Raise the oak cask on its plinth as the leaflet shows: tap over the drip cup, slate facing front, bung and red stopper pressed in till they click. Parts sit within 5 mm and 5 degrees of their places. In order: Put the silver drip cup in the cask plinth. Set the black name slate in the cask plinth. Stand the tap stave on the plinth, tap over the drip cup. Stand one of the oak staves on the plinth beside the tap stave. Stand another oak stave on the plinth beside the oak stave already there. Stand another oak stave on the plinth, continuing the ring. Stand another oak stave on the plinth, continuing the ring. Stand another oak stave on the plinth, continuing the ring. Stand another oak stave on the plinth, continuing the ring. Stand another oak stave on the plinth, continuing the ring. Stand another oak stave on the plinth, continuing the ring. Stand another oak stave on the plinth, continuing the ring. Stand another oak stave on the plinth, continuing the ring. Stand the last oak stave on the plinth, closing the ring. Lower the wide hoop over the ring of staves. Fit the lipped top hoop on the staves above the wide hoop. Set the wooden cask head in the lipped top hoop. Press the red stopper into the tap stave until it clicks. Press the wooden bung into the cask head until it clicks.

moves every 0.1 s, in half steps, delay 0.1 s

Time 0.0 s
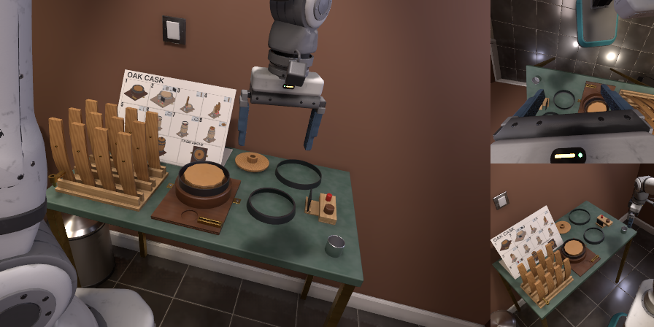C532 R519566370501600501400501495110e458472308

hold
B503500497
B511500488
B522499475
B533499461
R503502502 B541499450
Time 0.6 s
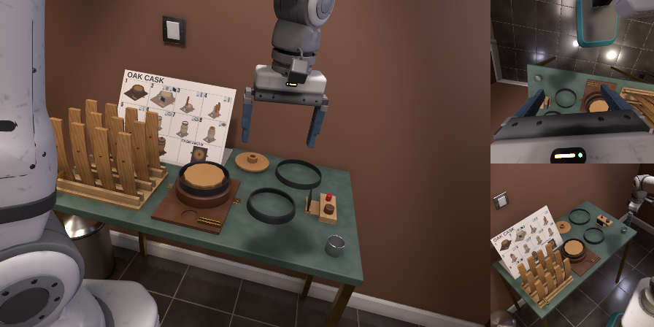C532 R522566375501600501400501498110e459472316

B546498440
B549497432
B547497430
B542496434
B534496443
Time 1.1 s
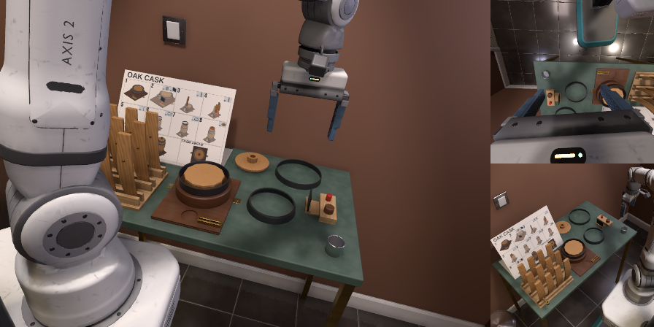C532 R536566385501600500401501514110e464472336

B524494460
B511493481
R498498496
R497498498
R499500502
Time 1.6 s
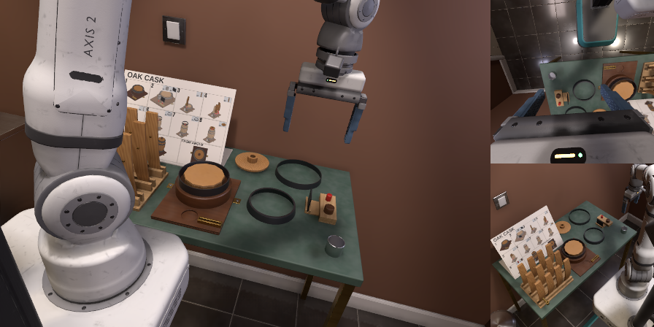C532 R541566384501600501402501521110e466472342

hold
hold
hold
hold
B500500500
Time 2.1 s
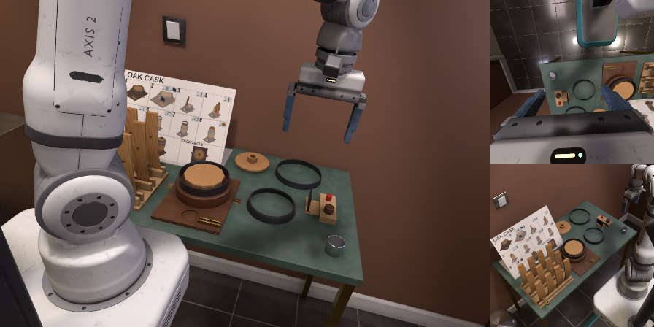C532 R541566384501600500402501521110e466472341

R500504500
R500516500e500516500
R500532500e500534500
R500546500e500546500
R500552500e502546501
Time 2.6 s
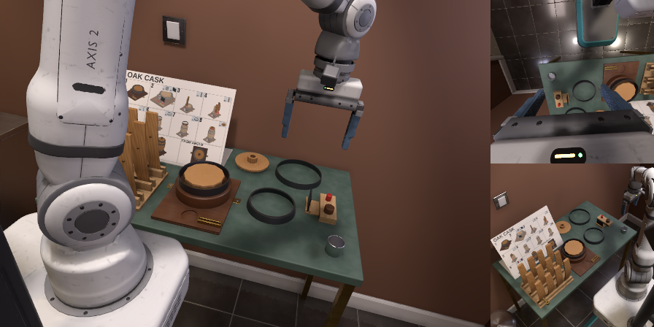C532 R541571385501600500402501521110e466475342

R500554500e503546502
R500550500e502544501
R500542500e500544500
R500542500e500544500
R500542500e500544500
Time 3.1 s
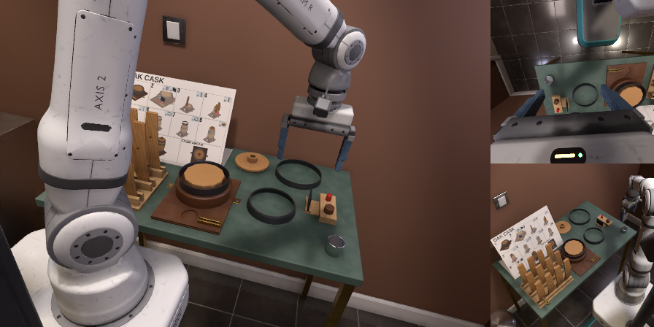C532 R541583385501600500402501521110e467486342

R500542500e500544500
R500542500e498544499
R500544500e500544500
R500544500e500544500
R500540500e498544499
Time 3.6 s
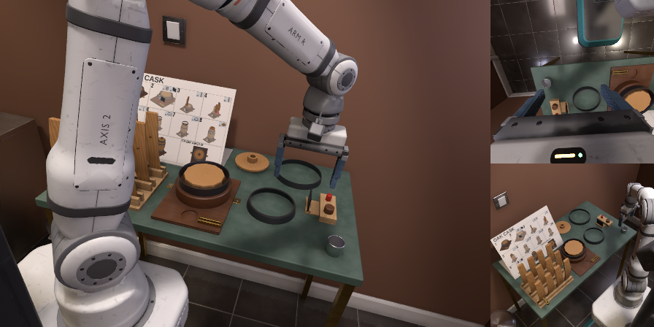C532 R541596385501600500402501521110e467500342

R500528500e495542497
R500514500e495526497
hold
hold
hold
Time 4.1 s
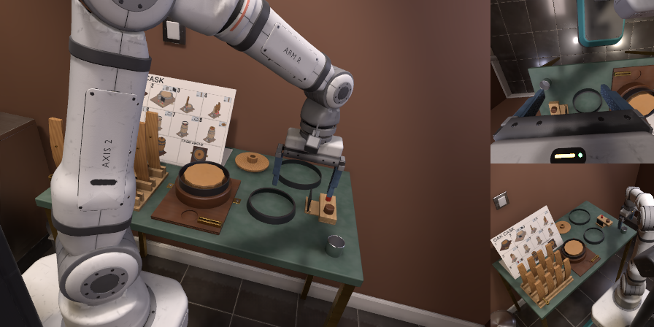C532 R541599385501600500402501521110e466505341

hold
R515518502500502500460
R536538507500504500460
R562564511500508500460
R576578515500514500464
R583590515500518500500
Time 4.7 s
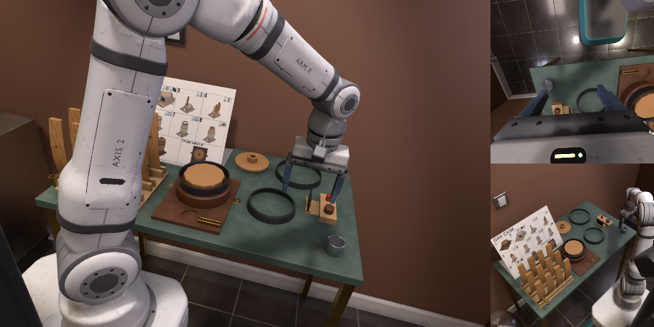C532 R547606386501600500403501524092e474507345

R586592517500520500500
R585590516500520500500
R577584516501520498500
R563574512501516498500
R548562510501512498500
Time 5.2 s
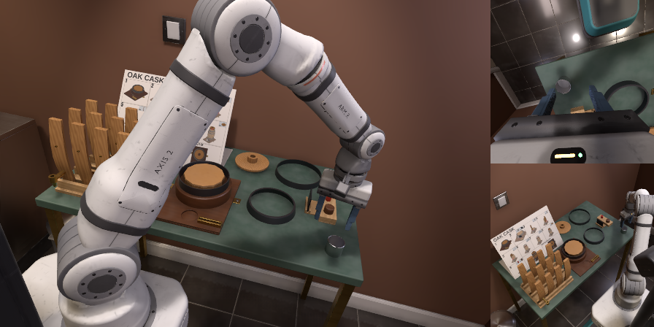C532 R570631391500600500409500542065e502522357

R530548505
R515534502498504499500
R504516500
hold
R500500500
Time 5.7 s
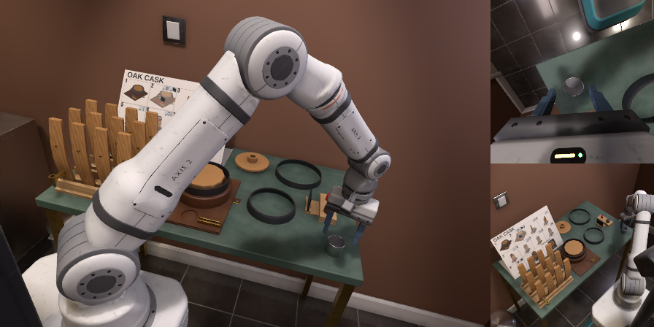C532 R575640392500600500411500546065e508527359

R500500500
hold
hold
R497516501
R496534502503500499491
R498544503
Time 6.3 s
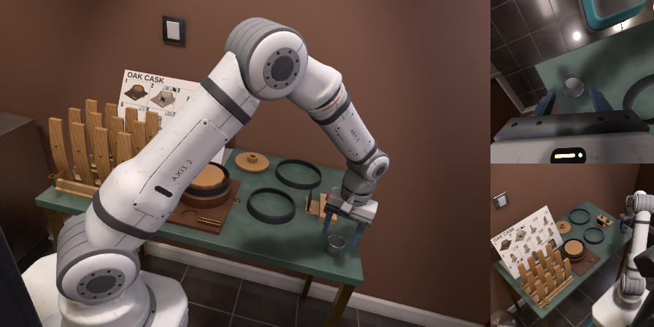C532 R575642392500600500411500546065e508527360

R499540502500500500460
R498526499500500500460
R498510499500500500460
R500500500500500500460
R500498500500500500490
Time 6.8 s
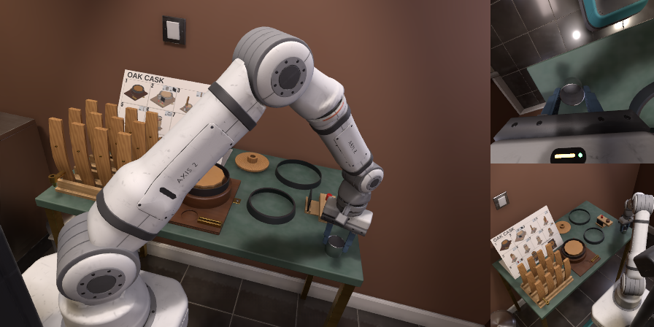C532 R575649392500600501411500546043e511530361

R500484500500500500490
R496468500500498500490
R475462505500494500500
R445468512500488500500
R407474519500480500500
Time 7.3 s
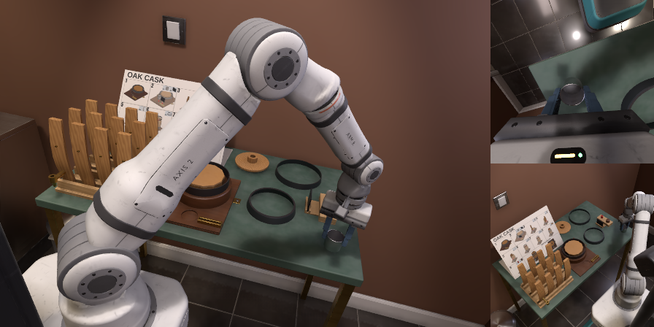C532 R572643393500600501410500543043e508527360

R381478523500474500500
R367484526500470500500
R364486527499468502500
R362488526499468502500
R361488528499470502500
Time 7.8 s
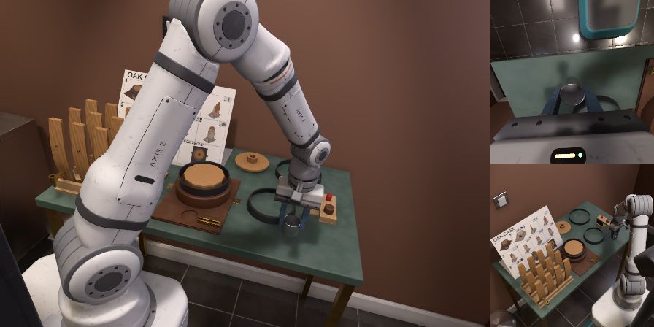C532 R540639399501600500402501520043e489516360

R361488528502470501500
R361490528501468503500
R361492528501468503500
R363496529499470502500
R366502531499470502500
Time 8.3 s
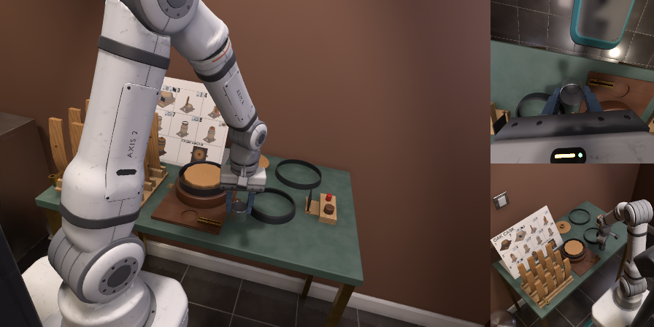C532 R505637405501600500400501493043e469508356

R375510532501470503500
R392518531502474501500
R414524526502480501500
R443528518501488503500
R469526511501494503500
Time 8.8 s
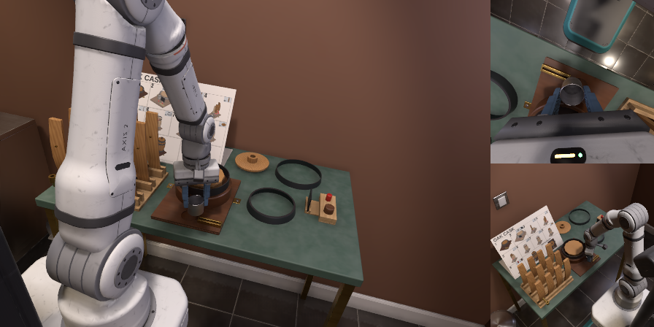C532 R477640412501600500404501471043e459507358

R490518505
R496506502
R500500500500500500500
hold
R500500500
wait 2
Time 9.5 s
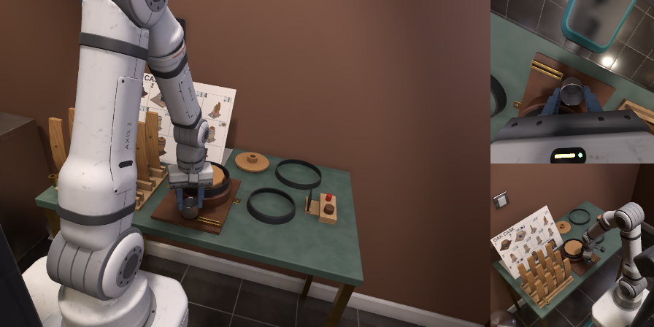C532 R475644412500600500405500470043e459508362

R499502502
R500506504
R498508506498500499500
R500510504
R499510502
R499510502
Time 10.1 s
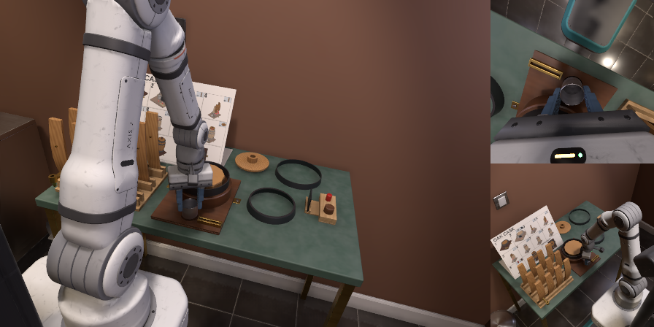C532 R475646413501600500405500470043e460509365

R499510502
R500512500
R501510498
R500500500
hold
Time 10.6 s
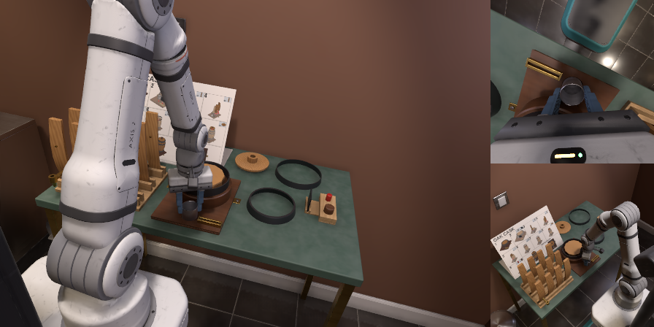C532 R474647414500600500405500470043e460510366

hold
hold
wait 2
R501500498500500500513
hold
hold
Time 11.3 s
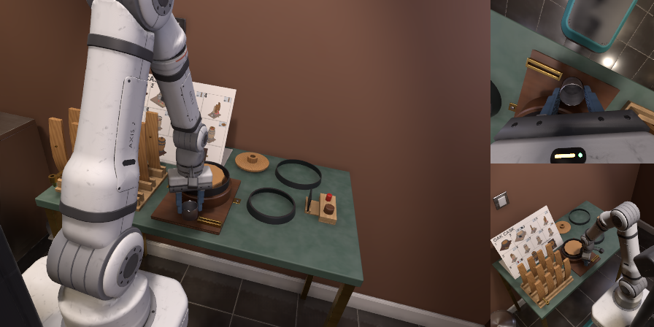C532 R475647414501600500405501470054e460510366

hold
hold
R500486500
R500464500
R504450500
R515452502500502500472
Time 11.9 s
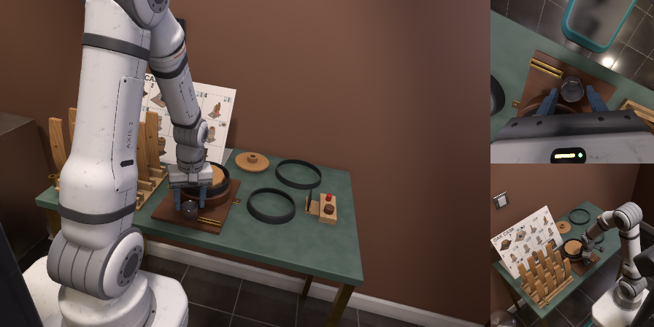C532 R475641413501600500405501470056e459508361

R544464509500508500500
R580474513500514500500
R610482521500518500500
R626488526500520500500
R632492532500520500500
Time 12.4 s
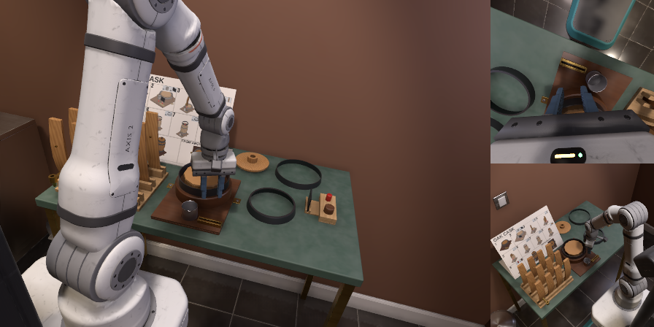C532 R496635418500600500402500481028e465509361

R635494534500522500500
R634496536499522497500
R633498537499522497500
R632500539501522498500
R634500539501522498500
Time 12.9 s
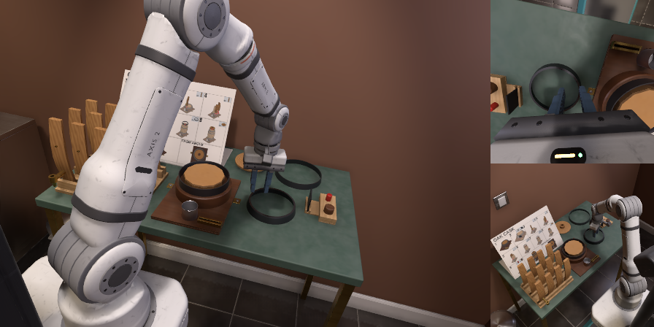C532 R526633426500600500400500498028e479515369

R633500537501522498500
R628500537500522500500
R614504533500520500500
R596508528501516498500
R568512520501510498500
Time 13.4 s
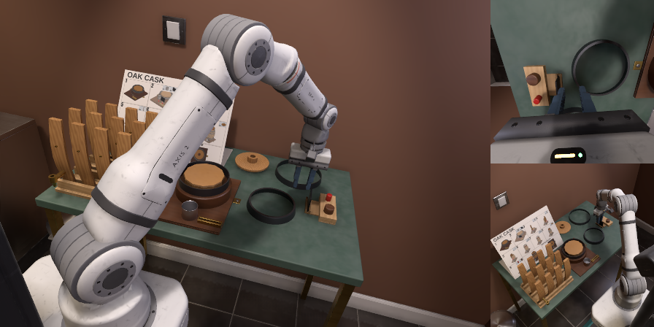C532 R558634436499600500401499516028e498529379

R544516514501506498500
R522514507501504498500
R508506503
hold
hold
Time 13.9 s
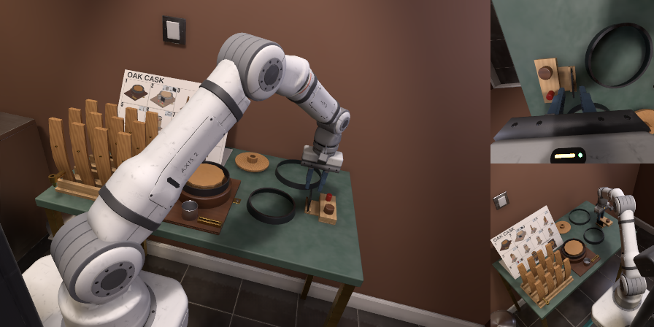C532 R566636438500600501402500521028e505536382

R500504500
R498518499498500499500
R497534498497500501487
R497542498
R499538497500500500474
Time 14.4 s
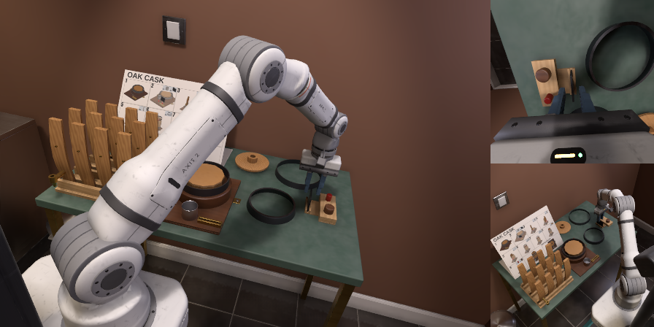C532 R565642438500600499402500521017e506538383

R501522498
hold
R500504500
R500500500
R500486500
R497470501500502500500
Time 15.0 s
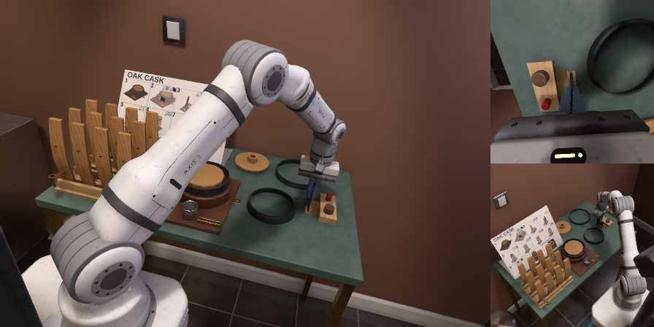C532 R565645438500600500402500521003e506539384

R481460493500512500500
R460462484502526501500
R427466470501544503500
R398472459500560504500
R378480453500570504500
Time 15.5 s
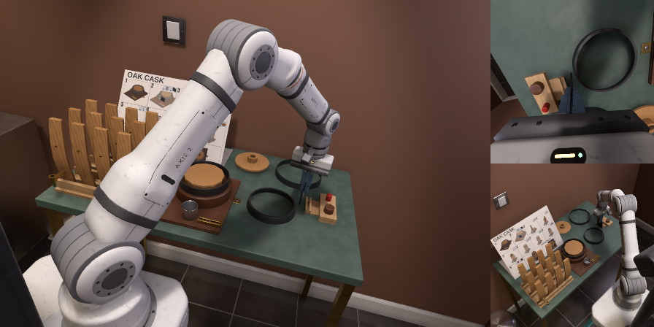C532 R555636433499600500410499543003e500531379

R373486450500576504500
R370492448497578505500
R368496446497578505500
R370500448497576505500
R372500447497576505500
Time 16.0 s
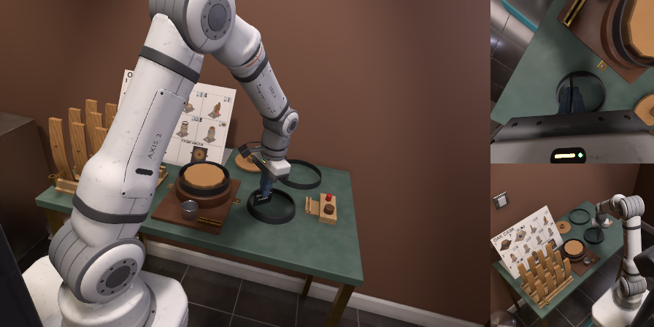C532 R523634420497600501456498590003e481515368

R379502451496572507500
R390504456496564507500
R409508463497554505500
R428512471497542505500
R451516480498528503500
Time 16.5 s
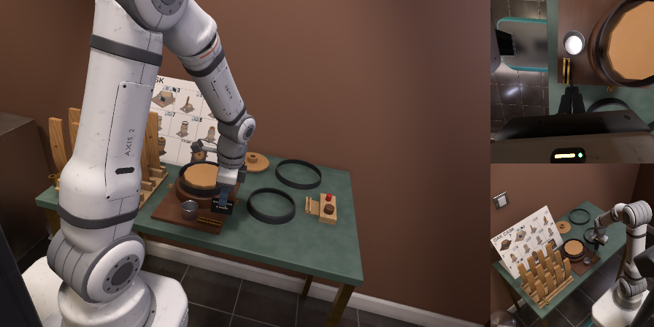C532 R494636408493600501513500599003e465507356

R471518489499516502500
R486512496501508503500
hold
hold
hold
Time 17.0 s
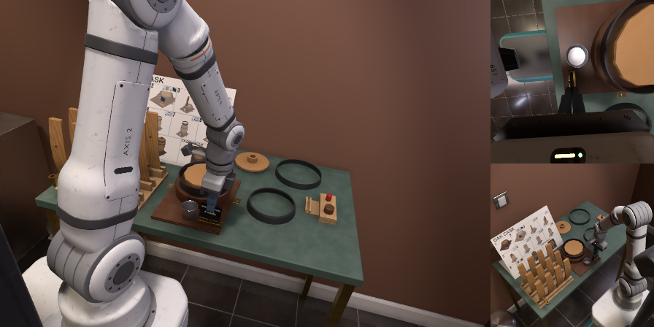C532 R490638406491600502521500598003e465507356

hold
R500502500500500496500
R499506502502500494500
R499508502
R500508500
hold
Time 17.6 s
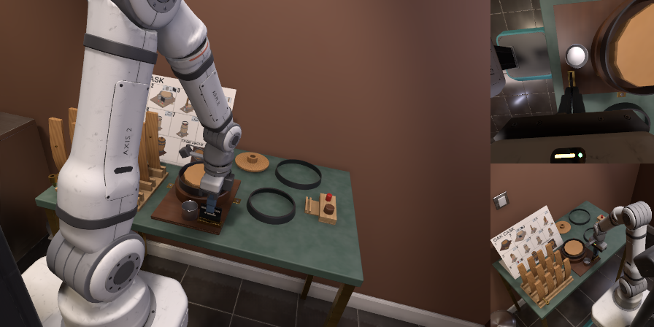C532 R490639407494600502521499598003e464508356

R498502496
R499502494
R497502493
hold
R499502497
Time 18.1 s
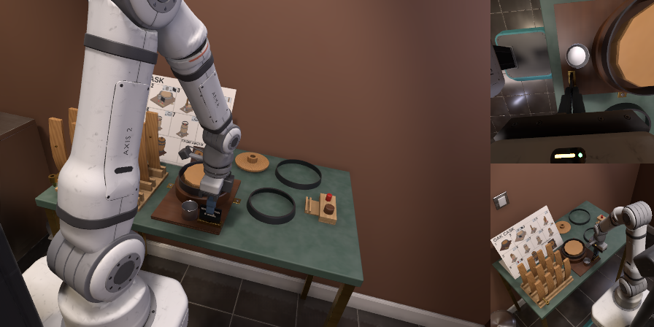C532 R490640406494600503521498598003e464507356

R500502500
R503504502
R506502502
R507500500
R506500499
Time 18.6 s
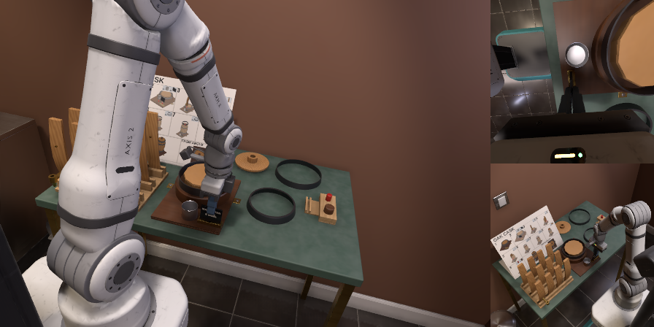C532 R490640406493600502521499598003e465508357

R507502497
R507504497499500494500
R504508498
R503512499498500489500
R500514500496500488500
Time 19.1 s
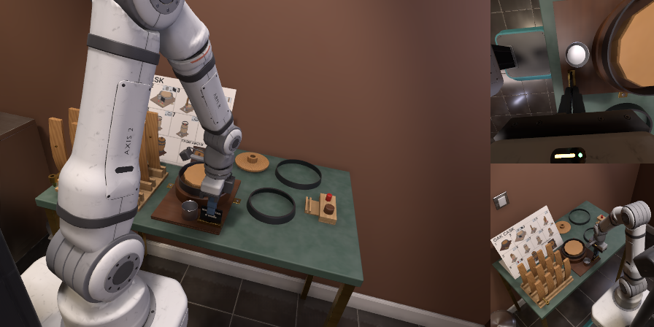C532 R490642406495600502521499598003e465508358

R500510500497500486500
R499508502498500489500
hold
hold
hold
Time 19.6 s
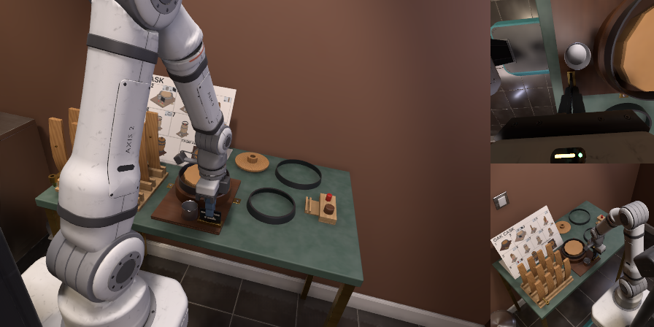C532 R490643406502600500521499598003e464508359

R500500500500500500500
hold
hold
hold
R500500500500500500513
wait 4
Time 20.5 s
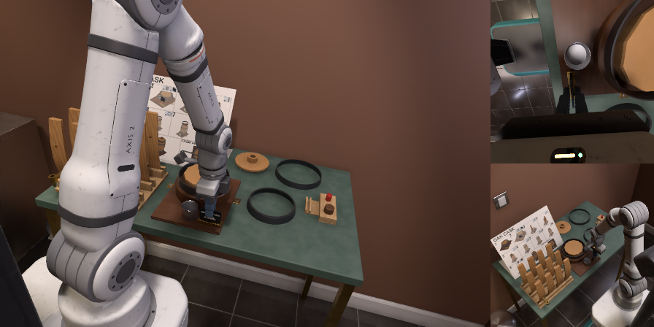C532 R490643407502600500521499598013e464508359

hold
R500492500
R500472500501500498500
R494450501
R483430504498500499500
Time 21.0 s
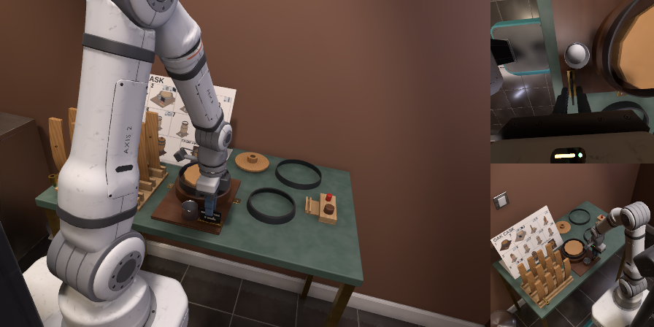C532 R490639407502600501521499598016e463508357

R464420512497500501520
R436414523496500502500
R410414530493500503500
R396418536493500503500
R394422536493500503500
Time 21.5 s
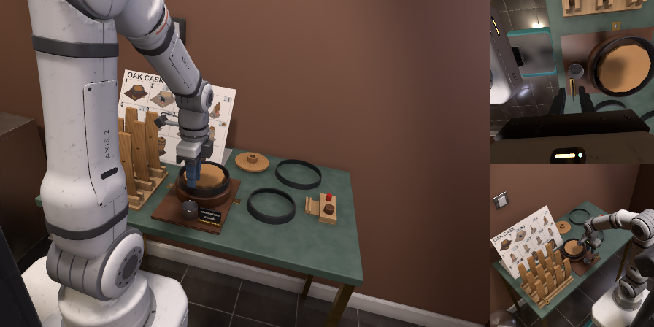C532 R472617412502600497521503598034e452504341

R392426535493500503500
R389430536493500503500
R385434538493500503500
R388442538495502504500
R396454533495502504500
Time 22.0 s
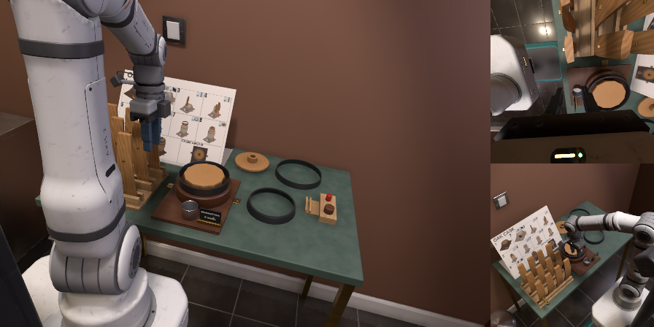C532 R446600420501600492521507597036e450504339

R397464531495500504500
R391470533495500504500
R380476535496500502500
R373482535495500504500
R369488535493500503500
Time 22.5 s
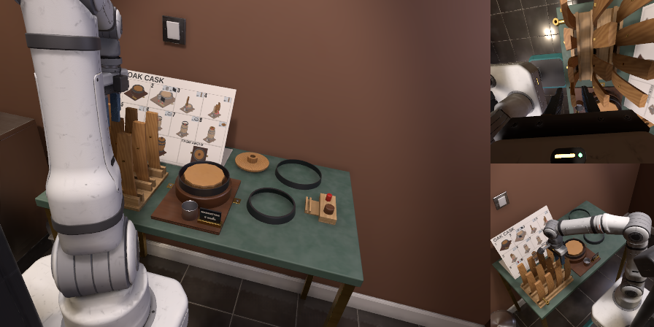C532 R415591428499599488521512597036e444506351

R370494533493500503500
R378500531495500504500
R396506526495500504500
R419512519
R445518512498502503500
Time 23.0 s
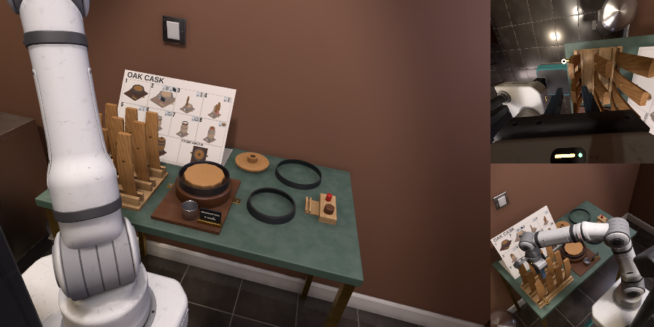C532 R387591434497598483521517596036e432511365

R469516504
R487510501499500502500
hold
hold
hold
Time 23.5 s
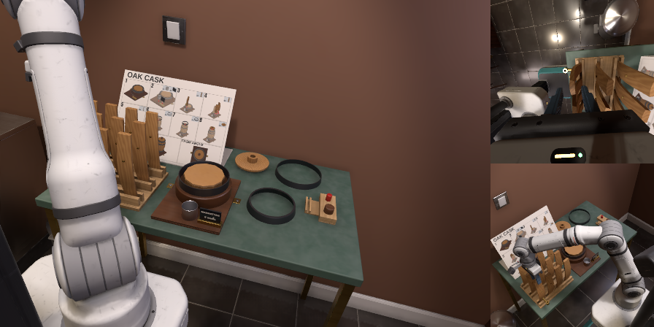C532 R382593435496598482521518596036e430512368

R498518496
R497540493502502501487
R496550491
R499546490501500503464
R500528493
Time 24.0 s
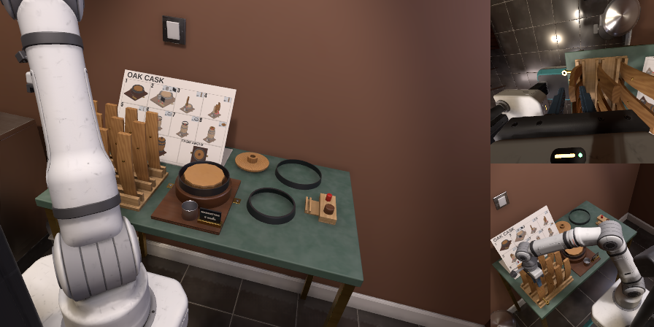C532 R382600433496598483522518596023e429512368

R499510497500500500500
hold
R500498500
R500484500
R500466500
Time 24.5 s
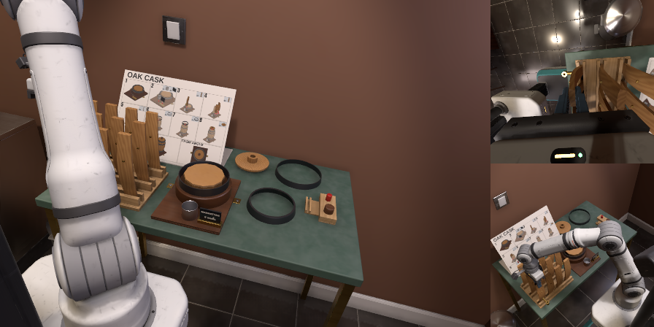C532 R382603433495598483521518596011e429513368

R500454500
R500452500
R502454494
R505458482
R519470455499502502500
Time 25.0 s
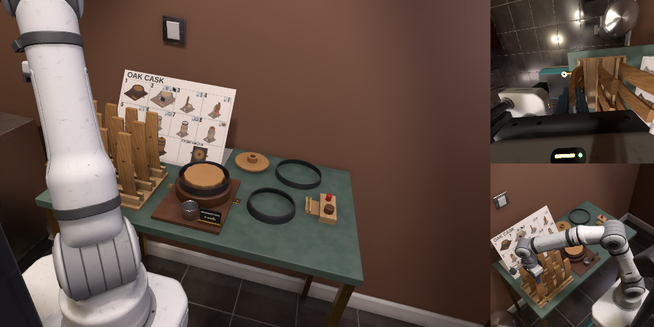C532 R382592432495598483521518596011e430511366

R538480429496502502500
R571486419497502501500
R600488426
R622490443499500497500
R633488459499498497500
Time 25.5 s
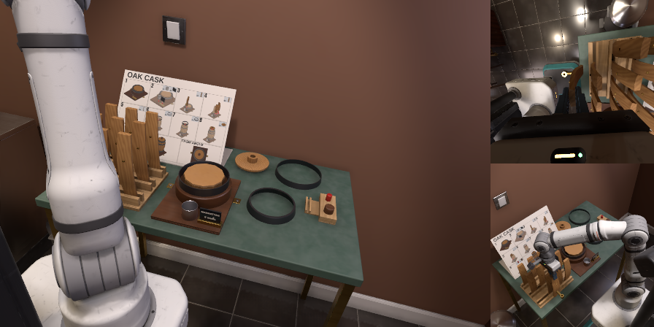C532 R402587415494598482522519596011e444505345

R640488473
R641490483498496496500
R635490494
R627492503498498499500
R627492513
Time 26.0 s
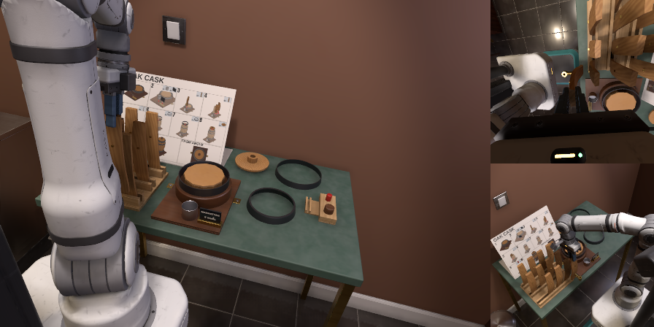C532 R436585411496598481521520596011e450504334

R631492525
R632494539
R629498547
R613504546
R593506543501500498500
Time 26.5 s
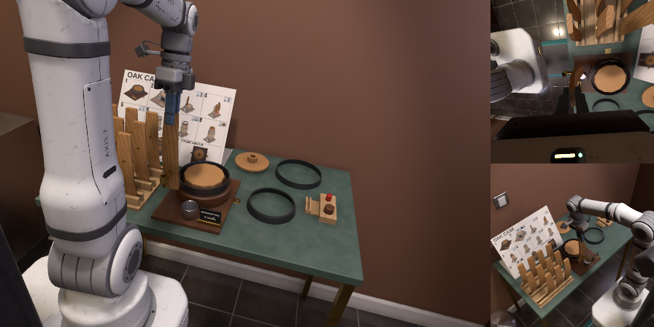C532 R467584420495598481521520596011e452504344

R567506533
R545506522
R524504511
hold
hold
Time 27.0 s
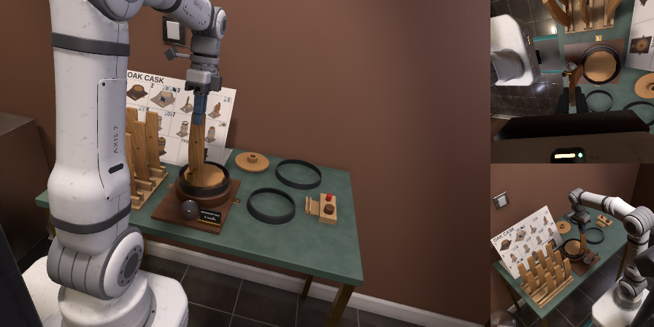C532 R477585426496598481521519596011e455505350

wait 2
R500502500502500501500
R498506499503500502500
R498508499503502502500
R500510500
R500510500
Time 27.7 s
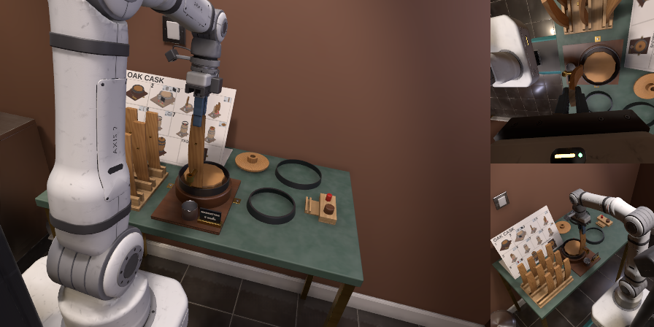C532 R477587425495598483521518596011e455505349

R500512500
R500510500
R500510500
R500510500
R500510500
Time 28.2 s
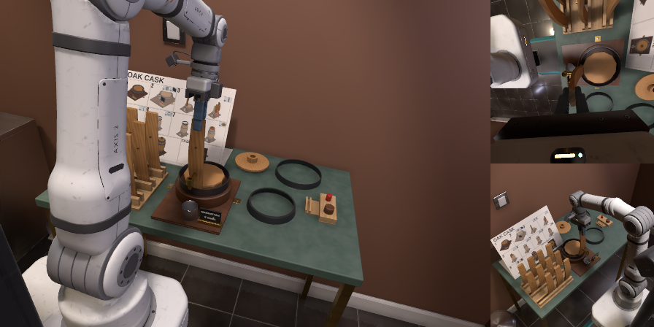C532 R477590426495598483522518596011e455505350

R500510500
R502512501
R500512500
R500510500
R500508500
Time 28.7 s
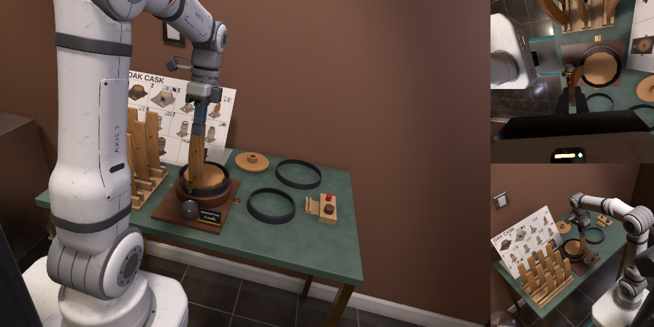C532 R477593426495598483522518596011e456506351

hold
hold
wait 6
R500500500500500500511
hold
hold
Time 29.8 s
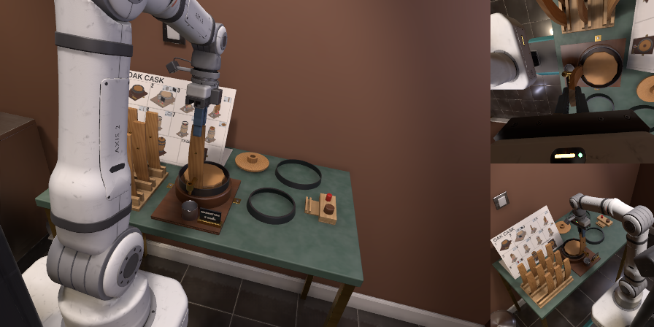C532 R477594426495598483522518596015e456506352

hold
R501492503
R501472506
R502454508
R496448510
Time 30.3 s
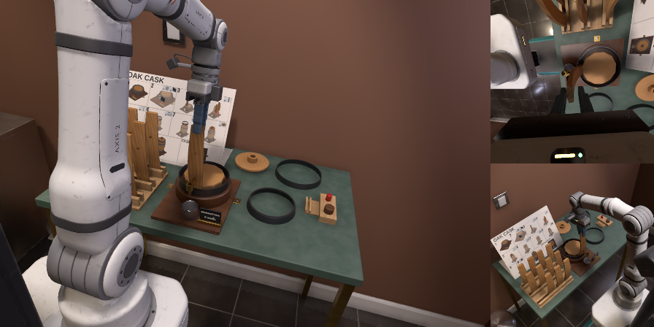C532 R478589427495598483522518596022e456506351

R483456515500500500514
R454474523
R423492531
R396510540498500499500
R384518544
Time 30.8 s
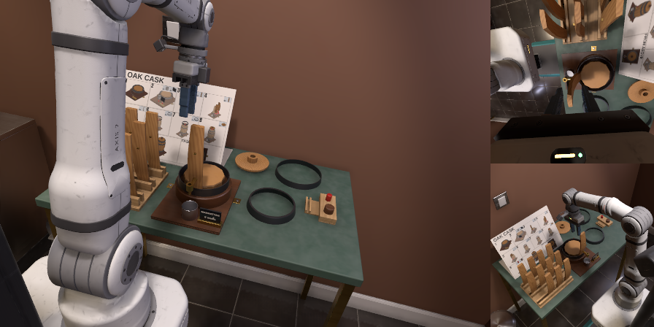C532 R466583432495598483522518596036e454506352

R381524545
R390526539500500500500
R407526533
R429526526
R455526514502500501500
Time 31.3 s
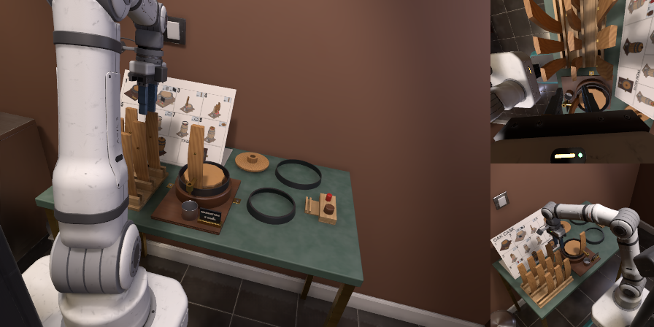C532 R438590442496598482522519596036e447508363

R478522505
R493512500
hold
hold
hold
R500522496
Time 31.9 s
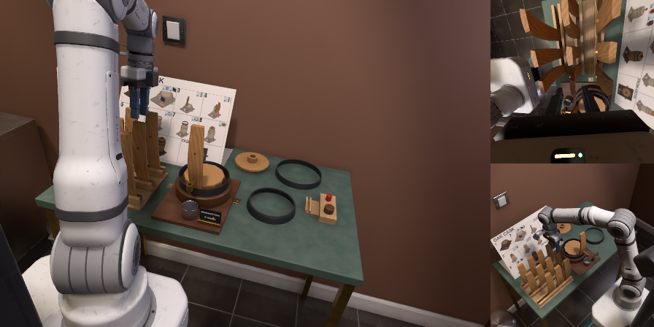C532 R435593442496598483521518596036e447509364

R498542492502500501487
R498554489
R498548492500500500464
R499530494
hold
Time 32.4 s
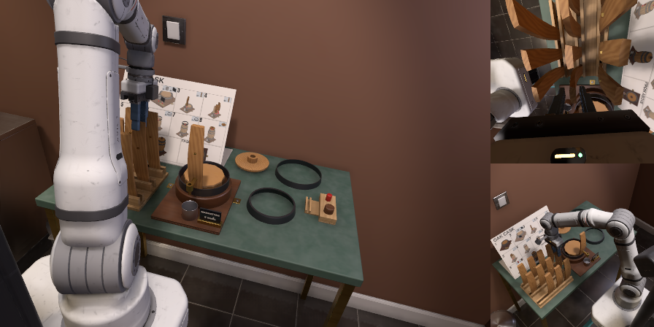C532 R434603441496598483521518596018e446509366

hold
hold
hold
R500496500
R500482500
R500468500
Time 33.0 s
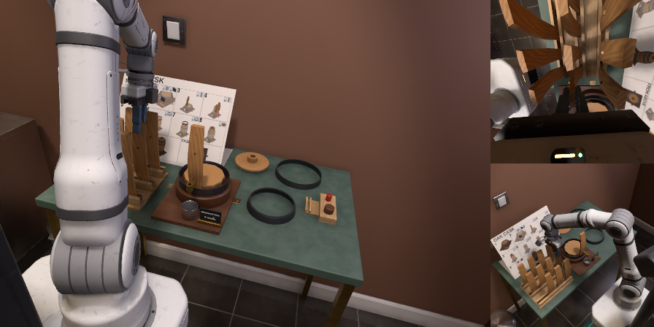C532 R434603441496598483521518596011e446509366

R501458498
R503454499
R504454500500498500500
R512454500500496500500
R540456497500490500500
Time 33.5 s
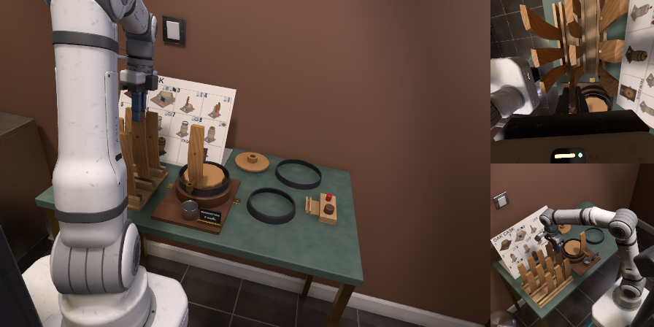C532 R435593441496598483521518596011e447508362

R573458494498482499500
R604462490498474499500
R621466489498468499500
R632474487498466499500
R634484484498466499500
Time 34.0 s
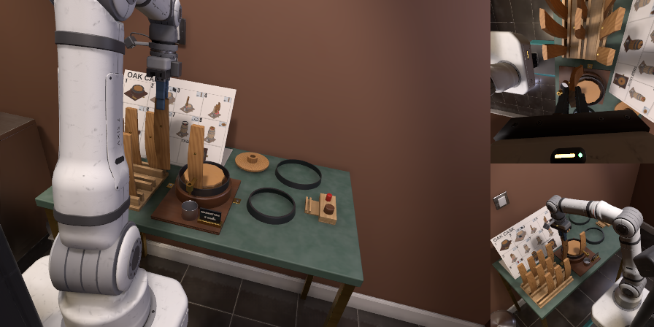C532 R458582439499598482501518598011e453507359

R627496477498466499500
R613506468498468499500
R587516456498472499500
R557520451500478500500
R527516453501486498500
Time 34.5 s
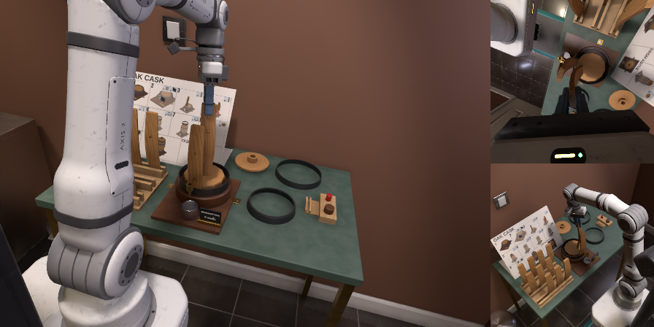C532 R484583433504598481477519595011e457507356

R507512464501492498500
R499506480
hold
hold
hold
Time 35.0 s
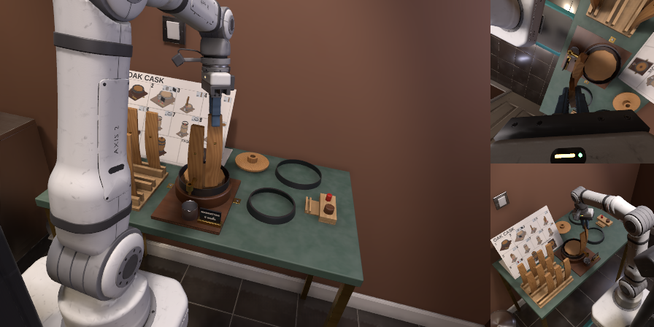C532 R488585426506598482470519594011e456505350

hold
R497502501
R496504500
R494508498502502501500
R494508498
R496510500
R499510502
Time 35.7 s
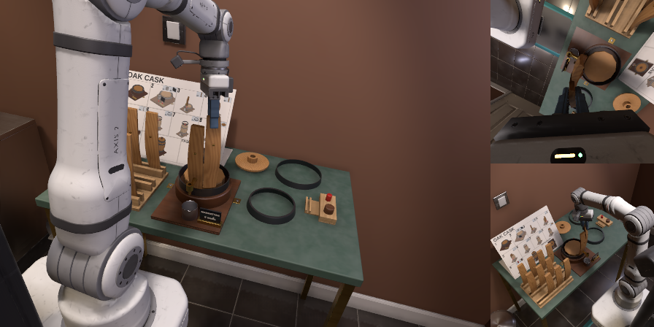C532 R486587425505598483471518594011e456505350

R499510502
R500510500
R500510500
R500510500
R500510500
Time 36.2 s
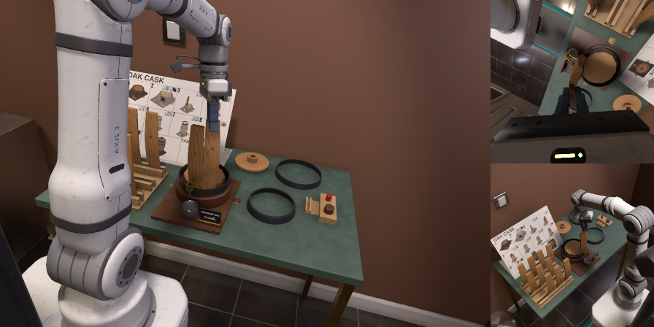C532 R486590426505598483471518594011e456506351

R500510500
R500510500
R500510500498500499500
R500510500
R500510500
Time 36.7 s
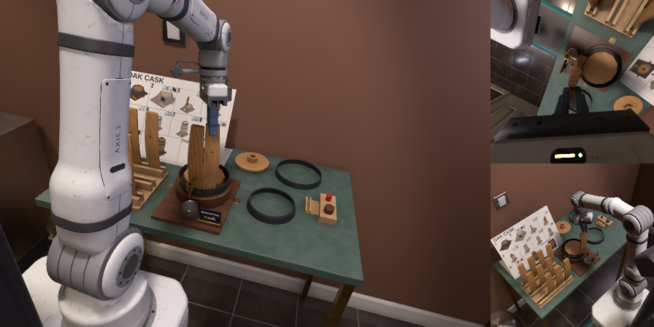C532 R486592426505598483471518594011e456506352

R500508500
hold
hold
hold
R501500498500500500511
hold
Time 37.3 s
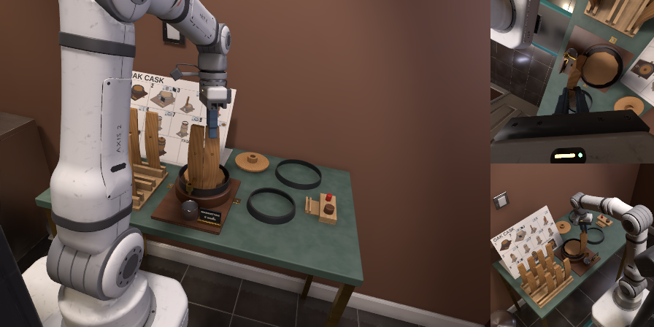C532 R486594426506598483471518594011e456506353

hold
hold
R499488502
R497470505
R495454511
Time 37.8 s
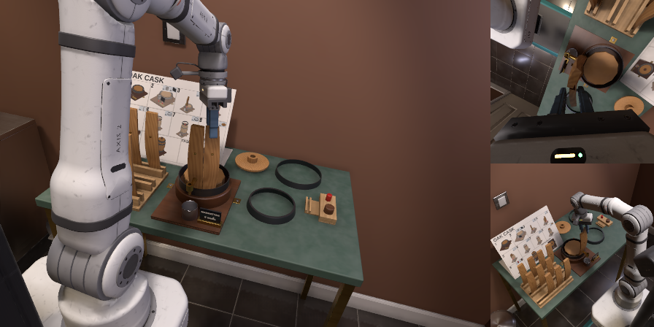C532 R486593426506598482471518594022e456506353

R493450515
R479458522500506500514
R455472537500514500500
R428486556500524500500
R409500572500530500500
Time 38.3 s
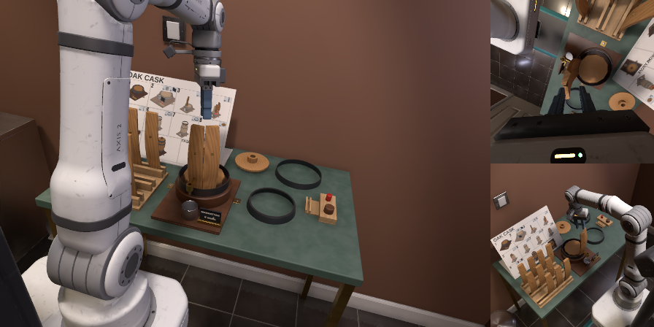C532 R477582434504598482480518596036e455507356

R400512578500532500500
R396520578502534501500
R398522575502534501500
R403522571502532501500
R415524562502528501500
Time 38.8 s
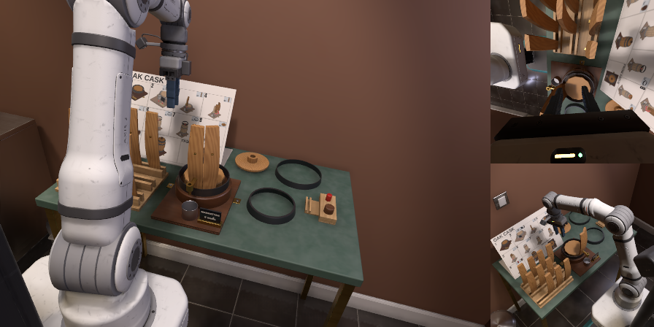C532 R454586451500598482505518598036e452511369

R429524552502524501500
R447524535502518501500
R467524519501510503500
R486518507499506502500
R496508502500502500500
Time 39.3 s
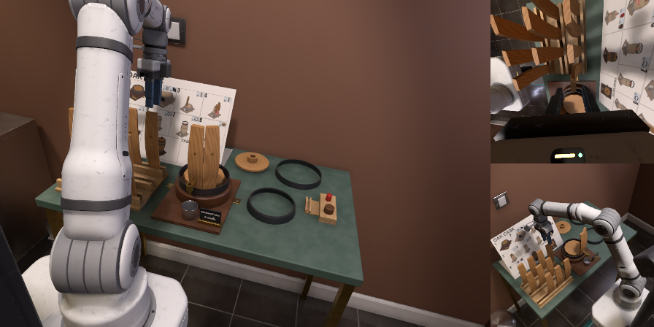C532 R439592461496598482521518596036e447516380

hold
hold
R501500498
hold
hold
R498520496502500501500
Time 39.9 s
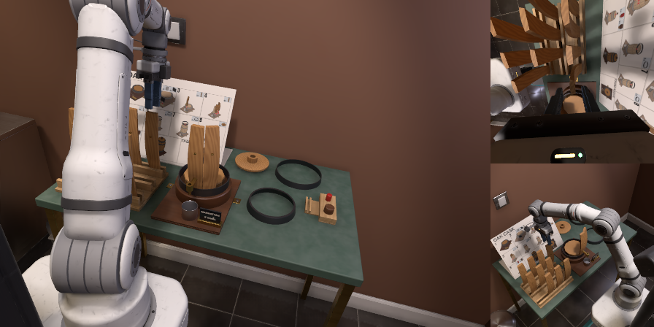C532 R439593461496598483521518596036e447516380

R498540492502500501487
R498552489
R498546492502500501464
R499530494
hold
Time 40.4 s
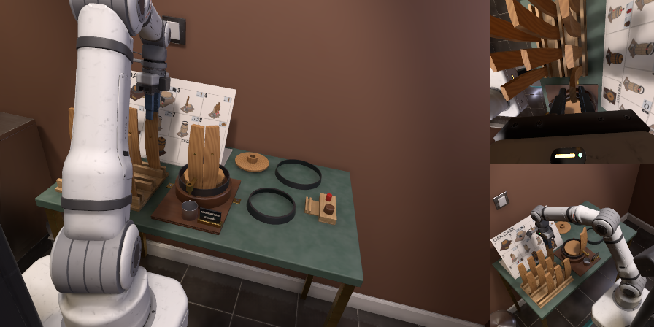C532 R439603459495599484521517596015e447516381

hold
R500498500
R500482500
R500466500
R500454500
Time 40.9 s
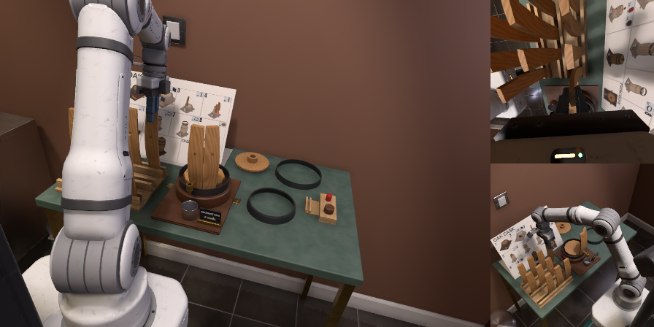C532 R439602459495599484521517596011e447516380

R500452500
R506452499498496499500
R516454494498490499500
R546456484498476499500
R578458471498458499500
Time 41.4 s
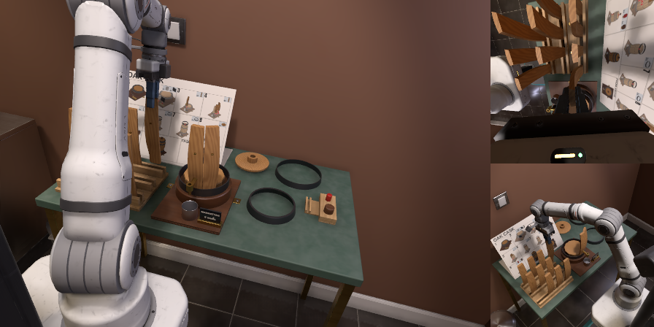C532 R441589458497598483517517597011e448514376

R607462459498442499500
R623468453498434499500
R631476448498430499500
R632486446498430499500
R624498444498434499500
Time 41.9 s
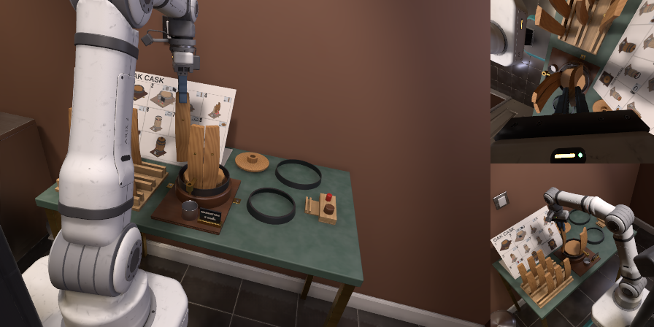C532 R466582449505598483471518594011e454510368

R612508444498440499500
R589516446498450499500
R567520448498464499500
R541518455500478500500
R523512465500490500500
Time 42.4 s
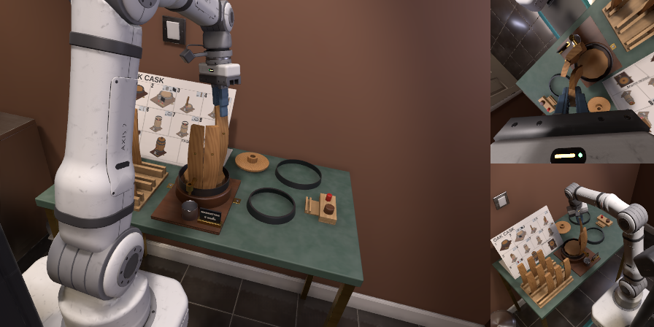C532 R493584434514598487429519568011e458507355

R507506481
hold
R500500500
hold
hold
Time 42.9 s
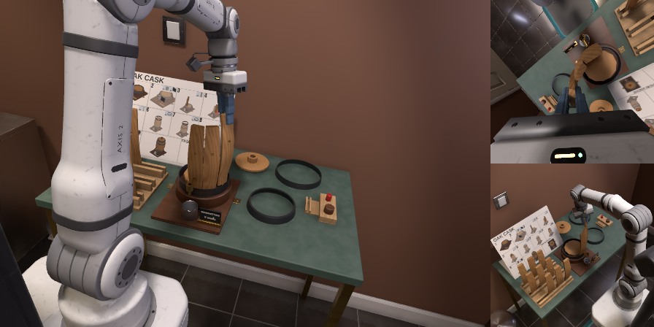C532 R495586431514598487428519566011e457506353

R498502499
R496504500502500501500
R496508500
R498510499
R500512500
R500510500
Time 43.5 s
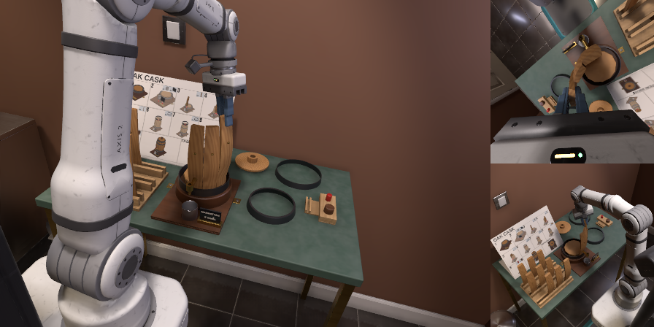C532 R495588431513598488428518567011e457506353

R500510500
R500510500
R500512500
R500512500
R500512500
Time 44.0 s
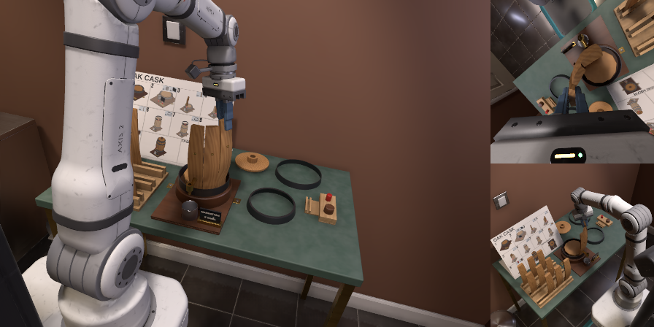C532 R494590431513598488428518567011e458506354

R500510500
R500510500
R500510500
R500508500
R500504500
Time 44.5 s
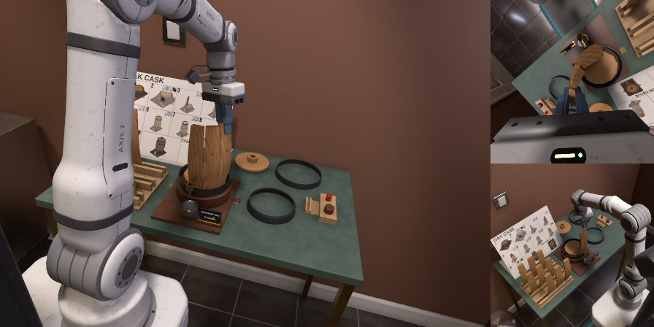C532 R494593431513598488428518567011e458507355

hold
hold
R500500500500500500511
hold
hold
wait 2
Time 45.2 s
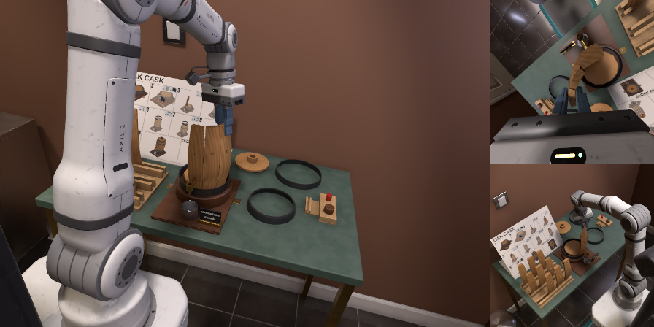C532 R494594431513598488428518567022e458507355

hold
R497488501
R496468502
R491452506
R486450507500502500500
R466460512500512500514
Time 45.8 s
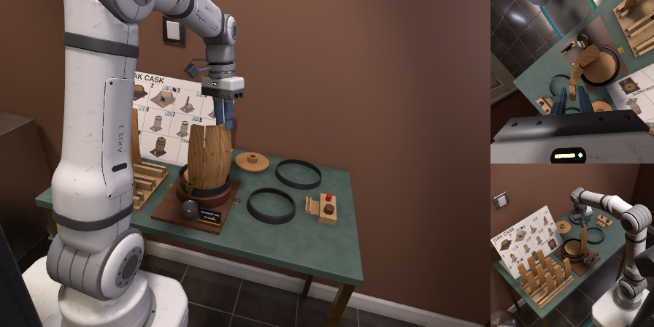C532 R493588432513598488428518567022e457506354

R437474517502524501500
R405488522502538501500
R380498528502548501500
R369506530502554501500
R365514530503556502500
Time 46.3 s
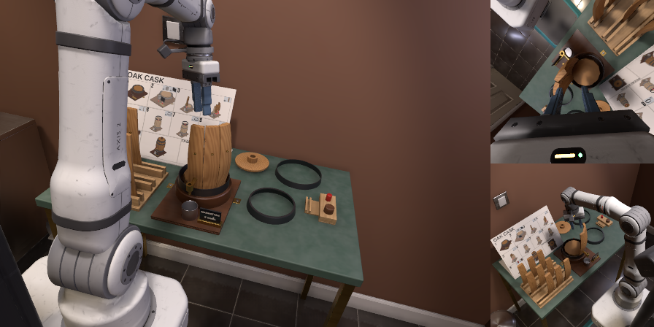C532 R472582437509599486450517585036e453506356

R364518527502556501500
R364520527499556502500
R368520527499554502500
R377520526499552502500
R390520520499546502500
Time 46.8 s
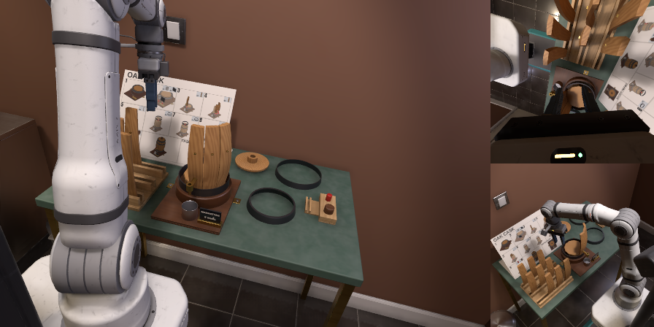C532 R441586443502599484491516598036e447508362

R408520517499538502500
R433522512499526502500
R458522506499516502500
R480518501499510502500
R493510500
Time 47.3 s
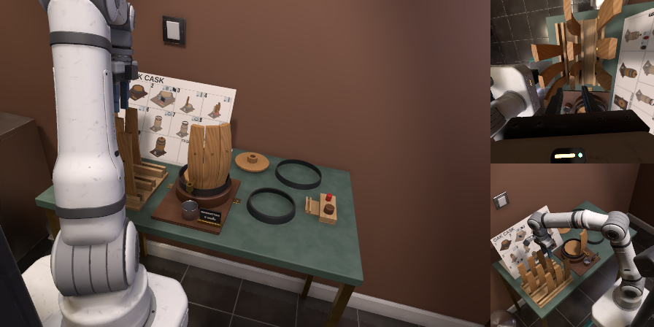C532 R419592446497598483520518596036e442511369

hold
hold
hold
R498520496502500501500
R495540492503498502487
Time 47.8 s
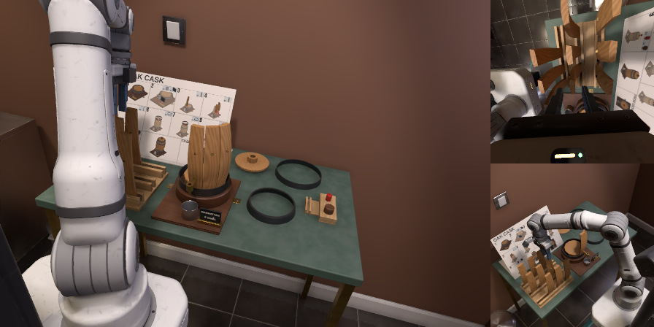C532 R419594446496598483521518596036e442511369

R495550490
R498546492502500501464
R499530494
hold
hold
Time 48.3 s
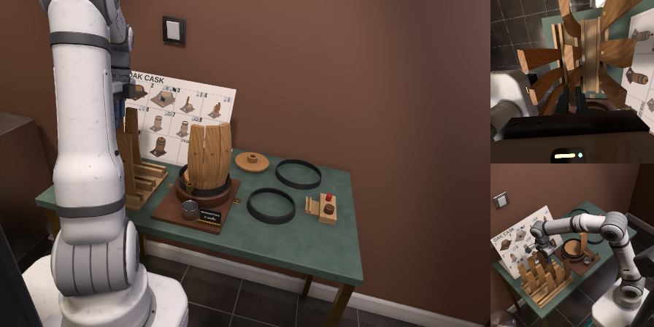C532 R418603444495599484521517596011e441511370

R500498500
R500484500
R500468500500500500500
R502456501
R502456501
R503456499500498500500
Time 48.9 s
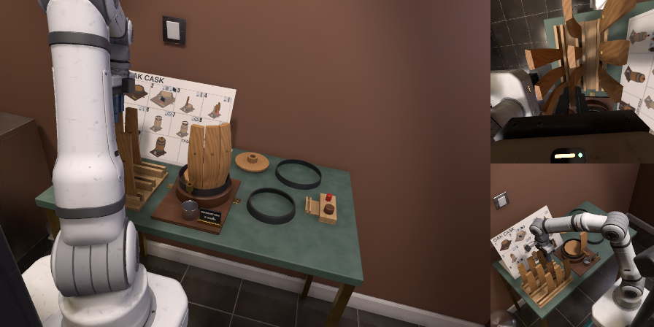C532 R418597444495599484521517596011e442510368

R508458498498494499500
R532462499498482499500
R560468503498466499500
R593472503498446499500
R616474501498432499500
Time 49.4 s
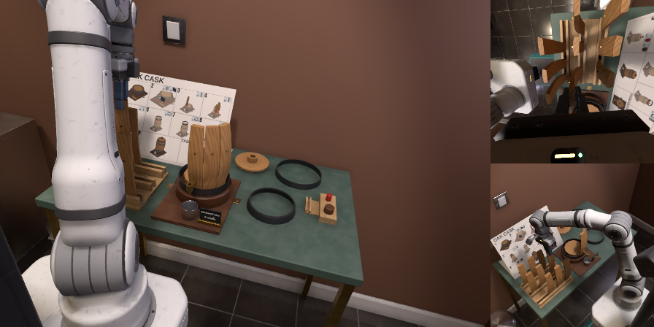C532 R427587444499598482504518598011e445509366

R629476499498424499500
R631476499501420498500
R633480500501420498500
R633486500499420497500
R634492498498422499500
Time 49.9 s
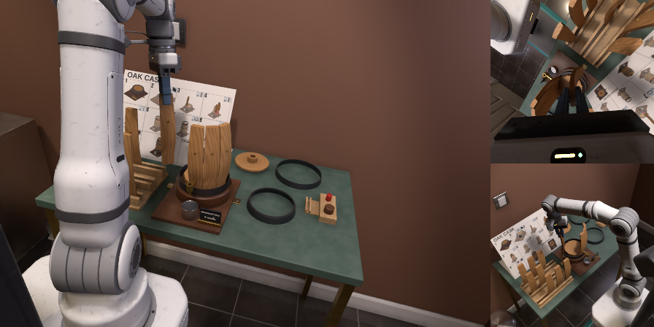C532 R459582445511598486442518579011e451508362

R631498496498424499500
R621506492498430499500
R607512488501440498500
R588516485501454498500
R571516479501468498500
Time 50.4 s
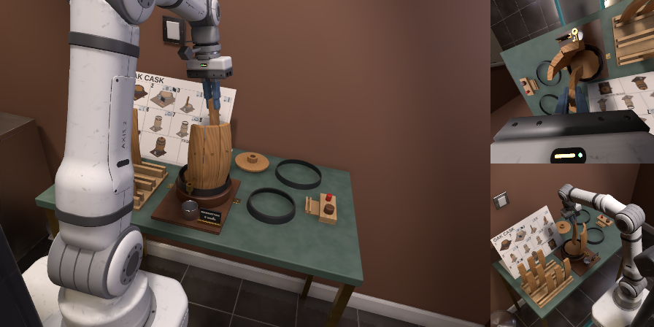C532 R490583444518598494407519532011e457507359

R547514478501482498500
R531510482500492500500
R515506488
hold
hold
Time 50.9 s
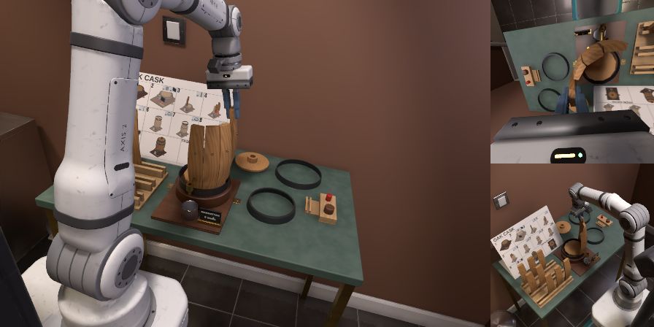C532 R499585440518598496404519521011e459507357

hold
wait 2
R497502498
R496504495
R496508495
R497510498
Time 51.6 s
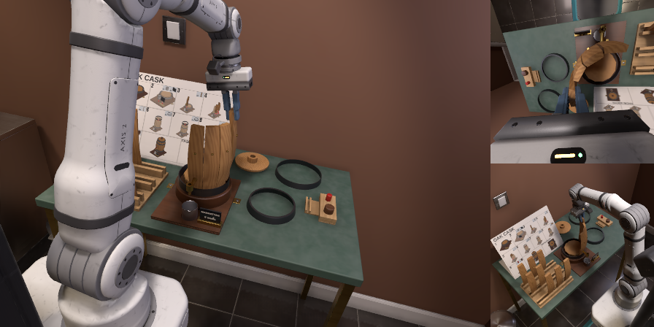C532 R499586439518598496404519521011e458507356

R498512499
R500510500
R500510500
R500510500
R500512500
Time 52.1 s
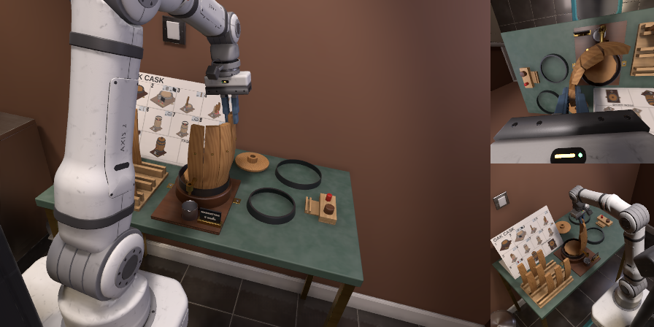C532 R498589439518598496404519521011e458507357

R500512500
R500512500
R500510500
R500510500
R500510500
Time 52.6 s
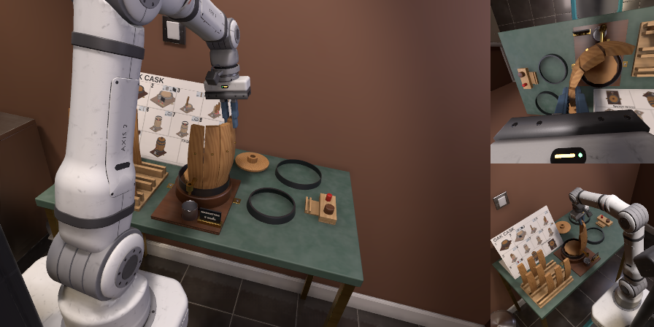C532 R498592439518598496404519521011e459507358

hold
R500502500
hold
hold
R500500500500500500511
hold
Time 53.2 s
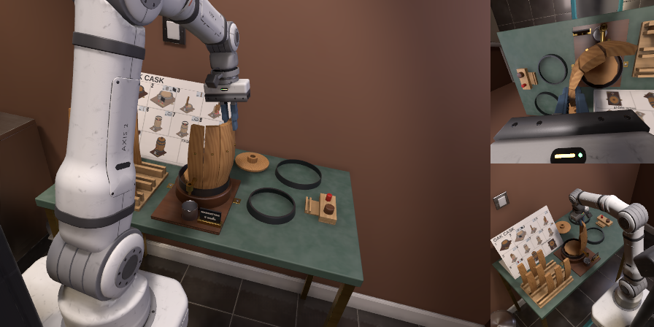C532 R498593439518598496404519521011e459507358

hold
hold
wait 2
R497486501
R493464500
R487450501
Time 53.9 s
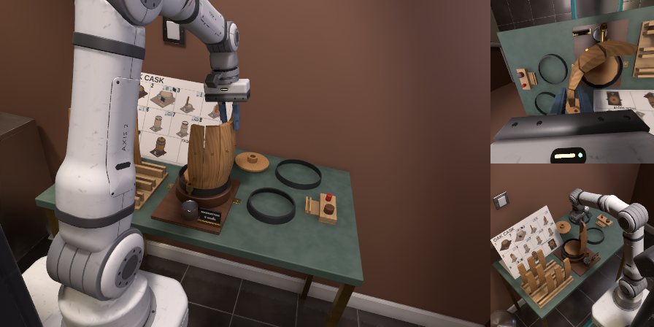C532 R498593439518598496404519521022e459507358

R482452503499496502500
R462464507495484504514
R431478511491468506500
R396490514489454510500
R372500518486442515500
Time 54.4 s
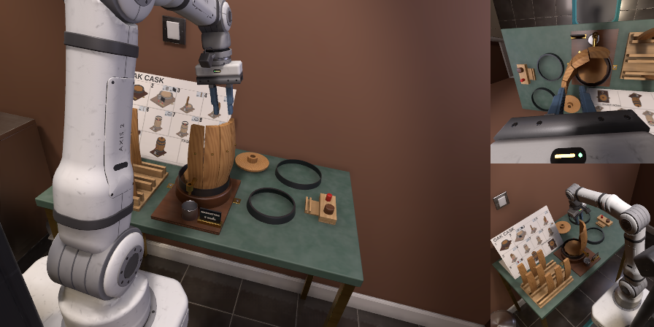C532 R487582441516599495402517506036e455506355

R362508519485434516500
R357512520485432516500
R355512519488432516500
R355512519489432517500
R357516520490430520500
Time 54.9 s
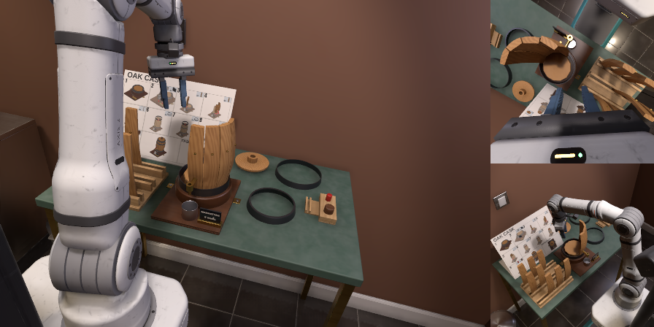C532 R455584444509599490411504455036e450507359

R357516520490430520500
R359516519492434521500
R368516517494438520500
R386516515495446518500
R404516512496454517500
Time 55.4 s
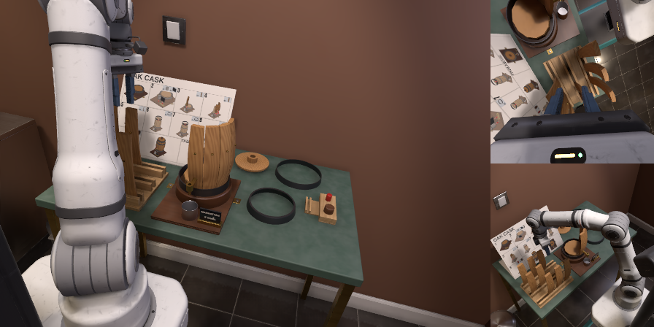C532 R417588449501599485457487411036e439512371

R429518507497468512500
R456522503499480509500
R476516501498490506500
hold
R497502501
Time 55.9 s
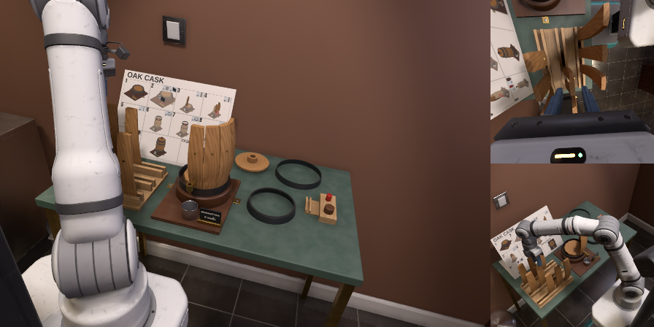C532 R403592450497598482478482404036e435514375

R501500498502500501500
hold
hold
hold
R498520496
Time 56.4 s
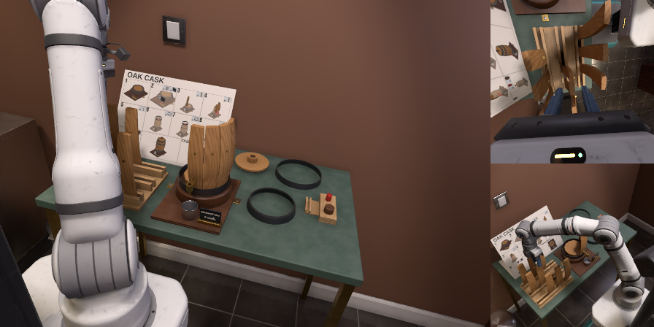C532 R403593450496598482479482404036e435514375

R495540492501498498487
R495552490
R496548491502500501464
R499530494
R499512497500500500500
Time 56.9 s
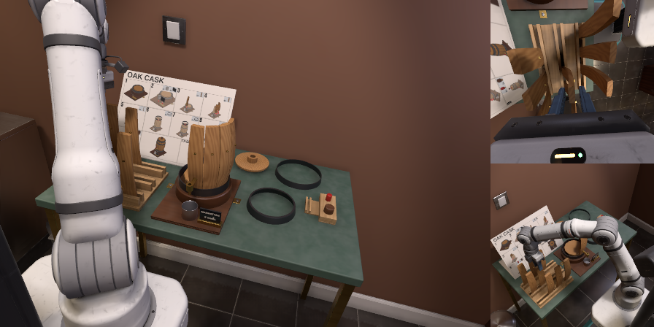C532 R402603448496598483479483404017e434515375

R500500500
R500498500
R500482500
R500466500
R500454500
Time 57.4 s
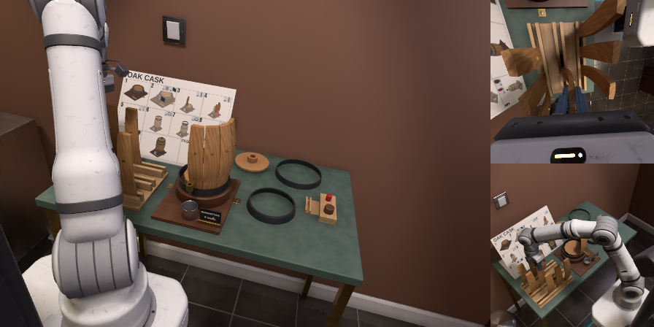C532 R402602448497598483479482404011e434515375

R503454499
R503458499500504500500
R507462500500512500500
R523468498500532500500
R542474498499554502500
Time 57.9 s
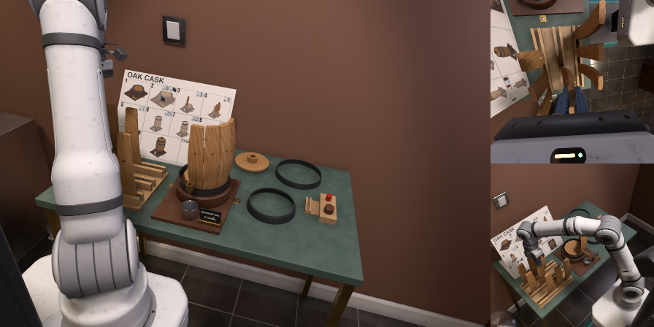C532 R403591448496598483474483405011e437513372

R557480496499574502500
R563486498499584502500
R564488496500588500500
R564488496500588500500
R564490496500588500500
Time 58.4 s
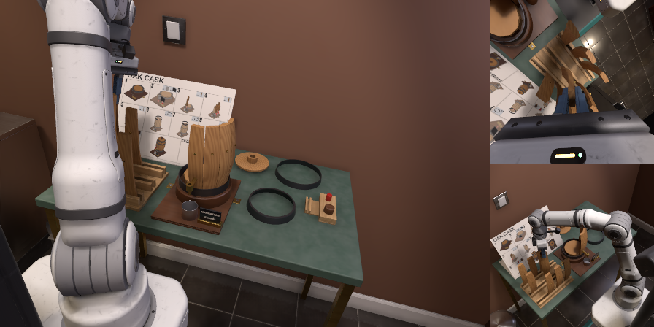C532 R416587447485598489424481437011e443509365

R563490498500590500500
R563490498500590500500
R562490499500588500500
R562492499500588500500
R562492499500588500500
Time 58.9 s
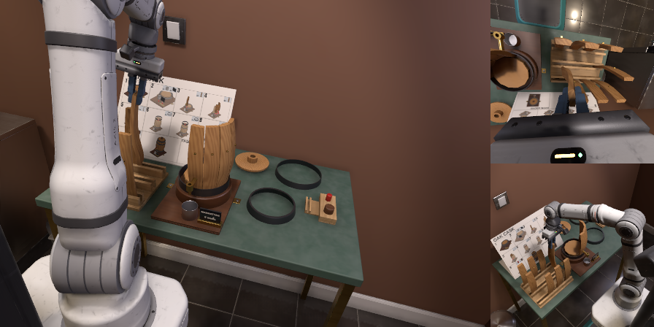C532 R434584447481598504404480517011e449506353

R564490500500588500500
R564490500500590500500
R563490502500590500500
R563492502500588500500
R562494504500588500500
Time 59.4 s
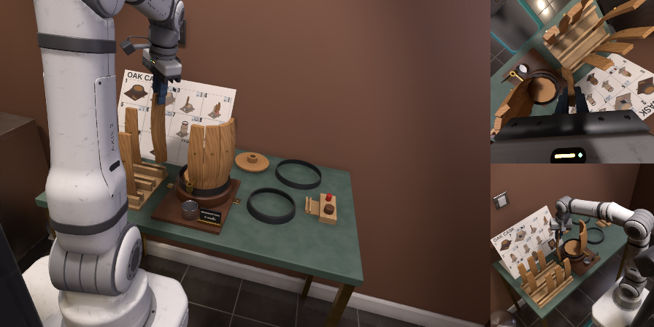C532 R449582447487598516439480576011e451505348

R564496503500590500500
R564496503500590500500
R564496503500590500500
R563498505498588499500
R563500505498588499500
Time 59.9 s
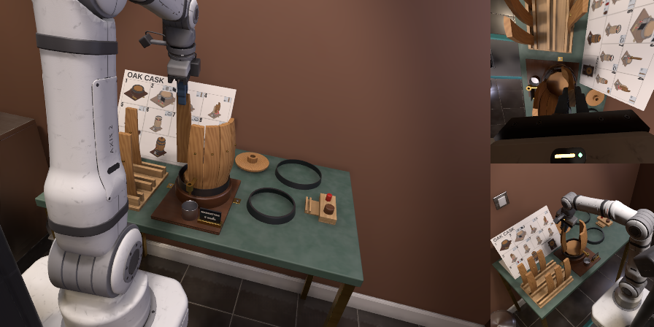C532 R465581449501598521511479597011e452505347

R566502504501590498500
R569504504501590498500
R573508501500586500500
R575512501500580500500
R573514497501564498500
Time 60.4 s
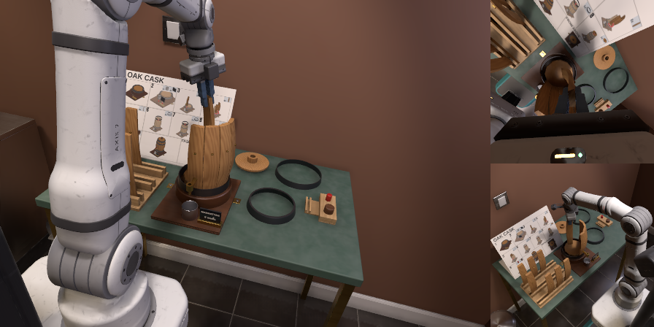C532 R484582450515598512581480556011e456506355

R565512494501546498500
R551510495500526500500
R537508495500512500500
R519504496
hold
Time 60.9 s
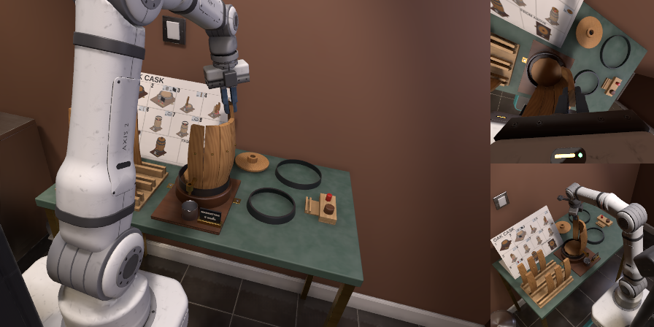C532 R498585449518598507593480529011e459508359

hold
hold
R500500500
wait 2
R500502500
R499506497499500502500
R499508497
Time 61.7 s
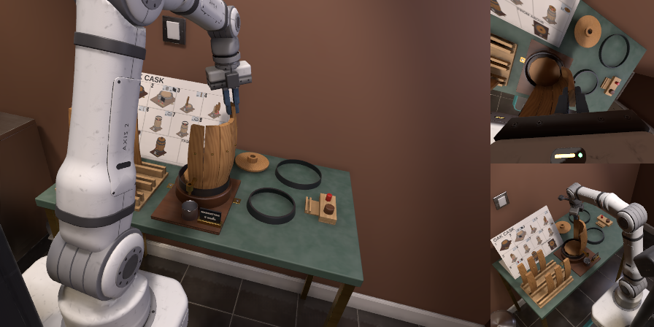C532 R498586449519598507593480530011e459508359

R499510497
R499510497
R499512497
R500512500
R500512500
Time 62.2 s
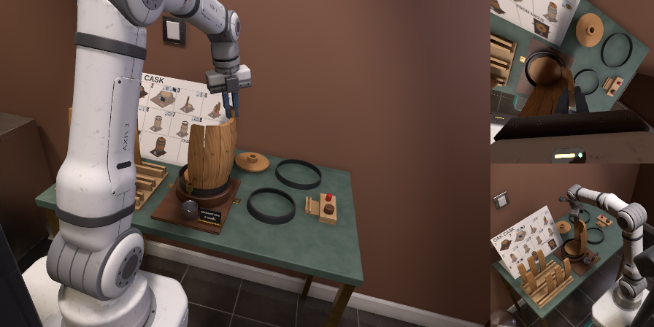C532 R498588448518598507594481530011e459508359

R500512500
R500510500
R500510500
R500512500
R500512500
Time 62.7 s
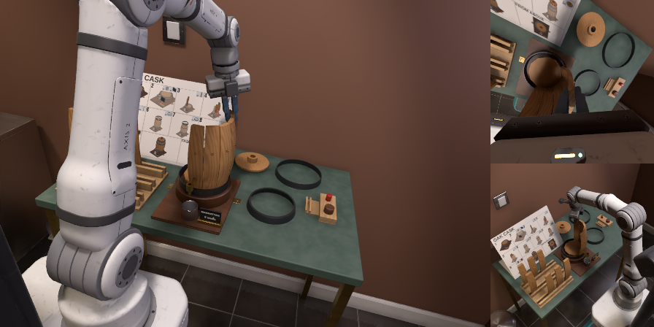C532 R498592448518598507594481530011e459508360

R500512500
R500508500
hold
hold
R500502500500500500511
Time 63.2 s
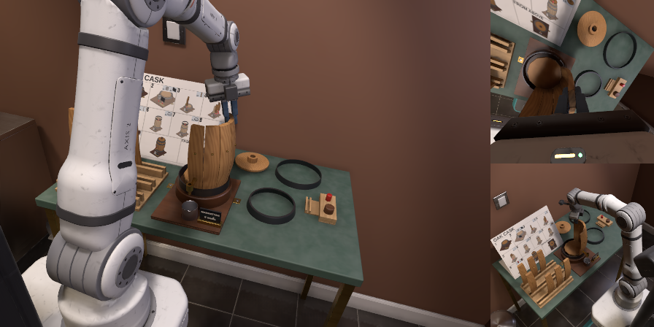C532 R498593448518598507594481530011e459508361

hold
hold
hold
R498486499
R494464498
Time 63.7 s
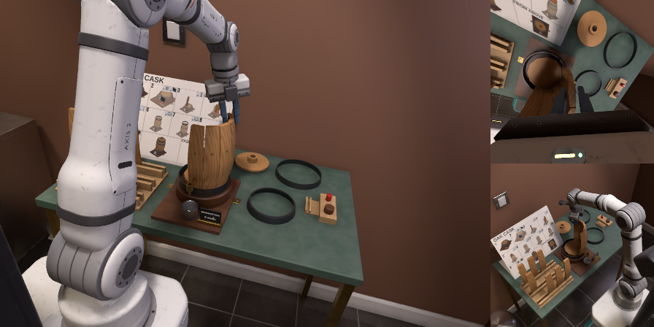C532 R498594448518598507594481530022e460508361

R486448496500498500500
R478448493497496501500
R456460486493484503514
R424478475486468507500
R392494462482452510500
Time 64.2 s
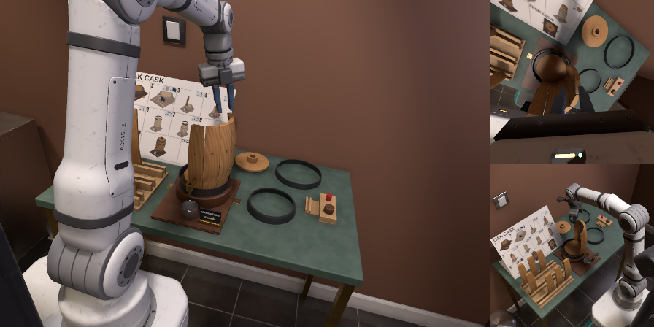C532 R491583446516599505591483538028e457507356

R370506455480442513500
R360514451479438515500
R358518452479436518500
R361520454481436519500
R365520454484440521500
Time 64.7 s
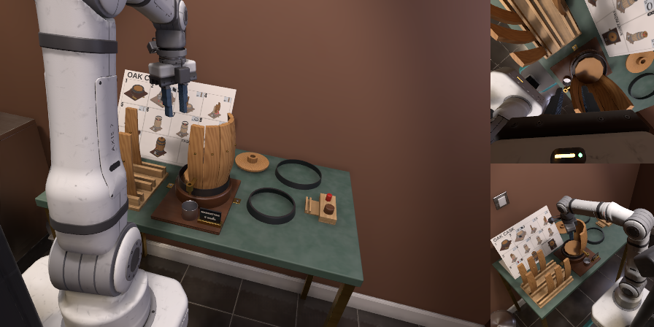C532 R455586433505600492556504583036e450505348

R379520458487446520500
R401520462488456519500
R427522473491468513500
R454524483494480510500
R476520489
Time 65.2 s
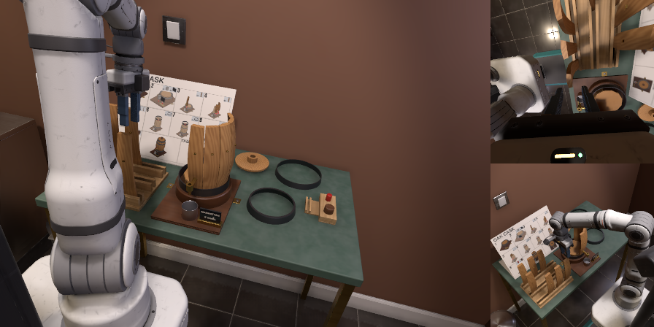C532 R433591425497599484524516596036e448505347

R492510495498496503500
R498502499
hold
hold
R498520496502500501500
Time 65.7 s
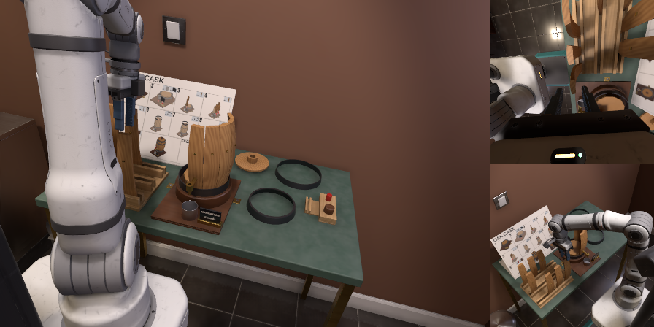C532 R431593424496598483521518596036e447505348

R495542492502500501487
R496554491
R498548492502500501464
R499530494
hold
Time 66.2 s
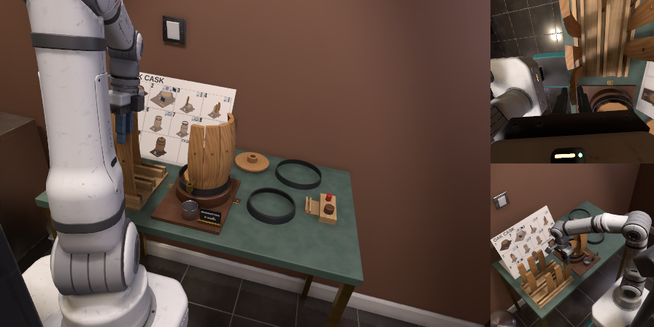C532 R430603422495599484521517596014e447505349

R500502500
R500500500
R500484500
R502468501
R502454501500500500500
R502452501
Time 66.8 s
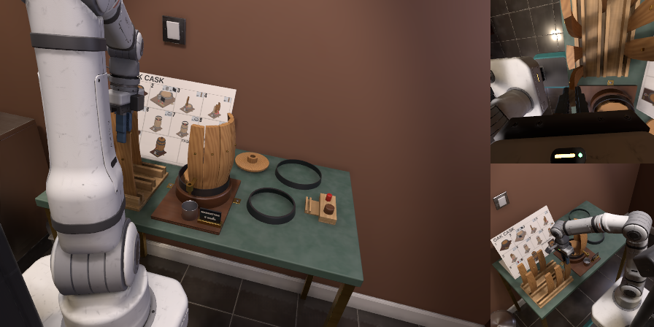C532 R430600422495598483521517596011e447505348

R503456502500496500500
R508460503498490499500
R523464512498468499500
R539470525499444497500
R555476533499426497500
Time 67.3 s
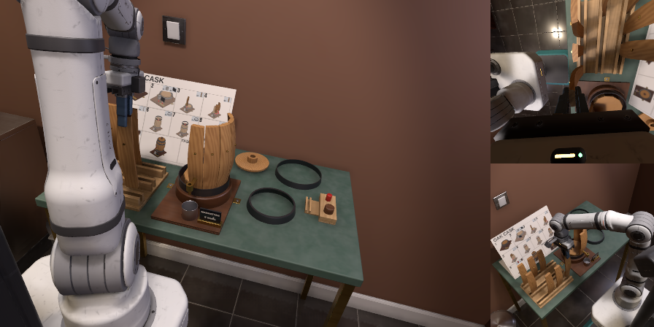C532 R433589424498598482506518598011e448505347

R562480537498416499500
R564482537498412499500
R563484538500410500500
R562484537500410500500
R564484537501410498500
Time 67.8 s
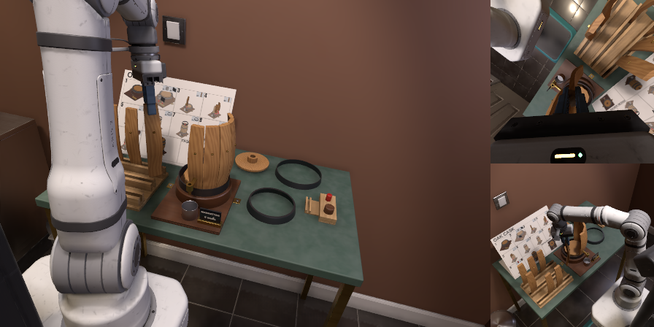C532 R447584432511598485444518581011e448505351

R566486538501410498500
R566488538499410497500
R568492539498410499500
R568496539498412499500
R569498537500412500500
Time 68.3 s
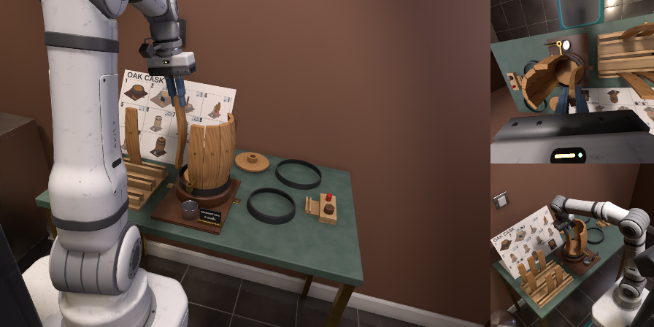C532 R464581443519598497403519516011e451506353

R569502537501412498500
R570506535501416498500
R568510534500422500500
R566514530500434500500
R562516525500450500500
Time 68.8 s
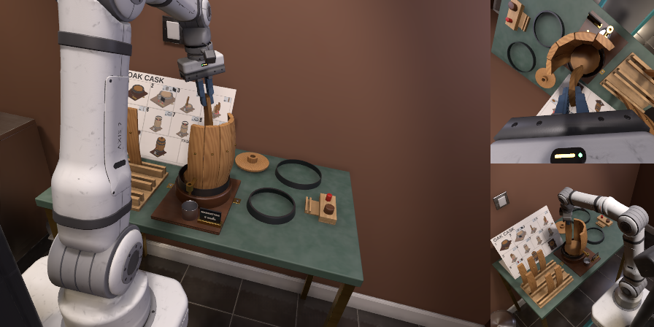C532 R482582452516598511418520447011e455507357

R550514518501470498500
R535510513501486498500
R517504506
hold
R500500500500500500500
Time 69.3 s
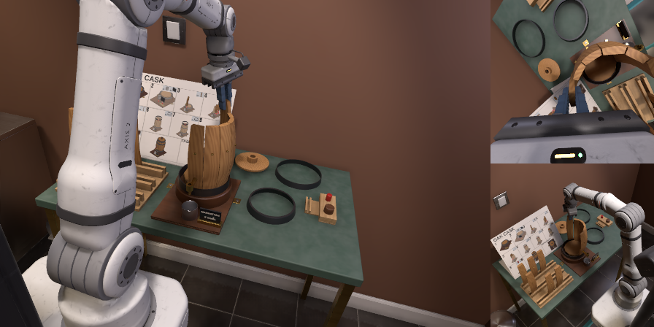C532 R493585457514598515434520428011e459508361

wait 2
R501498498
R502502497
R502504494497500501500
R502508494
R500510496
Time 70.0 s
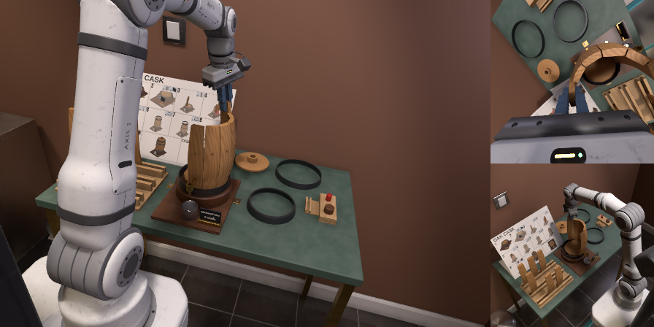C532 R493586456513598514434519427011e459508361

R499512497
R500510500
R500510500
R500512500
R499512497
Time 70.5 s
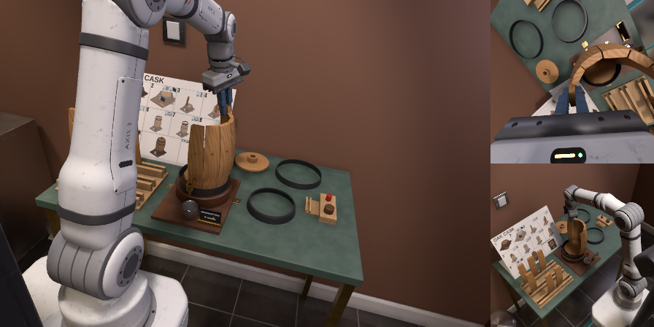C532 R493589456513598514434519427011e459509362

R498512499
R498510499
R500510500
R501510498
R501512498
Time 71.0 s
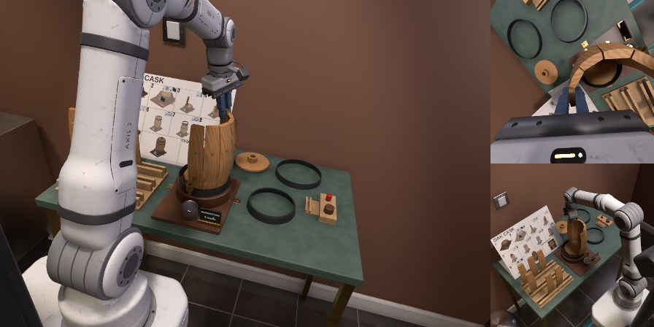C532 R493592456514598514434519427011e459509362

hold
hold
hold
R498500499500500500511
hold
hold
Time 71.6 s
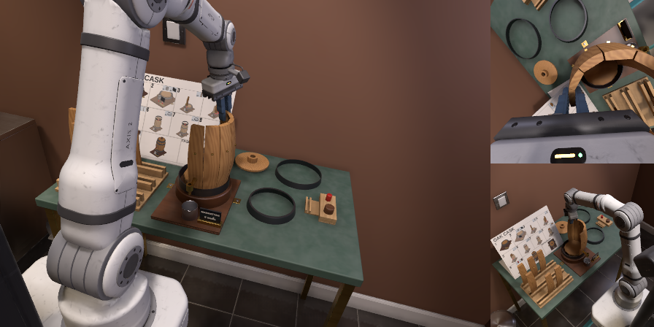C532 R493593456513598514434520428019e459509363

hold
R499488497
R496466495
R491450492
R485448490
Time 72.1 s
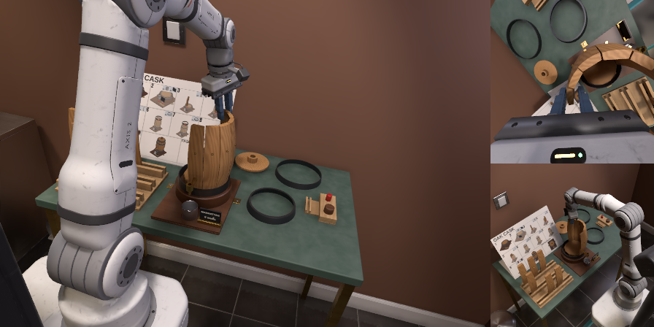C532 R493591455513598514434519428022e459508361

R465462485494494501514
R430478476488486504500
R396492466484480506500
R376502461484476506500
R367508455483474508500
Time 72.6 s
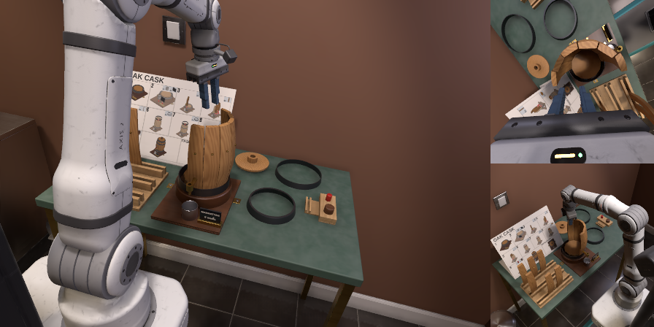C532 R479583450511599509440513421032e455507356

R363514455483474508500
R364516456482474510500
R363516458484474511500
R366518457484474511500
R369518456484476511500
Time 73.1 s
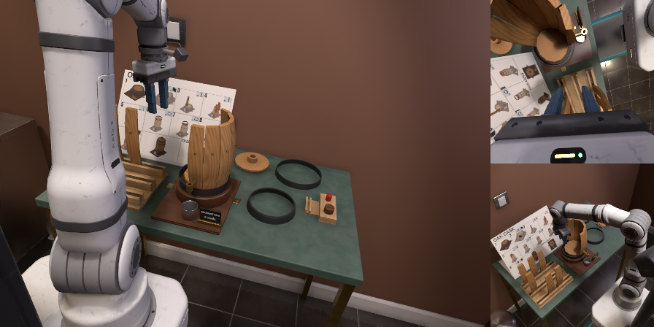C532 R445586438504600496459498409036e449505351

R380518461485478512500
R400518467488482511500
R428520475489486510500
R454522483493490507500
R475520491
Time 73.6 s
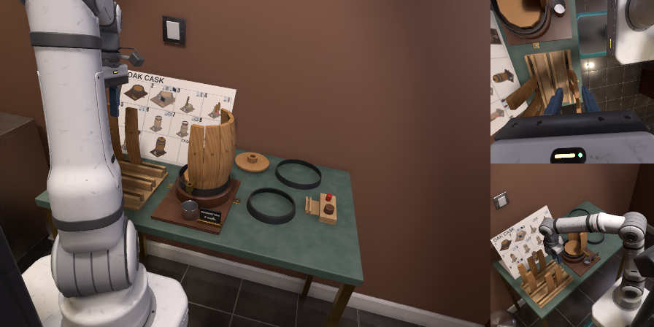C532 R418590429498599484476484404036e444506353

hold
hold
hold
R497520498
R493542493499500502487
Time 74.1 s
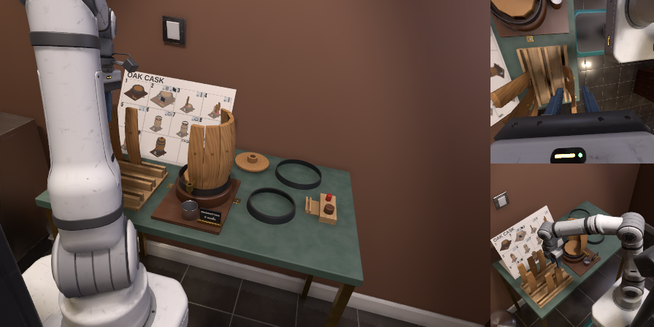C532 R415593428497598483479483404036e443506353

R492554490
R496548491500500500466
R499530494
hold
hold
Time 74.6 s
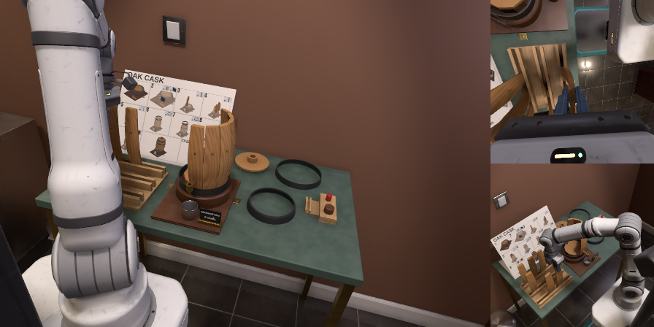C532 R414603426496598483479482404012e442507356

R500500500
R500486500
R500470500
R500456500
R500454500500502500500
R502456501
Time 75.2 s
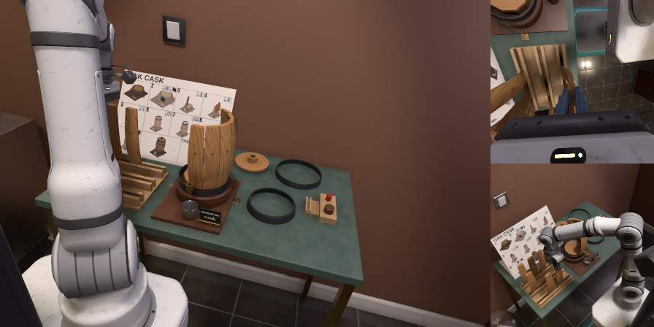C532 R414597426496598483479482404011e443506353

R506460502500508500500
R521466508500528500500
R537474516500550500500
R551480523499568502500
R558484528500580500500
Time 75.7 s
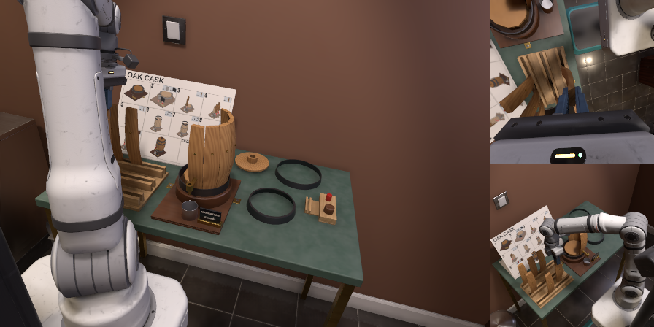C532 R418589428493598484461482410011e445505351

R560486529500586500500
R560486529500586500500
R561488527500586500500
R561488527500586500500
R561490527502586501500
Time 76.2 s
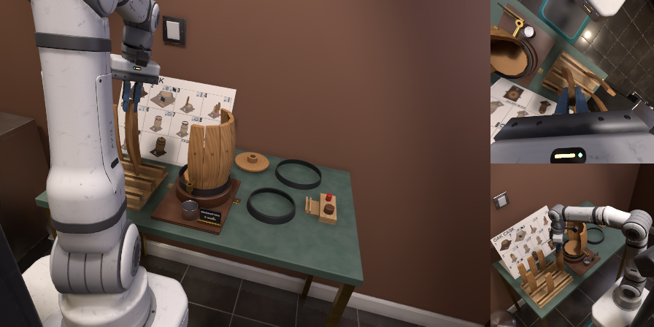C532 R435585436482598494408481467011e449505349

R560490529500586500500
R560490529500586500500
R560490529500586500500
R561490527500586500500
R563492528500586500500
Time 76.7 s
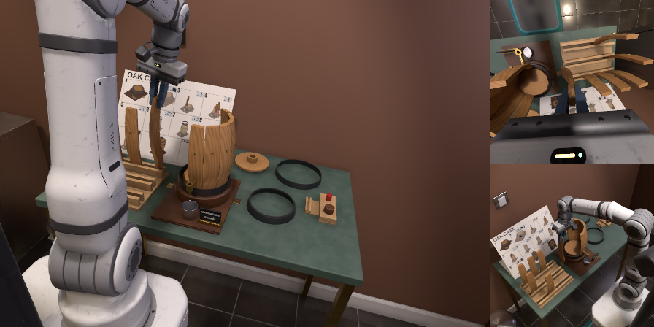C532 R448583443481598507408480533011e451505348

R562496530500586500500
R562496530500586500500
R562498530500586500500
R562502530500586500500
R565508532501584498500
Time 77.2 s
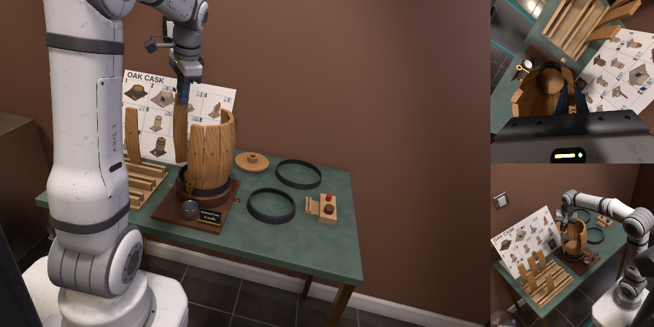C532 R464581450490598518456479588011e453505350

R565508532501580498500
R563512531500564500500
R555512528500546500500
R545512522500528500500
R532508516500514500500
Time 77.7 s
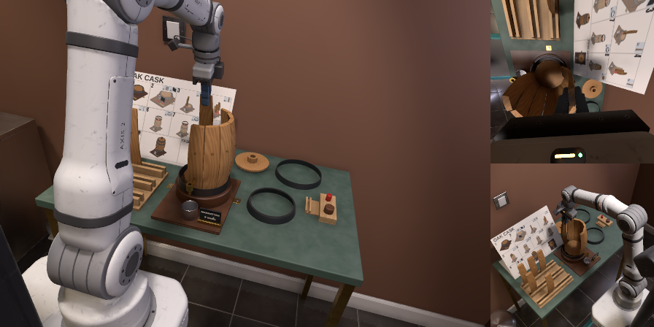C532 R481584459503598520518480596011e457508360

R519504507
hold
hold
hold
hold
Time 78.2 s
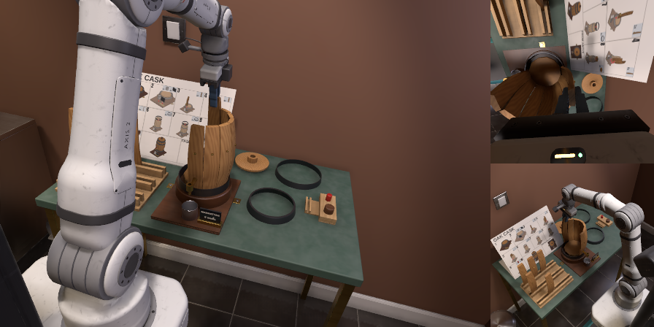C532 R484585461504598520521480596011e458508362

R500500500
R501504498
R502508497
R502510497
R501508498
R501510498
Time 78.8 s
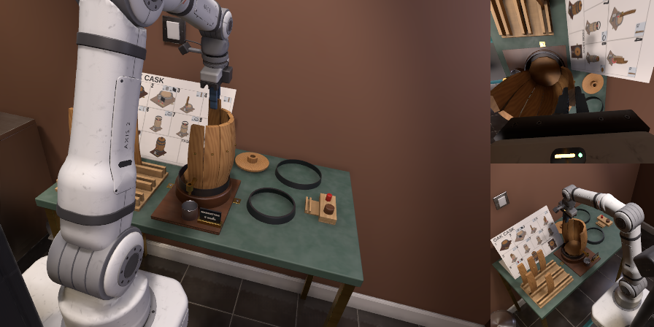C532 R485587460504598520521480596011e458508362

R499510497
R499510497
R498510499
R500512500
R500512500
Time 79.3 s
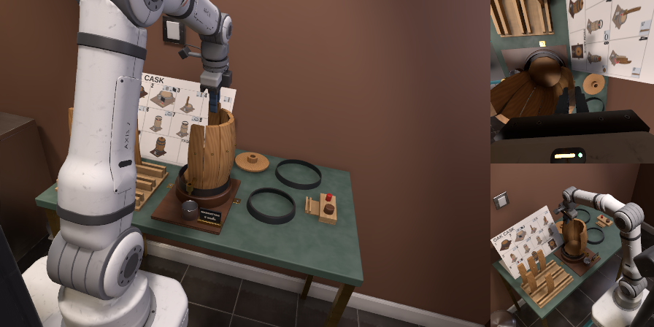C532 R485589460504598520521480596011e458508362

R500510500
R500510500
R500510500
R500510500
hold
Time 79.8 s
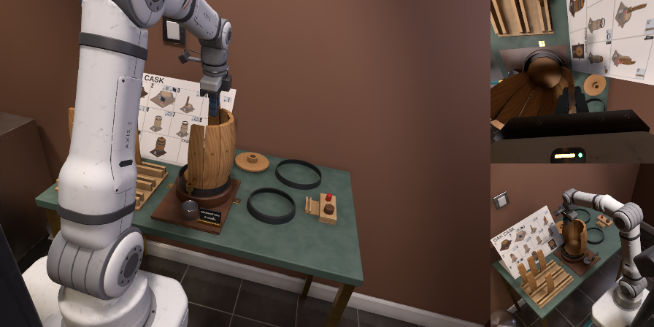C532 R485593460504598520521480596011e459509363

R498502499
hold
hold
R501500498500500500511
hold
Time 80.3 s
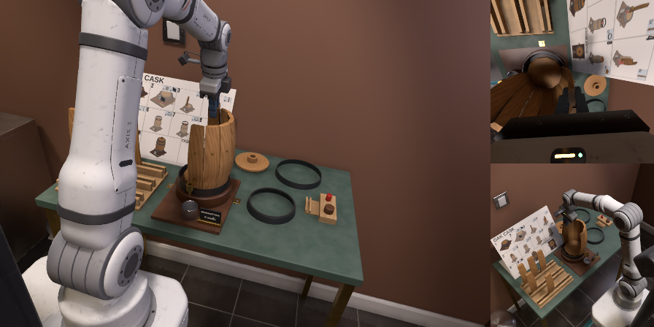C532 R485593460504598520521480596011e459509363

hold
hold
hold
hold
hold
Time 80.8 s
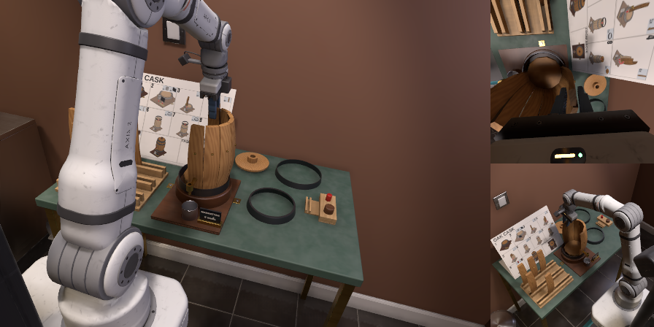C532 R485593460504598520521480596022e459509363

hold
R500496500
R499478497
R497458493
R495450490500498500500
R489458491498492499514
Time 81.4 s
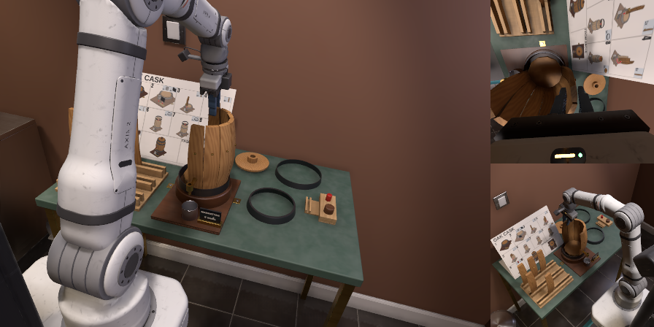C532 R484588459504598520521480596022e458508360

R471472493495476497500
R450482497493456493500
R428492497489436491500
R414498497487422491500
R408504498487416491500
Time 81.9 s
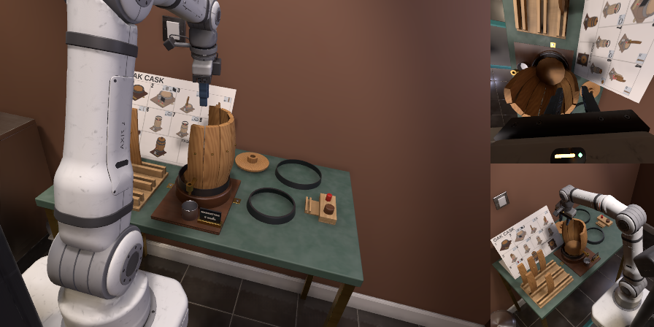C532 R475582457503599516492484598036e455507358

R408504498487416494500
R410504497489416495500
R408506498488416497500
R407506497489414498500
R408508498489414498500
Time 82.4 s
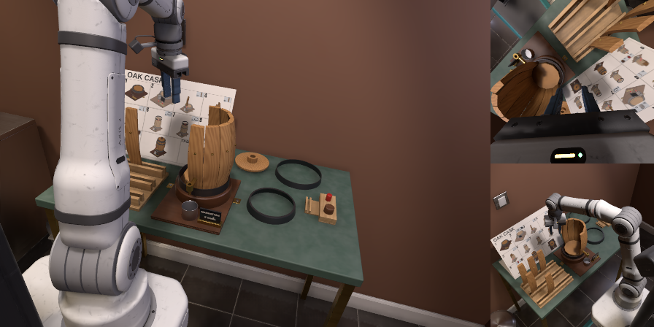C532 R449584456501600506421497562036e449508362

R408508498490416501500
R408508498489416502500
R408508498491414504500
R407508497492414505500
R407508497491416506500
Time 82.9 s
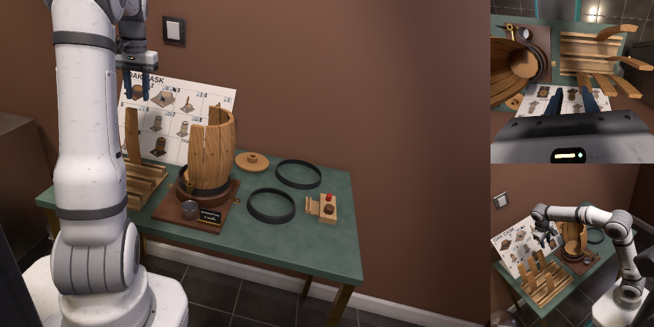C532 R426586456500600498400500490036e442510368

R408508498490416508500
R408510498491416511500
R410510497492416512500
R412510496492418512500
R418510498492424512500
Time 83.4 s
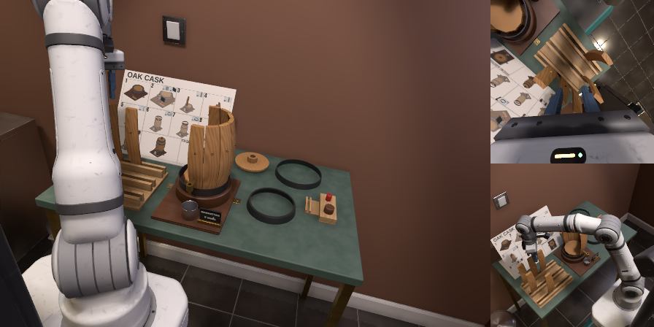C532 R404588455498599490429491430036e436514374

R428512497492436512500
R443514497495448511500
R463516495497466508500
R476516497498480506500
R489512498499490502500
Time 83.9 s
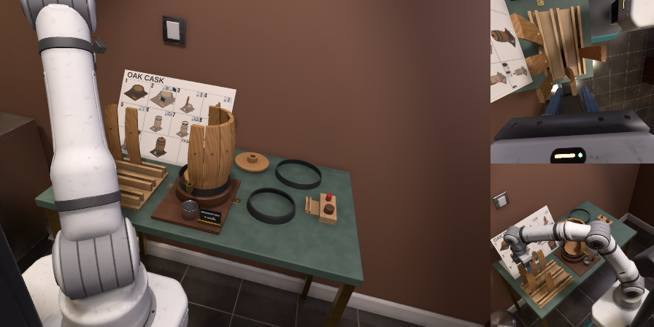C532 R388591453497599483474483405036e428518380

hold
R501498498500500500500
hold
hold
hold
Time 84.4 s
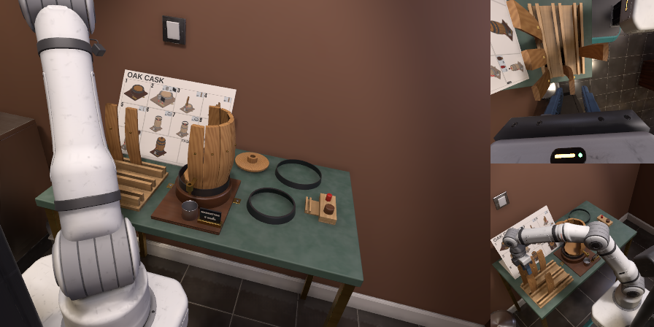C532 R387593453497598483479482404036e427519381

R498520496
R498542492500500500487
R496554491
R496546491500500500464
R497528493
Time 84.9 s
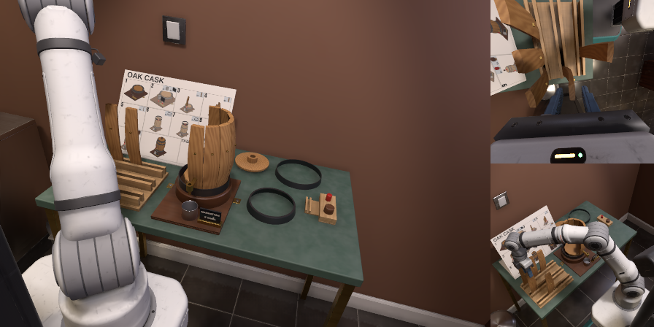C532 R386601452497598482478482404031e427519381

R499510497
hold
hold
hold
R500498500
R500482500
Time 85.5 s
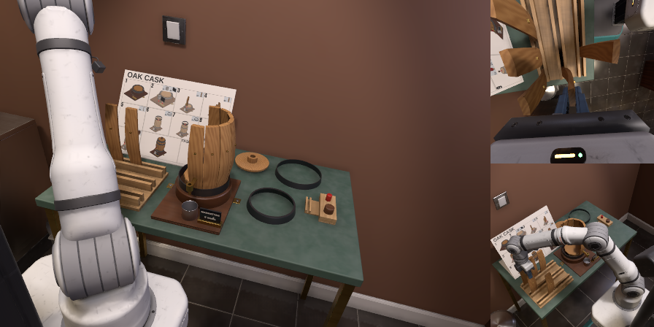C532 R386603451497598483478482404011e427519381

R500466500
R500454500
R502452501
R504456500500504500500
R513460499500512500500
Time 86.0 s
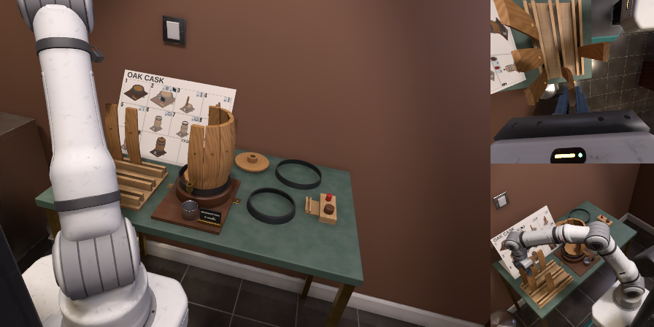C532 R386595451497598483478482404011e427518380

R535468494500532500500
R559474490499554502500
R581482488501574503500
R591486487500584500500
R597488486500588500500
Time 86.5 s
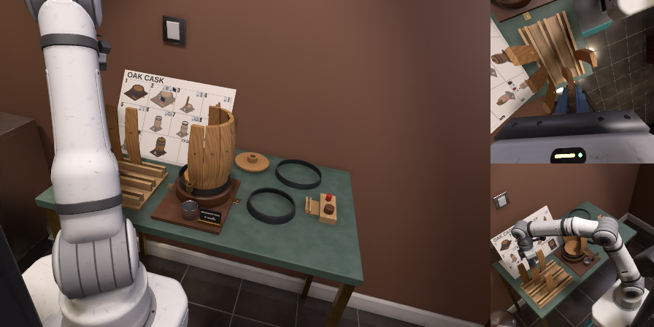C532 R399587450488598486441482422011e438512371

R597488486500590500500
R597490489500590500500
R596490495498590499500
R596490502498590499500
R597490508500590500500
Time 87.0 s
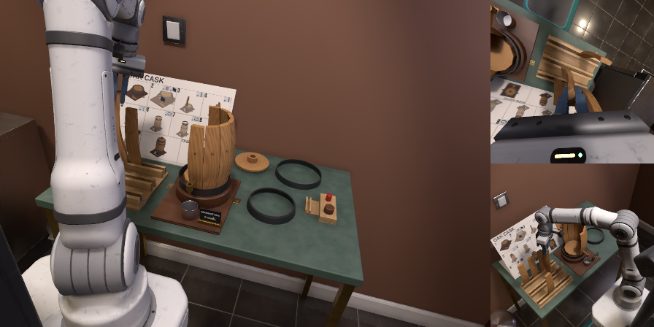C532 R422585448481598497404481480011e446508360

R597492512500590500500
R596494516500590500500
R598496522500590500500
R598498525500590500500
R598500525500586500500
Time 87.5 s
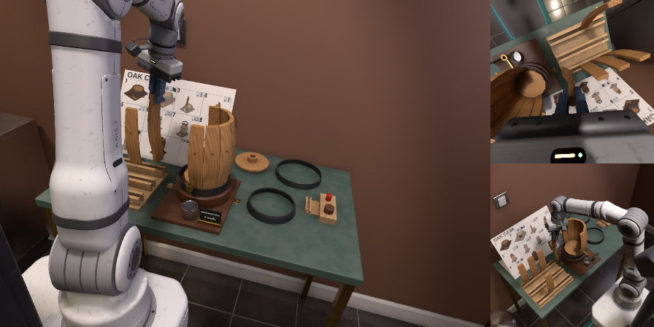C532 R446583452483598511419480556011e451506355

R594504527501578498500
R586506524501560498500
R576508522500542500500
R559508516498524499500
R541506510498512499500
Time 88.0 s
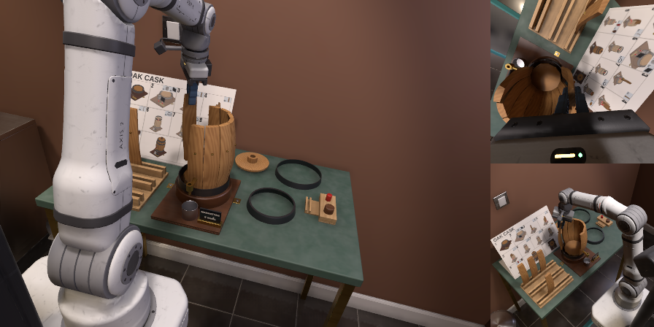C532 R471585459492598519468480592011e456508360

R521502504
hold
hold
R497500501
hold
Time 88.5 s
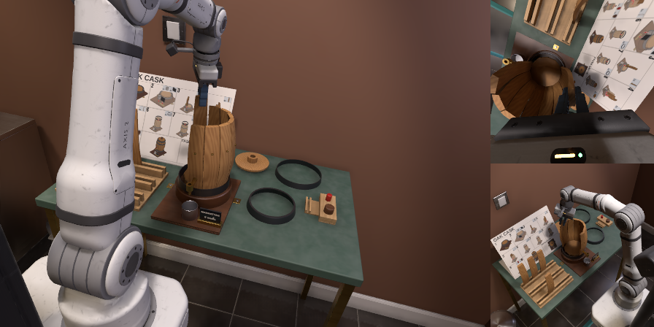C532 R475585460494598519470480593011e457508361

hold
hold
R503500499
R504504500
R504508500
R503510499
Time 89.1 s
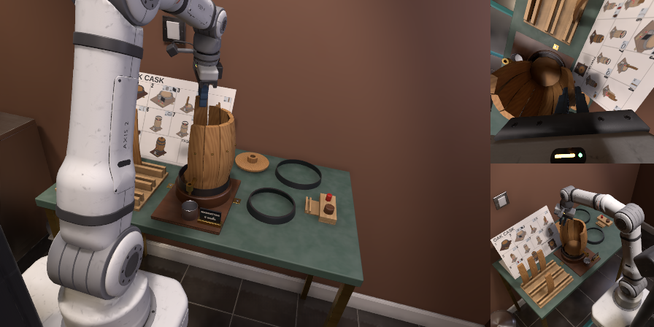C532 R476586460494598519470480593011e457508361

R502510501
R500510500502500501500
R500512500
R501510498
R500510500
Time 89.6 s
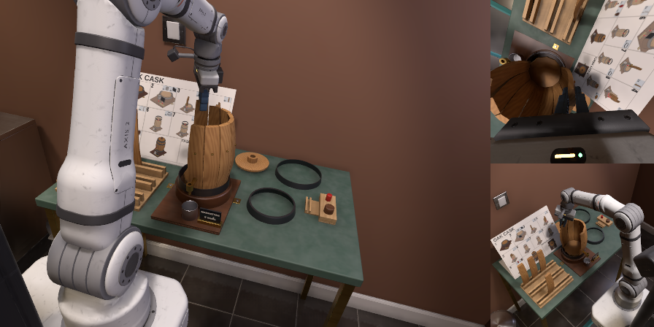C532 R476589460493598519470480593011e458508362

R500510500
R500510500
R500510500
R500510500
R500512500
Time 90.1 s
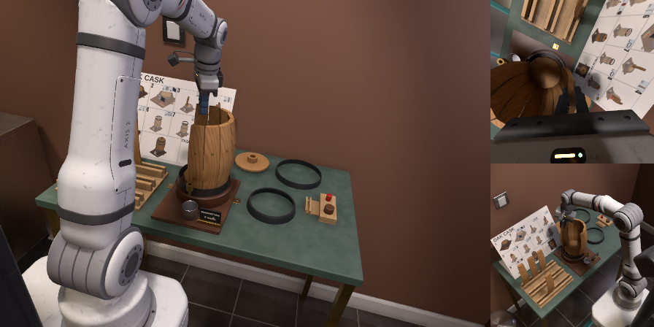C532 R476592460493598519470480593011e458509362

R500508500
R500504500
hold
hold
R500500500500500500511
hold
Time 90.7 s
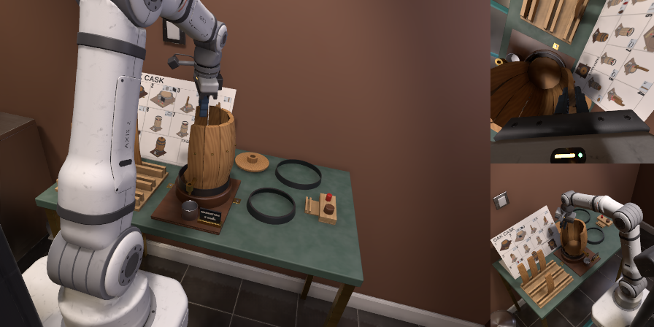C532 R476593460493598519470480593011e458509363

hold
hold
R499488497
R502466494
R502452489500498500500
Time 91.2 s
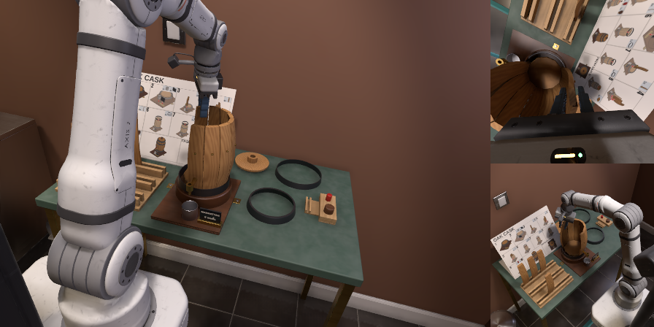C532 R476591459493598519470480593022e458508362

R502450489500496500500
R490462494498482496514
R472472499495460492500
R454484501495438490500
R446492503493426488500
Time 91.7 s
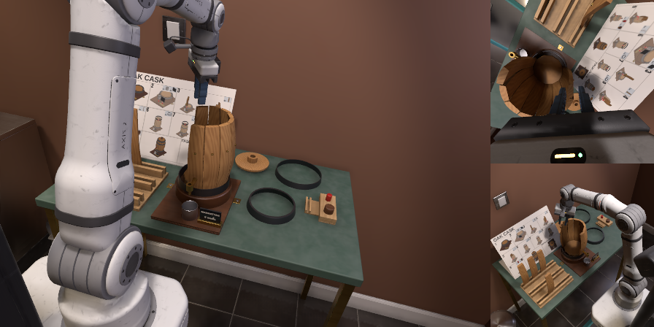C532 R472582458493598516452483586028e456507359

R440500504492418490500
R438504508491416492500
R440506509493414493500
R440508512494414494500
R439510511495414497500
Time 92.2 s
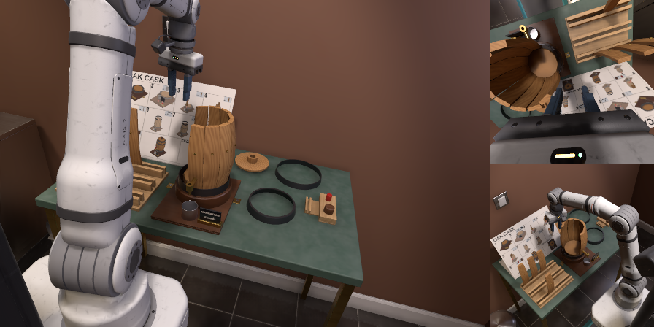C532 R457582459495600505406493532036e453509364

R440512512494416498500
R441512510493416500500
R441512510493414503500
R439512511492414505500
R439512511492414505500
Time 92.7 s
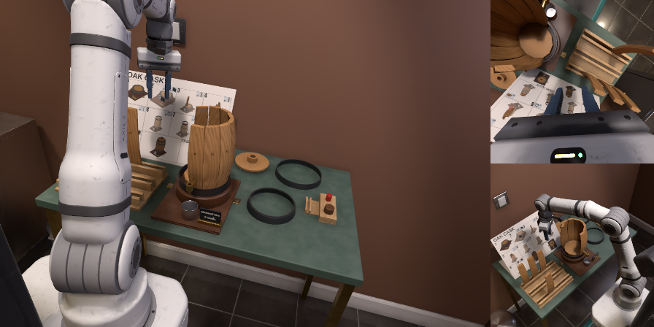C532 R442585462495600496409494459036e449512372

R439514511493416507500
R441514510492418509500
R448514507492424509500
R454516506495434508500
R465518503496452507500
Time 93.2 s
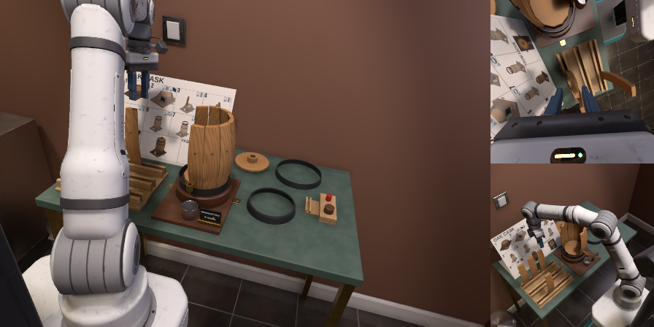C532 R427589464496599485459485410036e443517381

R478518500497470505500
R488516500498484503500
hold
hold
hold
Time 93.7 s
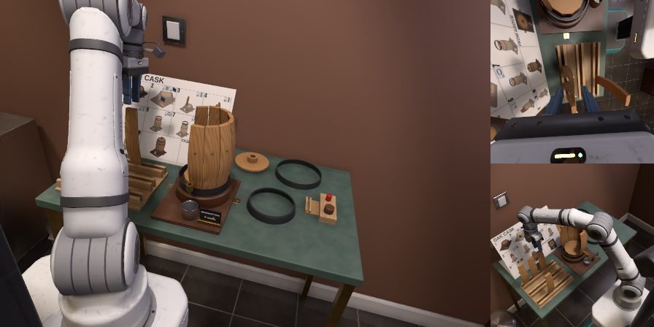C532 R423592464497598483478482404036e441519384

R498522496500498500500
R495544492499496502487
R496556491
R498550492502500501464
R499530494
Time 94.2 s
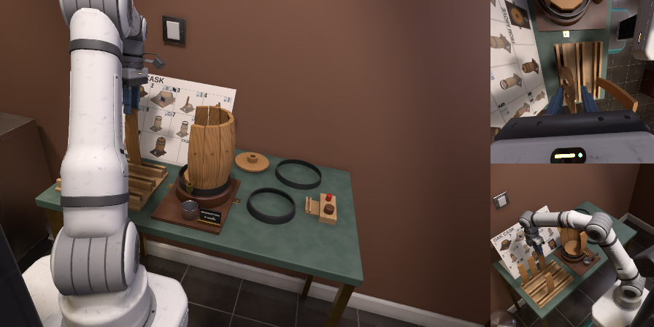C532 R422601463496598482480481404029e441519385

R499510497
hold
hold
hold
R500496500
R500482500
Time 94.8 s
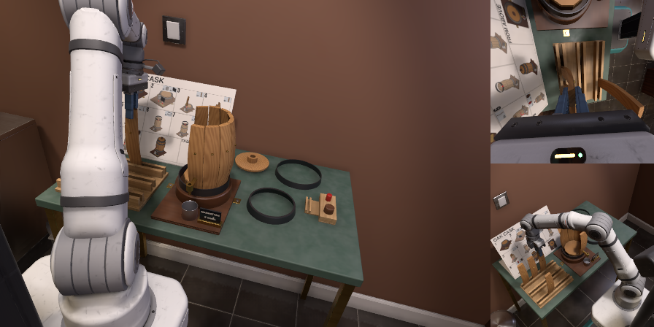C532 R422604462496598483480482404011e441519385

R500464500
R500454500
R500452500
R502456501500504500500
R507458497500512500500
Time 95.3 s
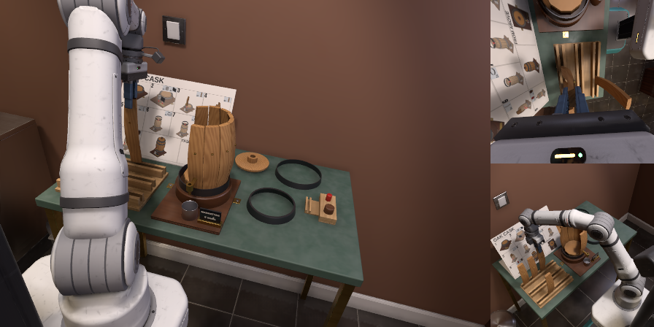C532 R422594462496598483480482404011e441518383

R522466495500534500500
R540476493500558500500
R553484491499576502500
R557488489499586502500
R558490487498588499500
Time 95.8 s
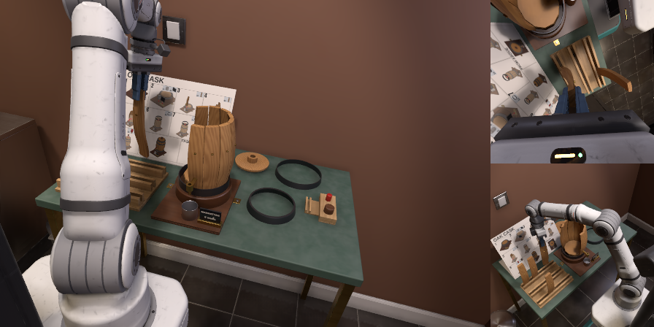C532 R431588461488598486440482422011e445515379

R558492487498588499500
R558494487500590500500
R560492488500590500500
R561492487500590500500
R560494488500588500500
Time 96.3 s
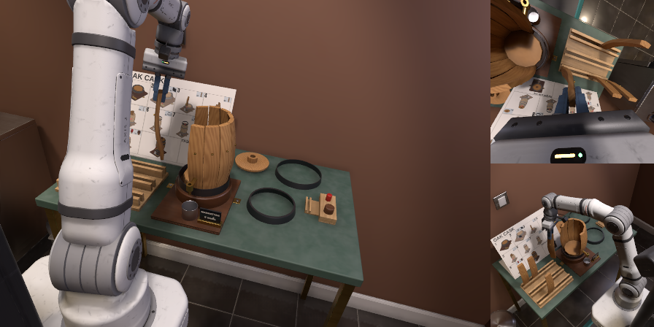C532 R447586458481598500402481496011e452510367

R561496487500588500500
R559496486500586500500
R558498487500574500500
R554500490500558500500
R546502491500538500500
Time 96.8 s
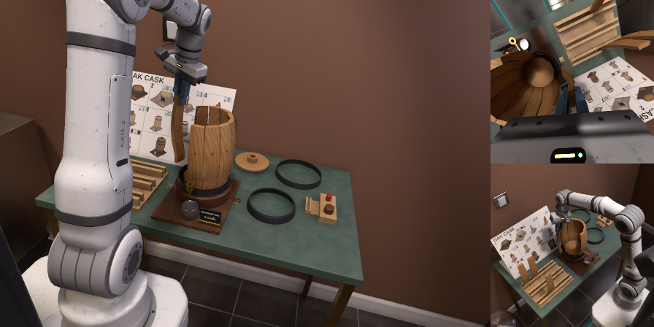C532 R462585455484598512422480559011e455507359

R535500494500520500500
R519500496
hold
R500500500500500500500
hold
hold
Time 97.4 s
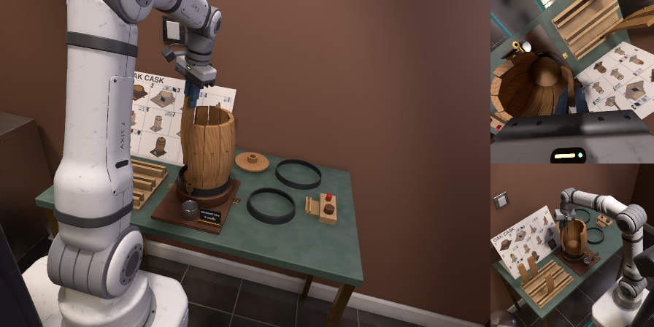C532 R467585454485598514427480566011e456507358

R500502500
R502506501498500499500
R503510502
R503510502
R502510501
R500510500
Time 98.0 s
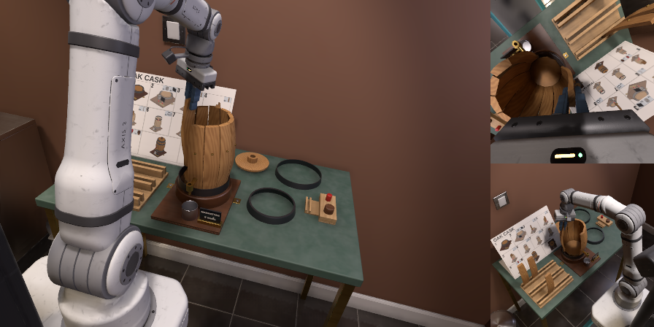C532 R468587455486598513427481566011e456507359

R500512500
R501512498
R501510498
R500510500
R500510500
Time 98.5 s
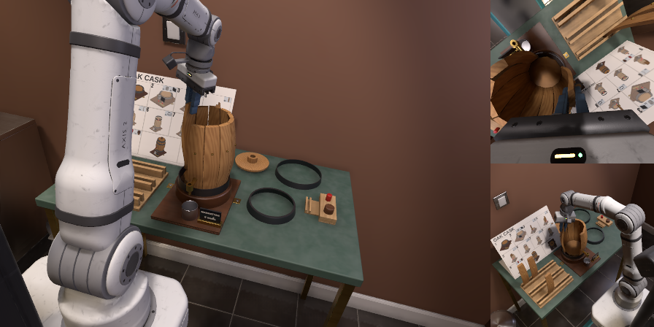C532 R468590455486598513427480566011e456508360

R500512500
R501512498
R501512498
R500508500
hold
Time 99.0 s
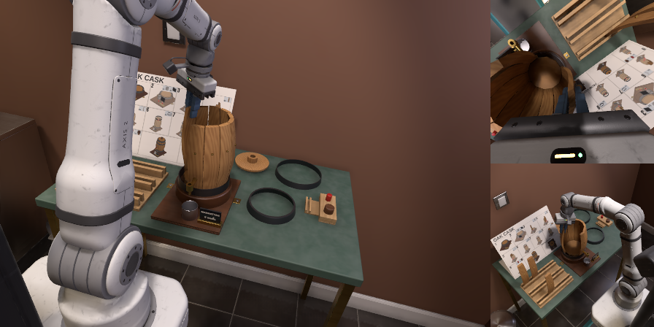C532 R468593455485598513427480566011e457508361

R500500500
hold
hold
R500500500500500500511
hold
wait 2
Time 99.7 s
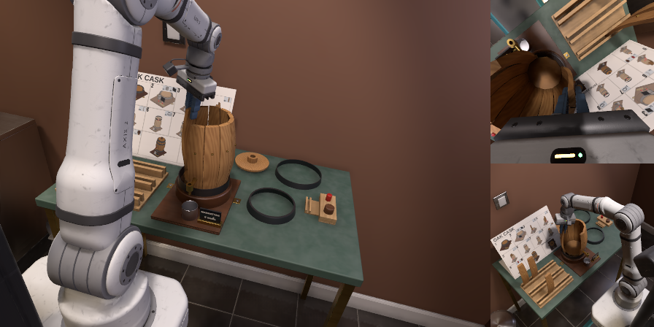C532 R468594455486598513427480566016e457508361

hold
hold
R502486497
R506464494
R505450492500498500500
R499450490500494500500
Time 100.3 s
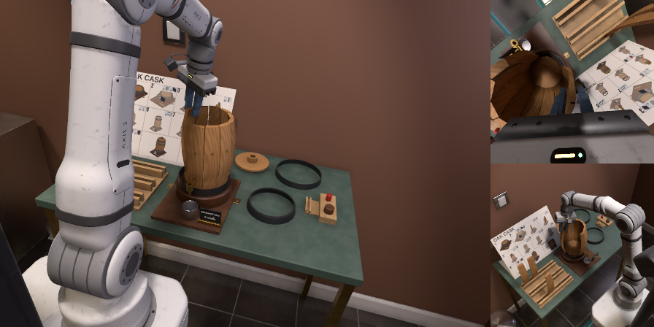C532 R469589454486598513427480566022e456508360

R480462487499480497514
R452474479498458492500
R423486472498436489500
R405494467498418489500
R396504469496410491500
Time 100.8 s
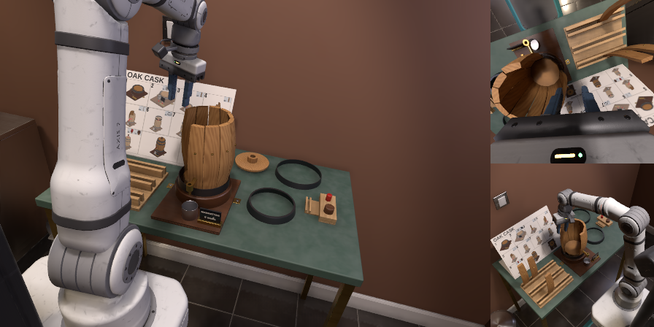C532 R455582448488599507405487530036e452506354

R393508470497408493500
R392512472495410497500
R393514470496410500500
R392516472496408500500
R391516470494408501500
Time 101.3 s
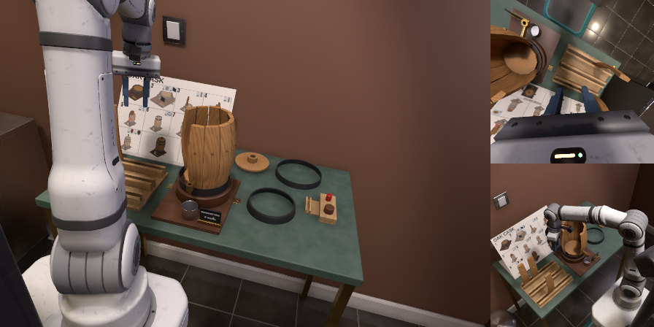C532 R428585440492600495413491452036e447506353

R394516473493412503500
R399516473493416507500
R411516476493424507500
R426516479493436507500
R444520483494454506500
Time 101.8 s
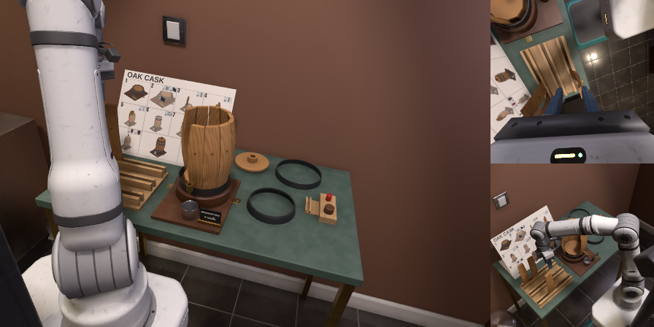C532 R405589433496599486461486409036e441507357

R464520489497470505500
R481516493498484503500
R493508496
hold
hold
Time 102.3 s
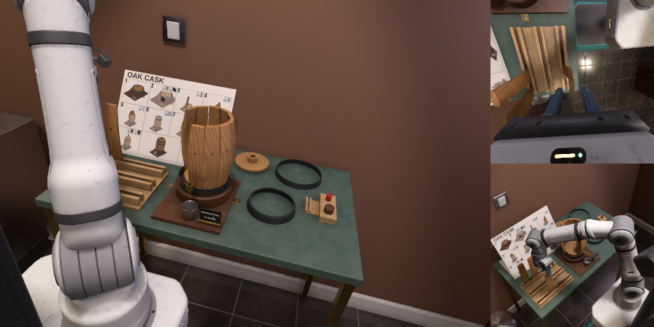C532 R399593431496598483480482404036e437508360

hold
hold
R498520499500502500500
R496540495501502498487
R496552491499502497500
R498546492500502500466
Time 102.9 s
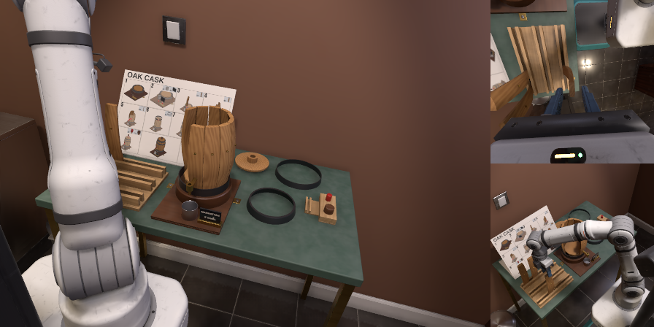C532 R398597431496598483479483404033e437509361

R499530494
R501512498500500500500
hold
R500500500
R500486500
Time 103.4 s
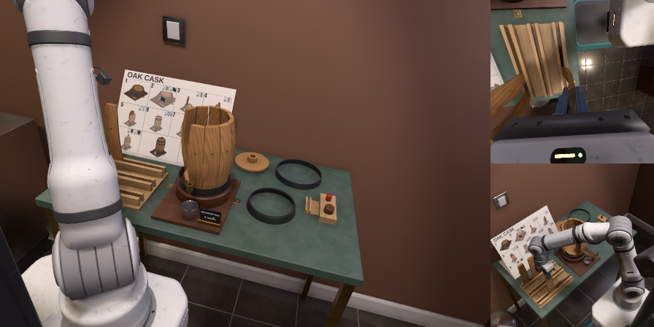C532 R398603430496598483478482404011e436509362

R500470500
R500456500
R500454500
R504454500500502500500
R511458502500508500500
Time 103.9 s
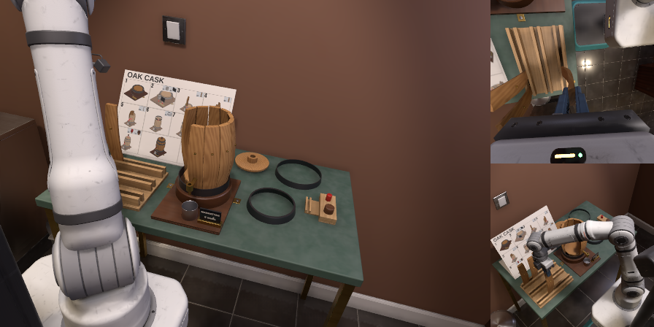C532 R398593430497598483478483404011e437508359

R535466508499526502500
R561476515501548503500
R590484519501568503500
R605488522500580500500
R611490526498586499500
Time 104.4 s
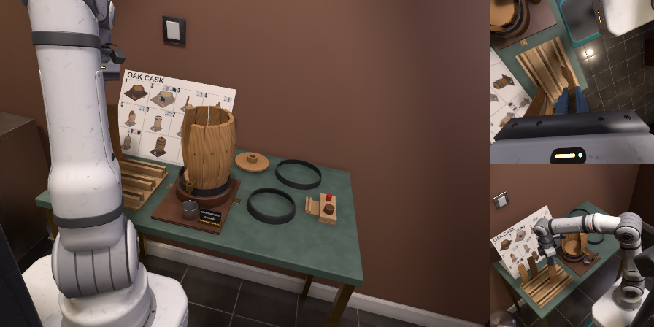C532 R415587434488598486438482424011e444506355

R615490528500588500500
R617492525500590500500
R617492525500588500500
R611494526498582499500
R604496526498574499500
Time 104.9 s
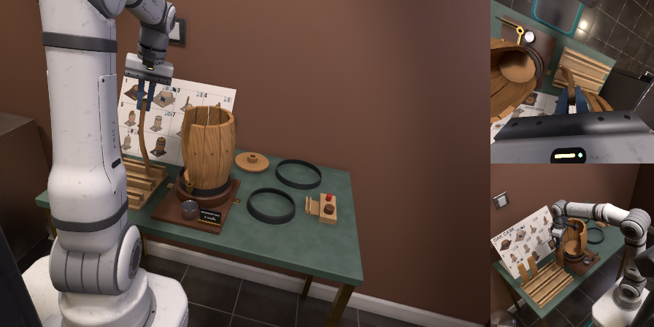C532 R444585441480598498403480488011e451506352

R590498522501558498500
R578500519501540498500
R558502513500522500500
R540504511500510500500
R520502506
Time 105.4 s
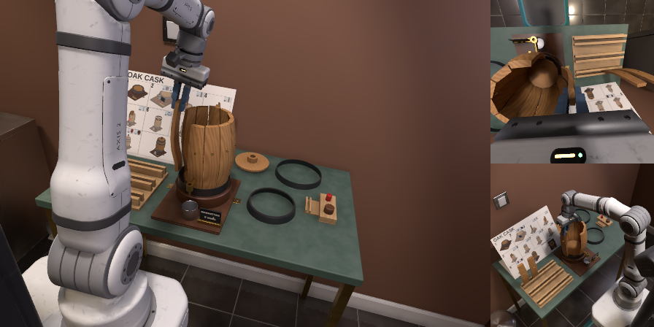C532 R461585445480598504404480520011e454506354

hold
hold
R500498500
hold
hold
R500500500
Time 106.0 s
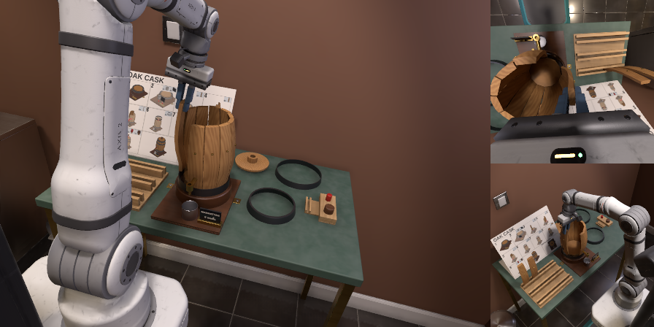C532 R463585446481598505404480520011e455506355

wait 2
R501502503498500499500
R503506507
R503510507
R503510502
R501510498
R501510498
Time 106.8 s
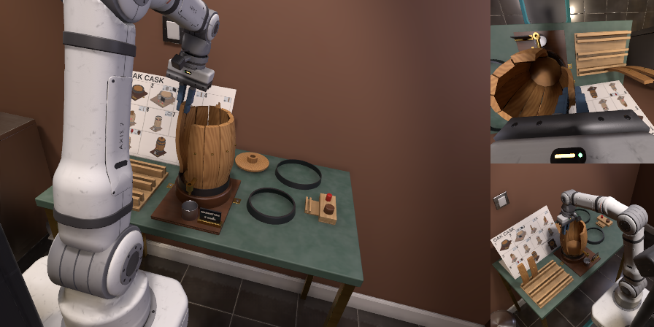C532 R464587447481598504404481521011e455507357

R500510500
R500510500
R500510500
R500512500
R500512500
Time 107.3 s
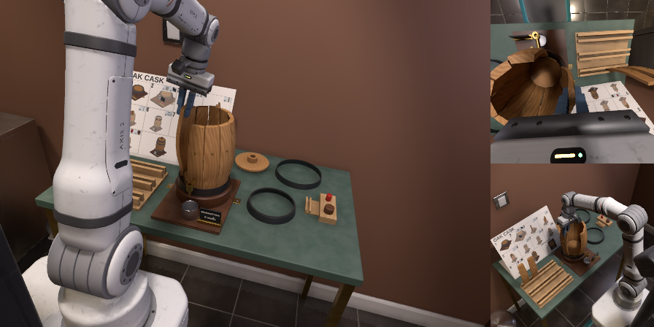C532 R464590447481598504404481521011e456507357

R501512498
R501510498
R500510500
hold
R500502500
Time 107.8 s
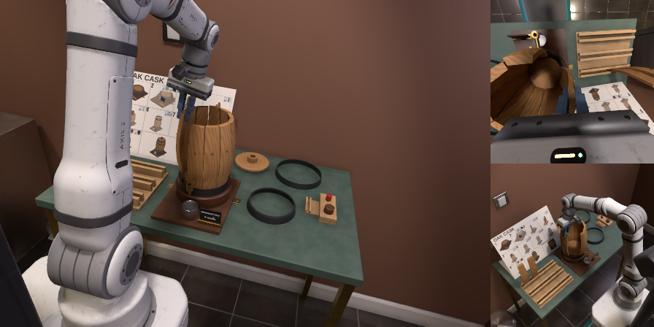C532 R464593447481598504404481521011e456507358

R500500500
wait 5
R500500500500500500511
hold
hold
hold
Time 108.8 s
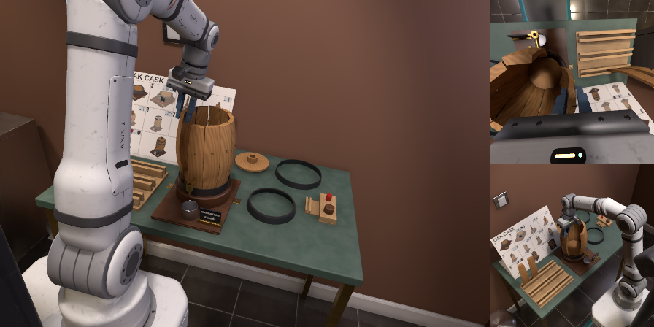C532 R464593447481598504404481521022e456507358

R503490499
R507468497
R508452498
R504450498500498500500
R490458505499486497514
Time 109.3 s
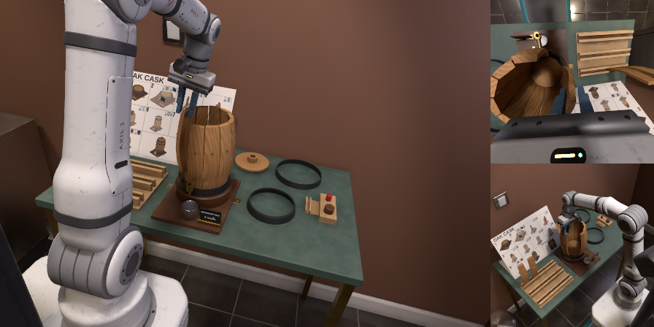C532 R465586446481598504404481520022e456507356

R464470515500468496500
R435484527502448494500
R410498537502430494500
R395506542500418493500
R387514547500414496500
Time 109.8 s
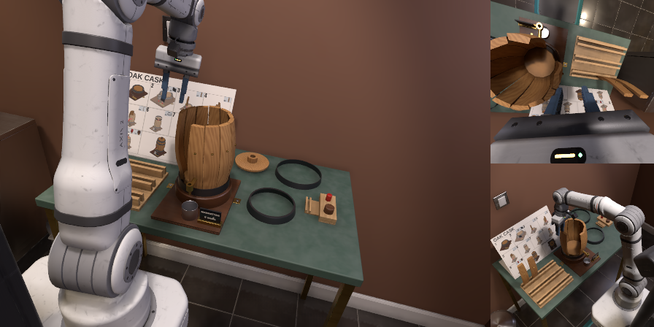C532 R451582452486599498403485480036e451509364

R385518545498414499500
R387522544499414502500
R392522543499418502500
R399522540496424502500
R412520534495434504500
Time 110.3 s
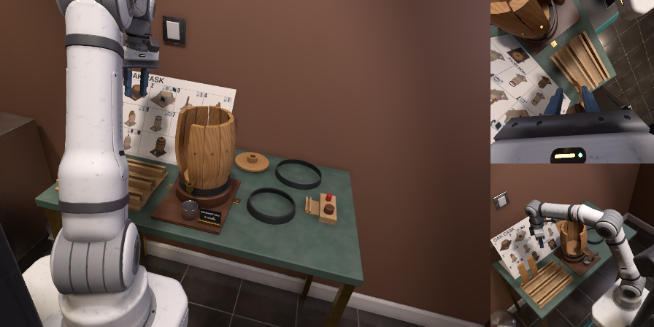C532 R422586463493599488443486419036e441517381

R428522527495446504500
R449520517498460503500
R467520510498476503500
R483518504499488502500
R494510501
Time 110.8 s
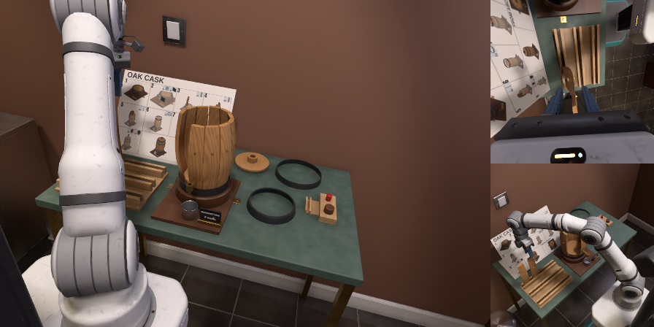C532 R408591468496598483476482404036e434523389

hold
hold
hold
R499520494500498500500
R496542491502498501487
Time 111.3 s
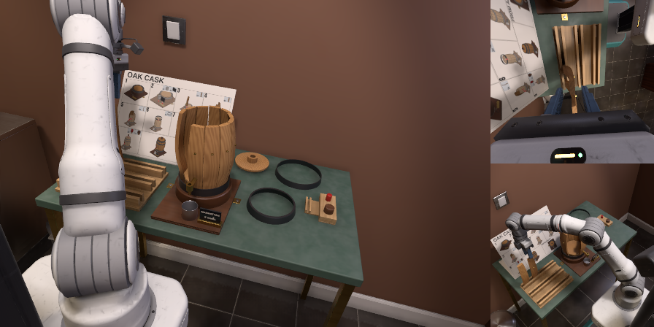C532 R407594468497598483478482404036e434523390

R495552490
R496546491500500500464
R499530494
hold
hold
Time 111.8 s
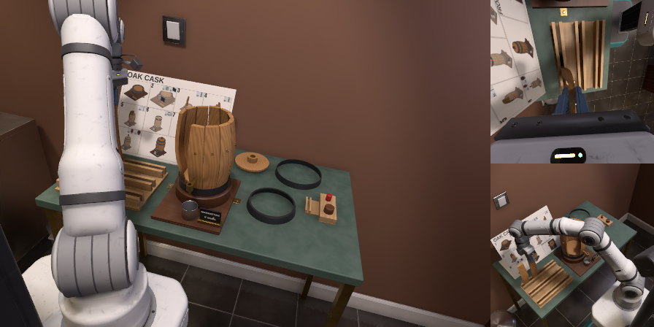C532 R406603466496598483479482404012e433523390

R500498500
R500484500
R500468500
R500456500
R500454500
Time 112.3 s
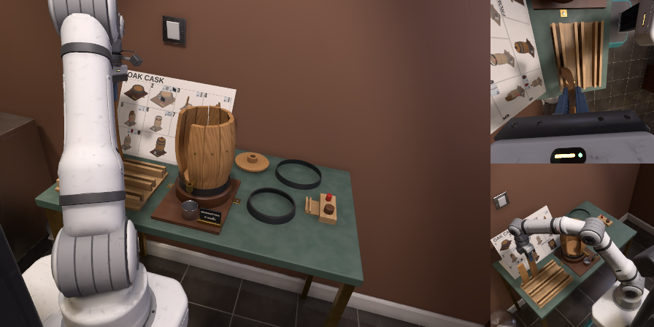C532 R406598466496598483479482404011e434523389

R503454499500502500500
R508458495500504500500
R528466482500516500500
R549472467500530500500
R578476448499548502500
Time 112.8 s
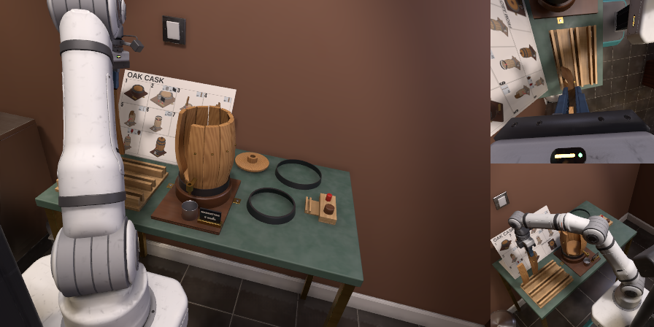C532 R411589463495598483468483407011e437519383

R596482435499558502500
R607486429499564502500
R608486427498566499500
R609488430498564499500
R607490433498562499500
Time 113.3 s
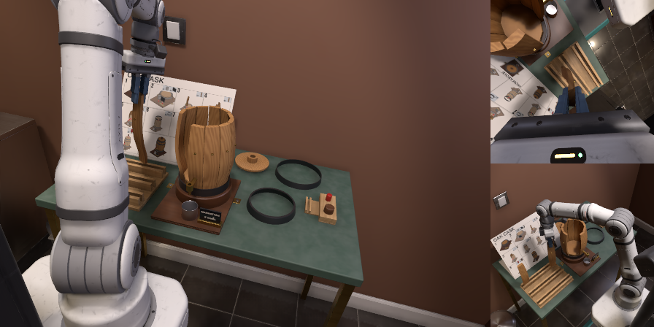C532 R438585446485598489424481437011e449508362

R600494443498556499500
R592498457498546499500
R577502473498532499500
R561504487500520500500
R544506495500510500500
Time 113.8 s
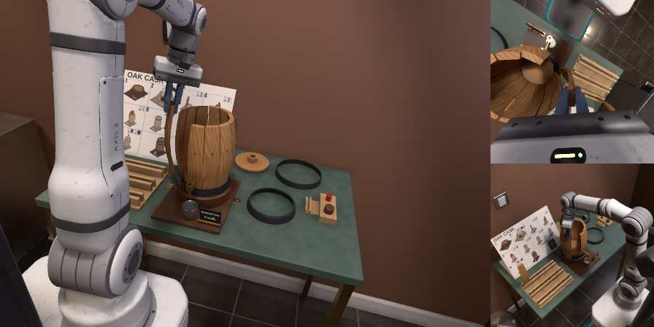C532 R458585436481598494408480467011e453506352

R532504499
R519502500
hold
R500500500
hold
hold
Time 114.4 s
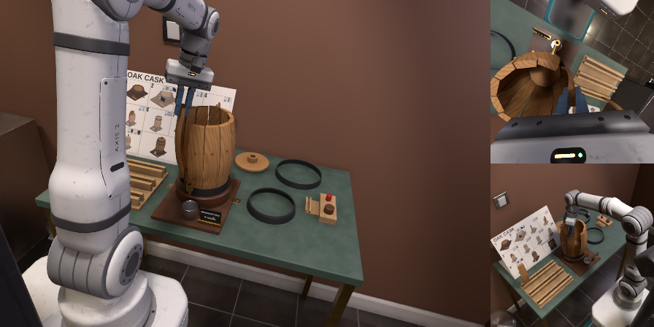C532 R464586436481598495407480470011e455506352

R499500502
R500502504499500497500
R498506506
R498510506
R501510503
R502510501
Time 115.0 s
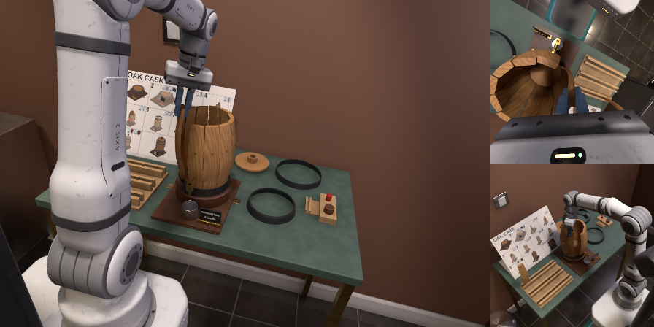C532 R464587437483598494406482470011e455506353

R500510500
R500512500
R500512500
R500512500
R500510500
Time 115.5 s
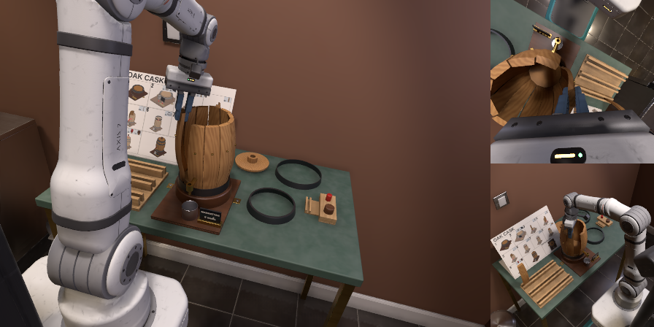C532 R464590438482598494406482470011e455506354

R500510500
R501510498
R501512498
R500510500
R500506500
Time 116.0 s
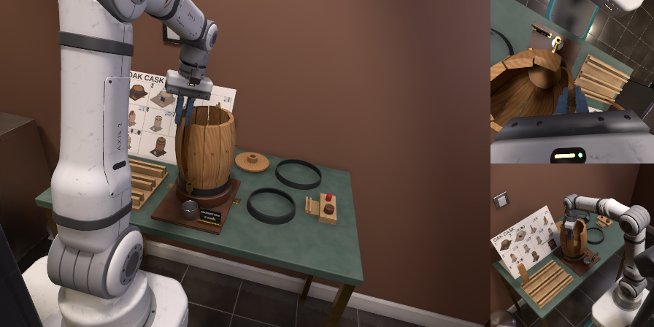C532 R464593437482598494406482470011e455506355

R500502500
hold
hold
R500500500500500500511
hold
hold
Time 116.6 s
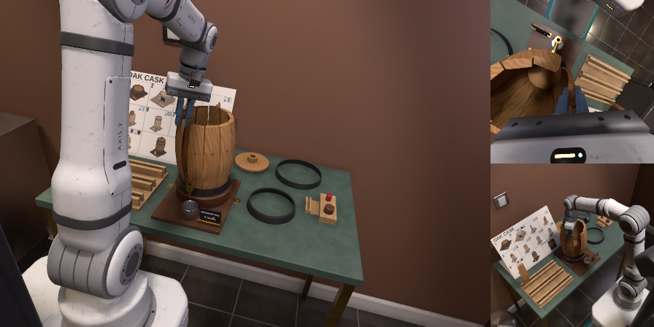C532 R464594438482598494406481470012e455506355

hold
hold
hold
R503488499
R506468502
R508454503
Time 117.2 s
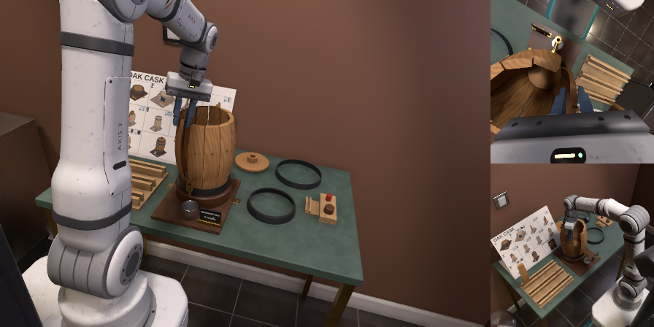C532 R464593438482598494406481470022e455506355

R504452505
R485458512500492500514
R459468524501480498500
R429482537502470497500
R403494547502462497500
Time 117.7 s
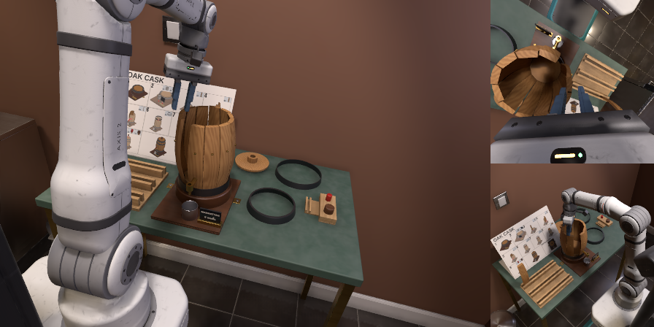C532 R462582440483598494408482464026e454506355

R388502552501456498500
R383508556501452498500
R382512558500452500500
R381516557500452500500
R382518555499454502500
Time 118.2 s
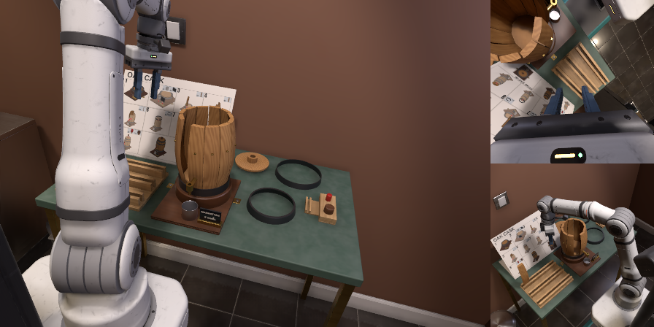C532 R431583454490599488431485429036e445512372

R382518555501454503500
R385518554501454503500
R391520551499456502500
R405520544499462502500
R421520535499470502500
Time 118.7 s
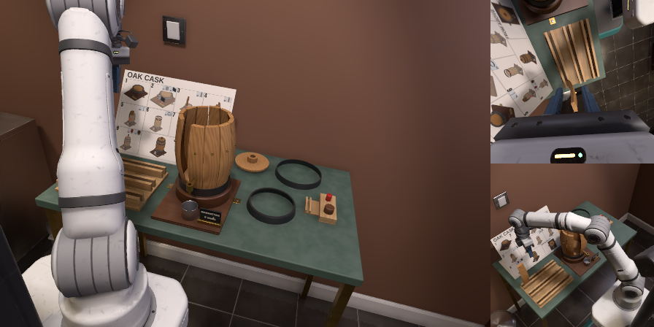C532 R402588467495599484464483408036e431524390

R442518524499478502500
R463520514499486502500
R482518505499492502500
R494508501
hold
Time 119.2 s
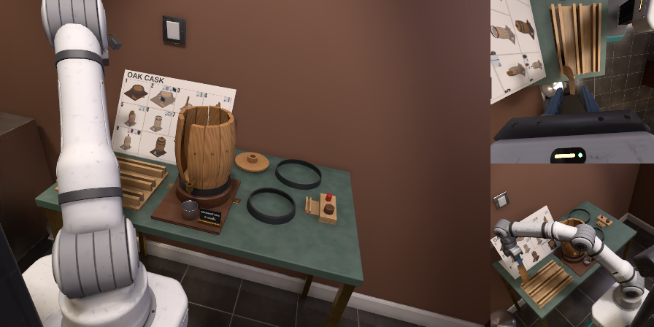C532 R391592471497598482479482404036e426530395

hold
hold
R500520496
R498542492500500500487
R496552491
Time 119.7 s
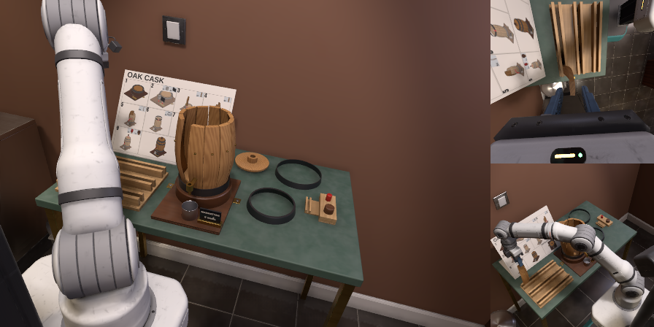C532 R391595471496598483479482404036e426530395

R496546491502500501464
R499530494
R499512497500500500500
R500500500
R500498500
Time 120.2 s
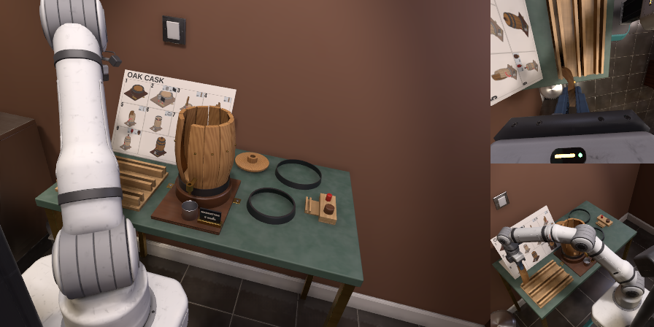C532 R390603470496598483479482404011e426529395

R501482498
R500466500
R500454500
R500454500
R504454498
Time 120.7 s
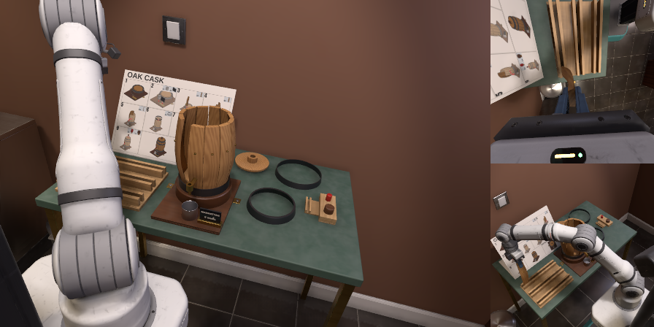C532 R390596470496598483479482404011e426529394

R513458491500502500500
R539466473500508500500
R566474452500516500500
R592480433500520500500
R606486423498522499500
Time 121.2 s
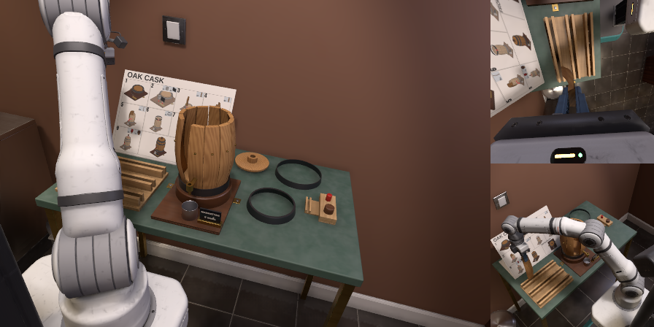C532 R402587461494598483470483406011e434519383

R613490420498522499500
R614490421498524499500
R613490420500524500500
R613490420500524500500
R614490421498522499500
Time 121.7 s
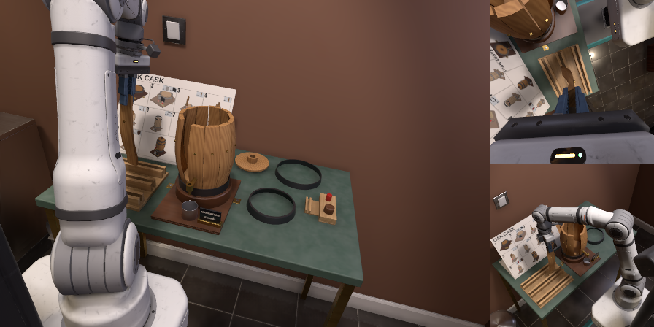C532 R431585442490598485451482415011e447508360

R617492425498522499500
R616498434498522499500
R611502445498520499500
R595504466498516499500
R578504486498512499500
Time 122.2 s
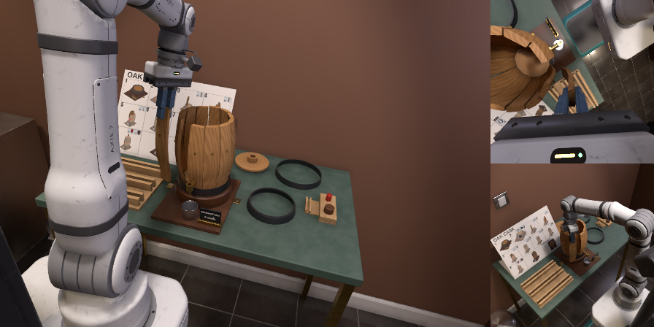C532 R457585427487598486438481424011e452505347

R556502505498508499500
R537500512
R519500512
hold
hold
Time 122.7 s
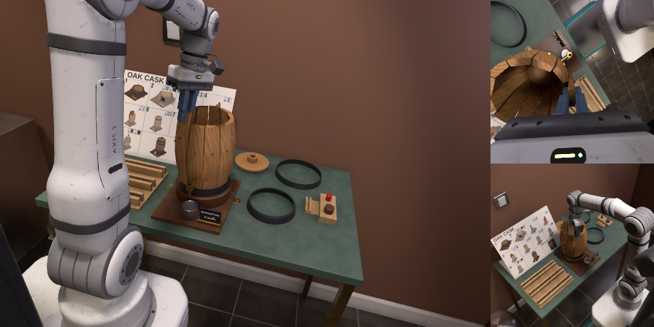C532 R468586428487598486434481427011e454505349

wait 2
R502500501
R502502504503500499500
R506504506
R504504505
R504506505
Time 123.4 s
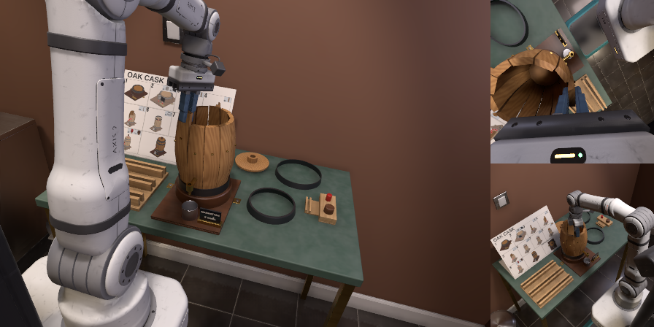C532 R469586429488598487434482427011e454505349

R501508503
R502510501
R500512500
R500512500
R500510500
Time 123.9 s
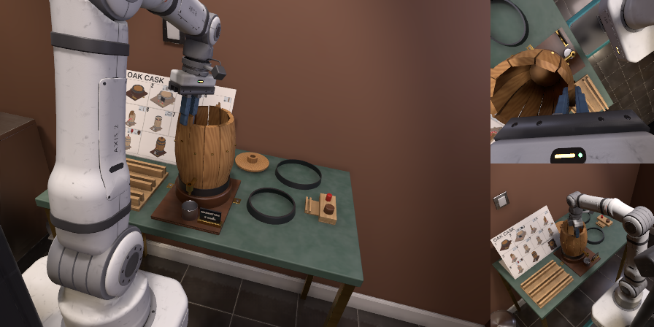C532 R469589430488598487434482427011e455505351

R500510500
R500510500
R500510500
R500510500
R500510500
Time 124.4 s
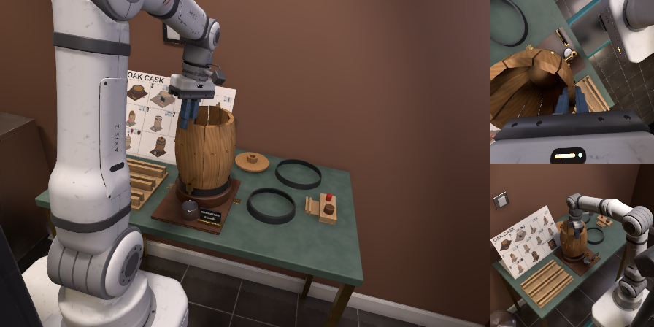C532 R469592430488598487434482427011e455506352

R500510500
R500508500
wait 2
R500500500
hold
R500500500500500500511
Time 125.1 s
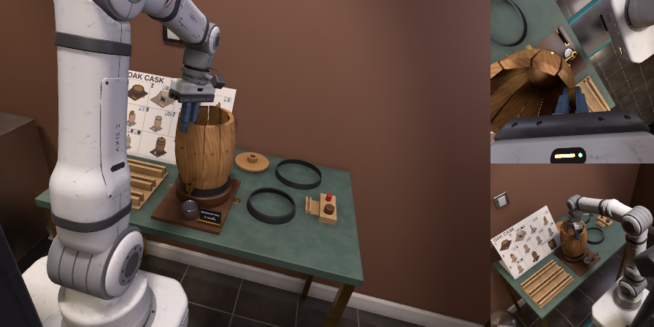C532 R469594430488598487434482427011e455506352

hold
hold
hold
R502488501
R505466503
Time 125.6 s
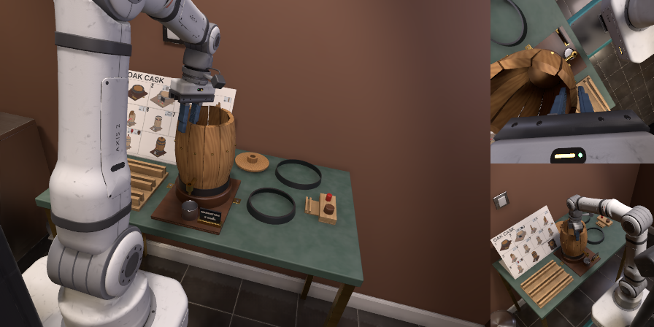C532 R469593430488598487434482427022e455506352

R510450506
R514448511
R534454522500504500508
R566464535500510500500
R595478549500516500500
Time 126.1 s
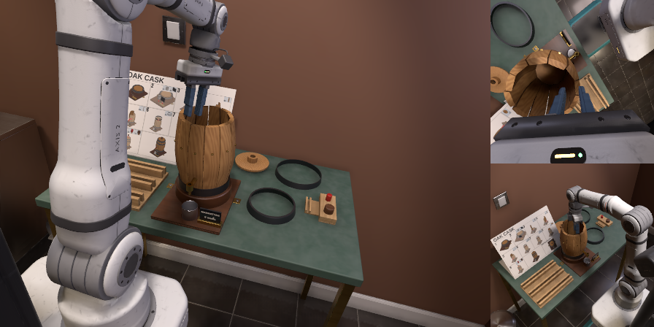C532 R476581434487598488432482429030e457506355

R612494559500518500500
R615510562501518498500
R610524558499518497500
R600538555499518497500
R591552551501516498500
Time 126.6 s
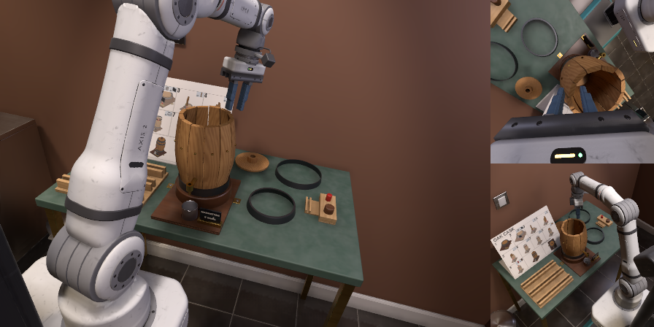C532 R501583448486598489422482440030e468513370

R587566549502516497500
R586580551502518497500
R584594551502520497500
R580602549501518498500
R575606546502518497500
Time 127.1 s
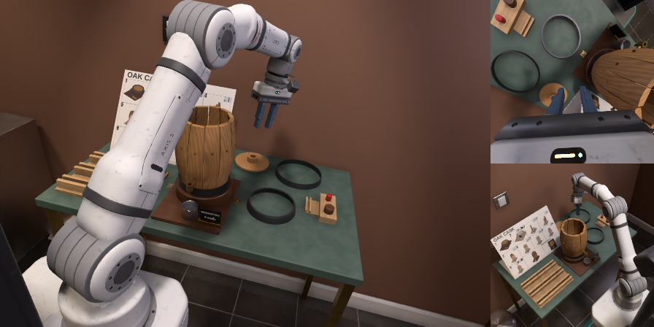C532 R525605463486599492413484454030e486530389

R572608546502518497500
R568608546502518497500
R566608545501516498500
R555602537501514498500
R538592526501510498500
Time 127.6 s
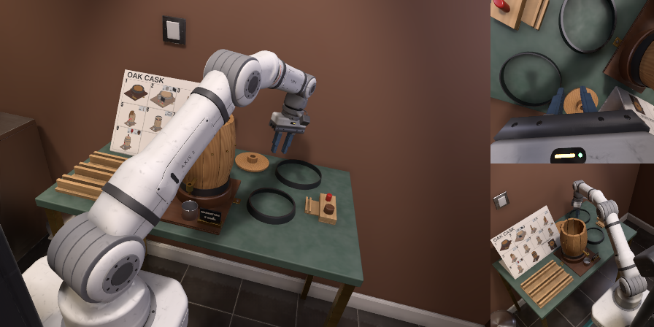C532 R541629473486599495407485466030e497547400

R521572516501506498500
R507552507501504498500
R501532503
hold
R500502500
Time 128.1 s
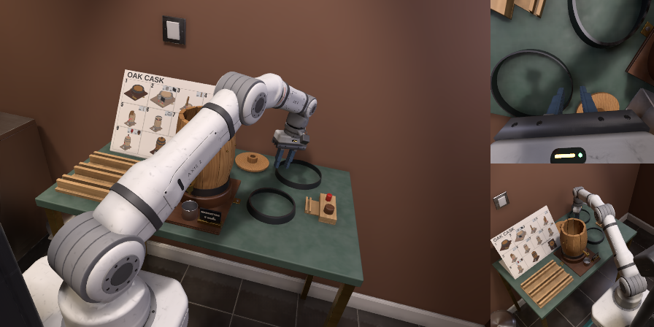C532 R545643476486599496406486470030e502559406

hold
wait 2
R497516498
R494534498503498499484
R492544497
R494540498500500500470
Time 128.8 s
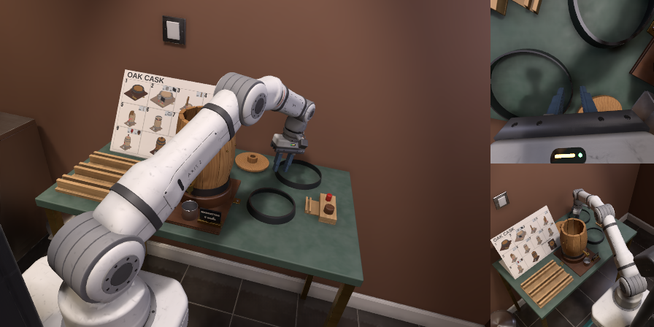C532 R544648476487599497406486469030e502560406

R497524498
R498510499
R500498500
hold
hold
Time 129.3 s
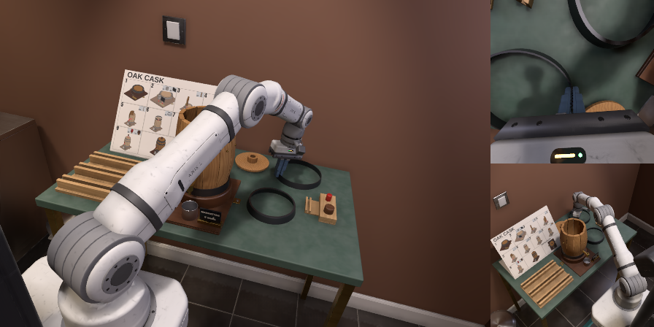C532 R544653476487599496406486470003e502562407

R500494500
R500474500
R500450500
R500430500
R498422496
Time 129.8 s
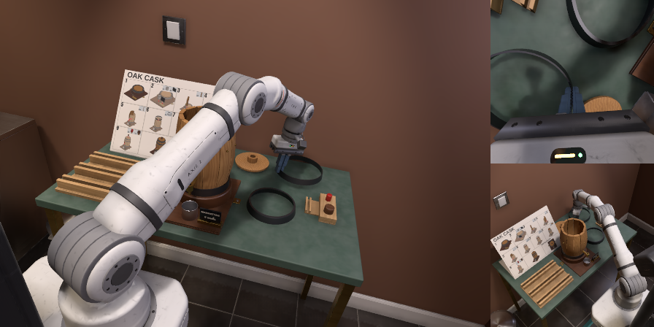C532 R544644476486599496406486470003e501558405

R487408491500498500500
R470394481499496502500
R448386469499494502500
R433388460498492503500
R424390456498490503500
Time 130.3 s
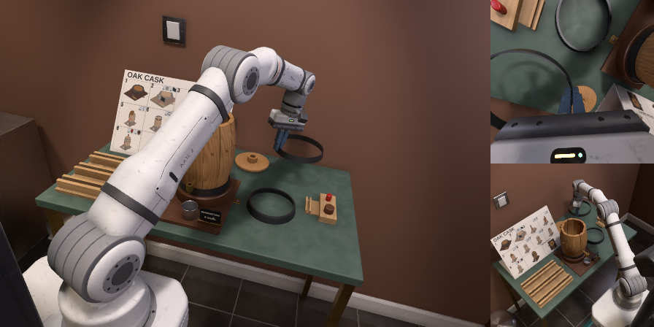C532 R534618470485599495407485466003e493541397

R420392454497490505500
R419394453498490503500
R415398451498490503500
R412404448498488503500
R407412448497490505500
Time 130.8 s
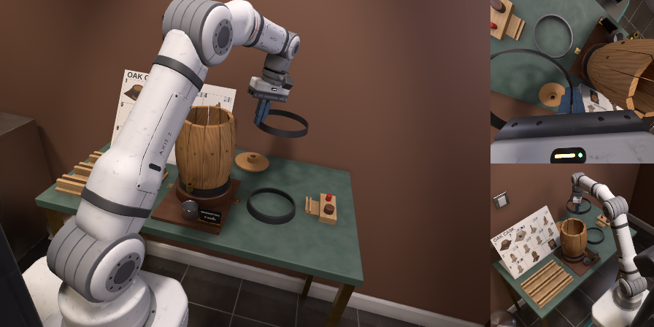C532 R516595459483598493410482459003e481525385

R408428451498490503500
R407440452498492503500
R401452451498492503500
R391458447498492503500
R384468445499492502500
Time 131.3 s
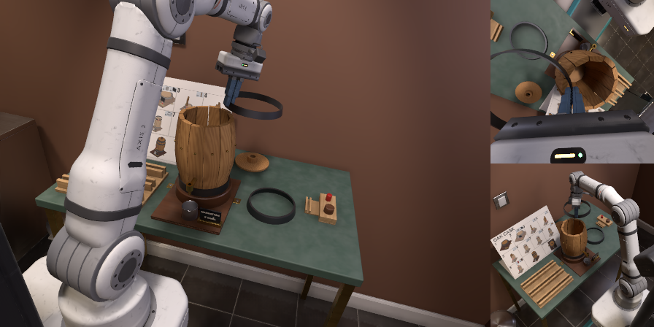C532 R489578444481598489415478452003e464510365

R384476445499492502500
R398490451498492503500
R416500461498494503500
R443510473
R465512485499498502500
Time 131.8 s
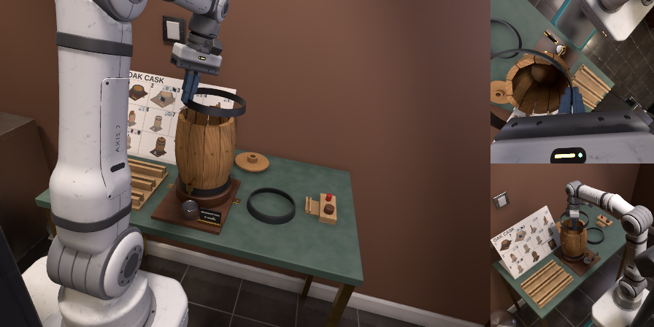C532 R465576432480597487418476448003e455505351

R485510493
R496504500
hold
R500498500
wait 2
R500502500
R500506500
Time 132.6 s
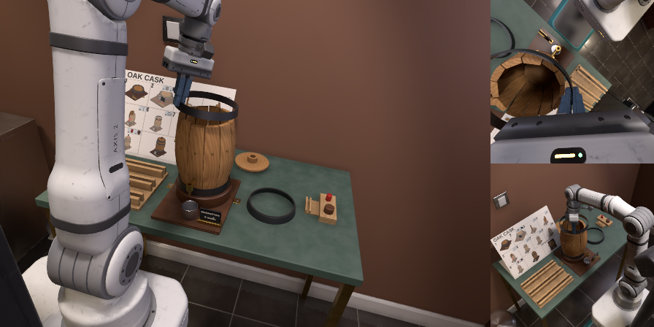C532 R463577431479597486419475448003e454505350

R500510500
R500510500502500501500
R500510500
R501510498
R500510500
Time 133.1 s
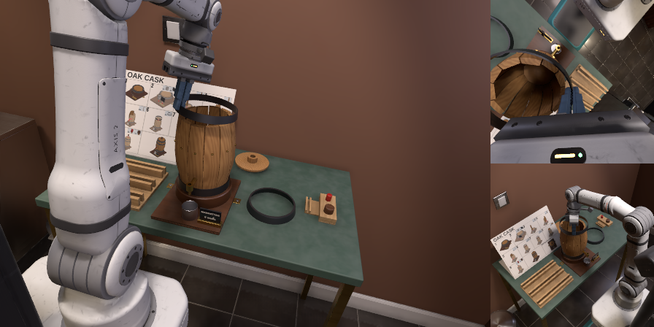C532 R463580431478597487419475447003e454505350

R502510501
R500510500
R498510499500500500500
R495508497
R493506496
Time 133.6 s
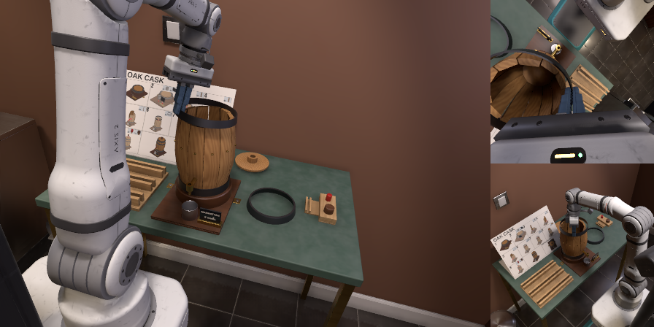C532 R463583431478597487419474448003e455505351

R493506496501500498500
R495506497502500497500
R498508499503500495500
R498510499503500495500
R498512499503500495500
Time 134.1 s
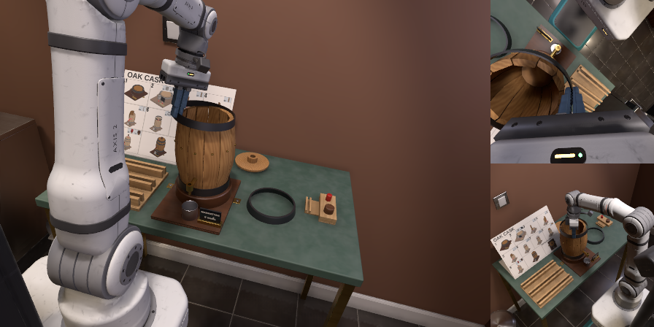C532 R462585430480597488418477447003e454505350

R500512500503500495500
R500510500503500495500
R500510500503500495500
R500510500503500495500
R502510501503500495500
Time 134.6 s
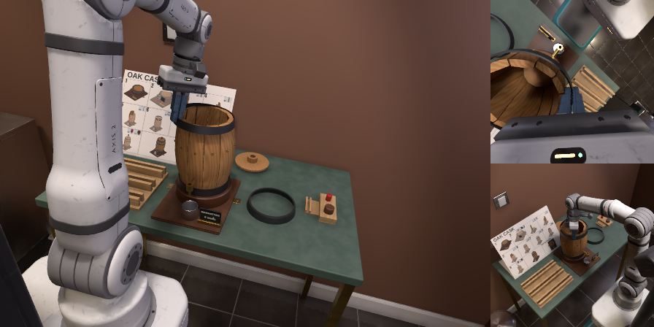C532 R462588431484598491417482447003e453505349

R503510499
R501512498502500497500
R500512500503500495500
R500510500
R502510501
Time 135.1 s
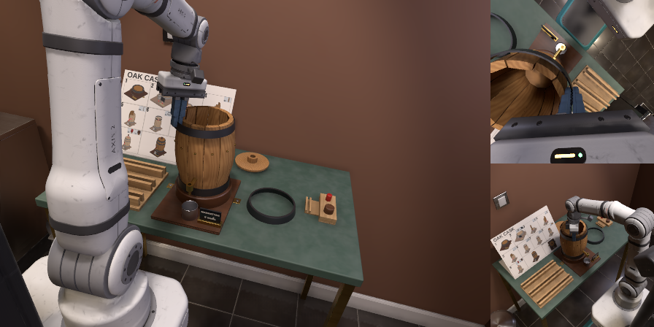C532 R462591431487599493417485446003e453505348

R502510501
R502508501501500498500
hold
hold
hold
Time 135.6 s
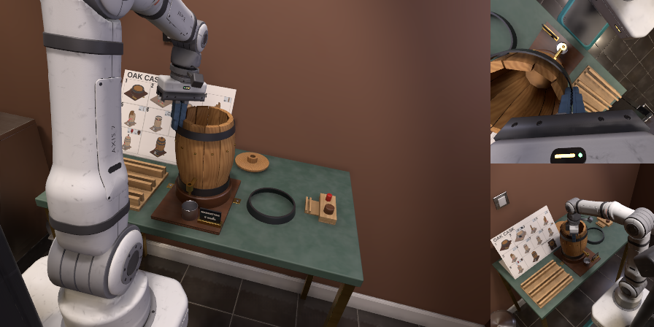C532 R462593431488599493417486446003e453505349

R500498500500500500510
R498500499500500500506
R497500498
hold
R498496499
R500476500
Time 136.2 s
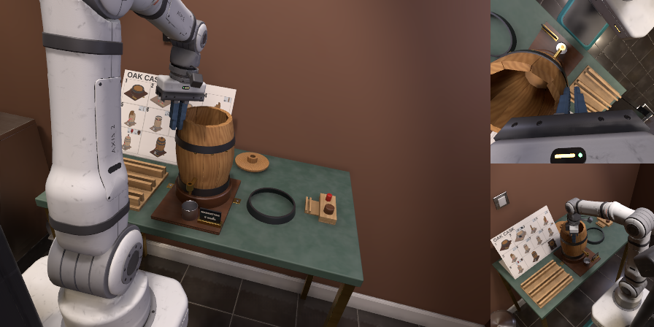C532 R462593430488599493417486446007e453505348

R503456499
R514450493498504499500
R530460483498510496523
R562474471496520491500
R591486458496528488500
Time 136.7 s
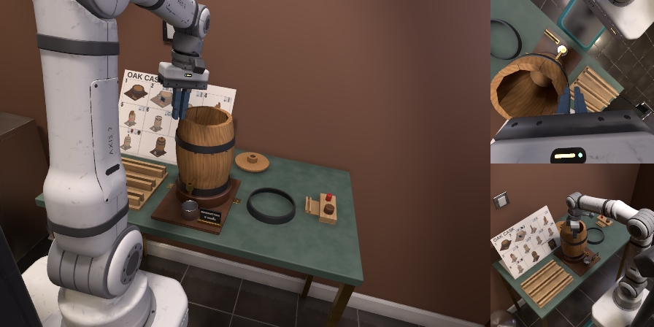C532 R466584428489599493414487450007e453504344

R608502457497534486500
R610522466497536486500
R612542477497538486500
R614560485497538486500
R616576496499538487500
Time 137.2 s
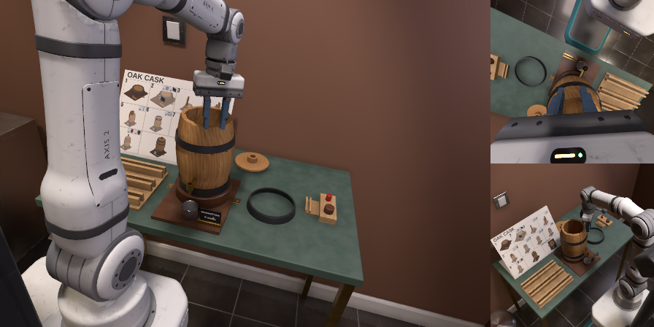C532 R490586421497600493403496476030e455504344

R617586503500540486500
R616594508500542486500
R614596511502540485500
R612598515502540485500
R608600517504540483500
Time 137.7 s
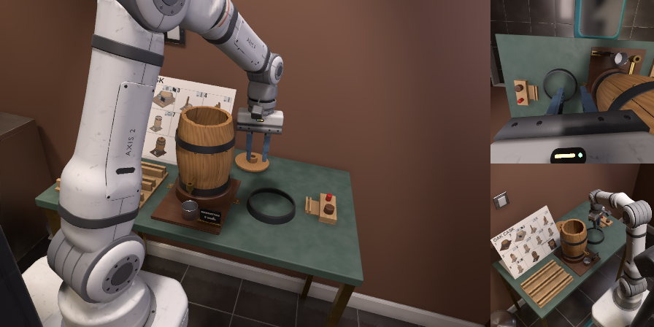C532 R520608422505600492401506511030e468509358

R605602517505538484500
R597600515504534486500
R580592508503526488500
R558584506504518490500
R534564503503510492500
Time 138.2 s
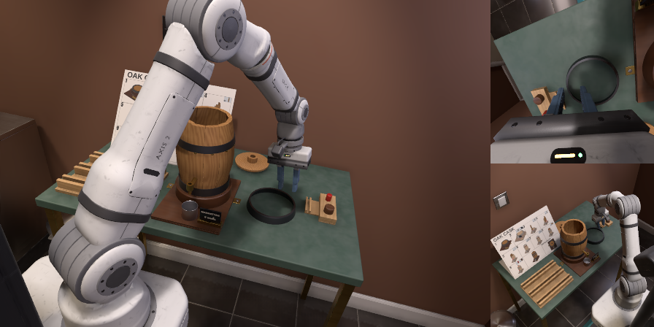C532 R545632426514599491410516541030e487520374

R519546500502506497500
R507524500
hold
hold
R498500499
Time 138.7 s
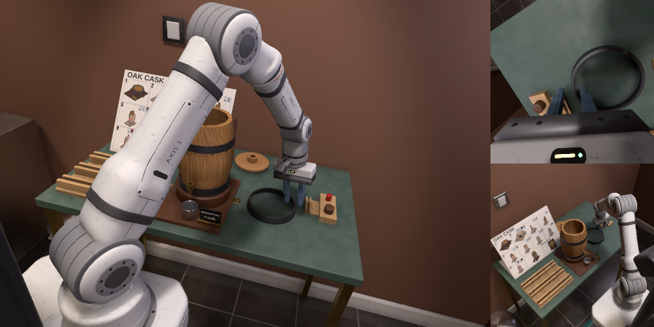C532 R550642426516598492413518546030e492525378

hold
hold
R503518499
R505534496499498502488
R508544495
R507538497500500500470
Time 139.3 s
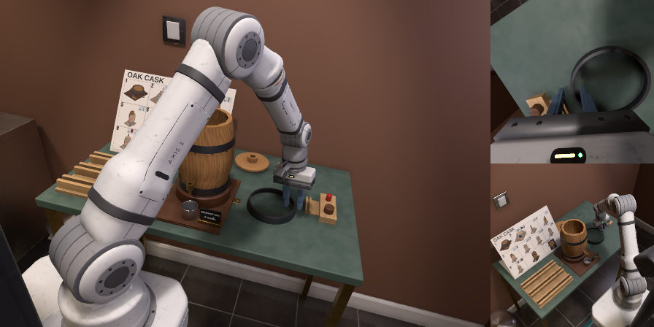C532 R550647426516598492412518545030e494527379

R504526498
R501510498
hold
hold
hold
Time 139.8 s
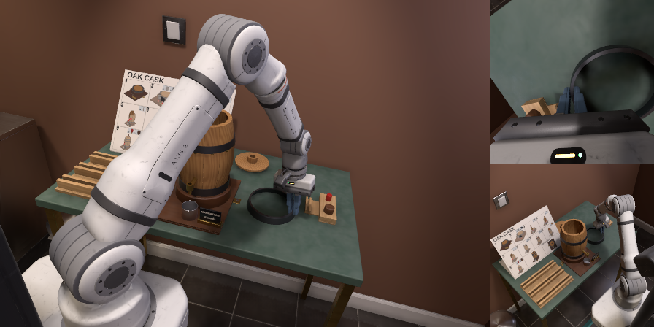C532 R551651425516598492413518545007e496529381

R500496500
R500476500
R500452500500500500500
R500432500
R499424502
R496408502500498500500
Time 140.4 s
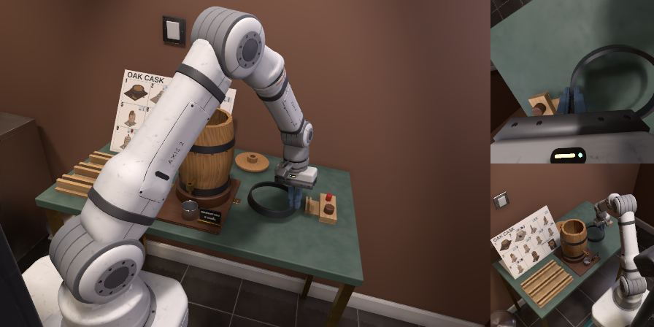C532 R551641425516598492413518545007e492524377

R493392503
R490376505501496498500
R484370506499494497500
R479366508498490499500
R476368508500490500500
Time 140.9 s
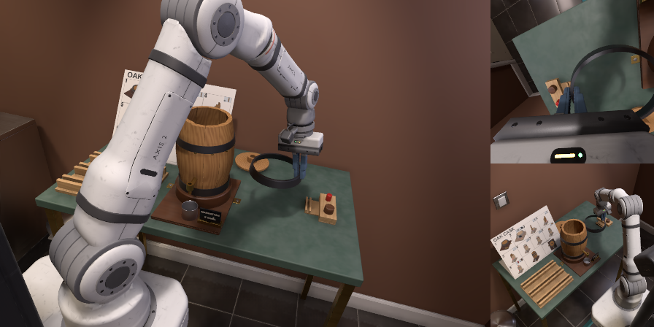C532 R548612426518598493411520542007e481515367

R468372513500490500500
R457378515500490500500
R443398516499490502500
R430420520500490500500
R410442526498488499500
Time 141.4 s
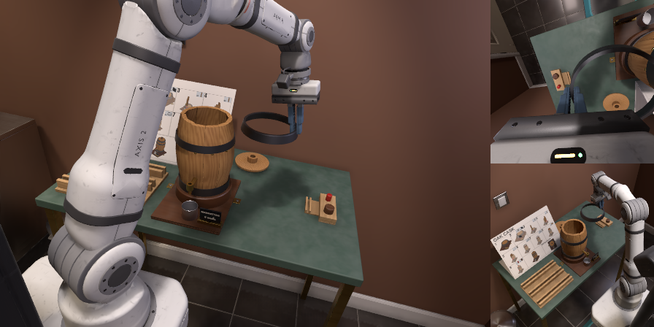C532 R537582429519598494408520533007e470509359

R389458529498488496500
R379476529499490497500
R382490529499490497500
R398502525498492499500
R415512522500494500500
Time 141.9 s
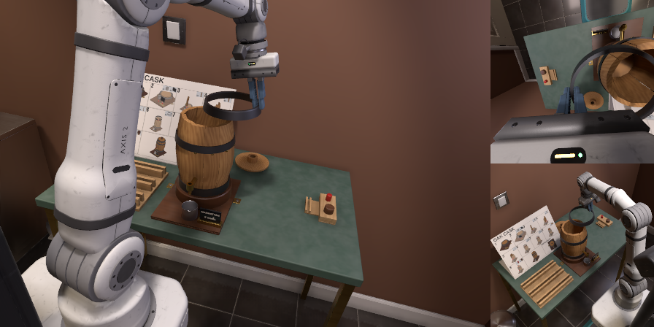C532 R512575435523597495406524525007e460507355

R444518514500496500500
R467520507
R488514504
R496506502501498503500
hold
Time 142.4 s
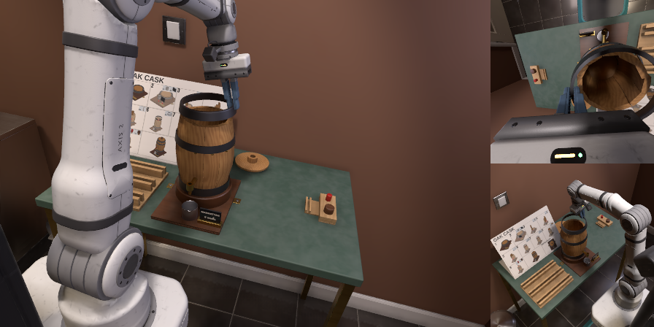C532 R499578439524597495406525521007e457506354

hold
hold
hold
R498504499
R498508499
R497510501498500499500
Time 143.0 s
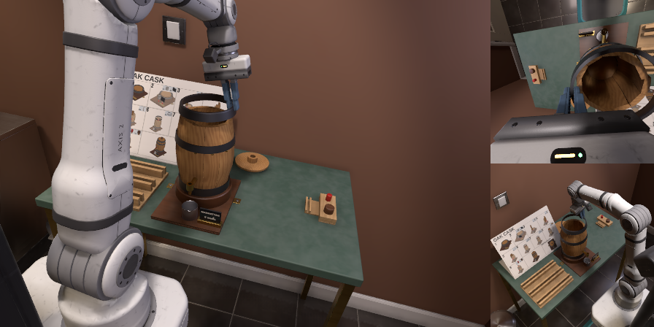C532 R498580439524597495405524521007e457506354

R499508502
R499508502501500498500
R500508500501500498500
R498508499
R498510499
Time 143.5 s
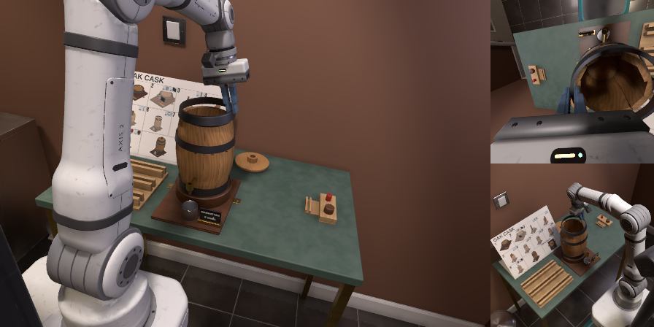C532 R498582439525597495406526521007e457506355

R500512500
R500510500
R500510500501500503500
R500510500501500506500
R501510498501500506500
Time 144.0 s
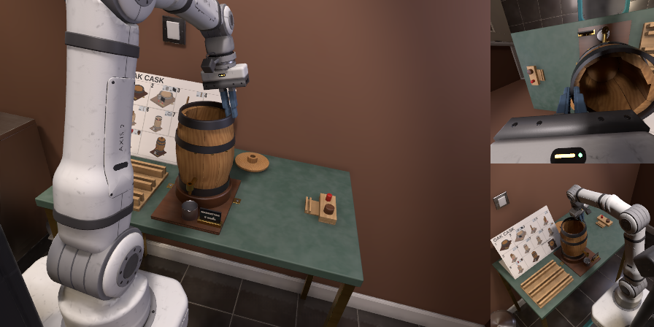C532 R498585439524597495405524521007e457507356

R501510498501500506500
R500510500501500506500
R500508500501500506500
R500498500500500500500
hold
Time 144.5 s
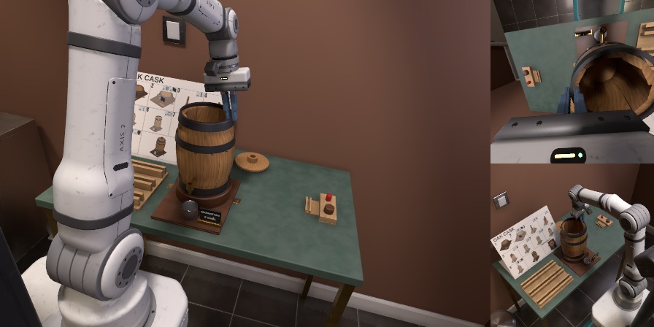C532 R498586439520598496404521521007e458507356

R500498500499500497500
hold
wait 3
R498498499500500500510
hold
hold
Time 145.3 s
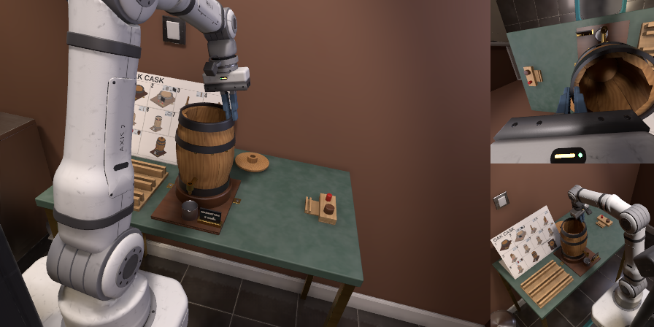C532 R498586439522597496405523521007e458507356

R500498500
R500494500
R500478500
R502458501
R506456509502502501500
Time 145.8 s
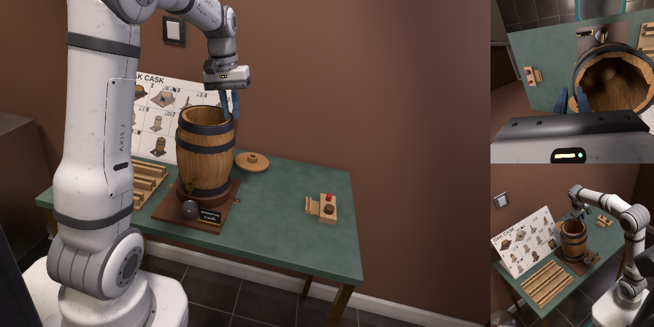C532 R498584439522597496405522521017e457507355

R513468520501504503540
R530492550503510507540
R543512577506514509540
R548536588506514509539
R545552586505512508500
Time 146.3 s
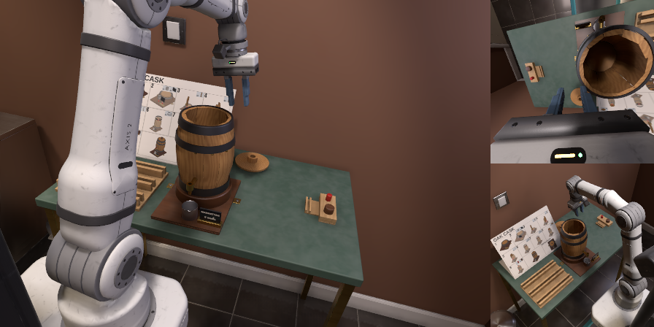C532 R505580451517599497406517528040e464511368

R540572582505512508500
R536590585505512508500
R532602584505510508500
R529606580503508507500
R527610577502508508500
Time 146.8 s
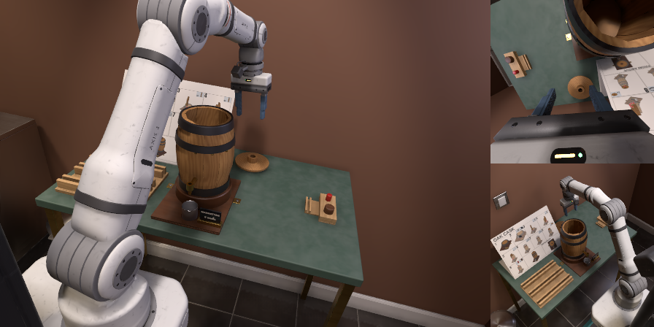C532 R514600472509600498408509538065e475526391

R525612576504508509500
R523610572504508509500
R520606565505508508500
R517596551503506507500
R511582535504504505500
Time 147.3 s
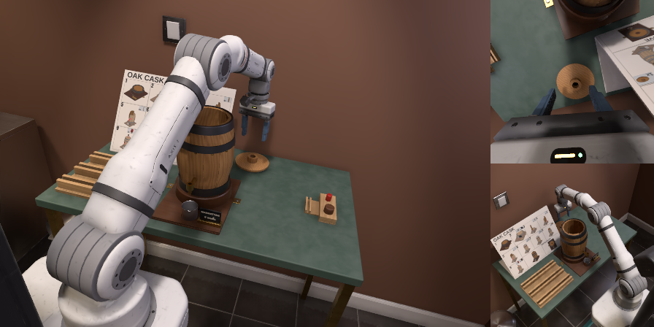C532 R520628490502600499410502544065e484549409

R506560520
R502540508502502501500
R501520503
hold
hold
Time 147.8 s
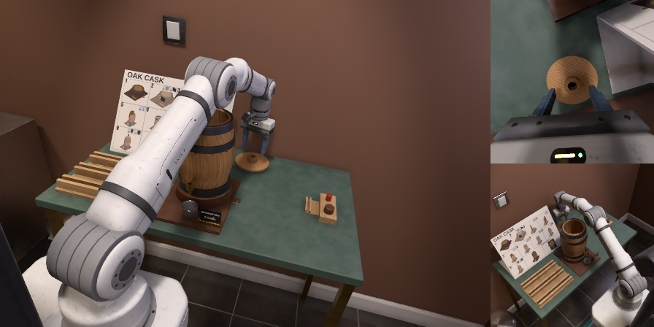C532 R521640494499600500411499546065e485555412

hold
hold
R500516500
R500532500500500500484
R500544500
R498538499501500498460
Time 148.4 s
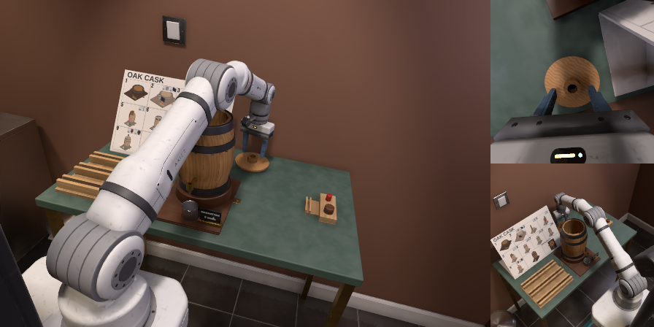C532 R521644494499600500411499546057e486556413

R498524499501500498460
R500508500500500500460
R500500500500500500463
R500496500
R500476500
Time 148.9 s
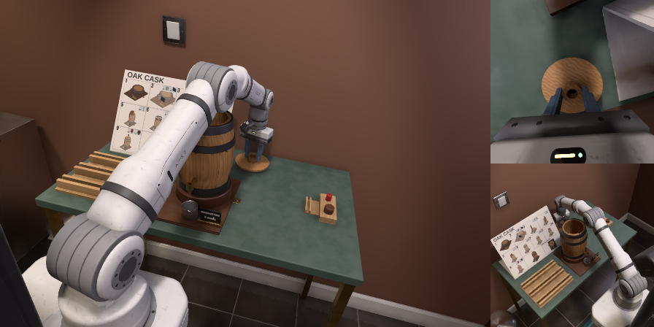C532 R521648494500600500411500546037e486557414

R500452500
R501430498
R501420498
R498406492500498500500
R494392484500496500500
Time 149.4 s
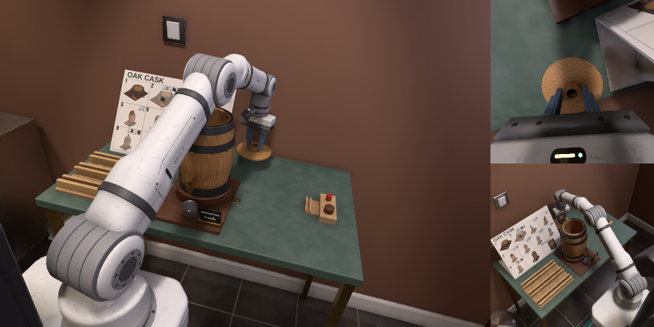C532 R521634494500600501411500546037e485553411

R485378471500494500500
R480374461500492500500
R472372454499490502500
R467374451499490502500
R462378447499490502500
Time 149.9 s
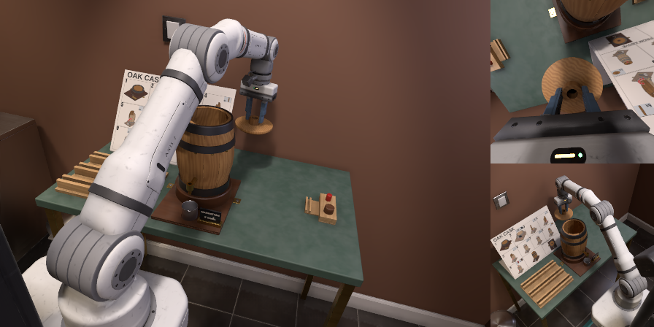C532 R515600484500600501408499539037e479534398

R457384444497490501500
R449398439497488501500
R443418433499488502500
R434438422500490500500
R426452415500490500500
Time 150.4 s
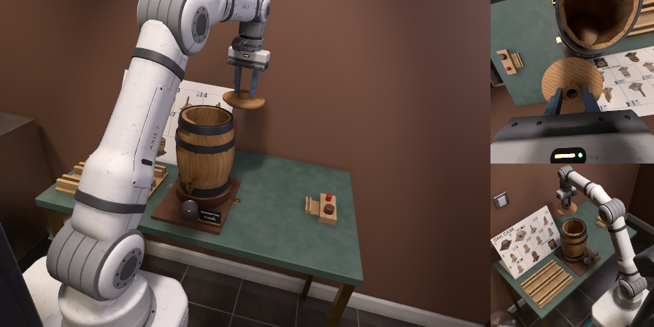C532 R504578469499600500405499531037e471521385

R418472409500490500500
R419490408500490500500
R427506418500492500500
R440516433500492500500
R460524458
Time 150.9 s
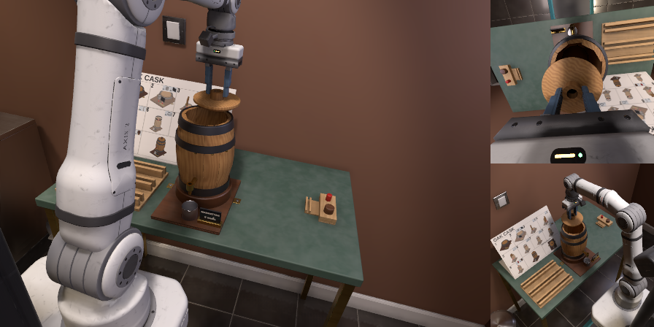C532 R485574447500600501403500523037e459508360

R479524477
R491514492
hold
hold
hold
hold
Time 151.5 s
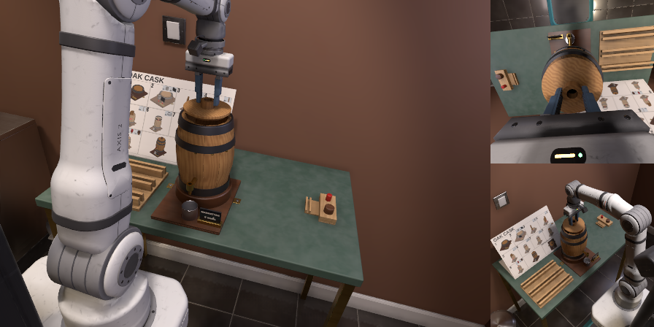C532 R481578443500600501402500522037e456506354

R501502498502500497500
R501506498506500490500
R499508497509500487500
R498508499506500490500
R498510499503500495500
R497508498
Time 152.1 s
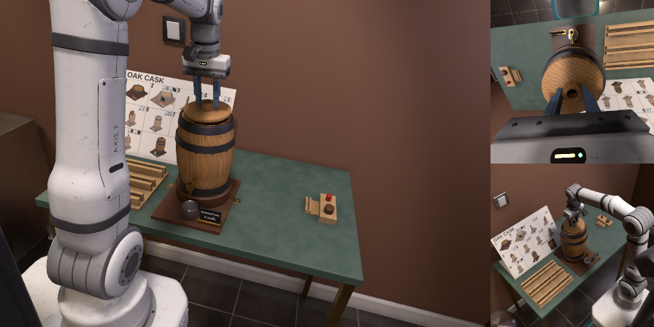C532 R481580442507600506403506522037e454505350

R493506496499500502500
R495504497497500505500
R500508500495500508500
R503508499494500510500
R502510501495500508500
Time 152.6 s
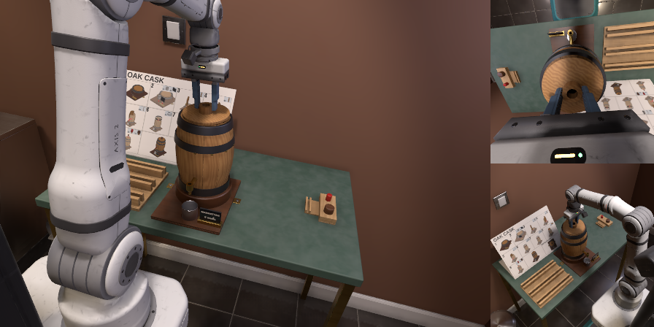C532 R480582442504600503402503522037e455506352

R502512501496500507500
R500498500500500500500
hold
hold
hold
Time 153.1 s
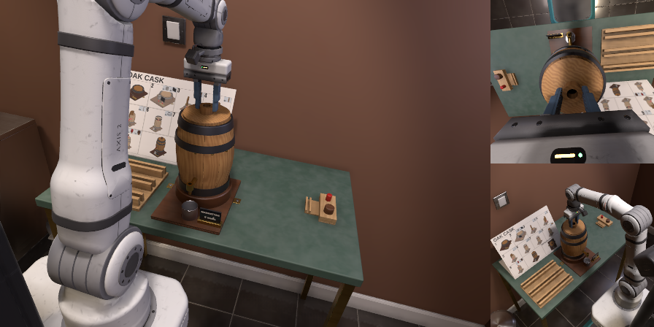C532 R480582442502600502402501522037e456506353

hold
hold
R498500499499500502513
hold
hold
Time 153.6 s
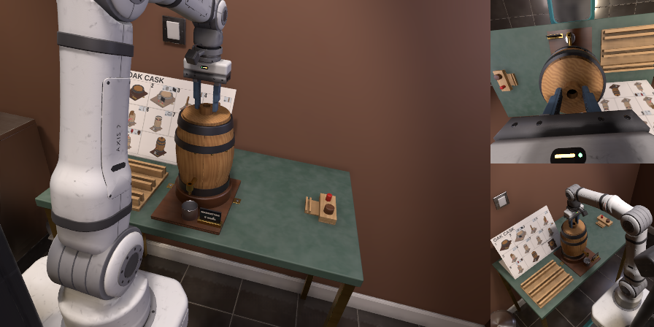C532 R480582442501600502402501522048e456506353

hold
R500496500
R501478498
R503458499
R513458499501502498500
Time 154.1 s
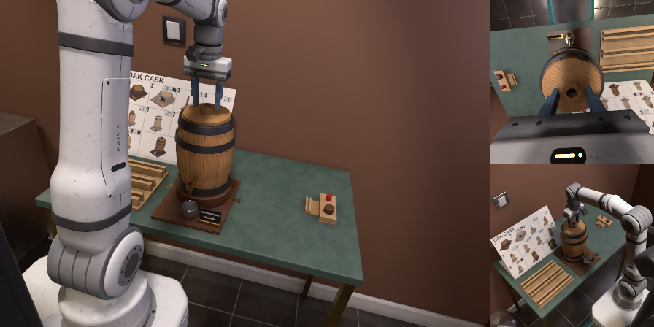C532 R480578442501600502402501522050e455506352

R530474498503504499486
R562496497504510498500
R590512496507514497500
R608530495508516495500
R613542494508516495500
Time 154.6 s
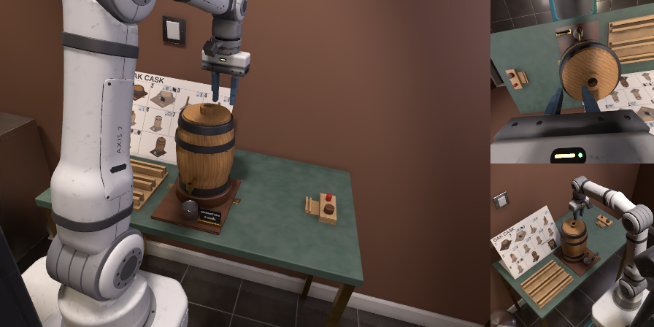C532 R497577441503600506405501531036e459506353

R611552493506518494500
R610558495506518494500
R611566493506516494500
R614572492509516494500
R614578492509518494500
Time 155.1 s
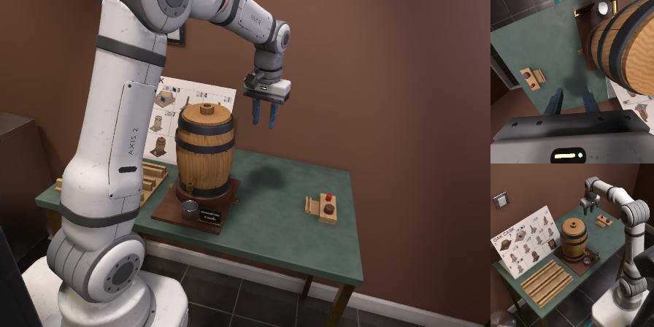C532 R526593440508599511410502544036e470510361

R613580494508518495500
R613582494508518495500
R613584494509518494500
R611584493510516495500
R609584496510516495500
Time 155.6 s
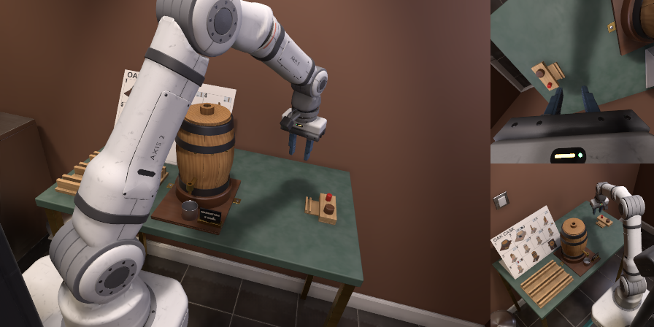C532 R552611439513598516418502557036e483516368

R606586497510516495500
R598586499508514495500
R580580501508512495500
R558572506507508497500
R533556507504504498500
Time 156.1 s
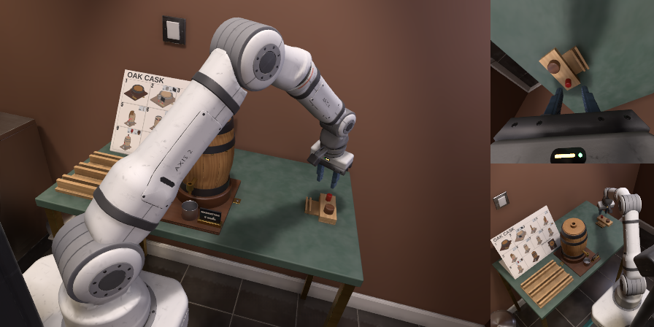C532 R576632439518596521425499566036e502529375

R517538506
R507520504
hold
hold
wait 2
R506512506501502498500
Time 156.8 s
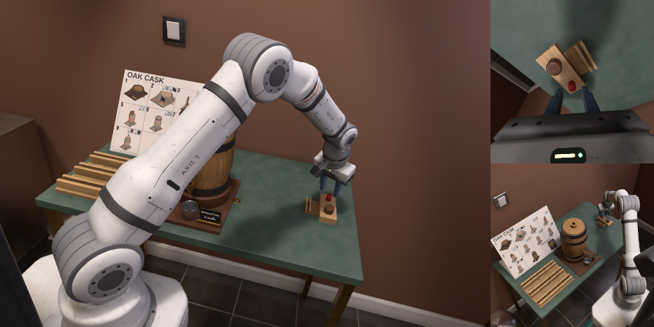C532 R580639440519596522426499567036e507535378

R511526509501502498493
R511536512501500498500
R509534508501500498464
R504520505
R502508501500500500500
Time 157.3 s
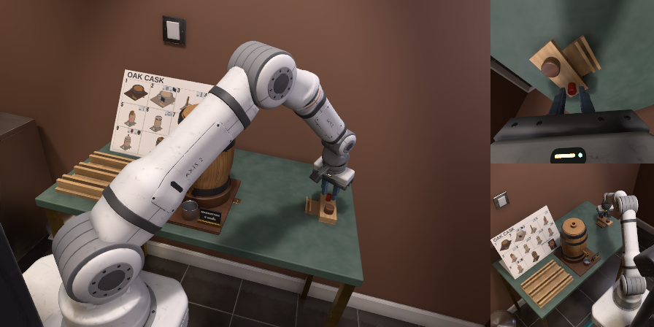C532 R582645442520595523426499568020e510539380

hold
R500500500
R500486500
R500468500
R500454500
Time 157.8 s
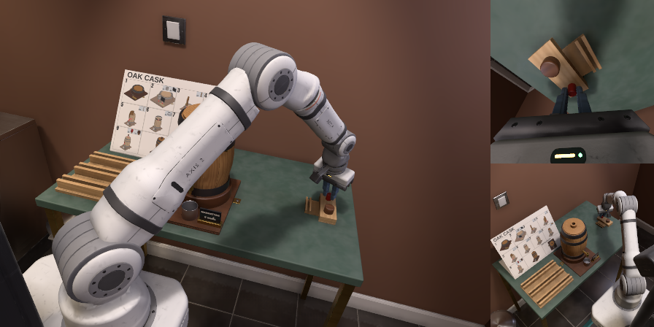C532 R582643443520595522426499568016e509538380

R498454499
R487458494499496502500
R469462489499488502500
R433464479500476500500
R401466470500466500500
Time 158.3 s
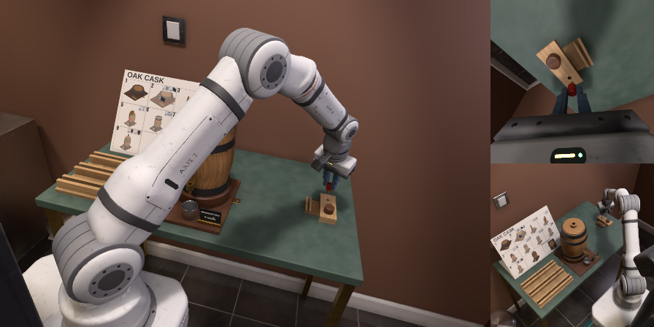C532 R578634441518596523423499563016e505533377

R377466462500458500500
R368470461499454502500
R367472460499452502500
R367472460499452502500
R364472460501452503500
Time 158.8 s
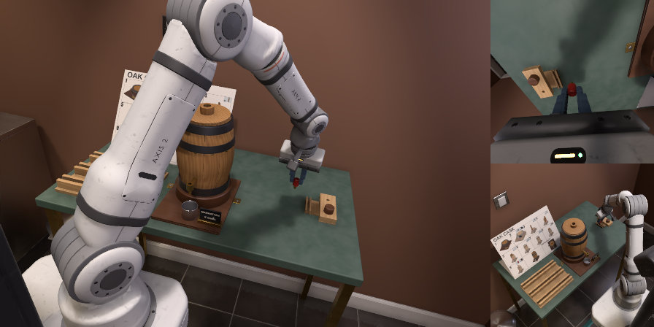C532 R547626431509595528405500530016e487517365

R365472459501454503500
R365472459499454502500
R365472459500452500500
R364474460500452500500
R363476465501452503500
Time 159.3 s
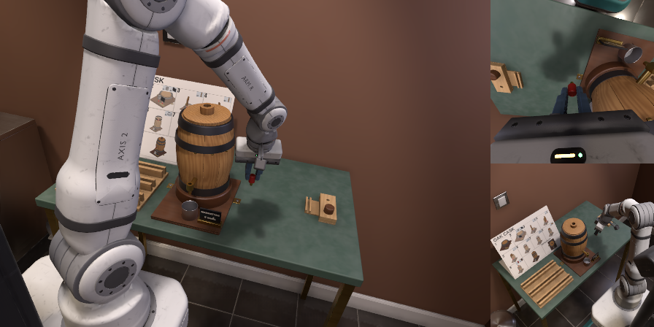C532 R509618419497595530401501486016e463505346

R366478471501454503500
R373480480499454502500
R389484488499460502500
R411492495499468502500
R439502499499478502500
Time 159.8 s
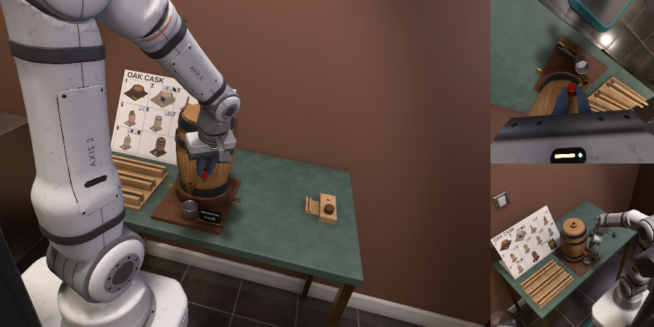C532 R481614414487595527411501454016e451504335

R461510499499486502500
R481508500
hold
hold
hold
hold
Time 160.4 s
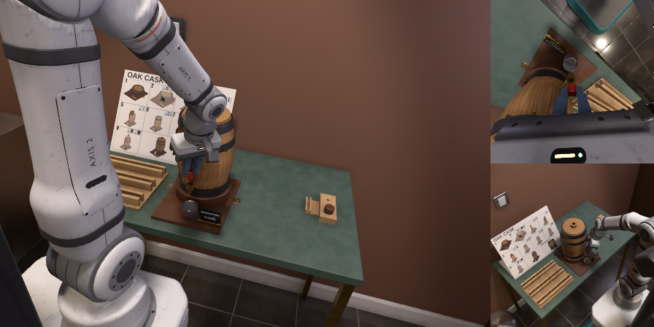C532 R474616413484596525416500447016e450504333

R499502502
R501506503501498498500
R501510503
R502512501503500499500
R500512500
R500510500
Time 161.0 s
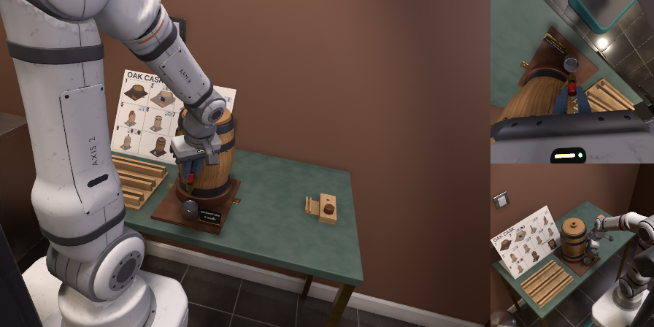C532 R474618414484595526416501446016e451504334

R500514500
R500518500
R501500503
hold
R501500503
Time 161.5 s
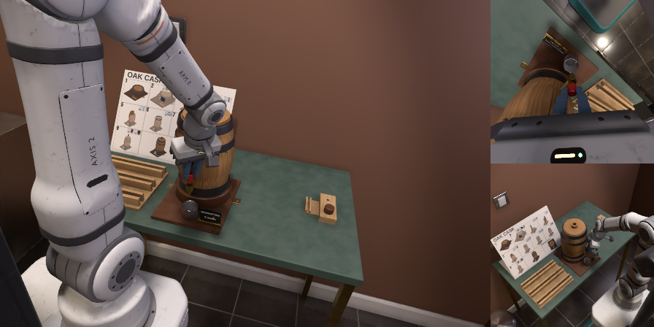C532 R474618414484595526416501446016e451504334

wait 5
R500504500
hold
R500506500
hold
hold
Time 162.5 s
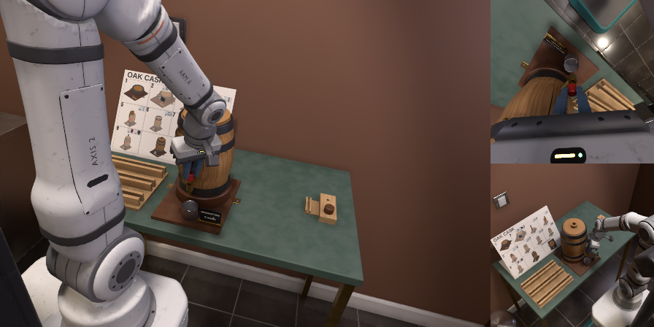C532 R474618414484595526416501446016e451504334

R500504500
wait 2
R499504502
R496506502
R498506503
R502504504
hold
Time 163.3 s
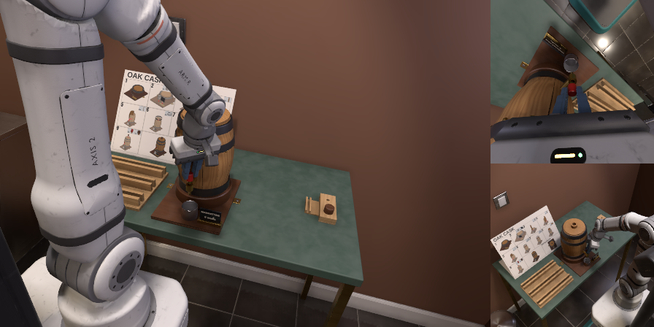C532 R474618414485595526416501446016e451504334

hold
R502506501
R503504499
R504504498
R502504497
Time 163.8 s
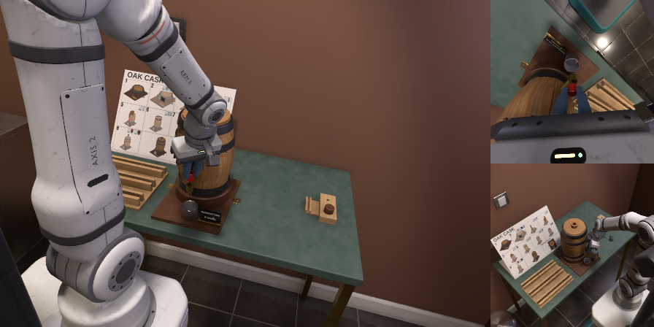C532 R475618414484595526416501446016e451504335

R500506496
R498504496
R498504496
hold
R500506500
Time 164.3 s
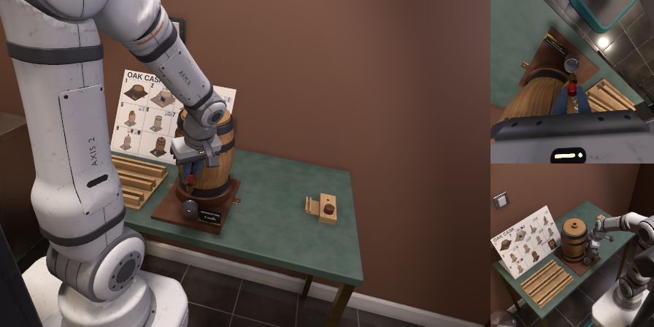C532 R475618414485595527416502446016e451504334

hold
R500508500
R500506500
R496506500
hold
R493504500
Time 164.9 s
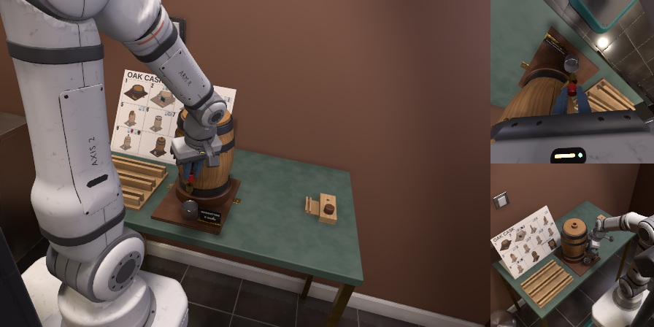C532 R474618414485595527416502446016e451504334

hold
R493506503
R498506503
R500506504
R501504506
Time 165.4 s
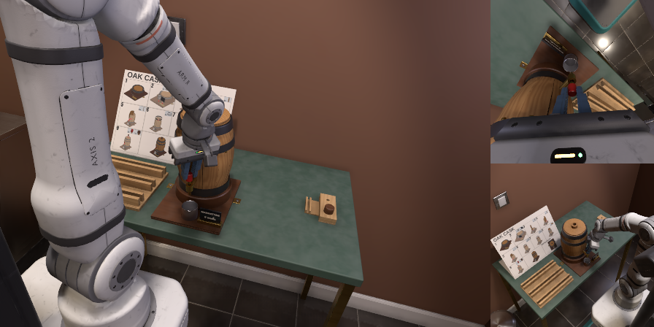C532 R474618414485595526416501446016e451504334

R501504506
R503504507500502500500
R505506503
R505506503
R506504502
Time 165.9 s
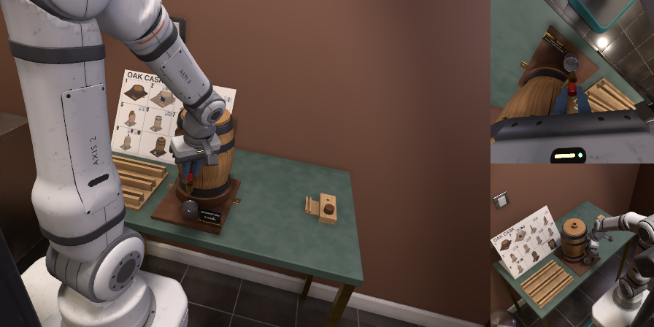C532 R474618415484595526415500447016e451504335

R507504500
hold
R504504498
R503504495
hold
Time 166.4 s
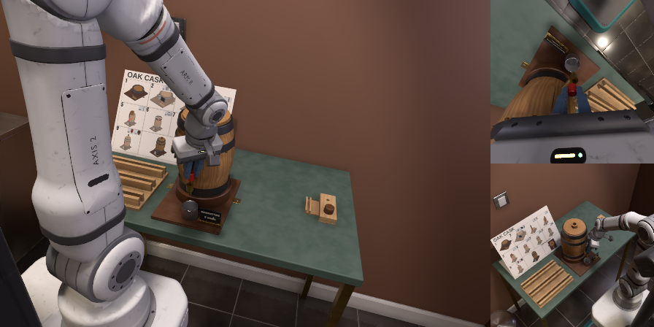C532 R475618414484595527415501447016e451504335

hold
R500504496
R499504494
R497504493
R497504493
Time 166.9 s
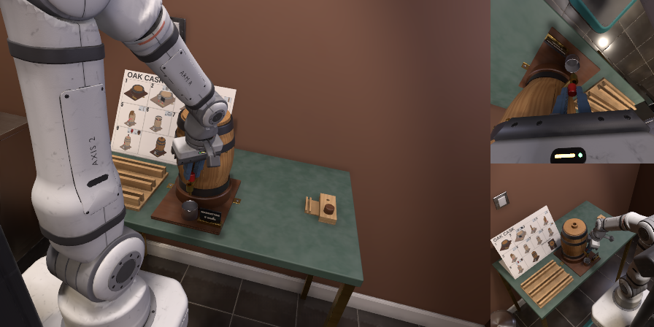C532 R475618414485595527415501447016e451504334

R498506499
R499506502
hold
hold
R501504503
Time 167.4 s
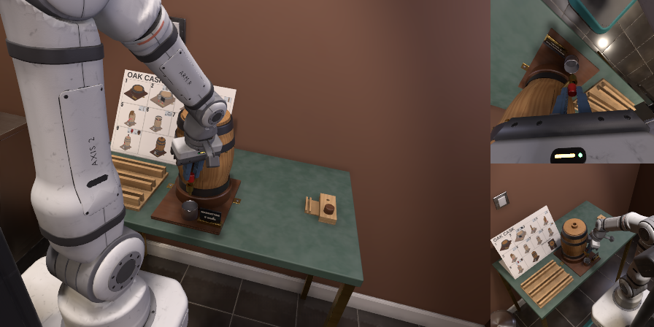C532 R475618413485595526415501447016e451504334

R500504500
R497504501
R496504502
R494504501
R493504500
hold
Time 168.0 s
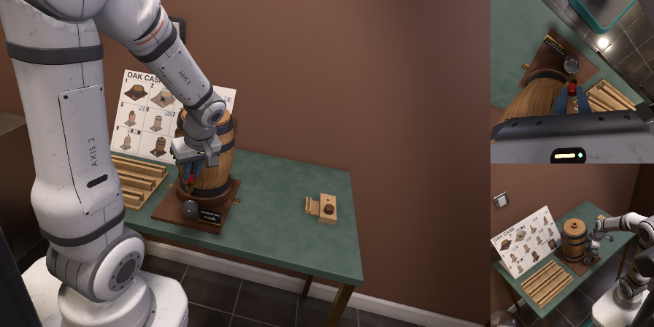C532 R475618413485595526415501447016e451504334

R494506501
R499502502
R500500500
R501502498
R501506498
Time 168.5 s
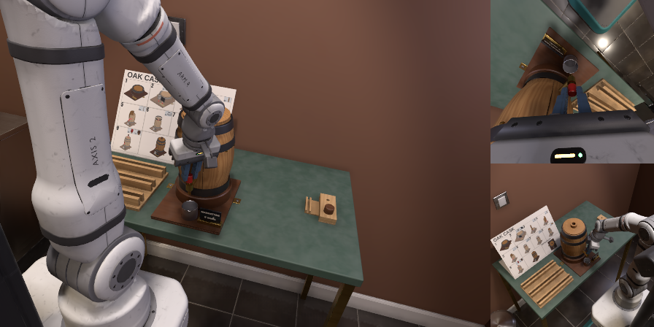C532 R474619413485595526415501447016e451504334

R500508500
R500506500
R500506500
R500508500
R500508500
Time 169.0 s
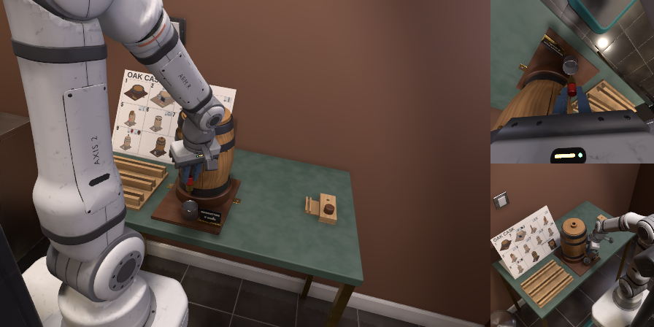C532 R474620413485595526415501447016e451504335

R500508500
R500510500
hold
hold
hold
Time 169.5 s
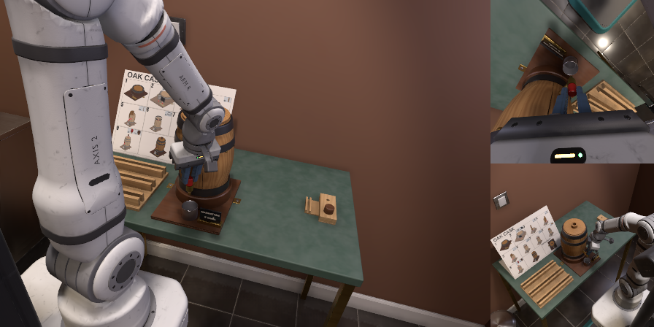C532 R474621413484595526415501447016e452504336

R500506500
hold
R500500500
hold
hold
R500502500
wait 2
R500506500
R500510500
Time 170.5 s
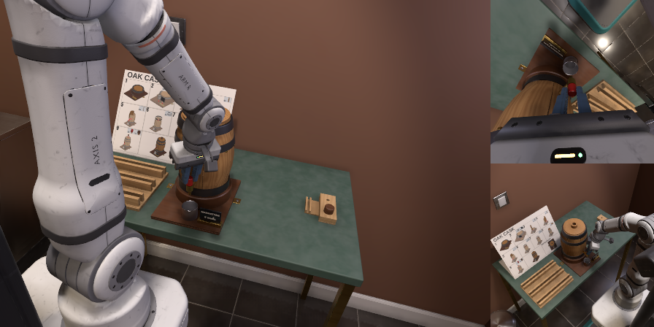C532 R474621413485595526415501447016e452504336

R500512500
R501516503
R501518503
R501500503500500500500
hold
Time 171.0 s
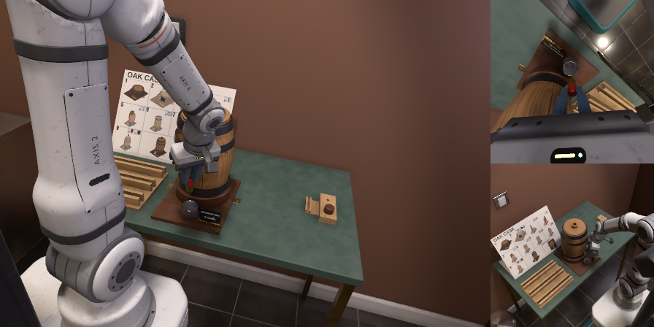C532 R474621413484595527415501447016e452504336

hold
R498502499
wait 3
R498500499499500502514
hold
hold
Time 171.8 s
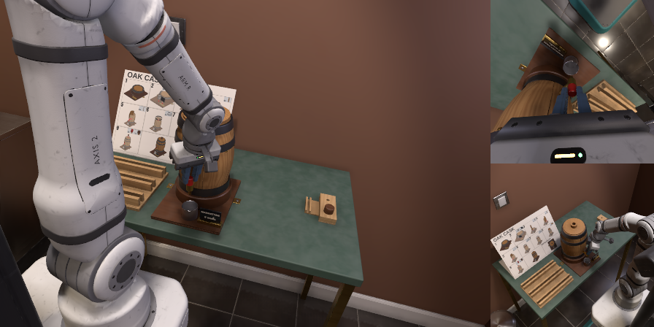C532 R474621413485595527415501447016e452504336

hold
R502500501500500500500
R502500501
R501496498
R503480492
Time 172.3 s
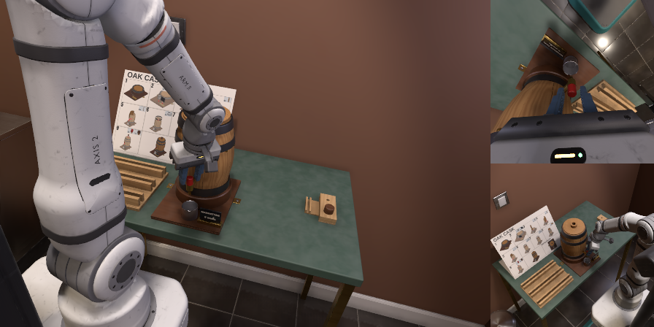C532 R474621413484595526415501447030e452504336

R509462489
R518460490500502500500
R532472494500506500520
R564492500498512499500
R597508505497520501500
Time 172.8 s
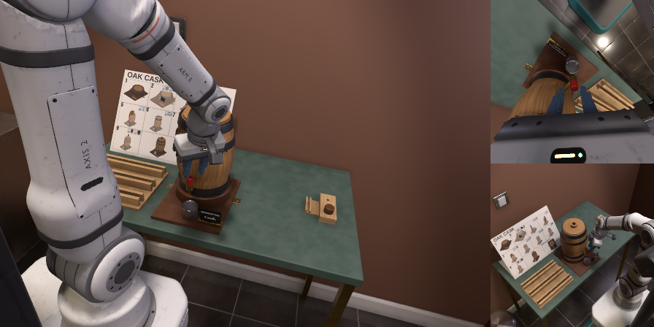C532 R478614411485595527414501448030e449504331

R621520511497526501500
R629526514498528499500
R631528515497528498500
R632530516498530499500
R634532517498530499500
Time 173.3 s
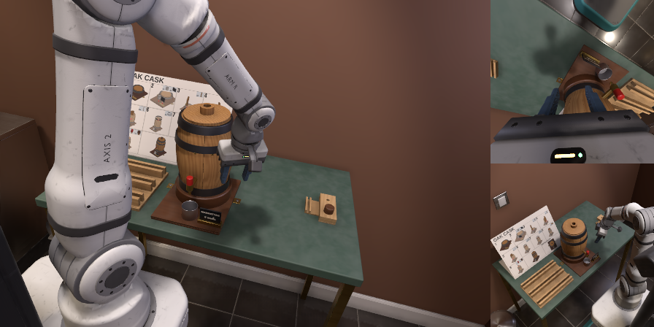C532 R506618414490596527406500467050e462505345

R634532517499530497500
R631532517499530497500
R631532517501530498500
R631534517500528500500
R631534517500528500500
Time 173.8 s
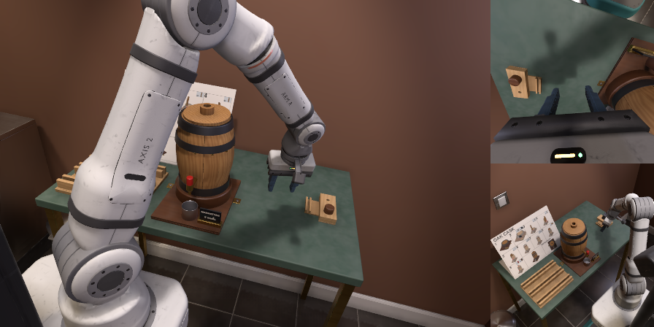C532 R540626419497596528400499493050e483513358

R629534518501528498500
R620532517502528497500
R601532517502522497500
R580530516501518498500
R554528513501512498500
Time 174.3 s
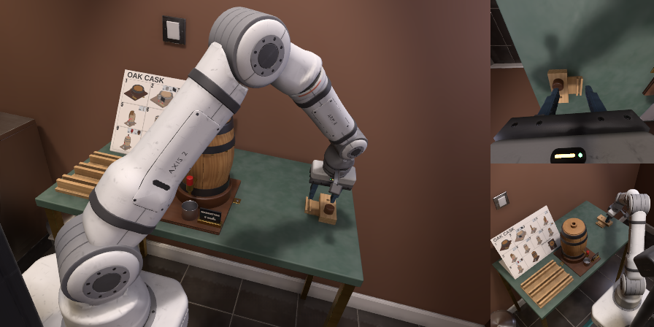C532 R570634423504596529401499515050e503526365

R531524511501508498500
R513514506
hold
R500500500
hold
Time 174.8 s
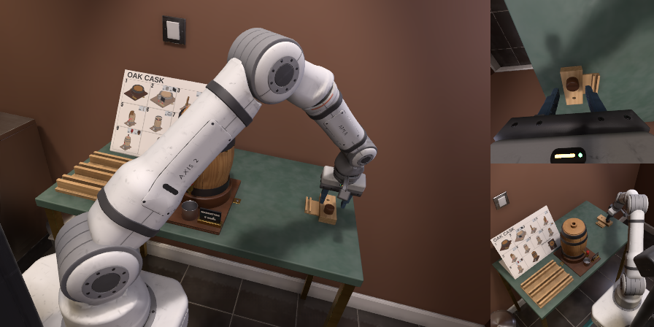C532 R578639425506595529402500521050e509531368

hold
R500516504
R501530510501500498491
R501540513
R501534510500500500460
R501520506500500500460
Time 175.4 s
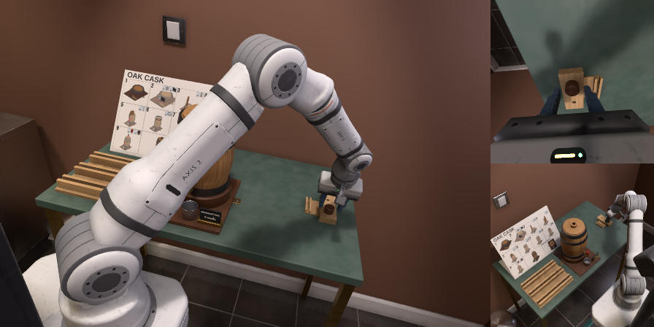C532 R578645427507595530402500521041e511534370

R501508503500500500463
hold
R500498500
R500484500
R500466500
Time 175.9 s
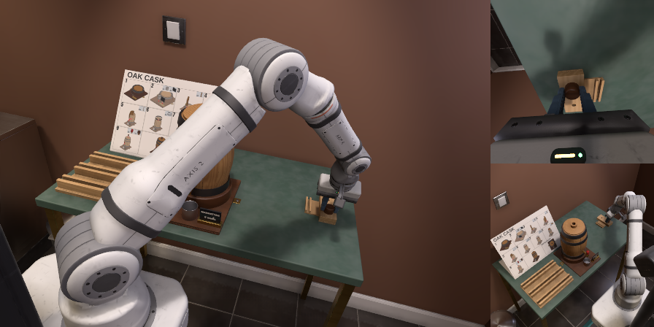C532 R579647428506595529402500521028e512535371

R500456500
R500456500
R499452502
R492444502500498500500
R465428506500490500500
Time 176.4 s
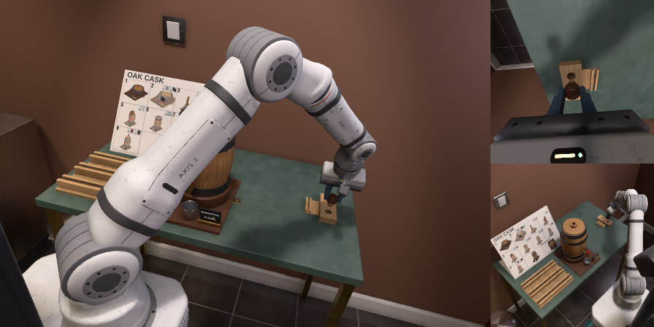C532 R578635428507595529402500521028e509531369

R439416511500484500500
R412410515500480500500
R399416516499476502500
R393420519499474502500
R391420518501474503500
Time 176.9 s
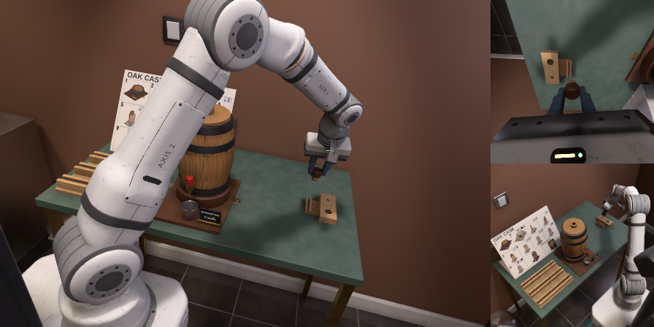C532 R557613431502595530400501503028e490517363

R391420518502474501500
R389422517500474500500
R388424519499472502500
R388422519499472502500
R390424520499474502500
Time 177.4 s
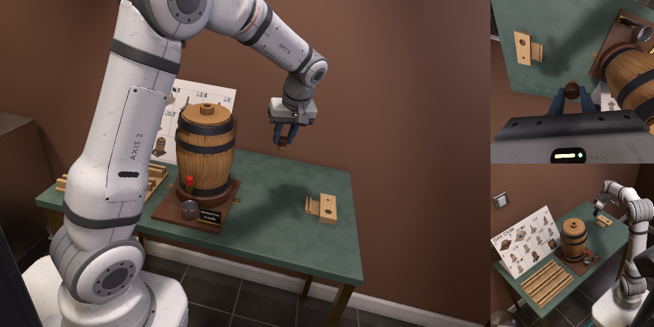C532 R531595435495595530402501482028e474509356

R388424519500474500500
R387430520502474501500
R387436520501474503500
R390446520501474503500
R394456520500476500500
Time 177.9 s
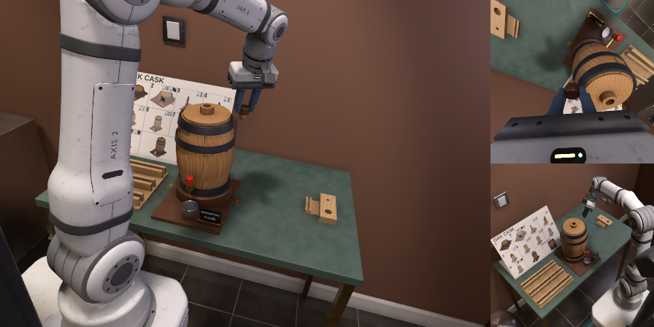C532 R500576440488595528409501459028e458505346

R404468517500478500500
R418480514499482502500
R441496510501488503500
R462506507502492501500
R483506504
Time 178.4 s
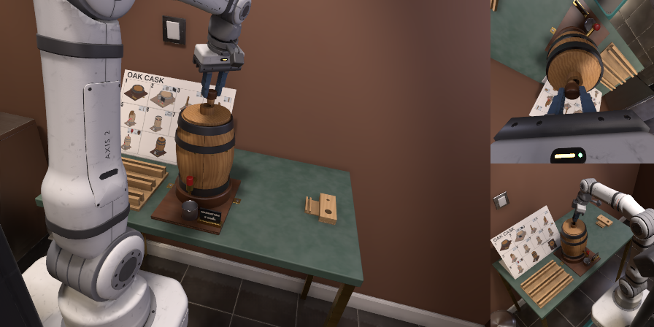C532 R481572442485595526415501447028e454504343

R494502501500498500500
hold
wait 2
R501502503
R501508503
R501512503498500499500
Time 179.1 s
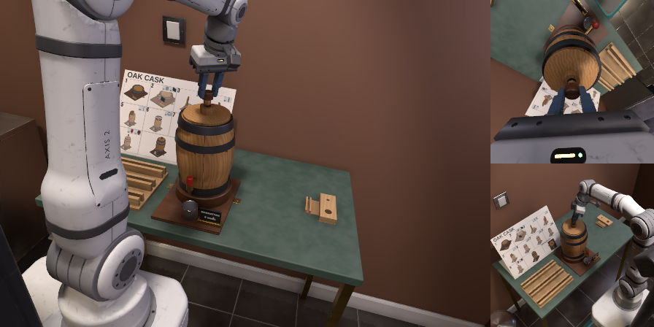C532 R481573443484595526416501446028e454504343

R499512502
R500510500
R500512500
R501512498
R501512498
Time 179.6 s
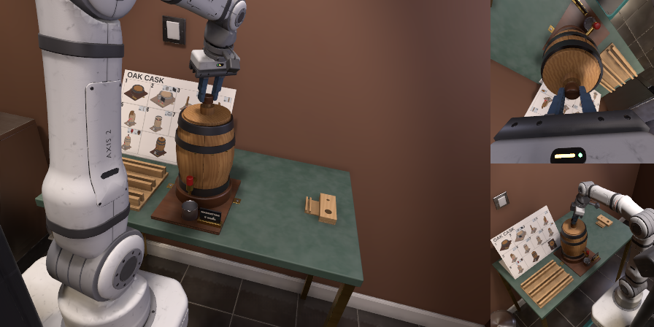C532 R481576443485596525416501446028e455504344

R501510498
R501512498
R501514498
R501516498
R502518501
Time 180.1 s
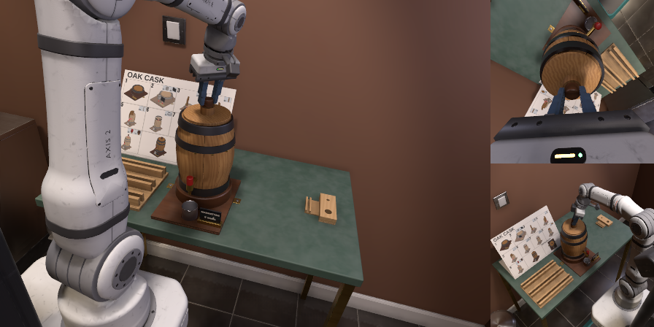C532 R481577443485595526416501446028e455504344

R502520501
R500516500
R500520500
R500522500
R502500501500500500500
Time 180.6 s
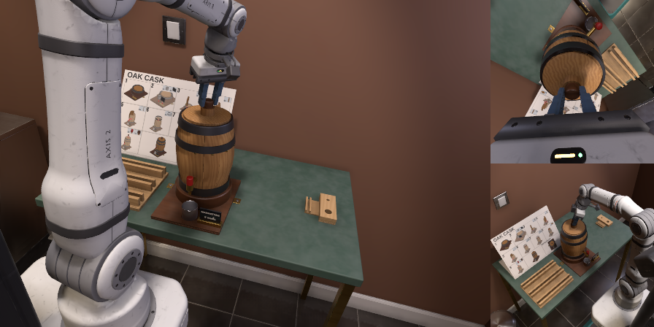C532 R481578443485595526416501446028e455504344

R500500500497500501500
hold
hold
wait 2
R500500500499500502514
R498500499
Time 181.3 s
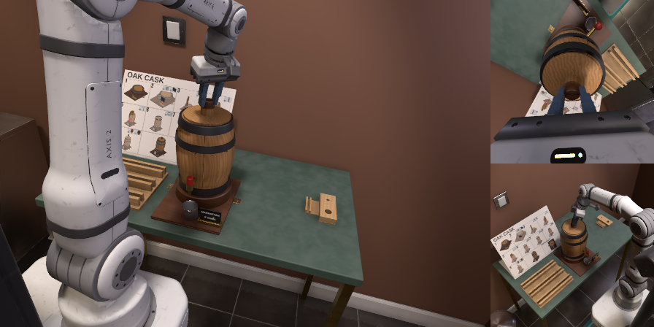C532 R481579443485595526416501446028e455504344

hold
R498500499498500499500
R501496498
R504476493
R507452485500500500518
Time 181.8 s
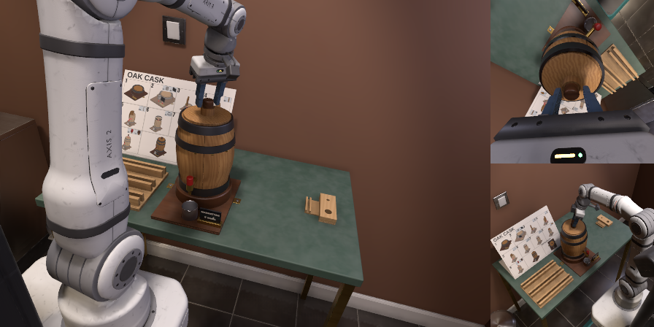C532 R481578443485596525416501446042e455504344

R501432465502500501500
R491424447
R483426434
R479434432
R481452445
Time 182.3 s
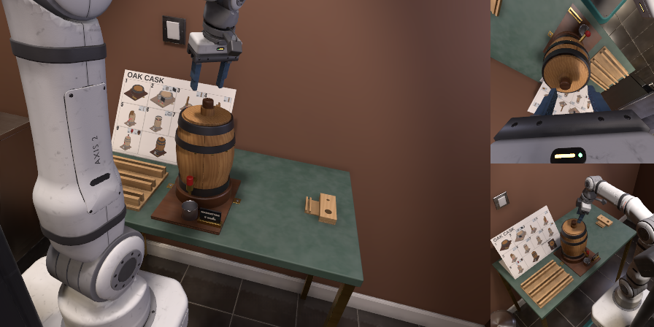C532 R479561431484595526416501446060e449504330

R486468463
R493486481
R499496494
hold
hold
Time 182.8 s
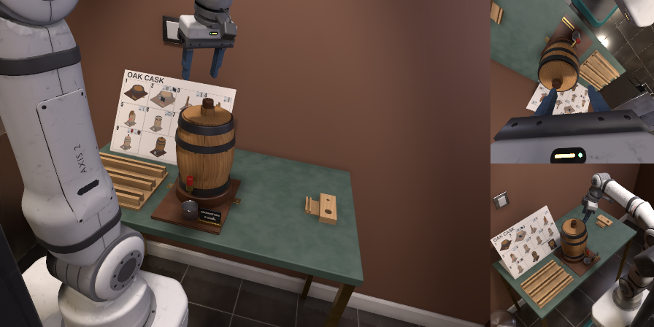C532 R477555424484595526416501446060e447504325

hold
hold
hold
hold
hold
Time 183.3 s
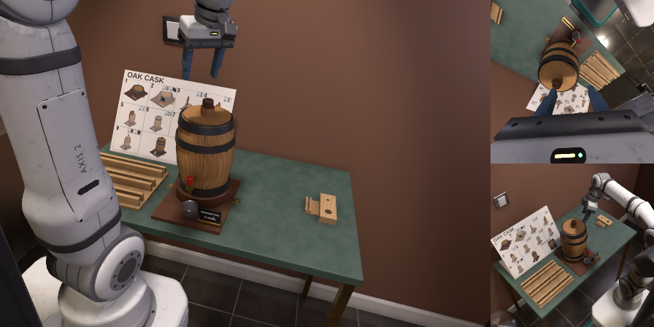C532 R477555424484595525416501446060e447504326

hold
hold
hold
hold
hold
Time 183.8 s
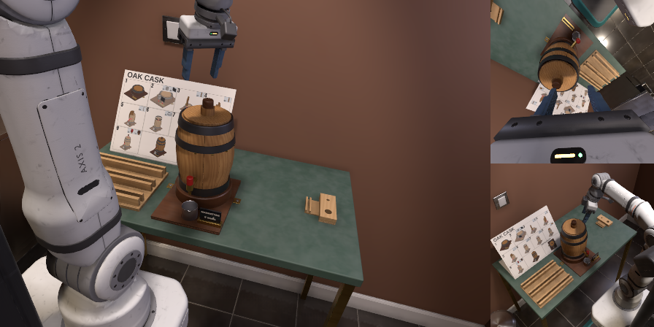C532 R477555424484595525416501446060e447504326

done
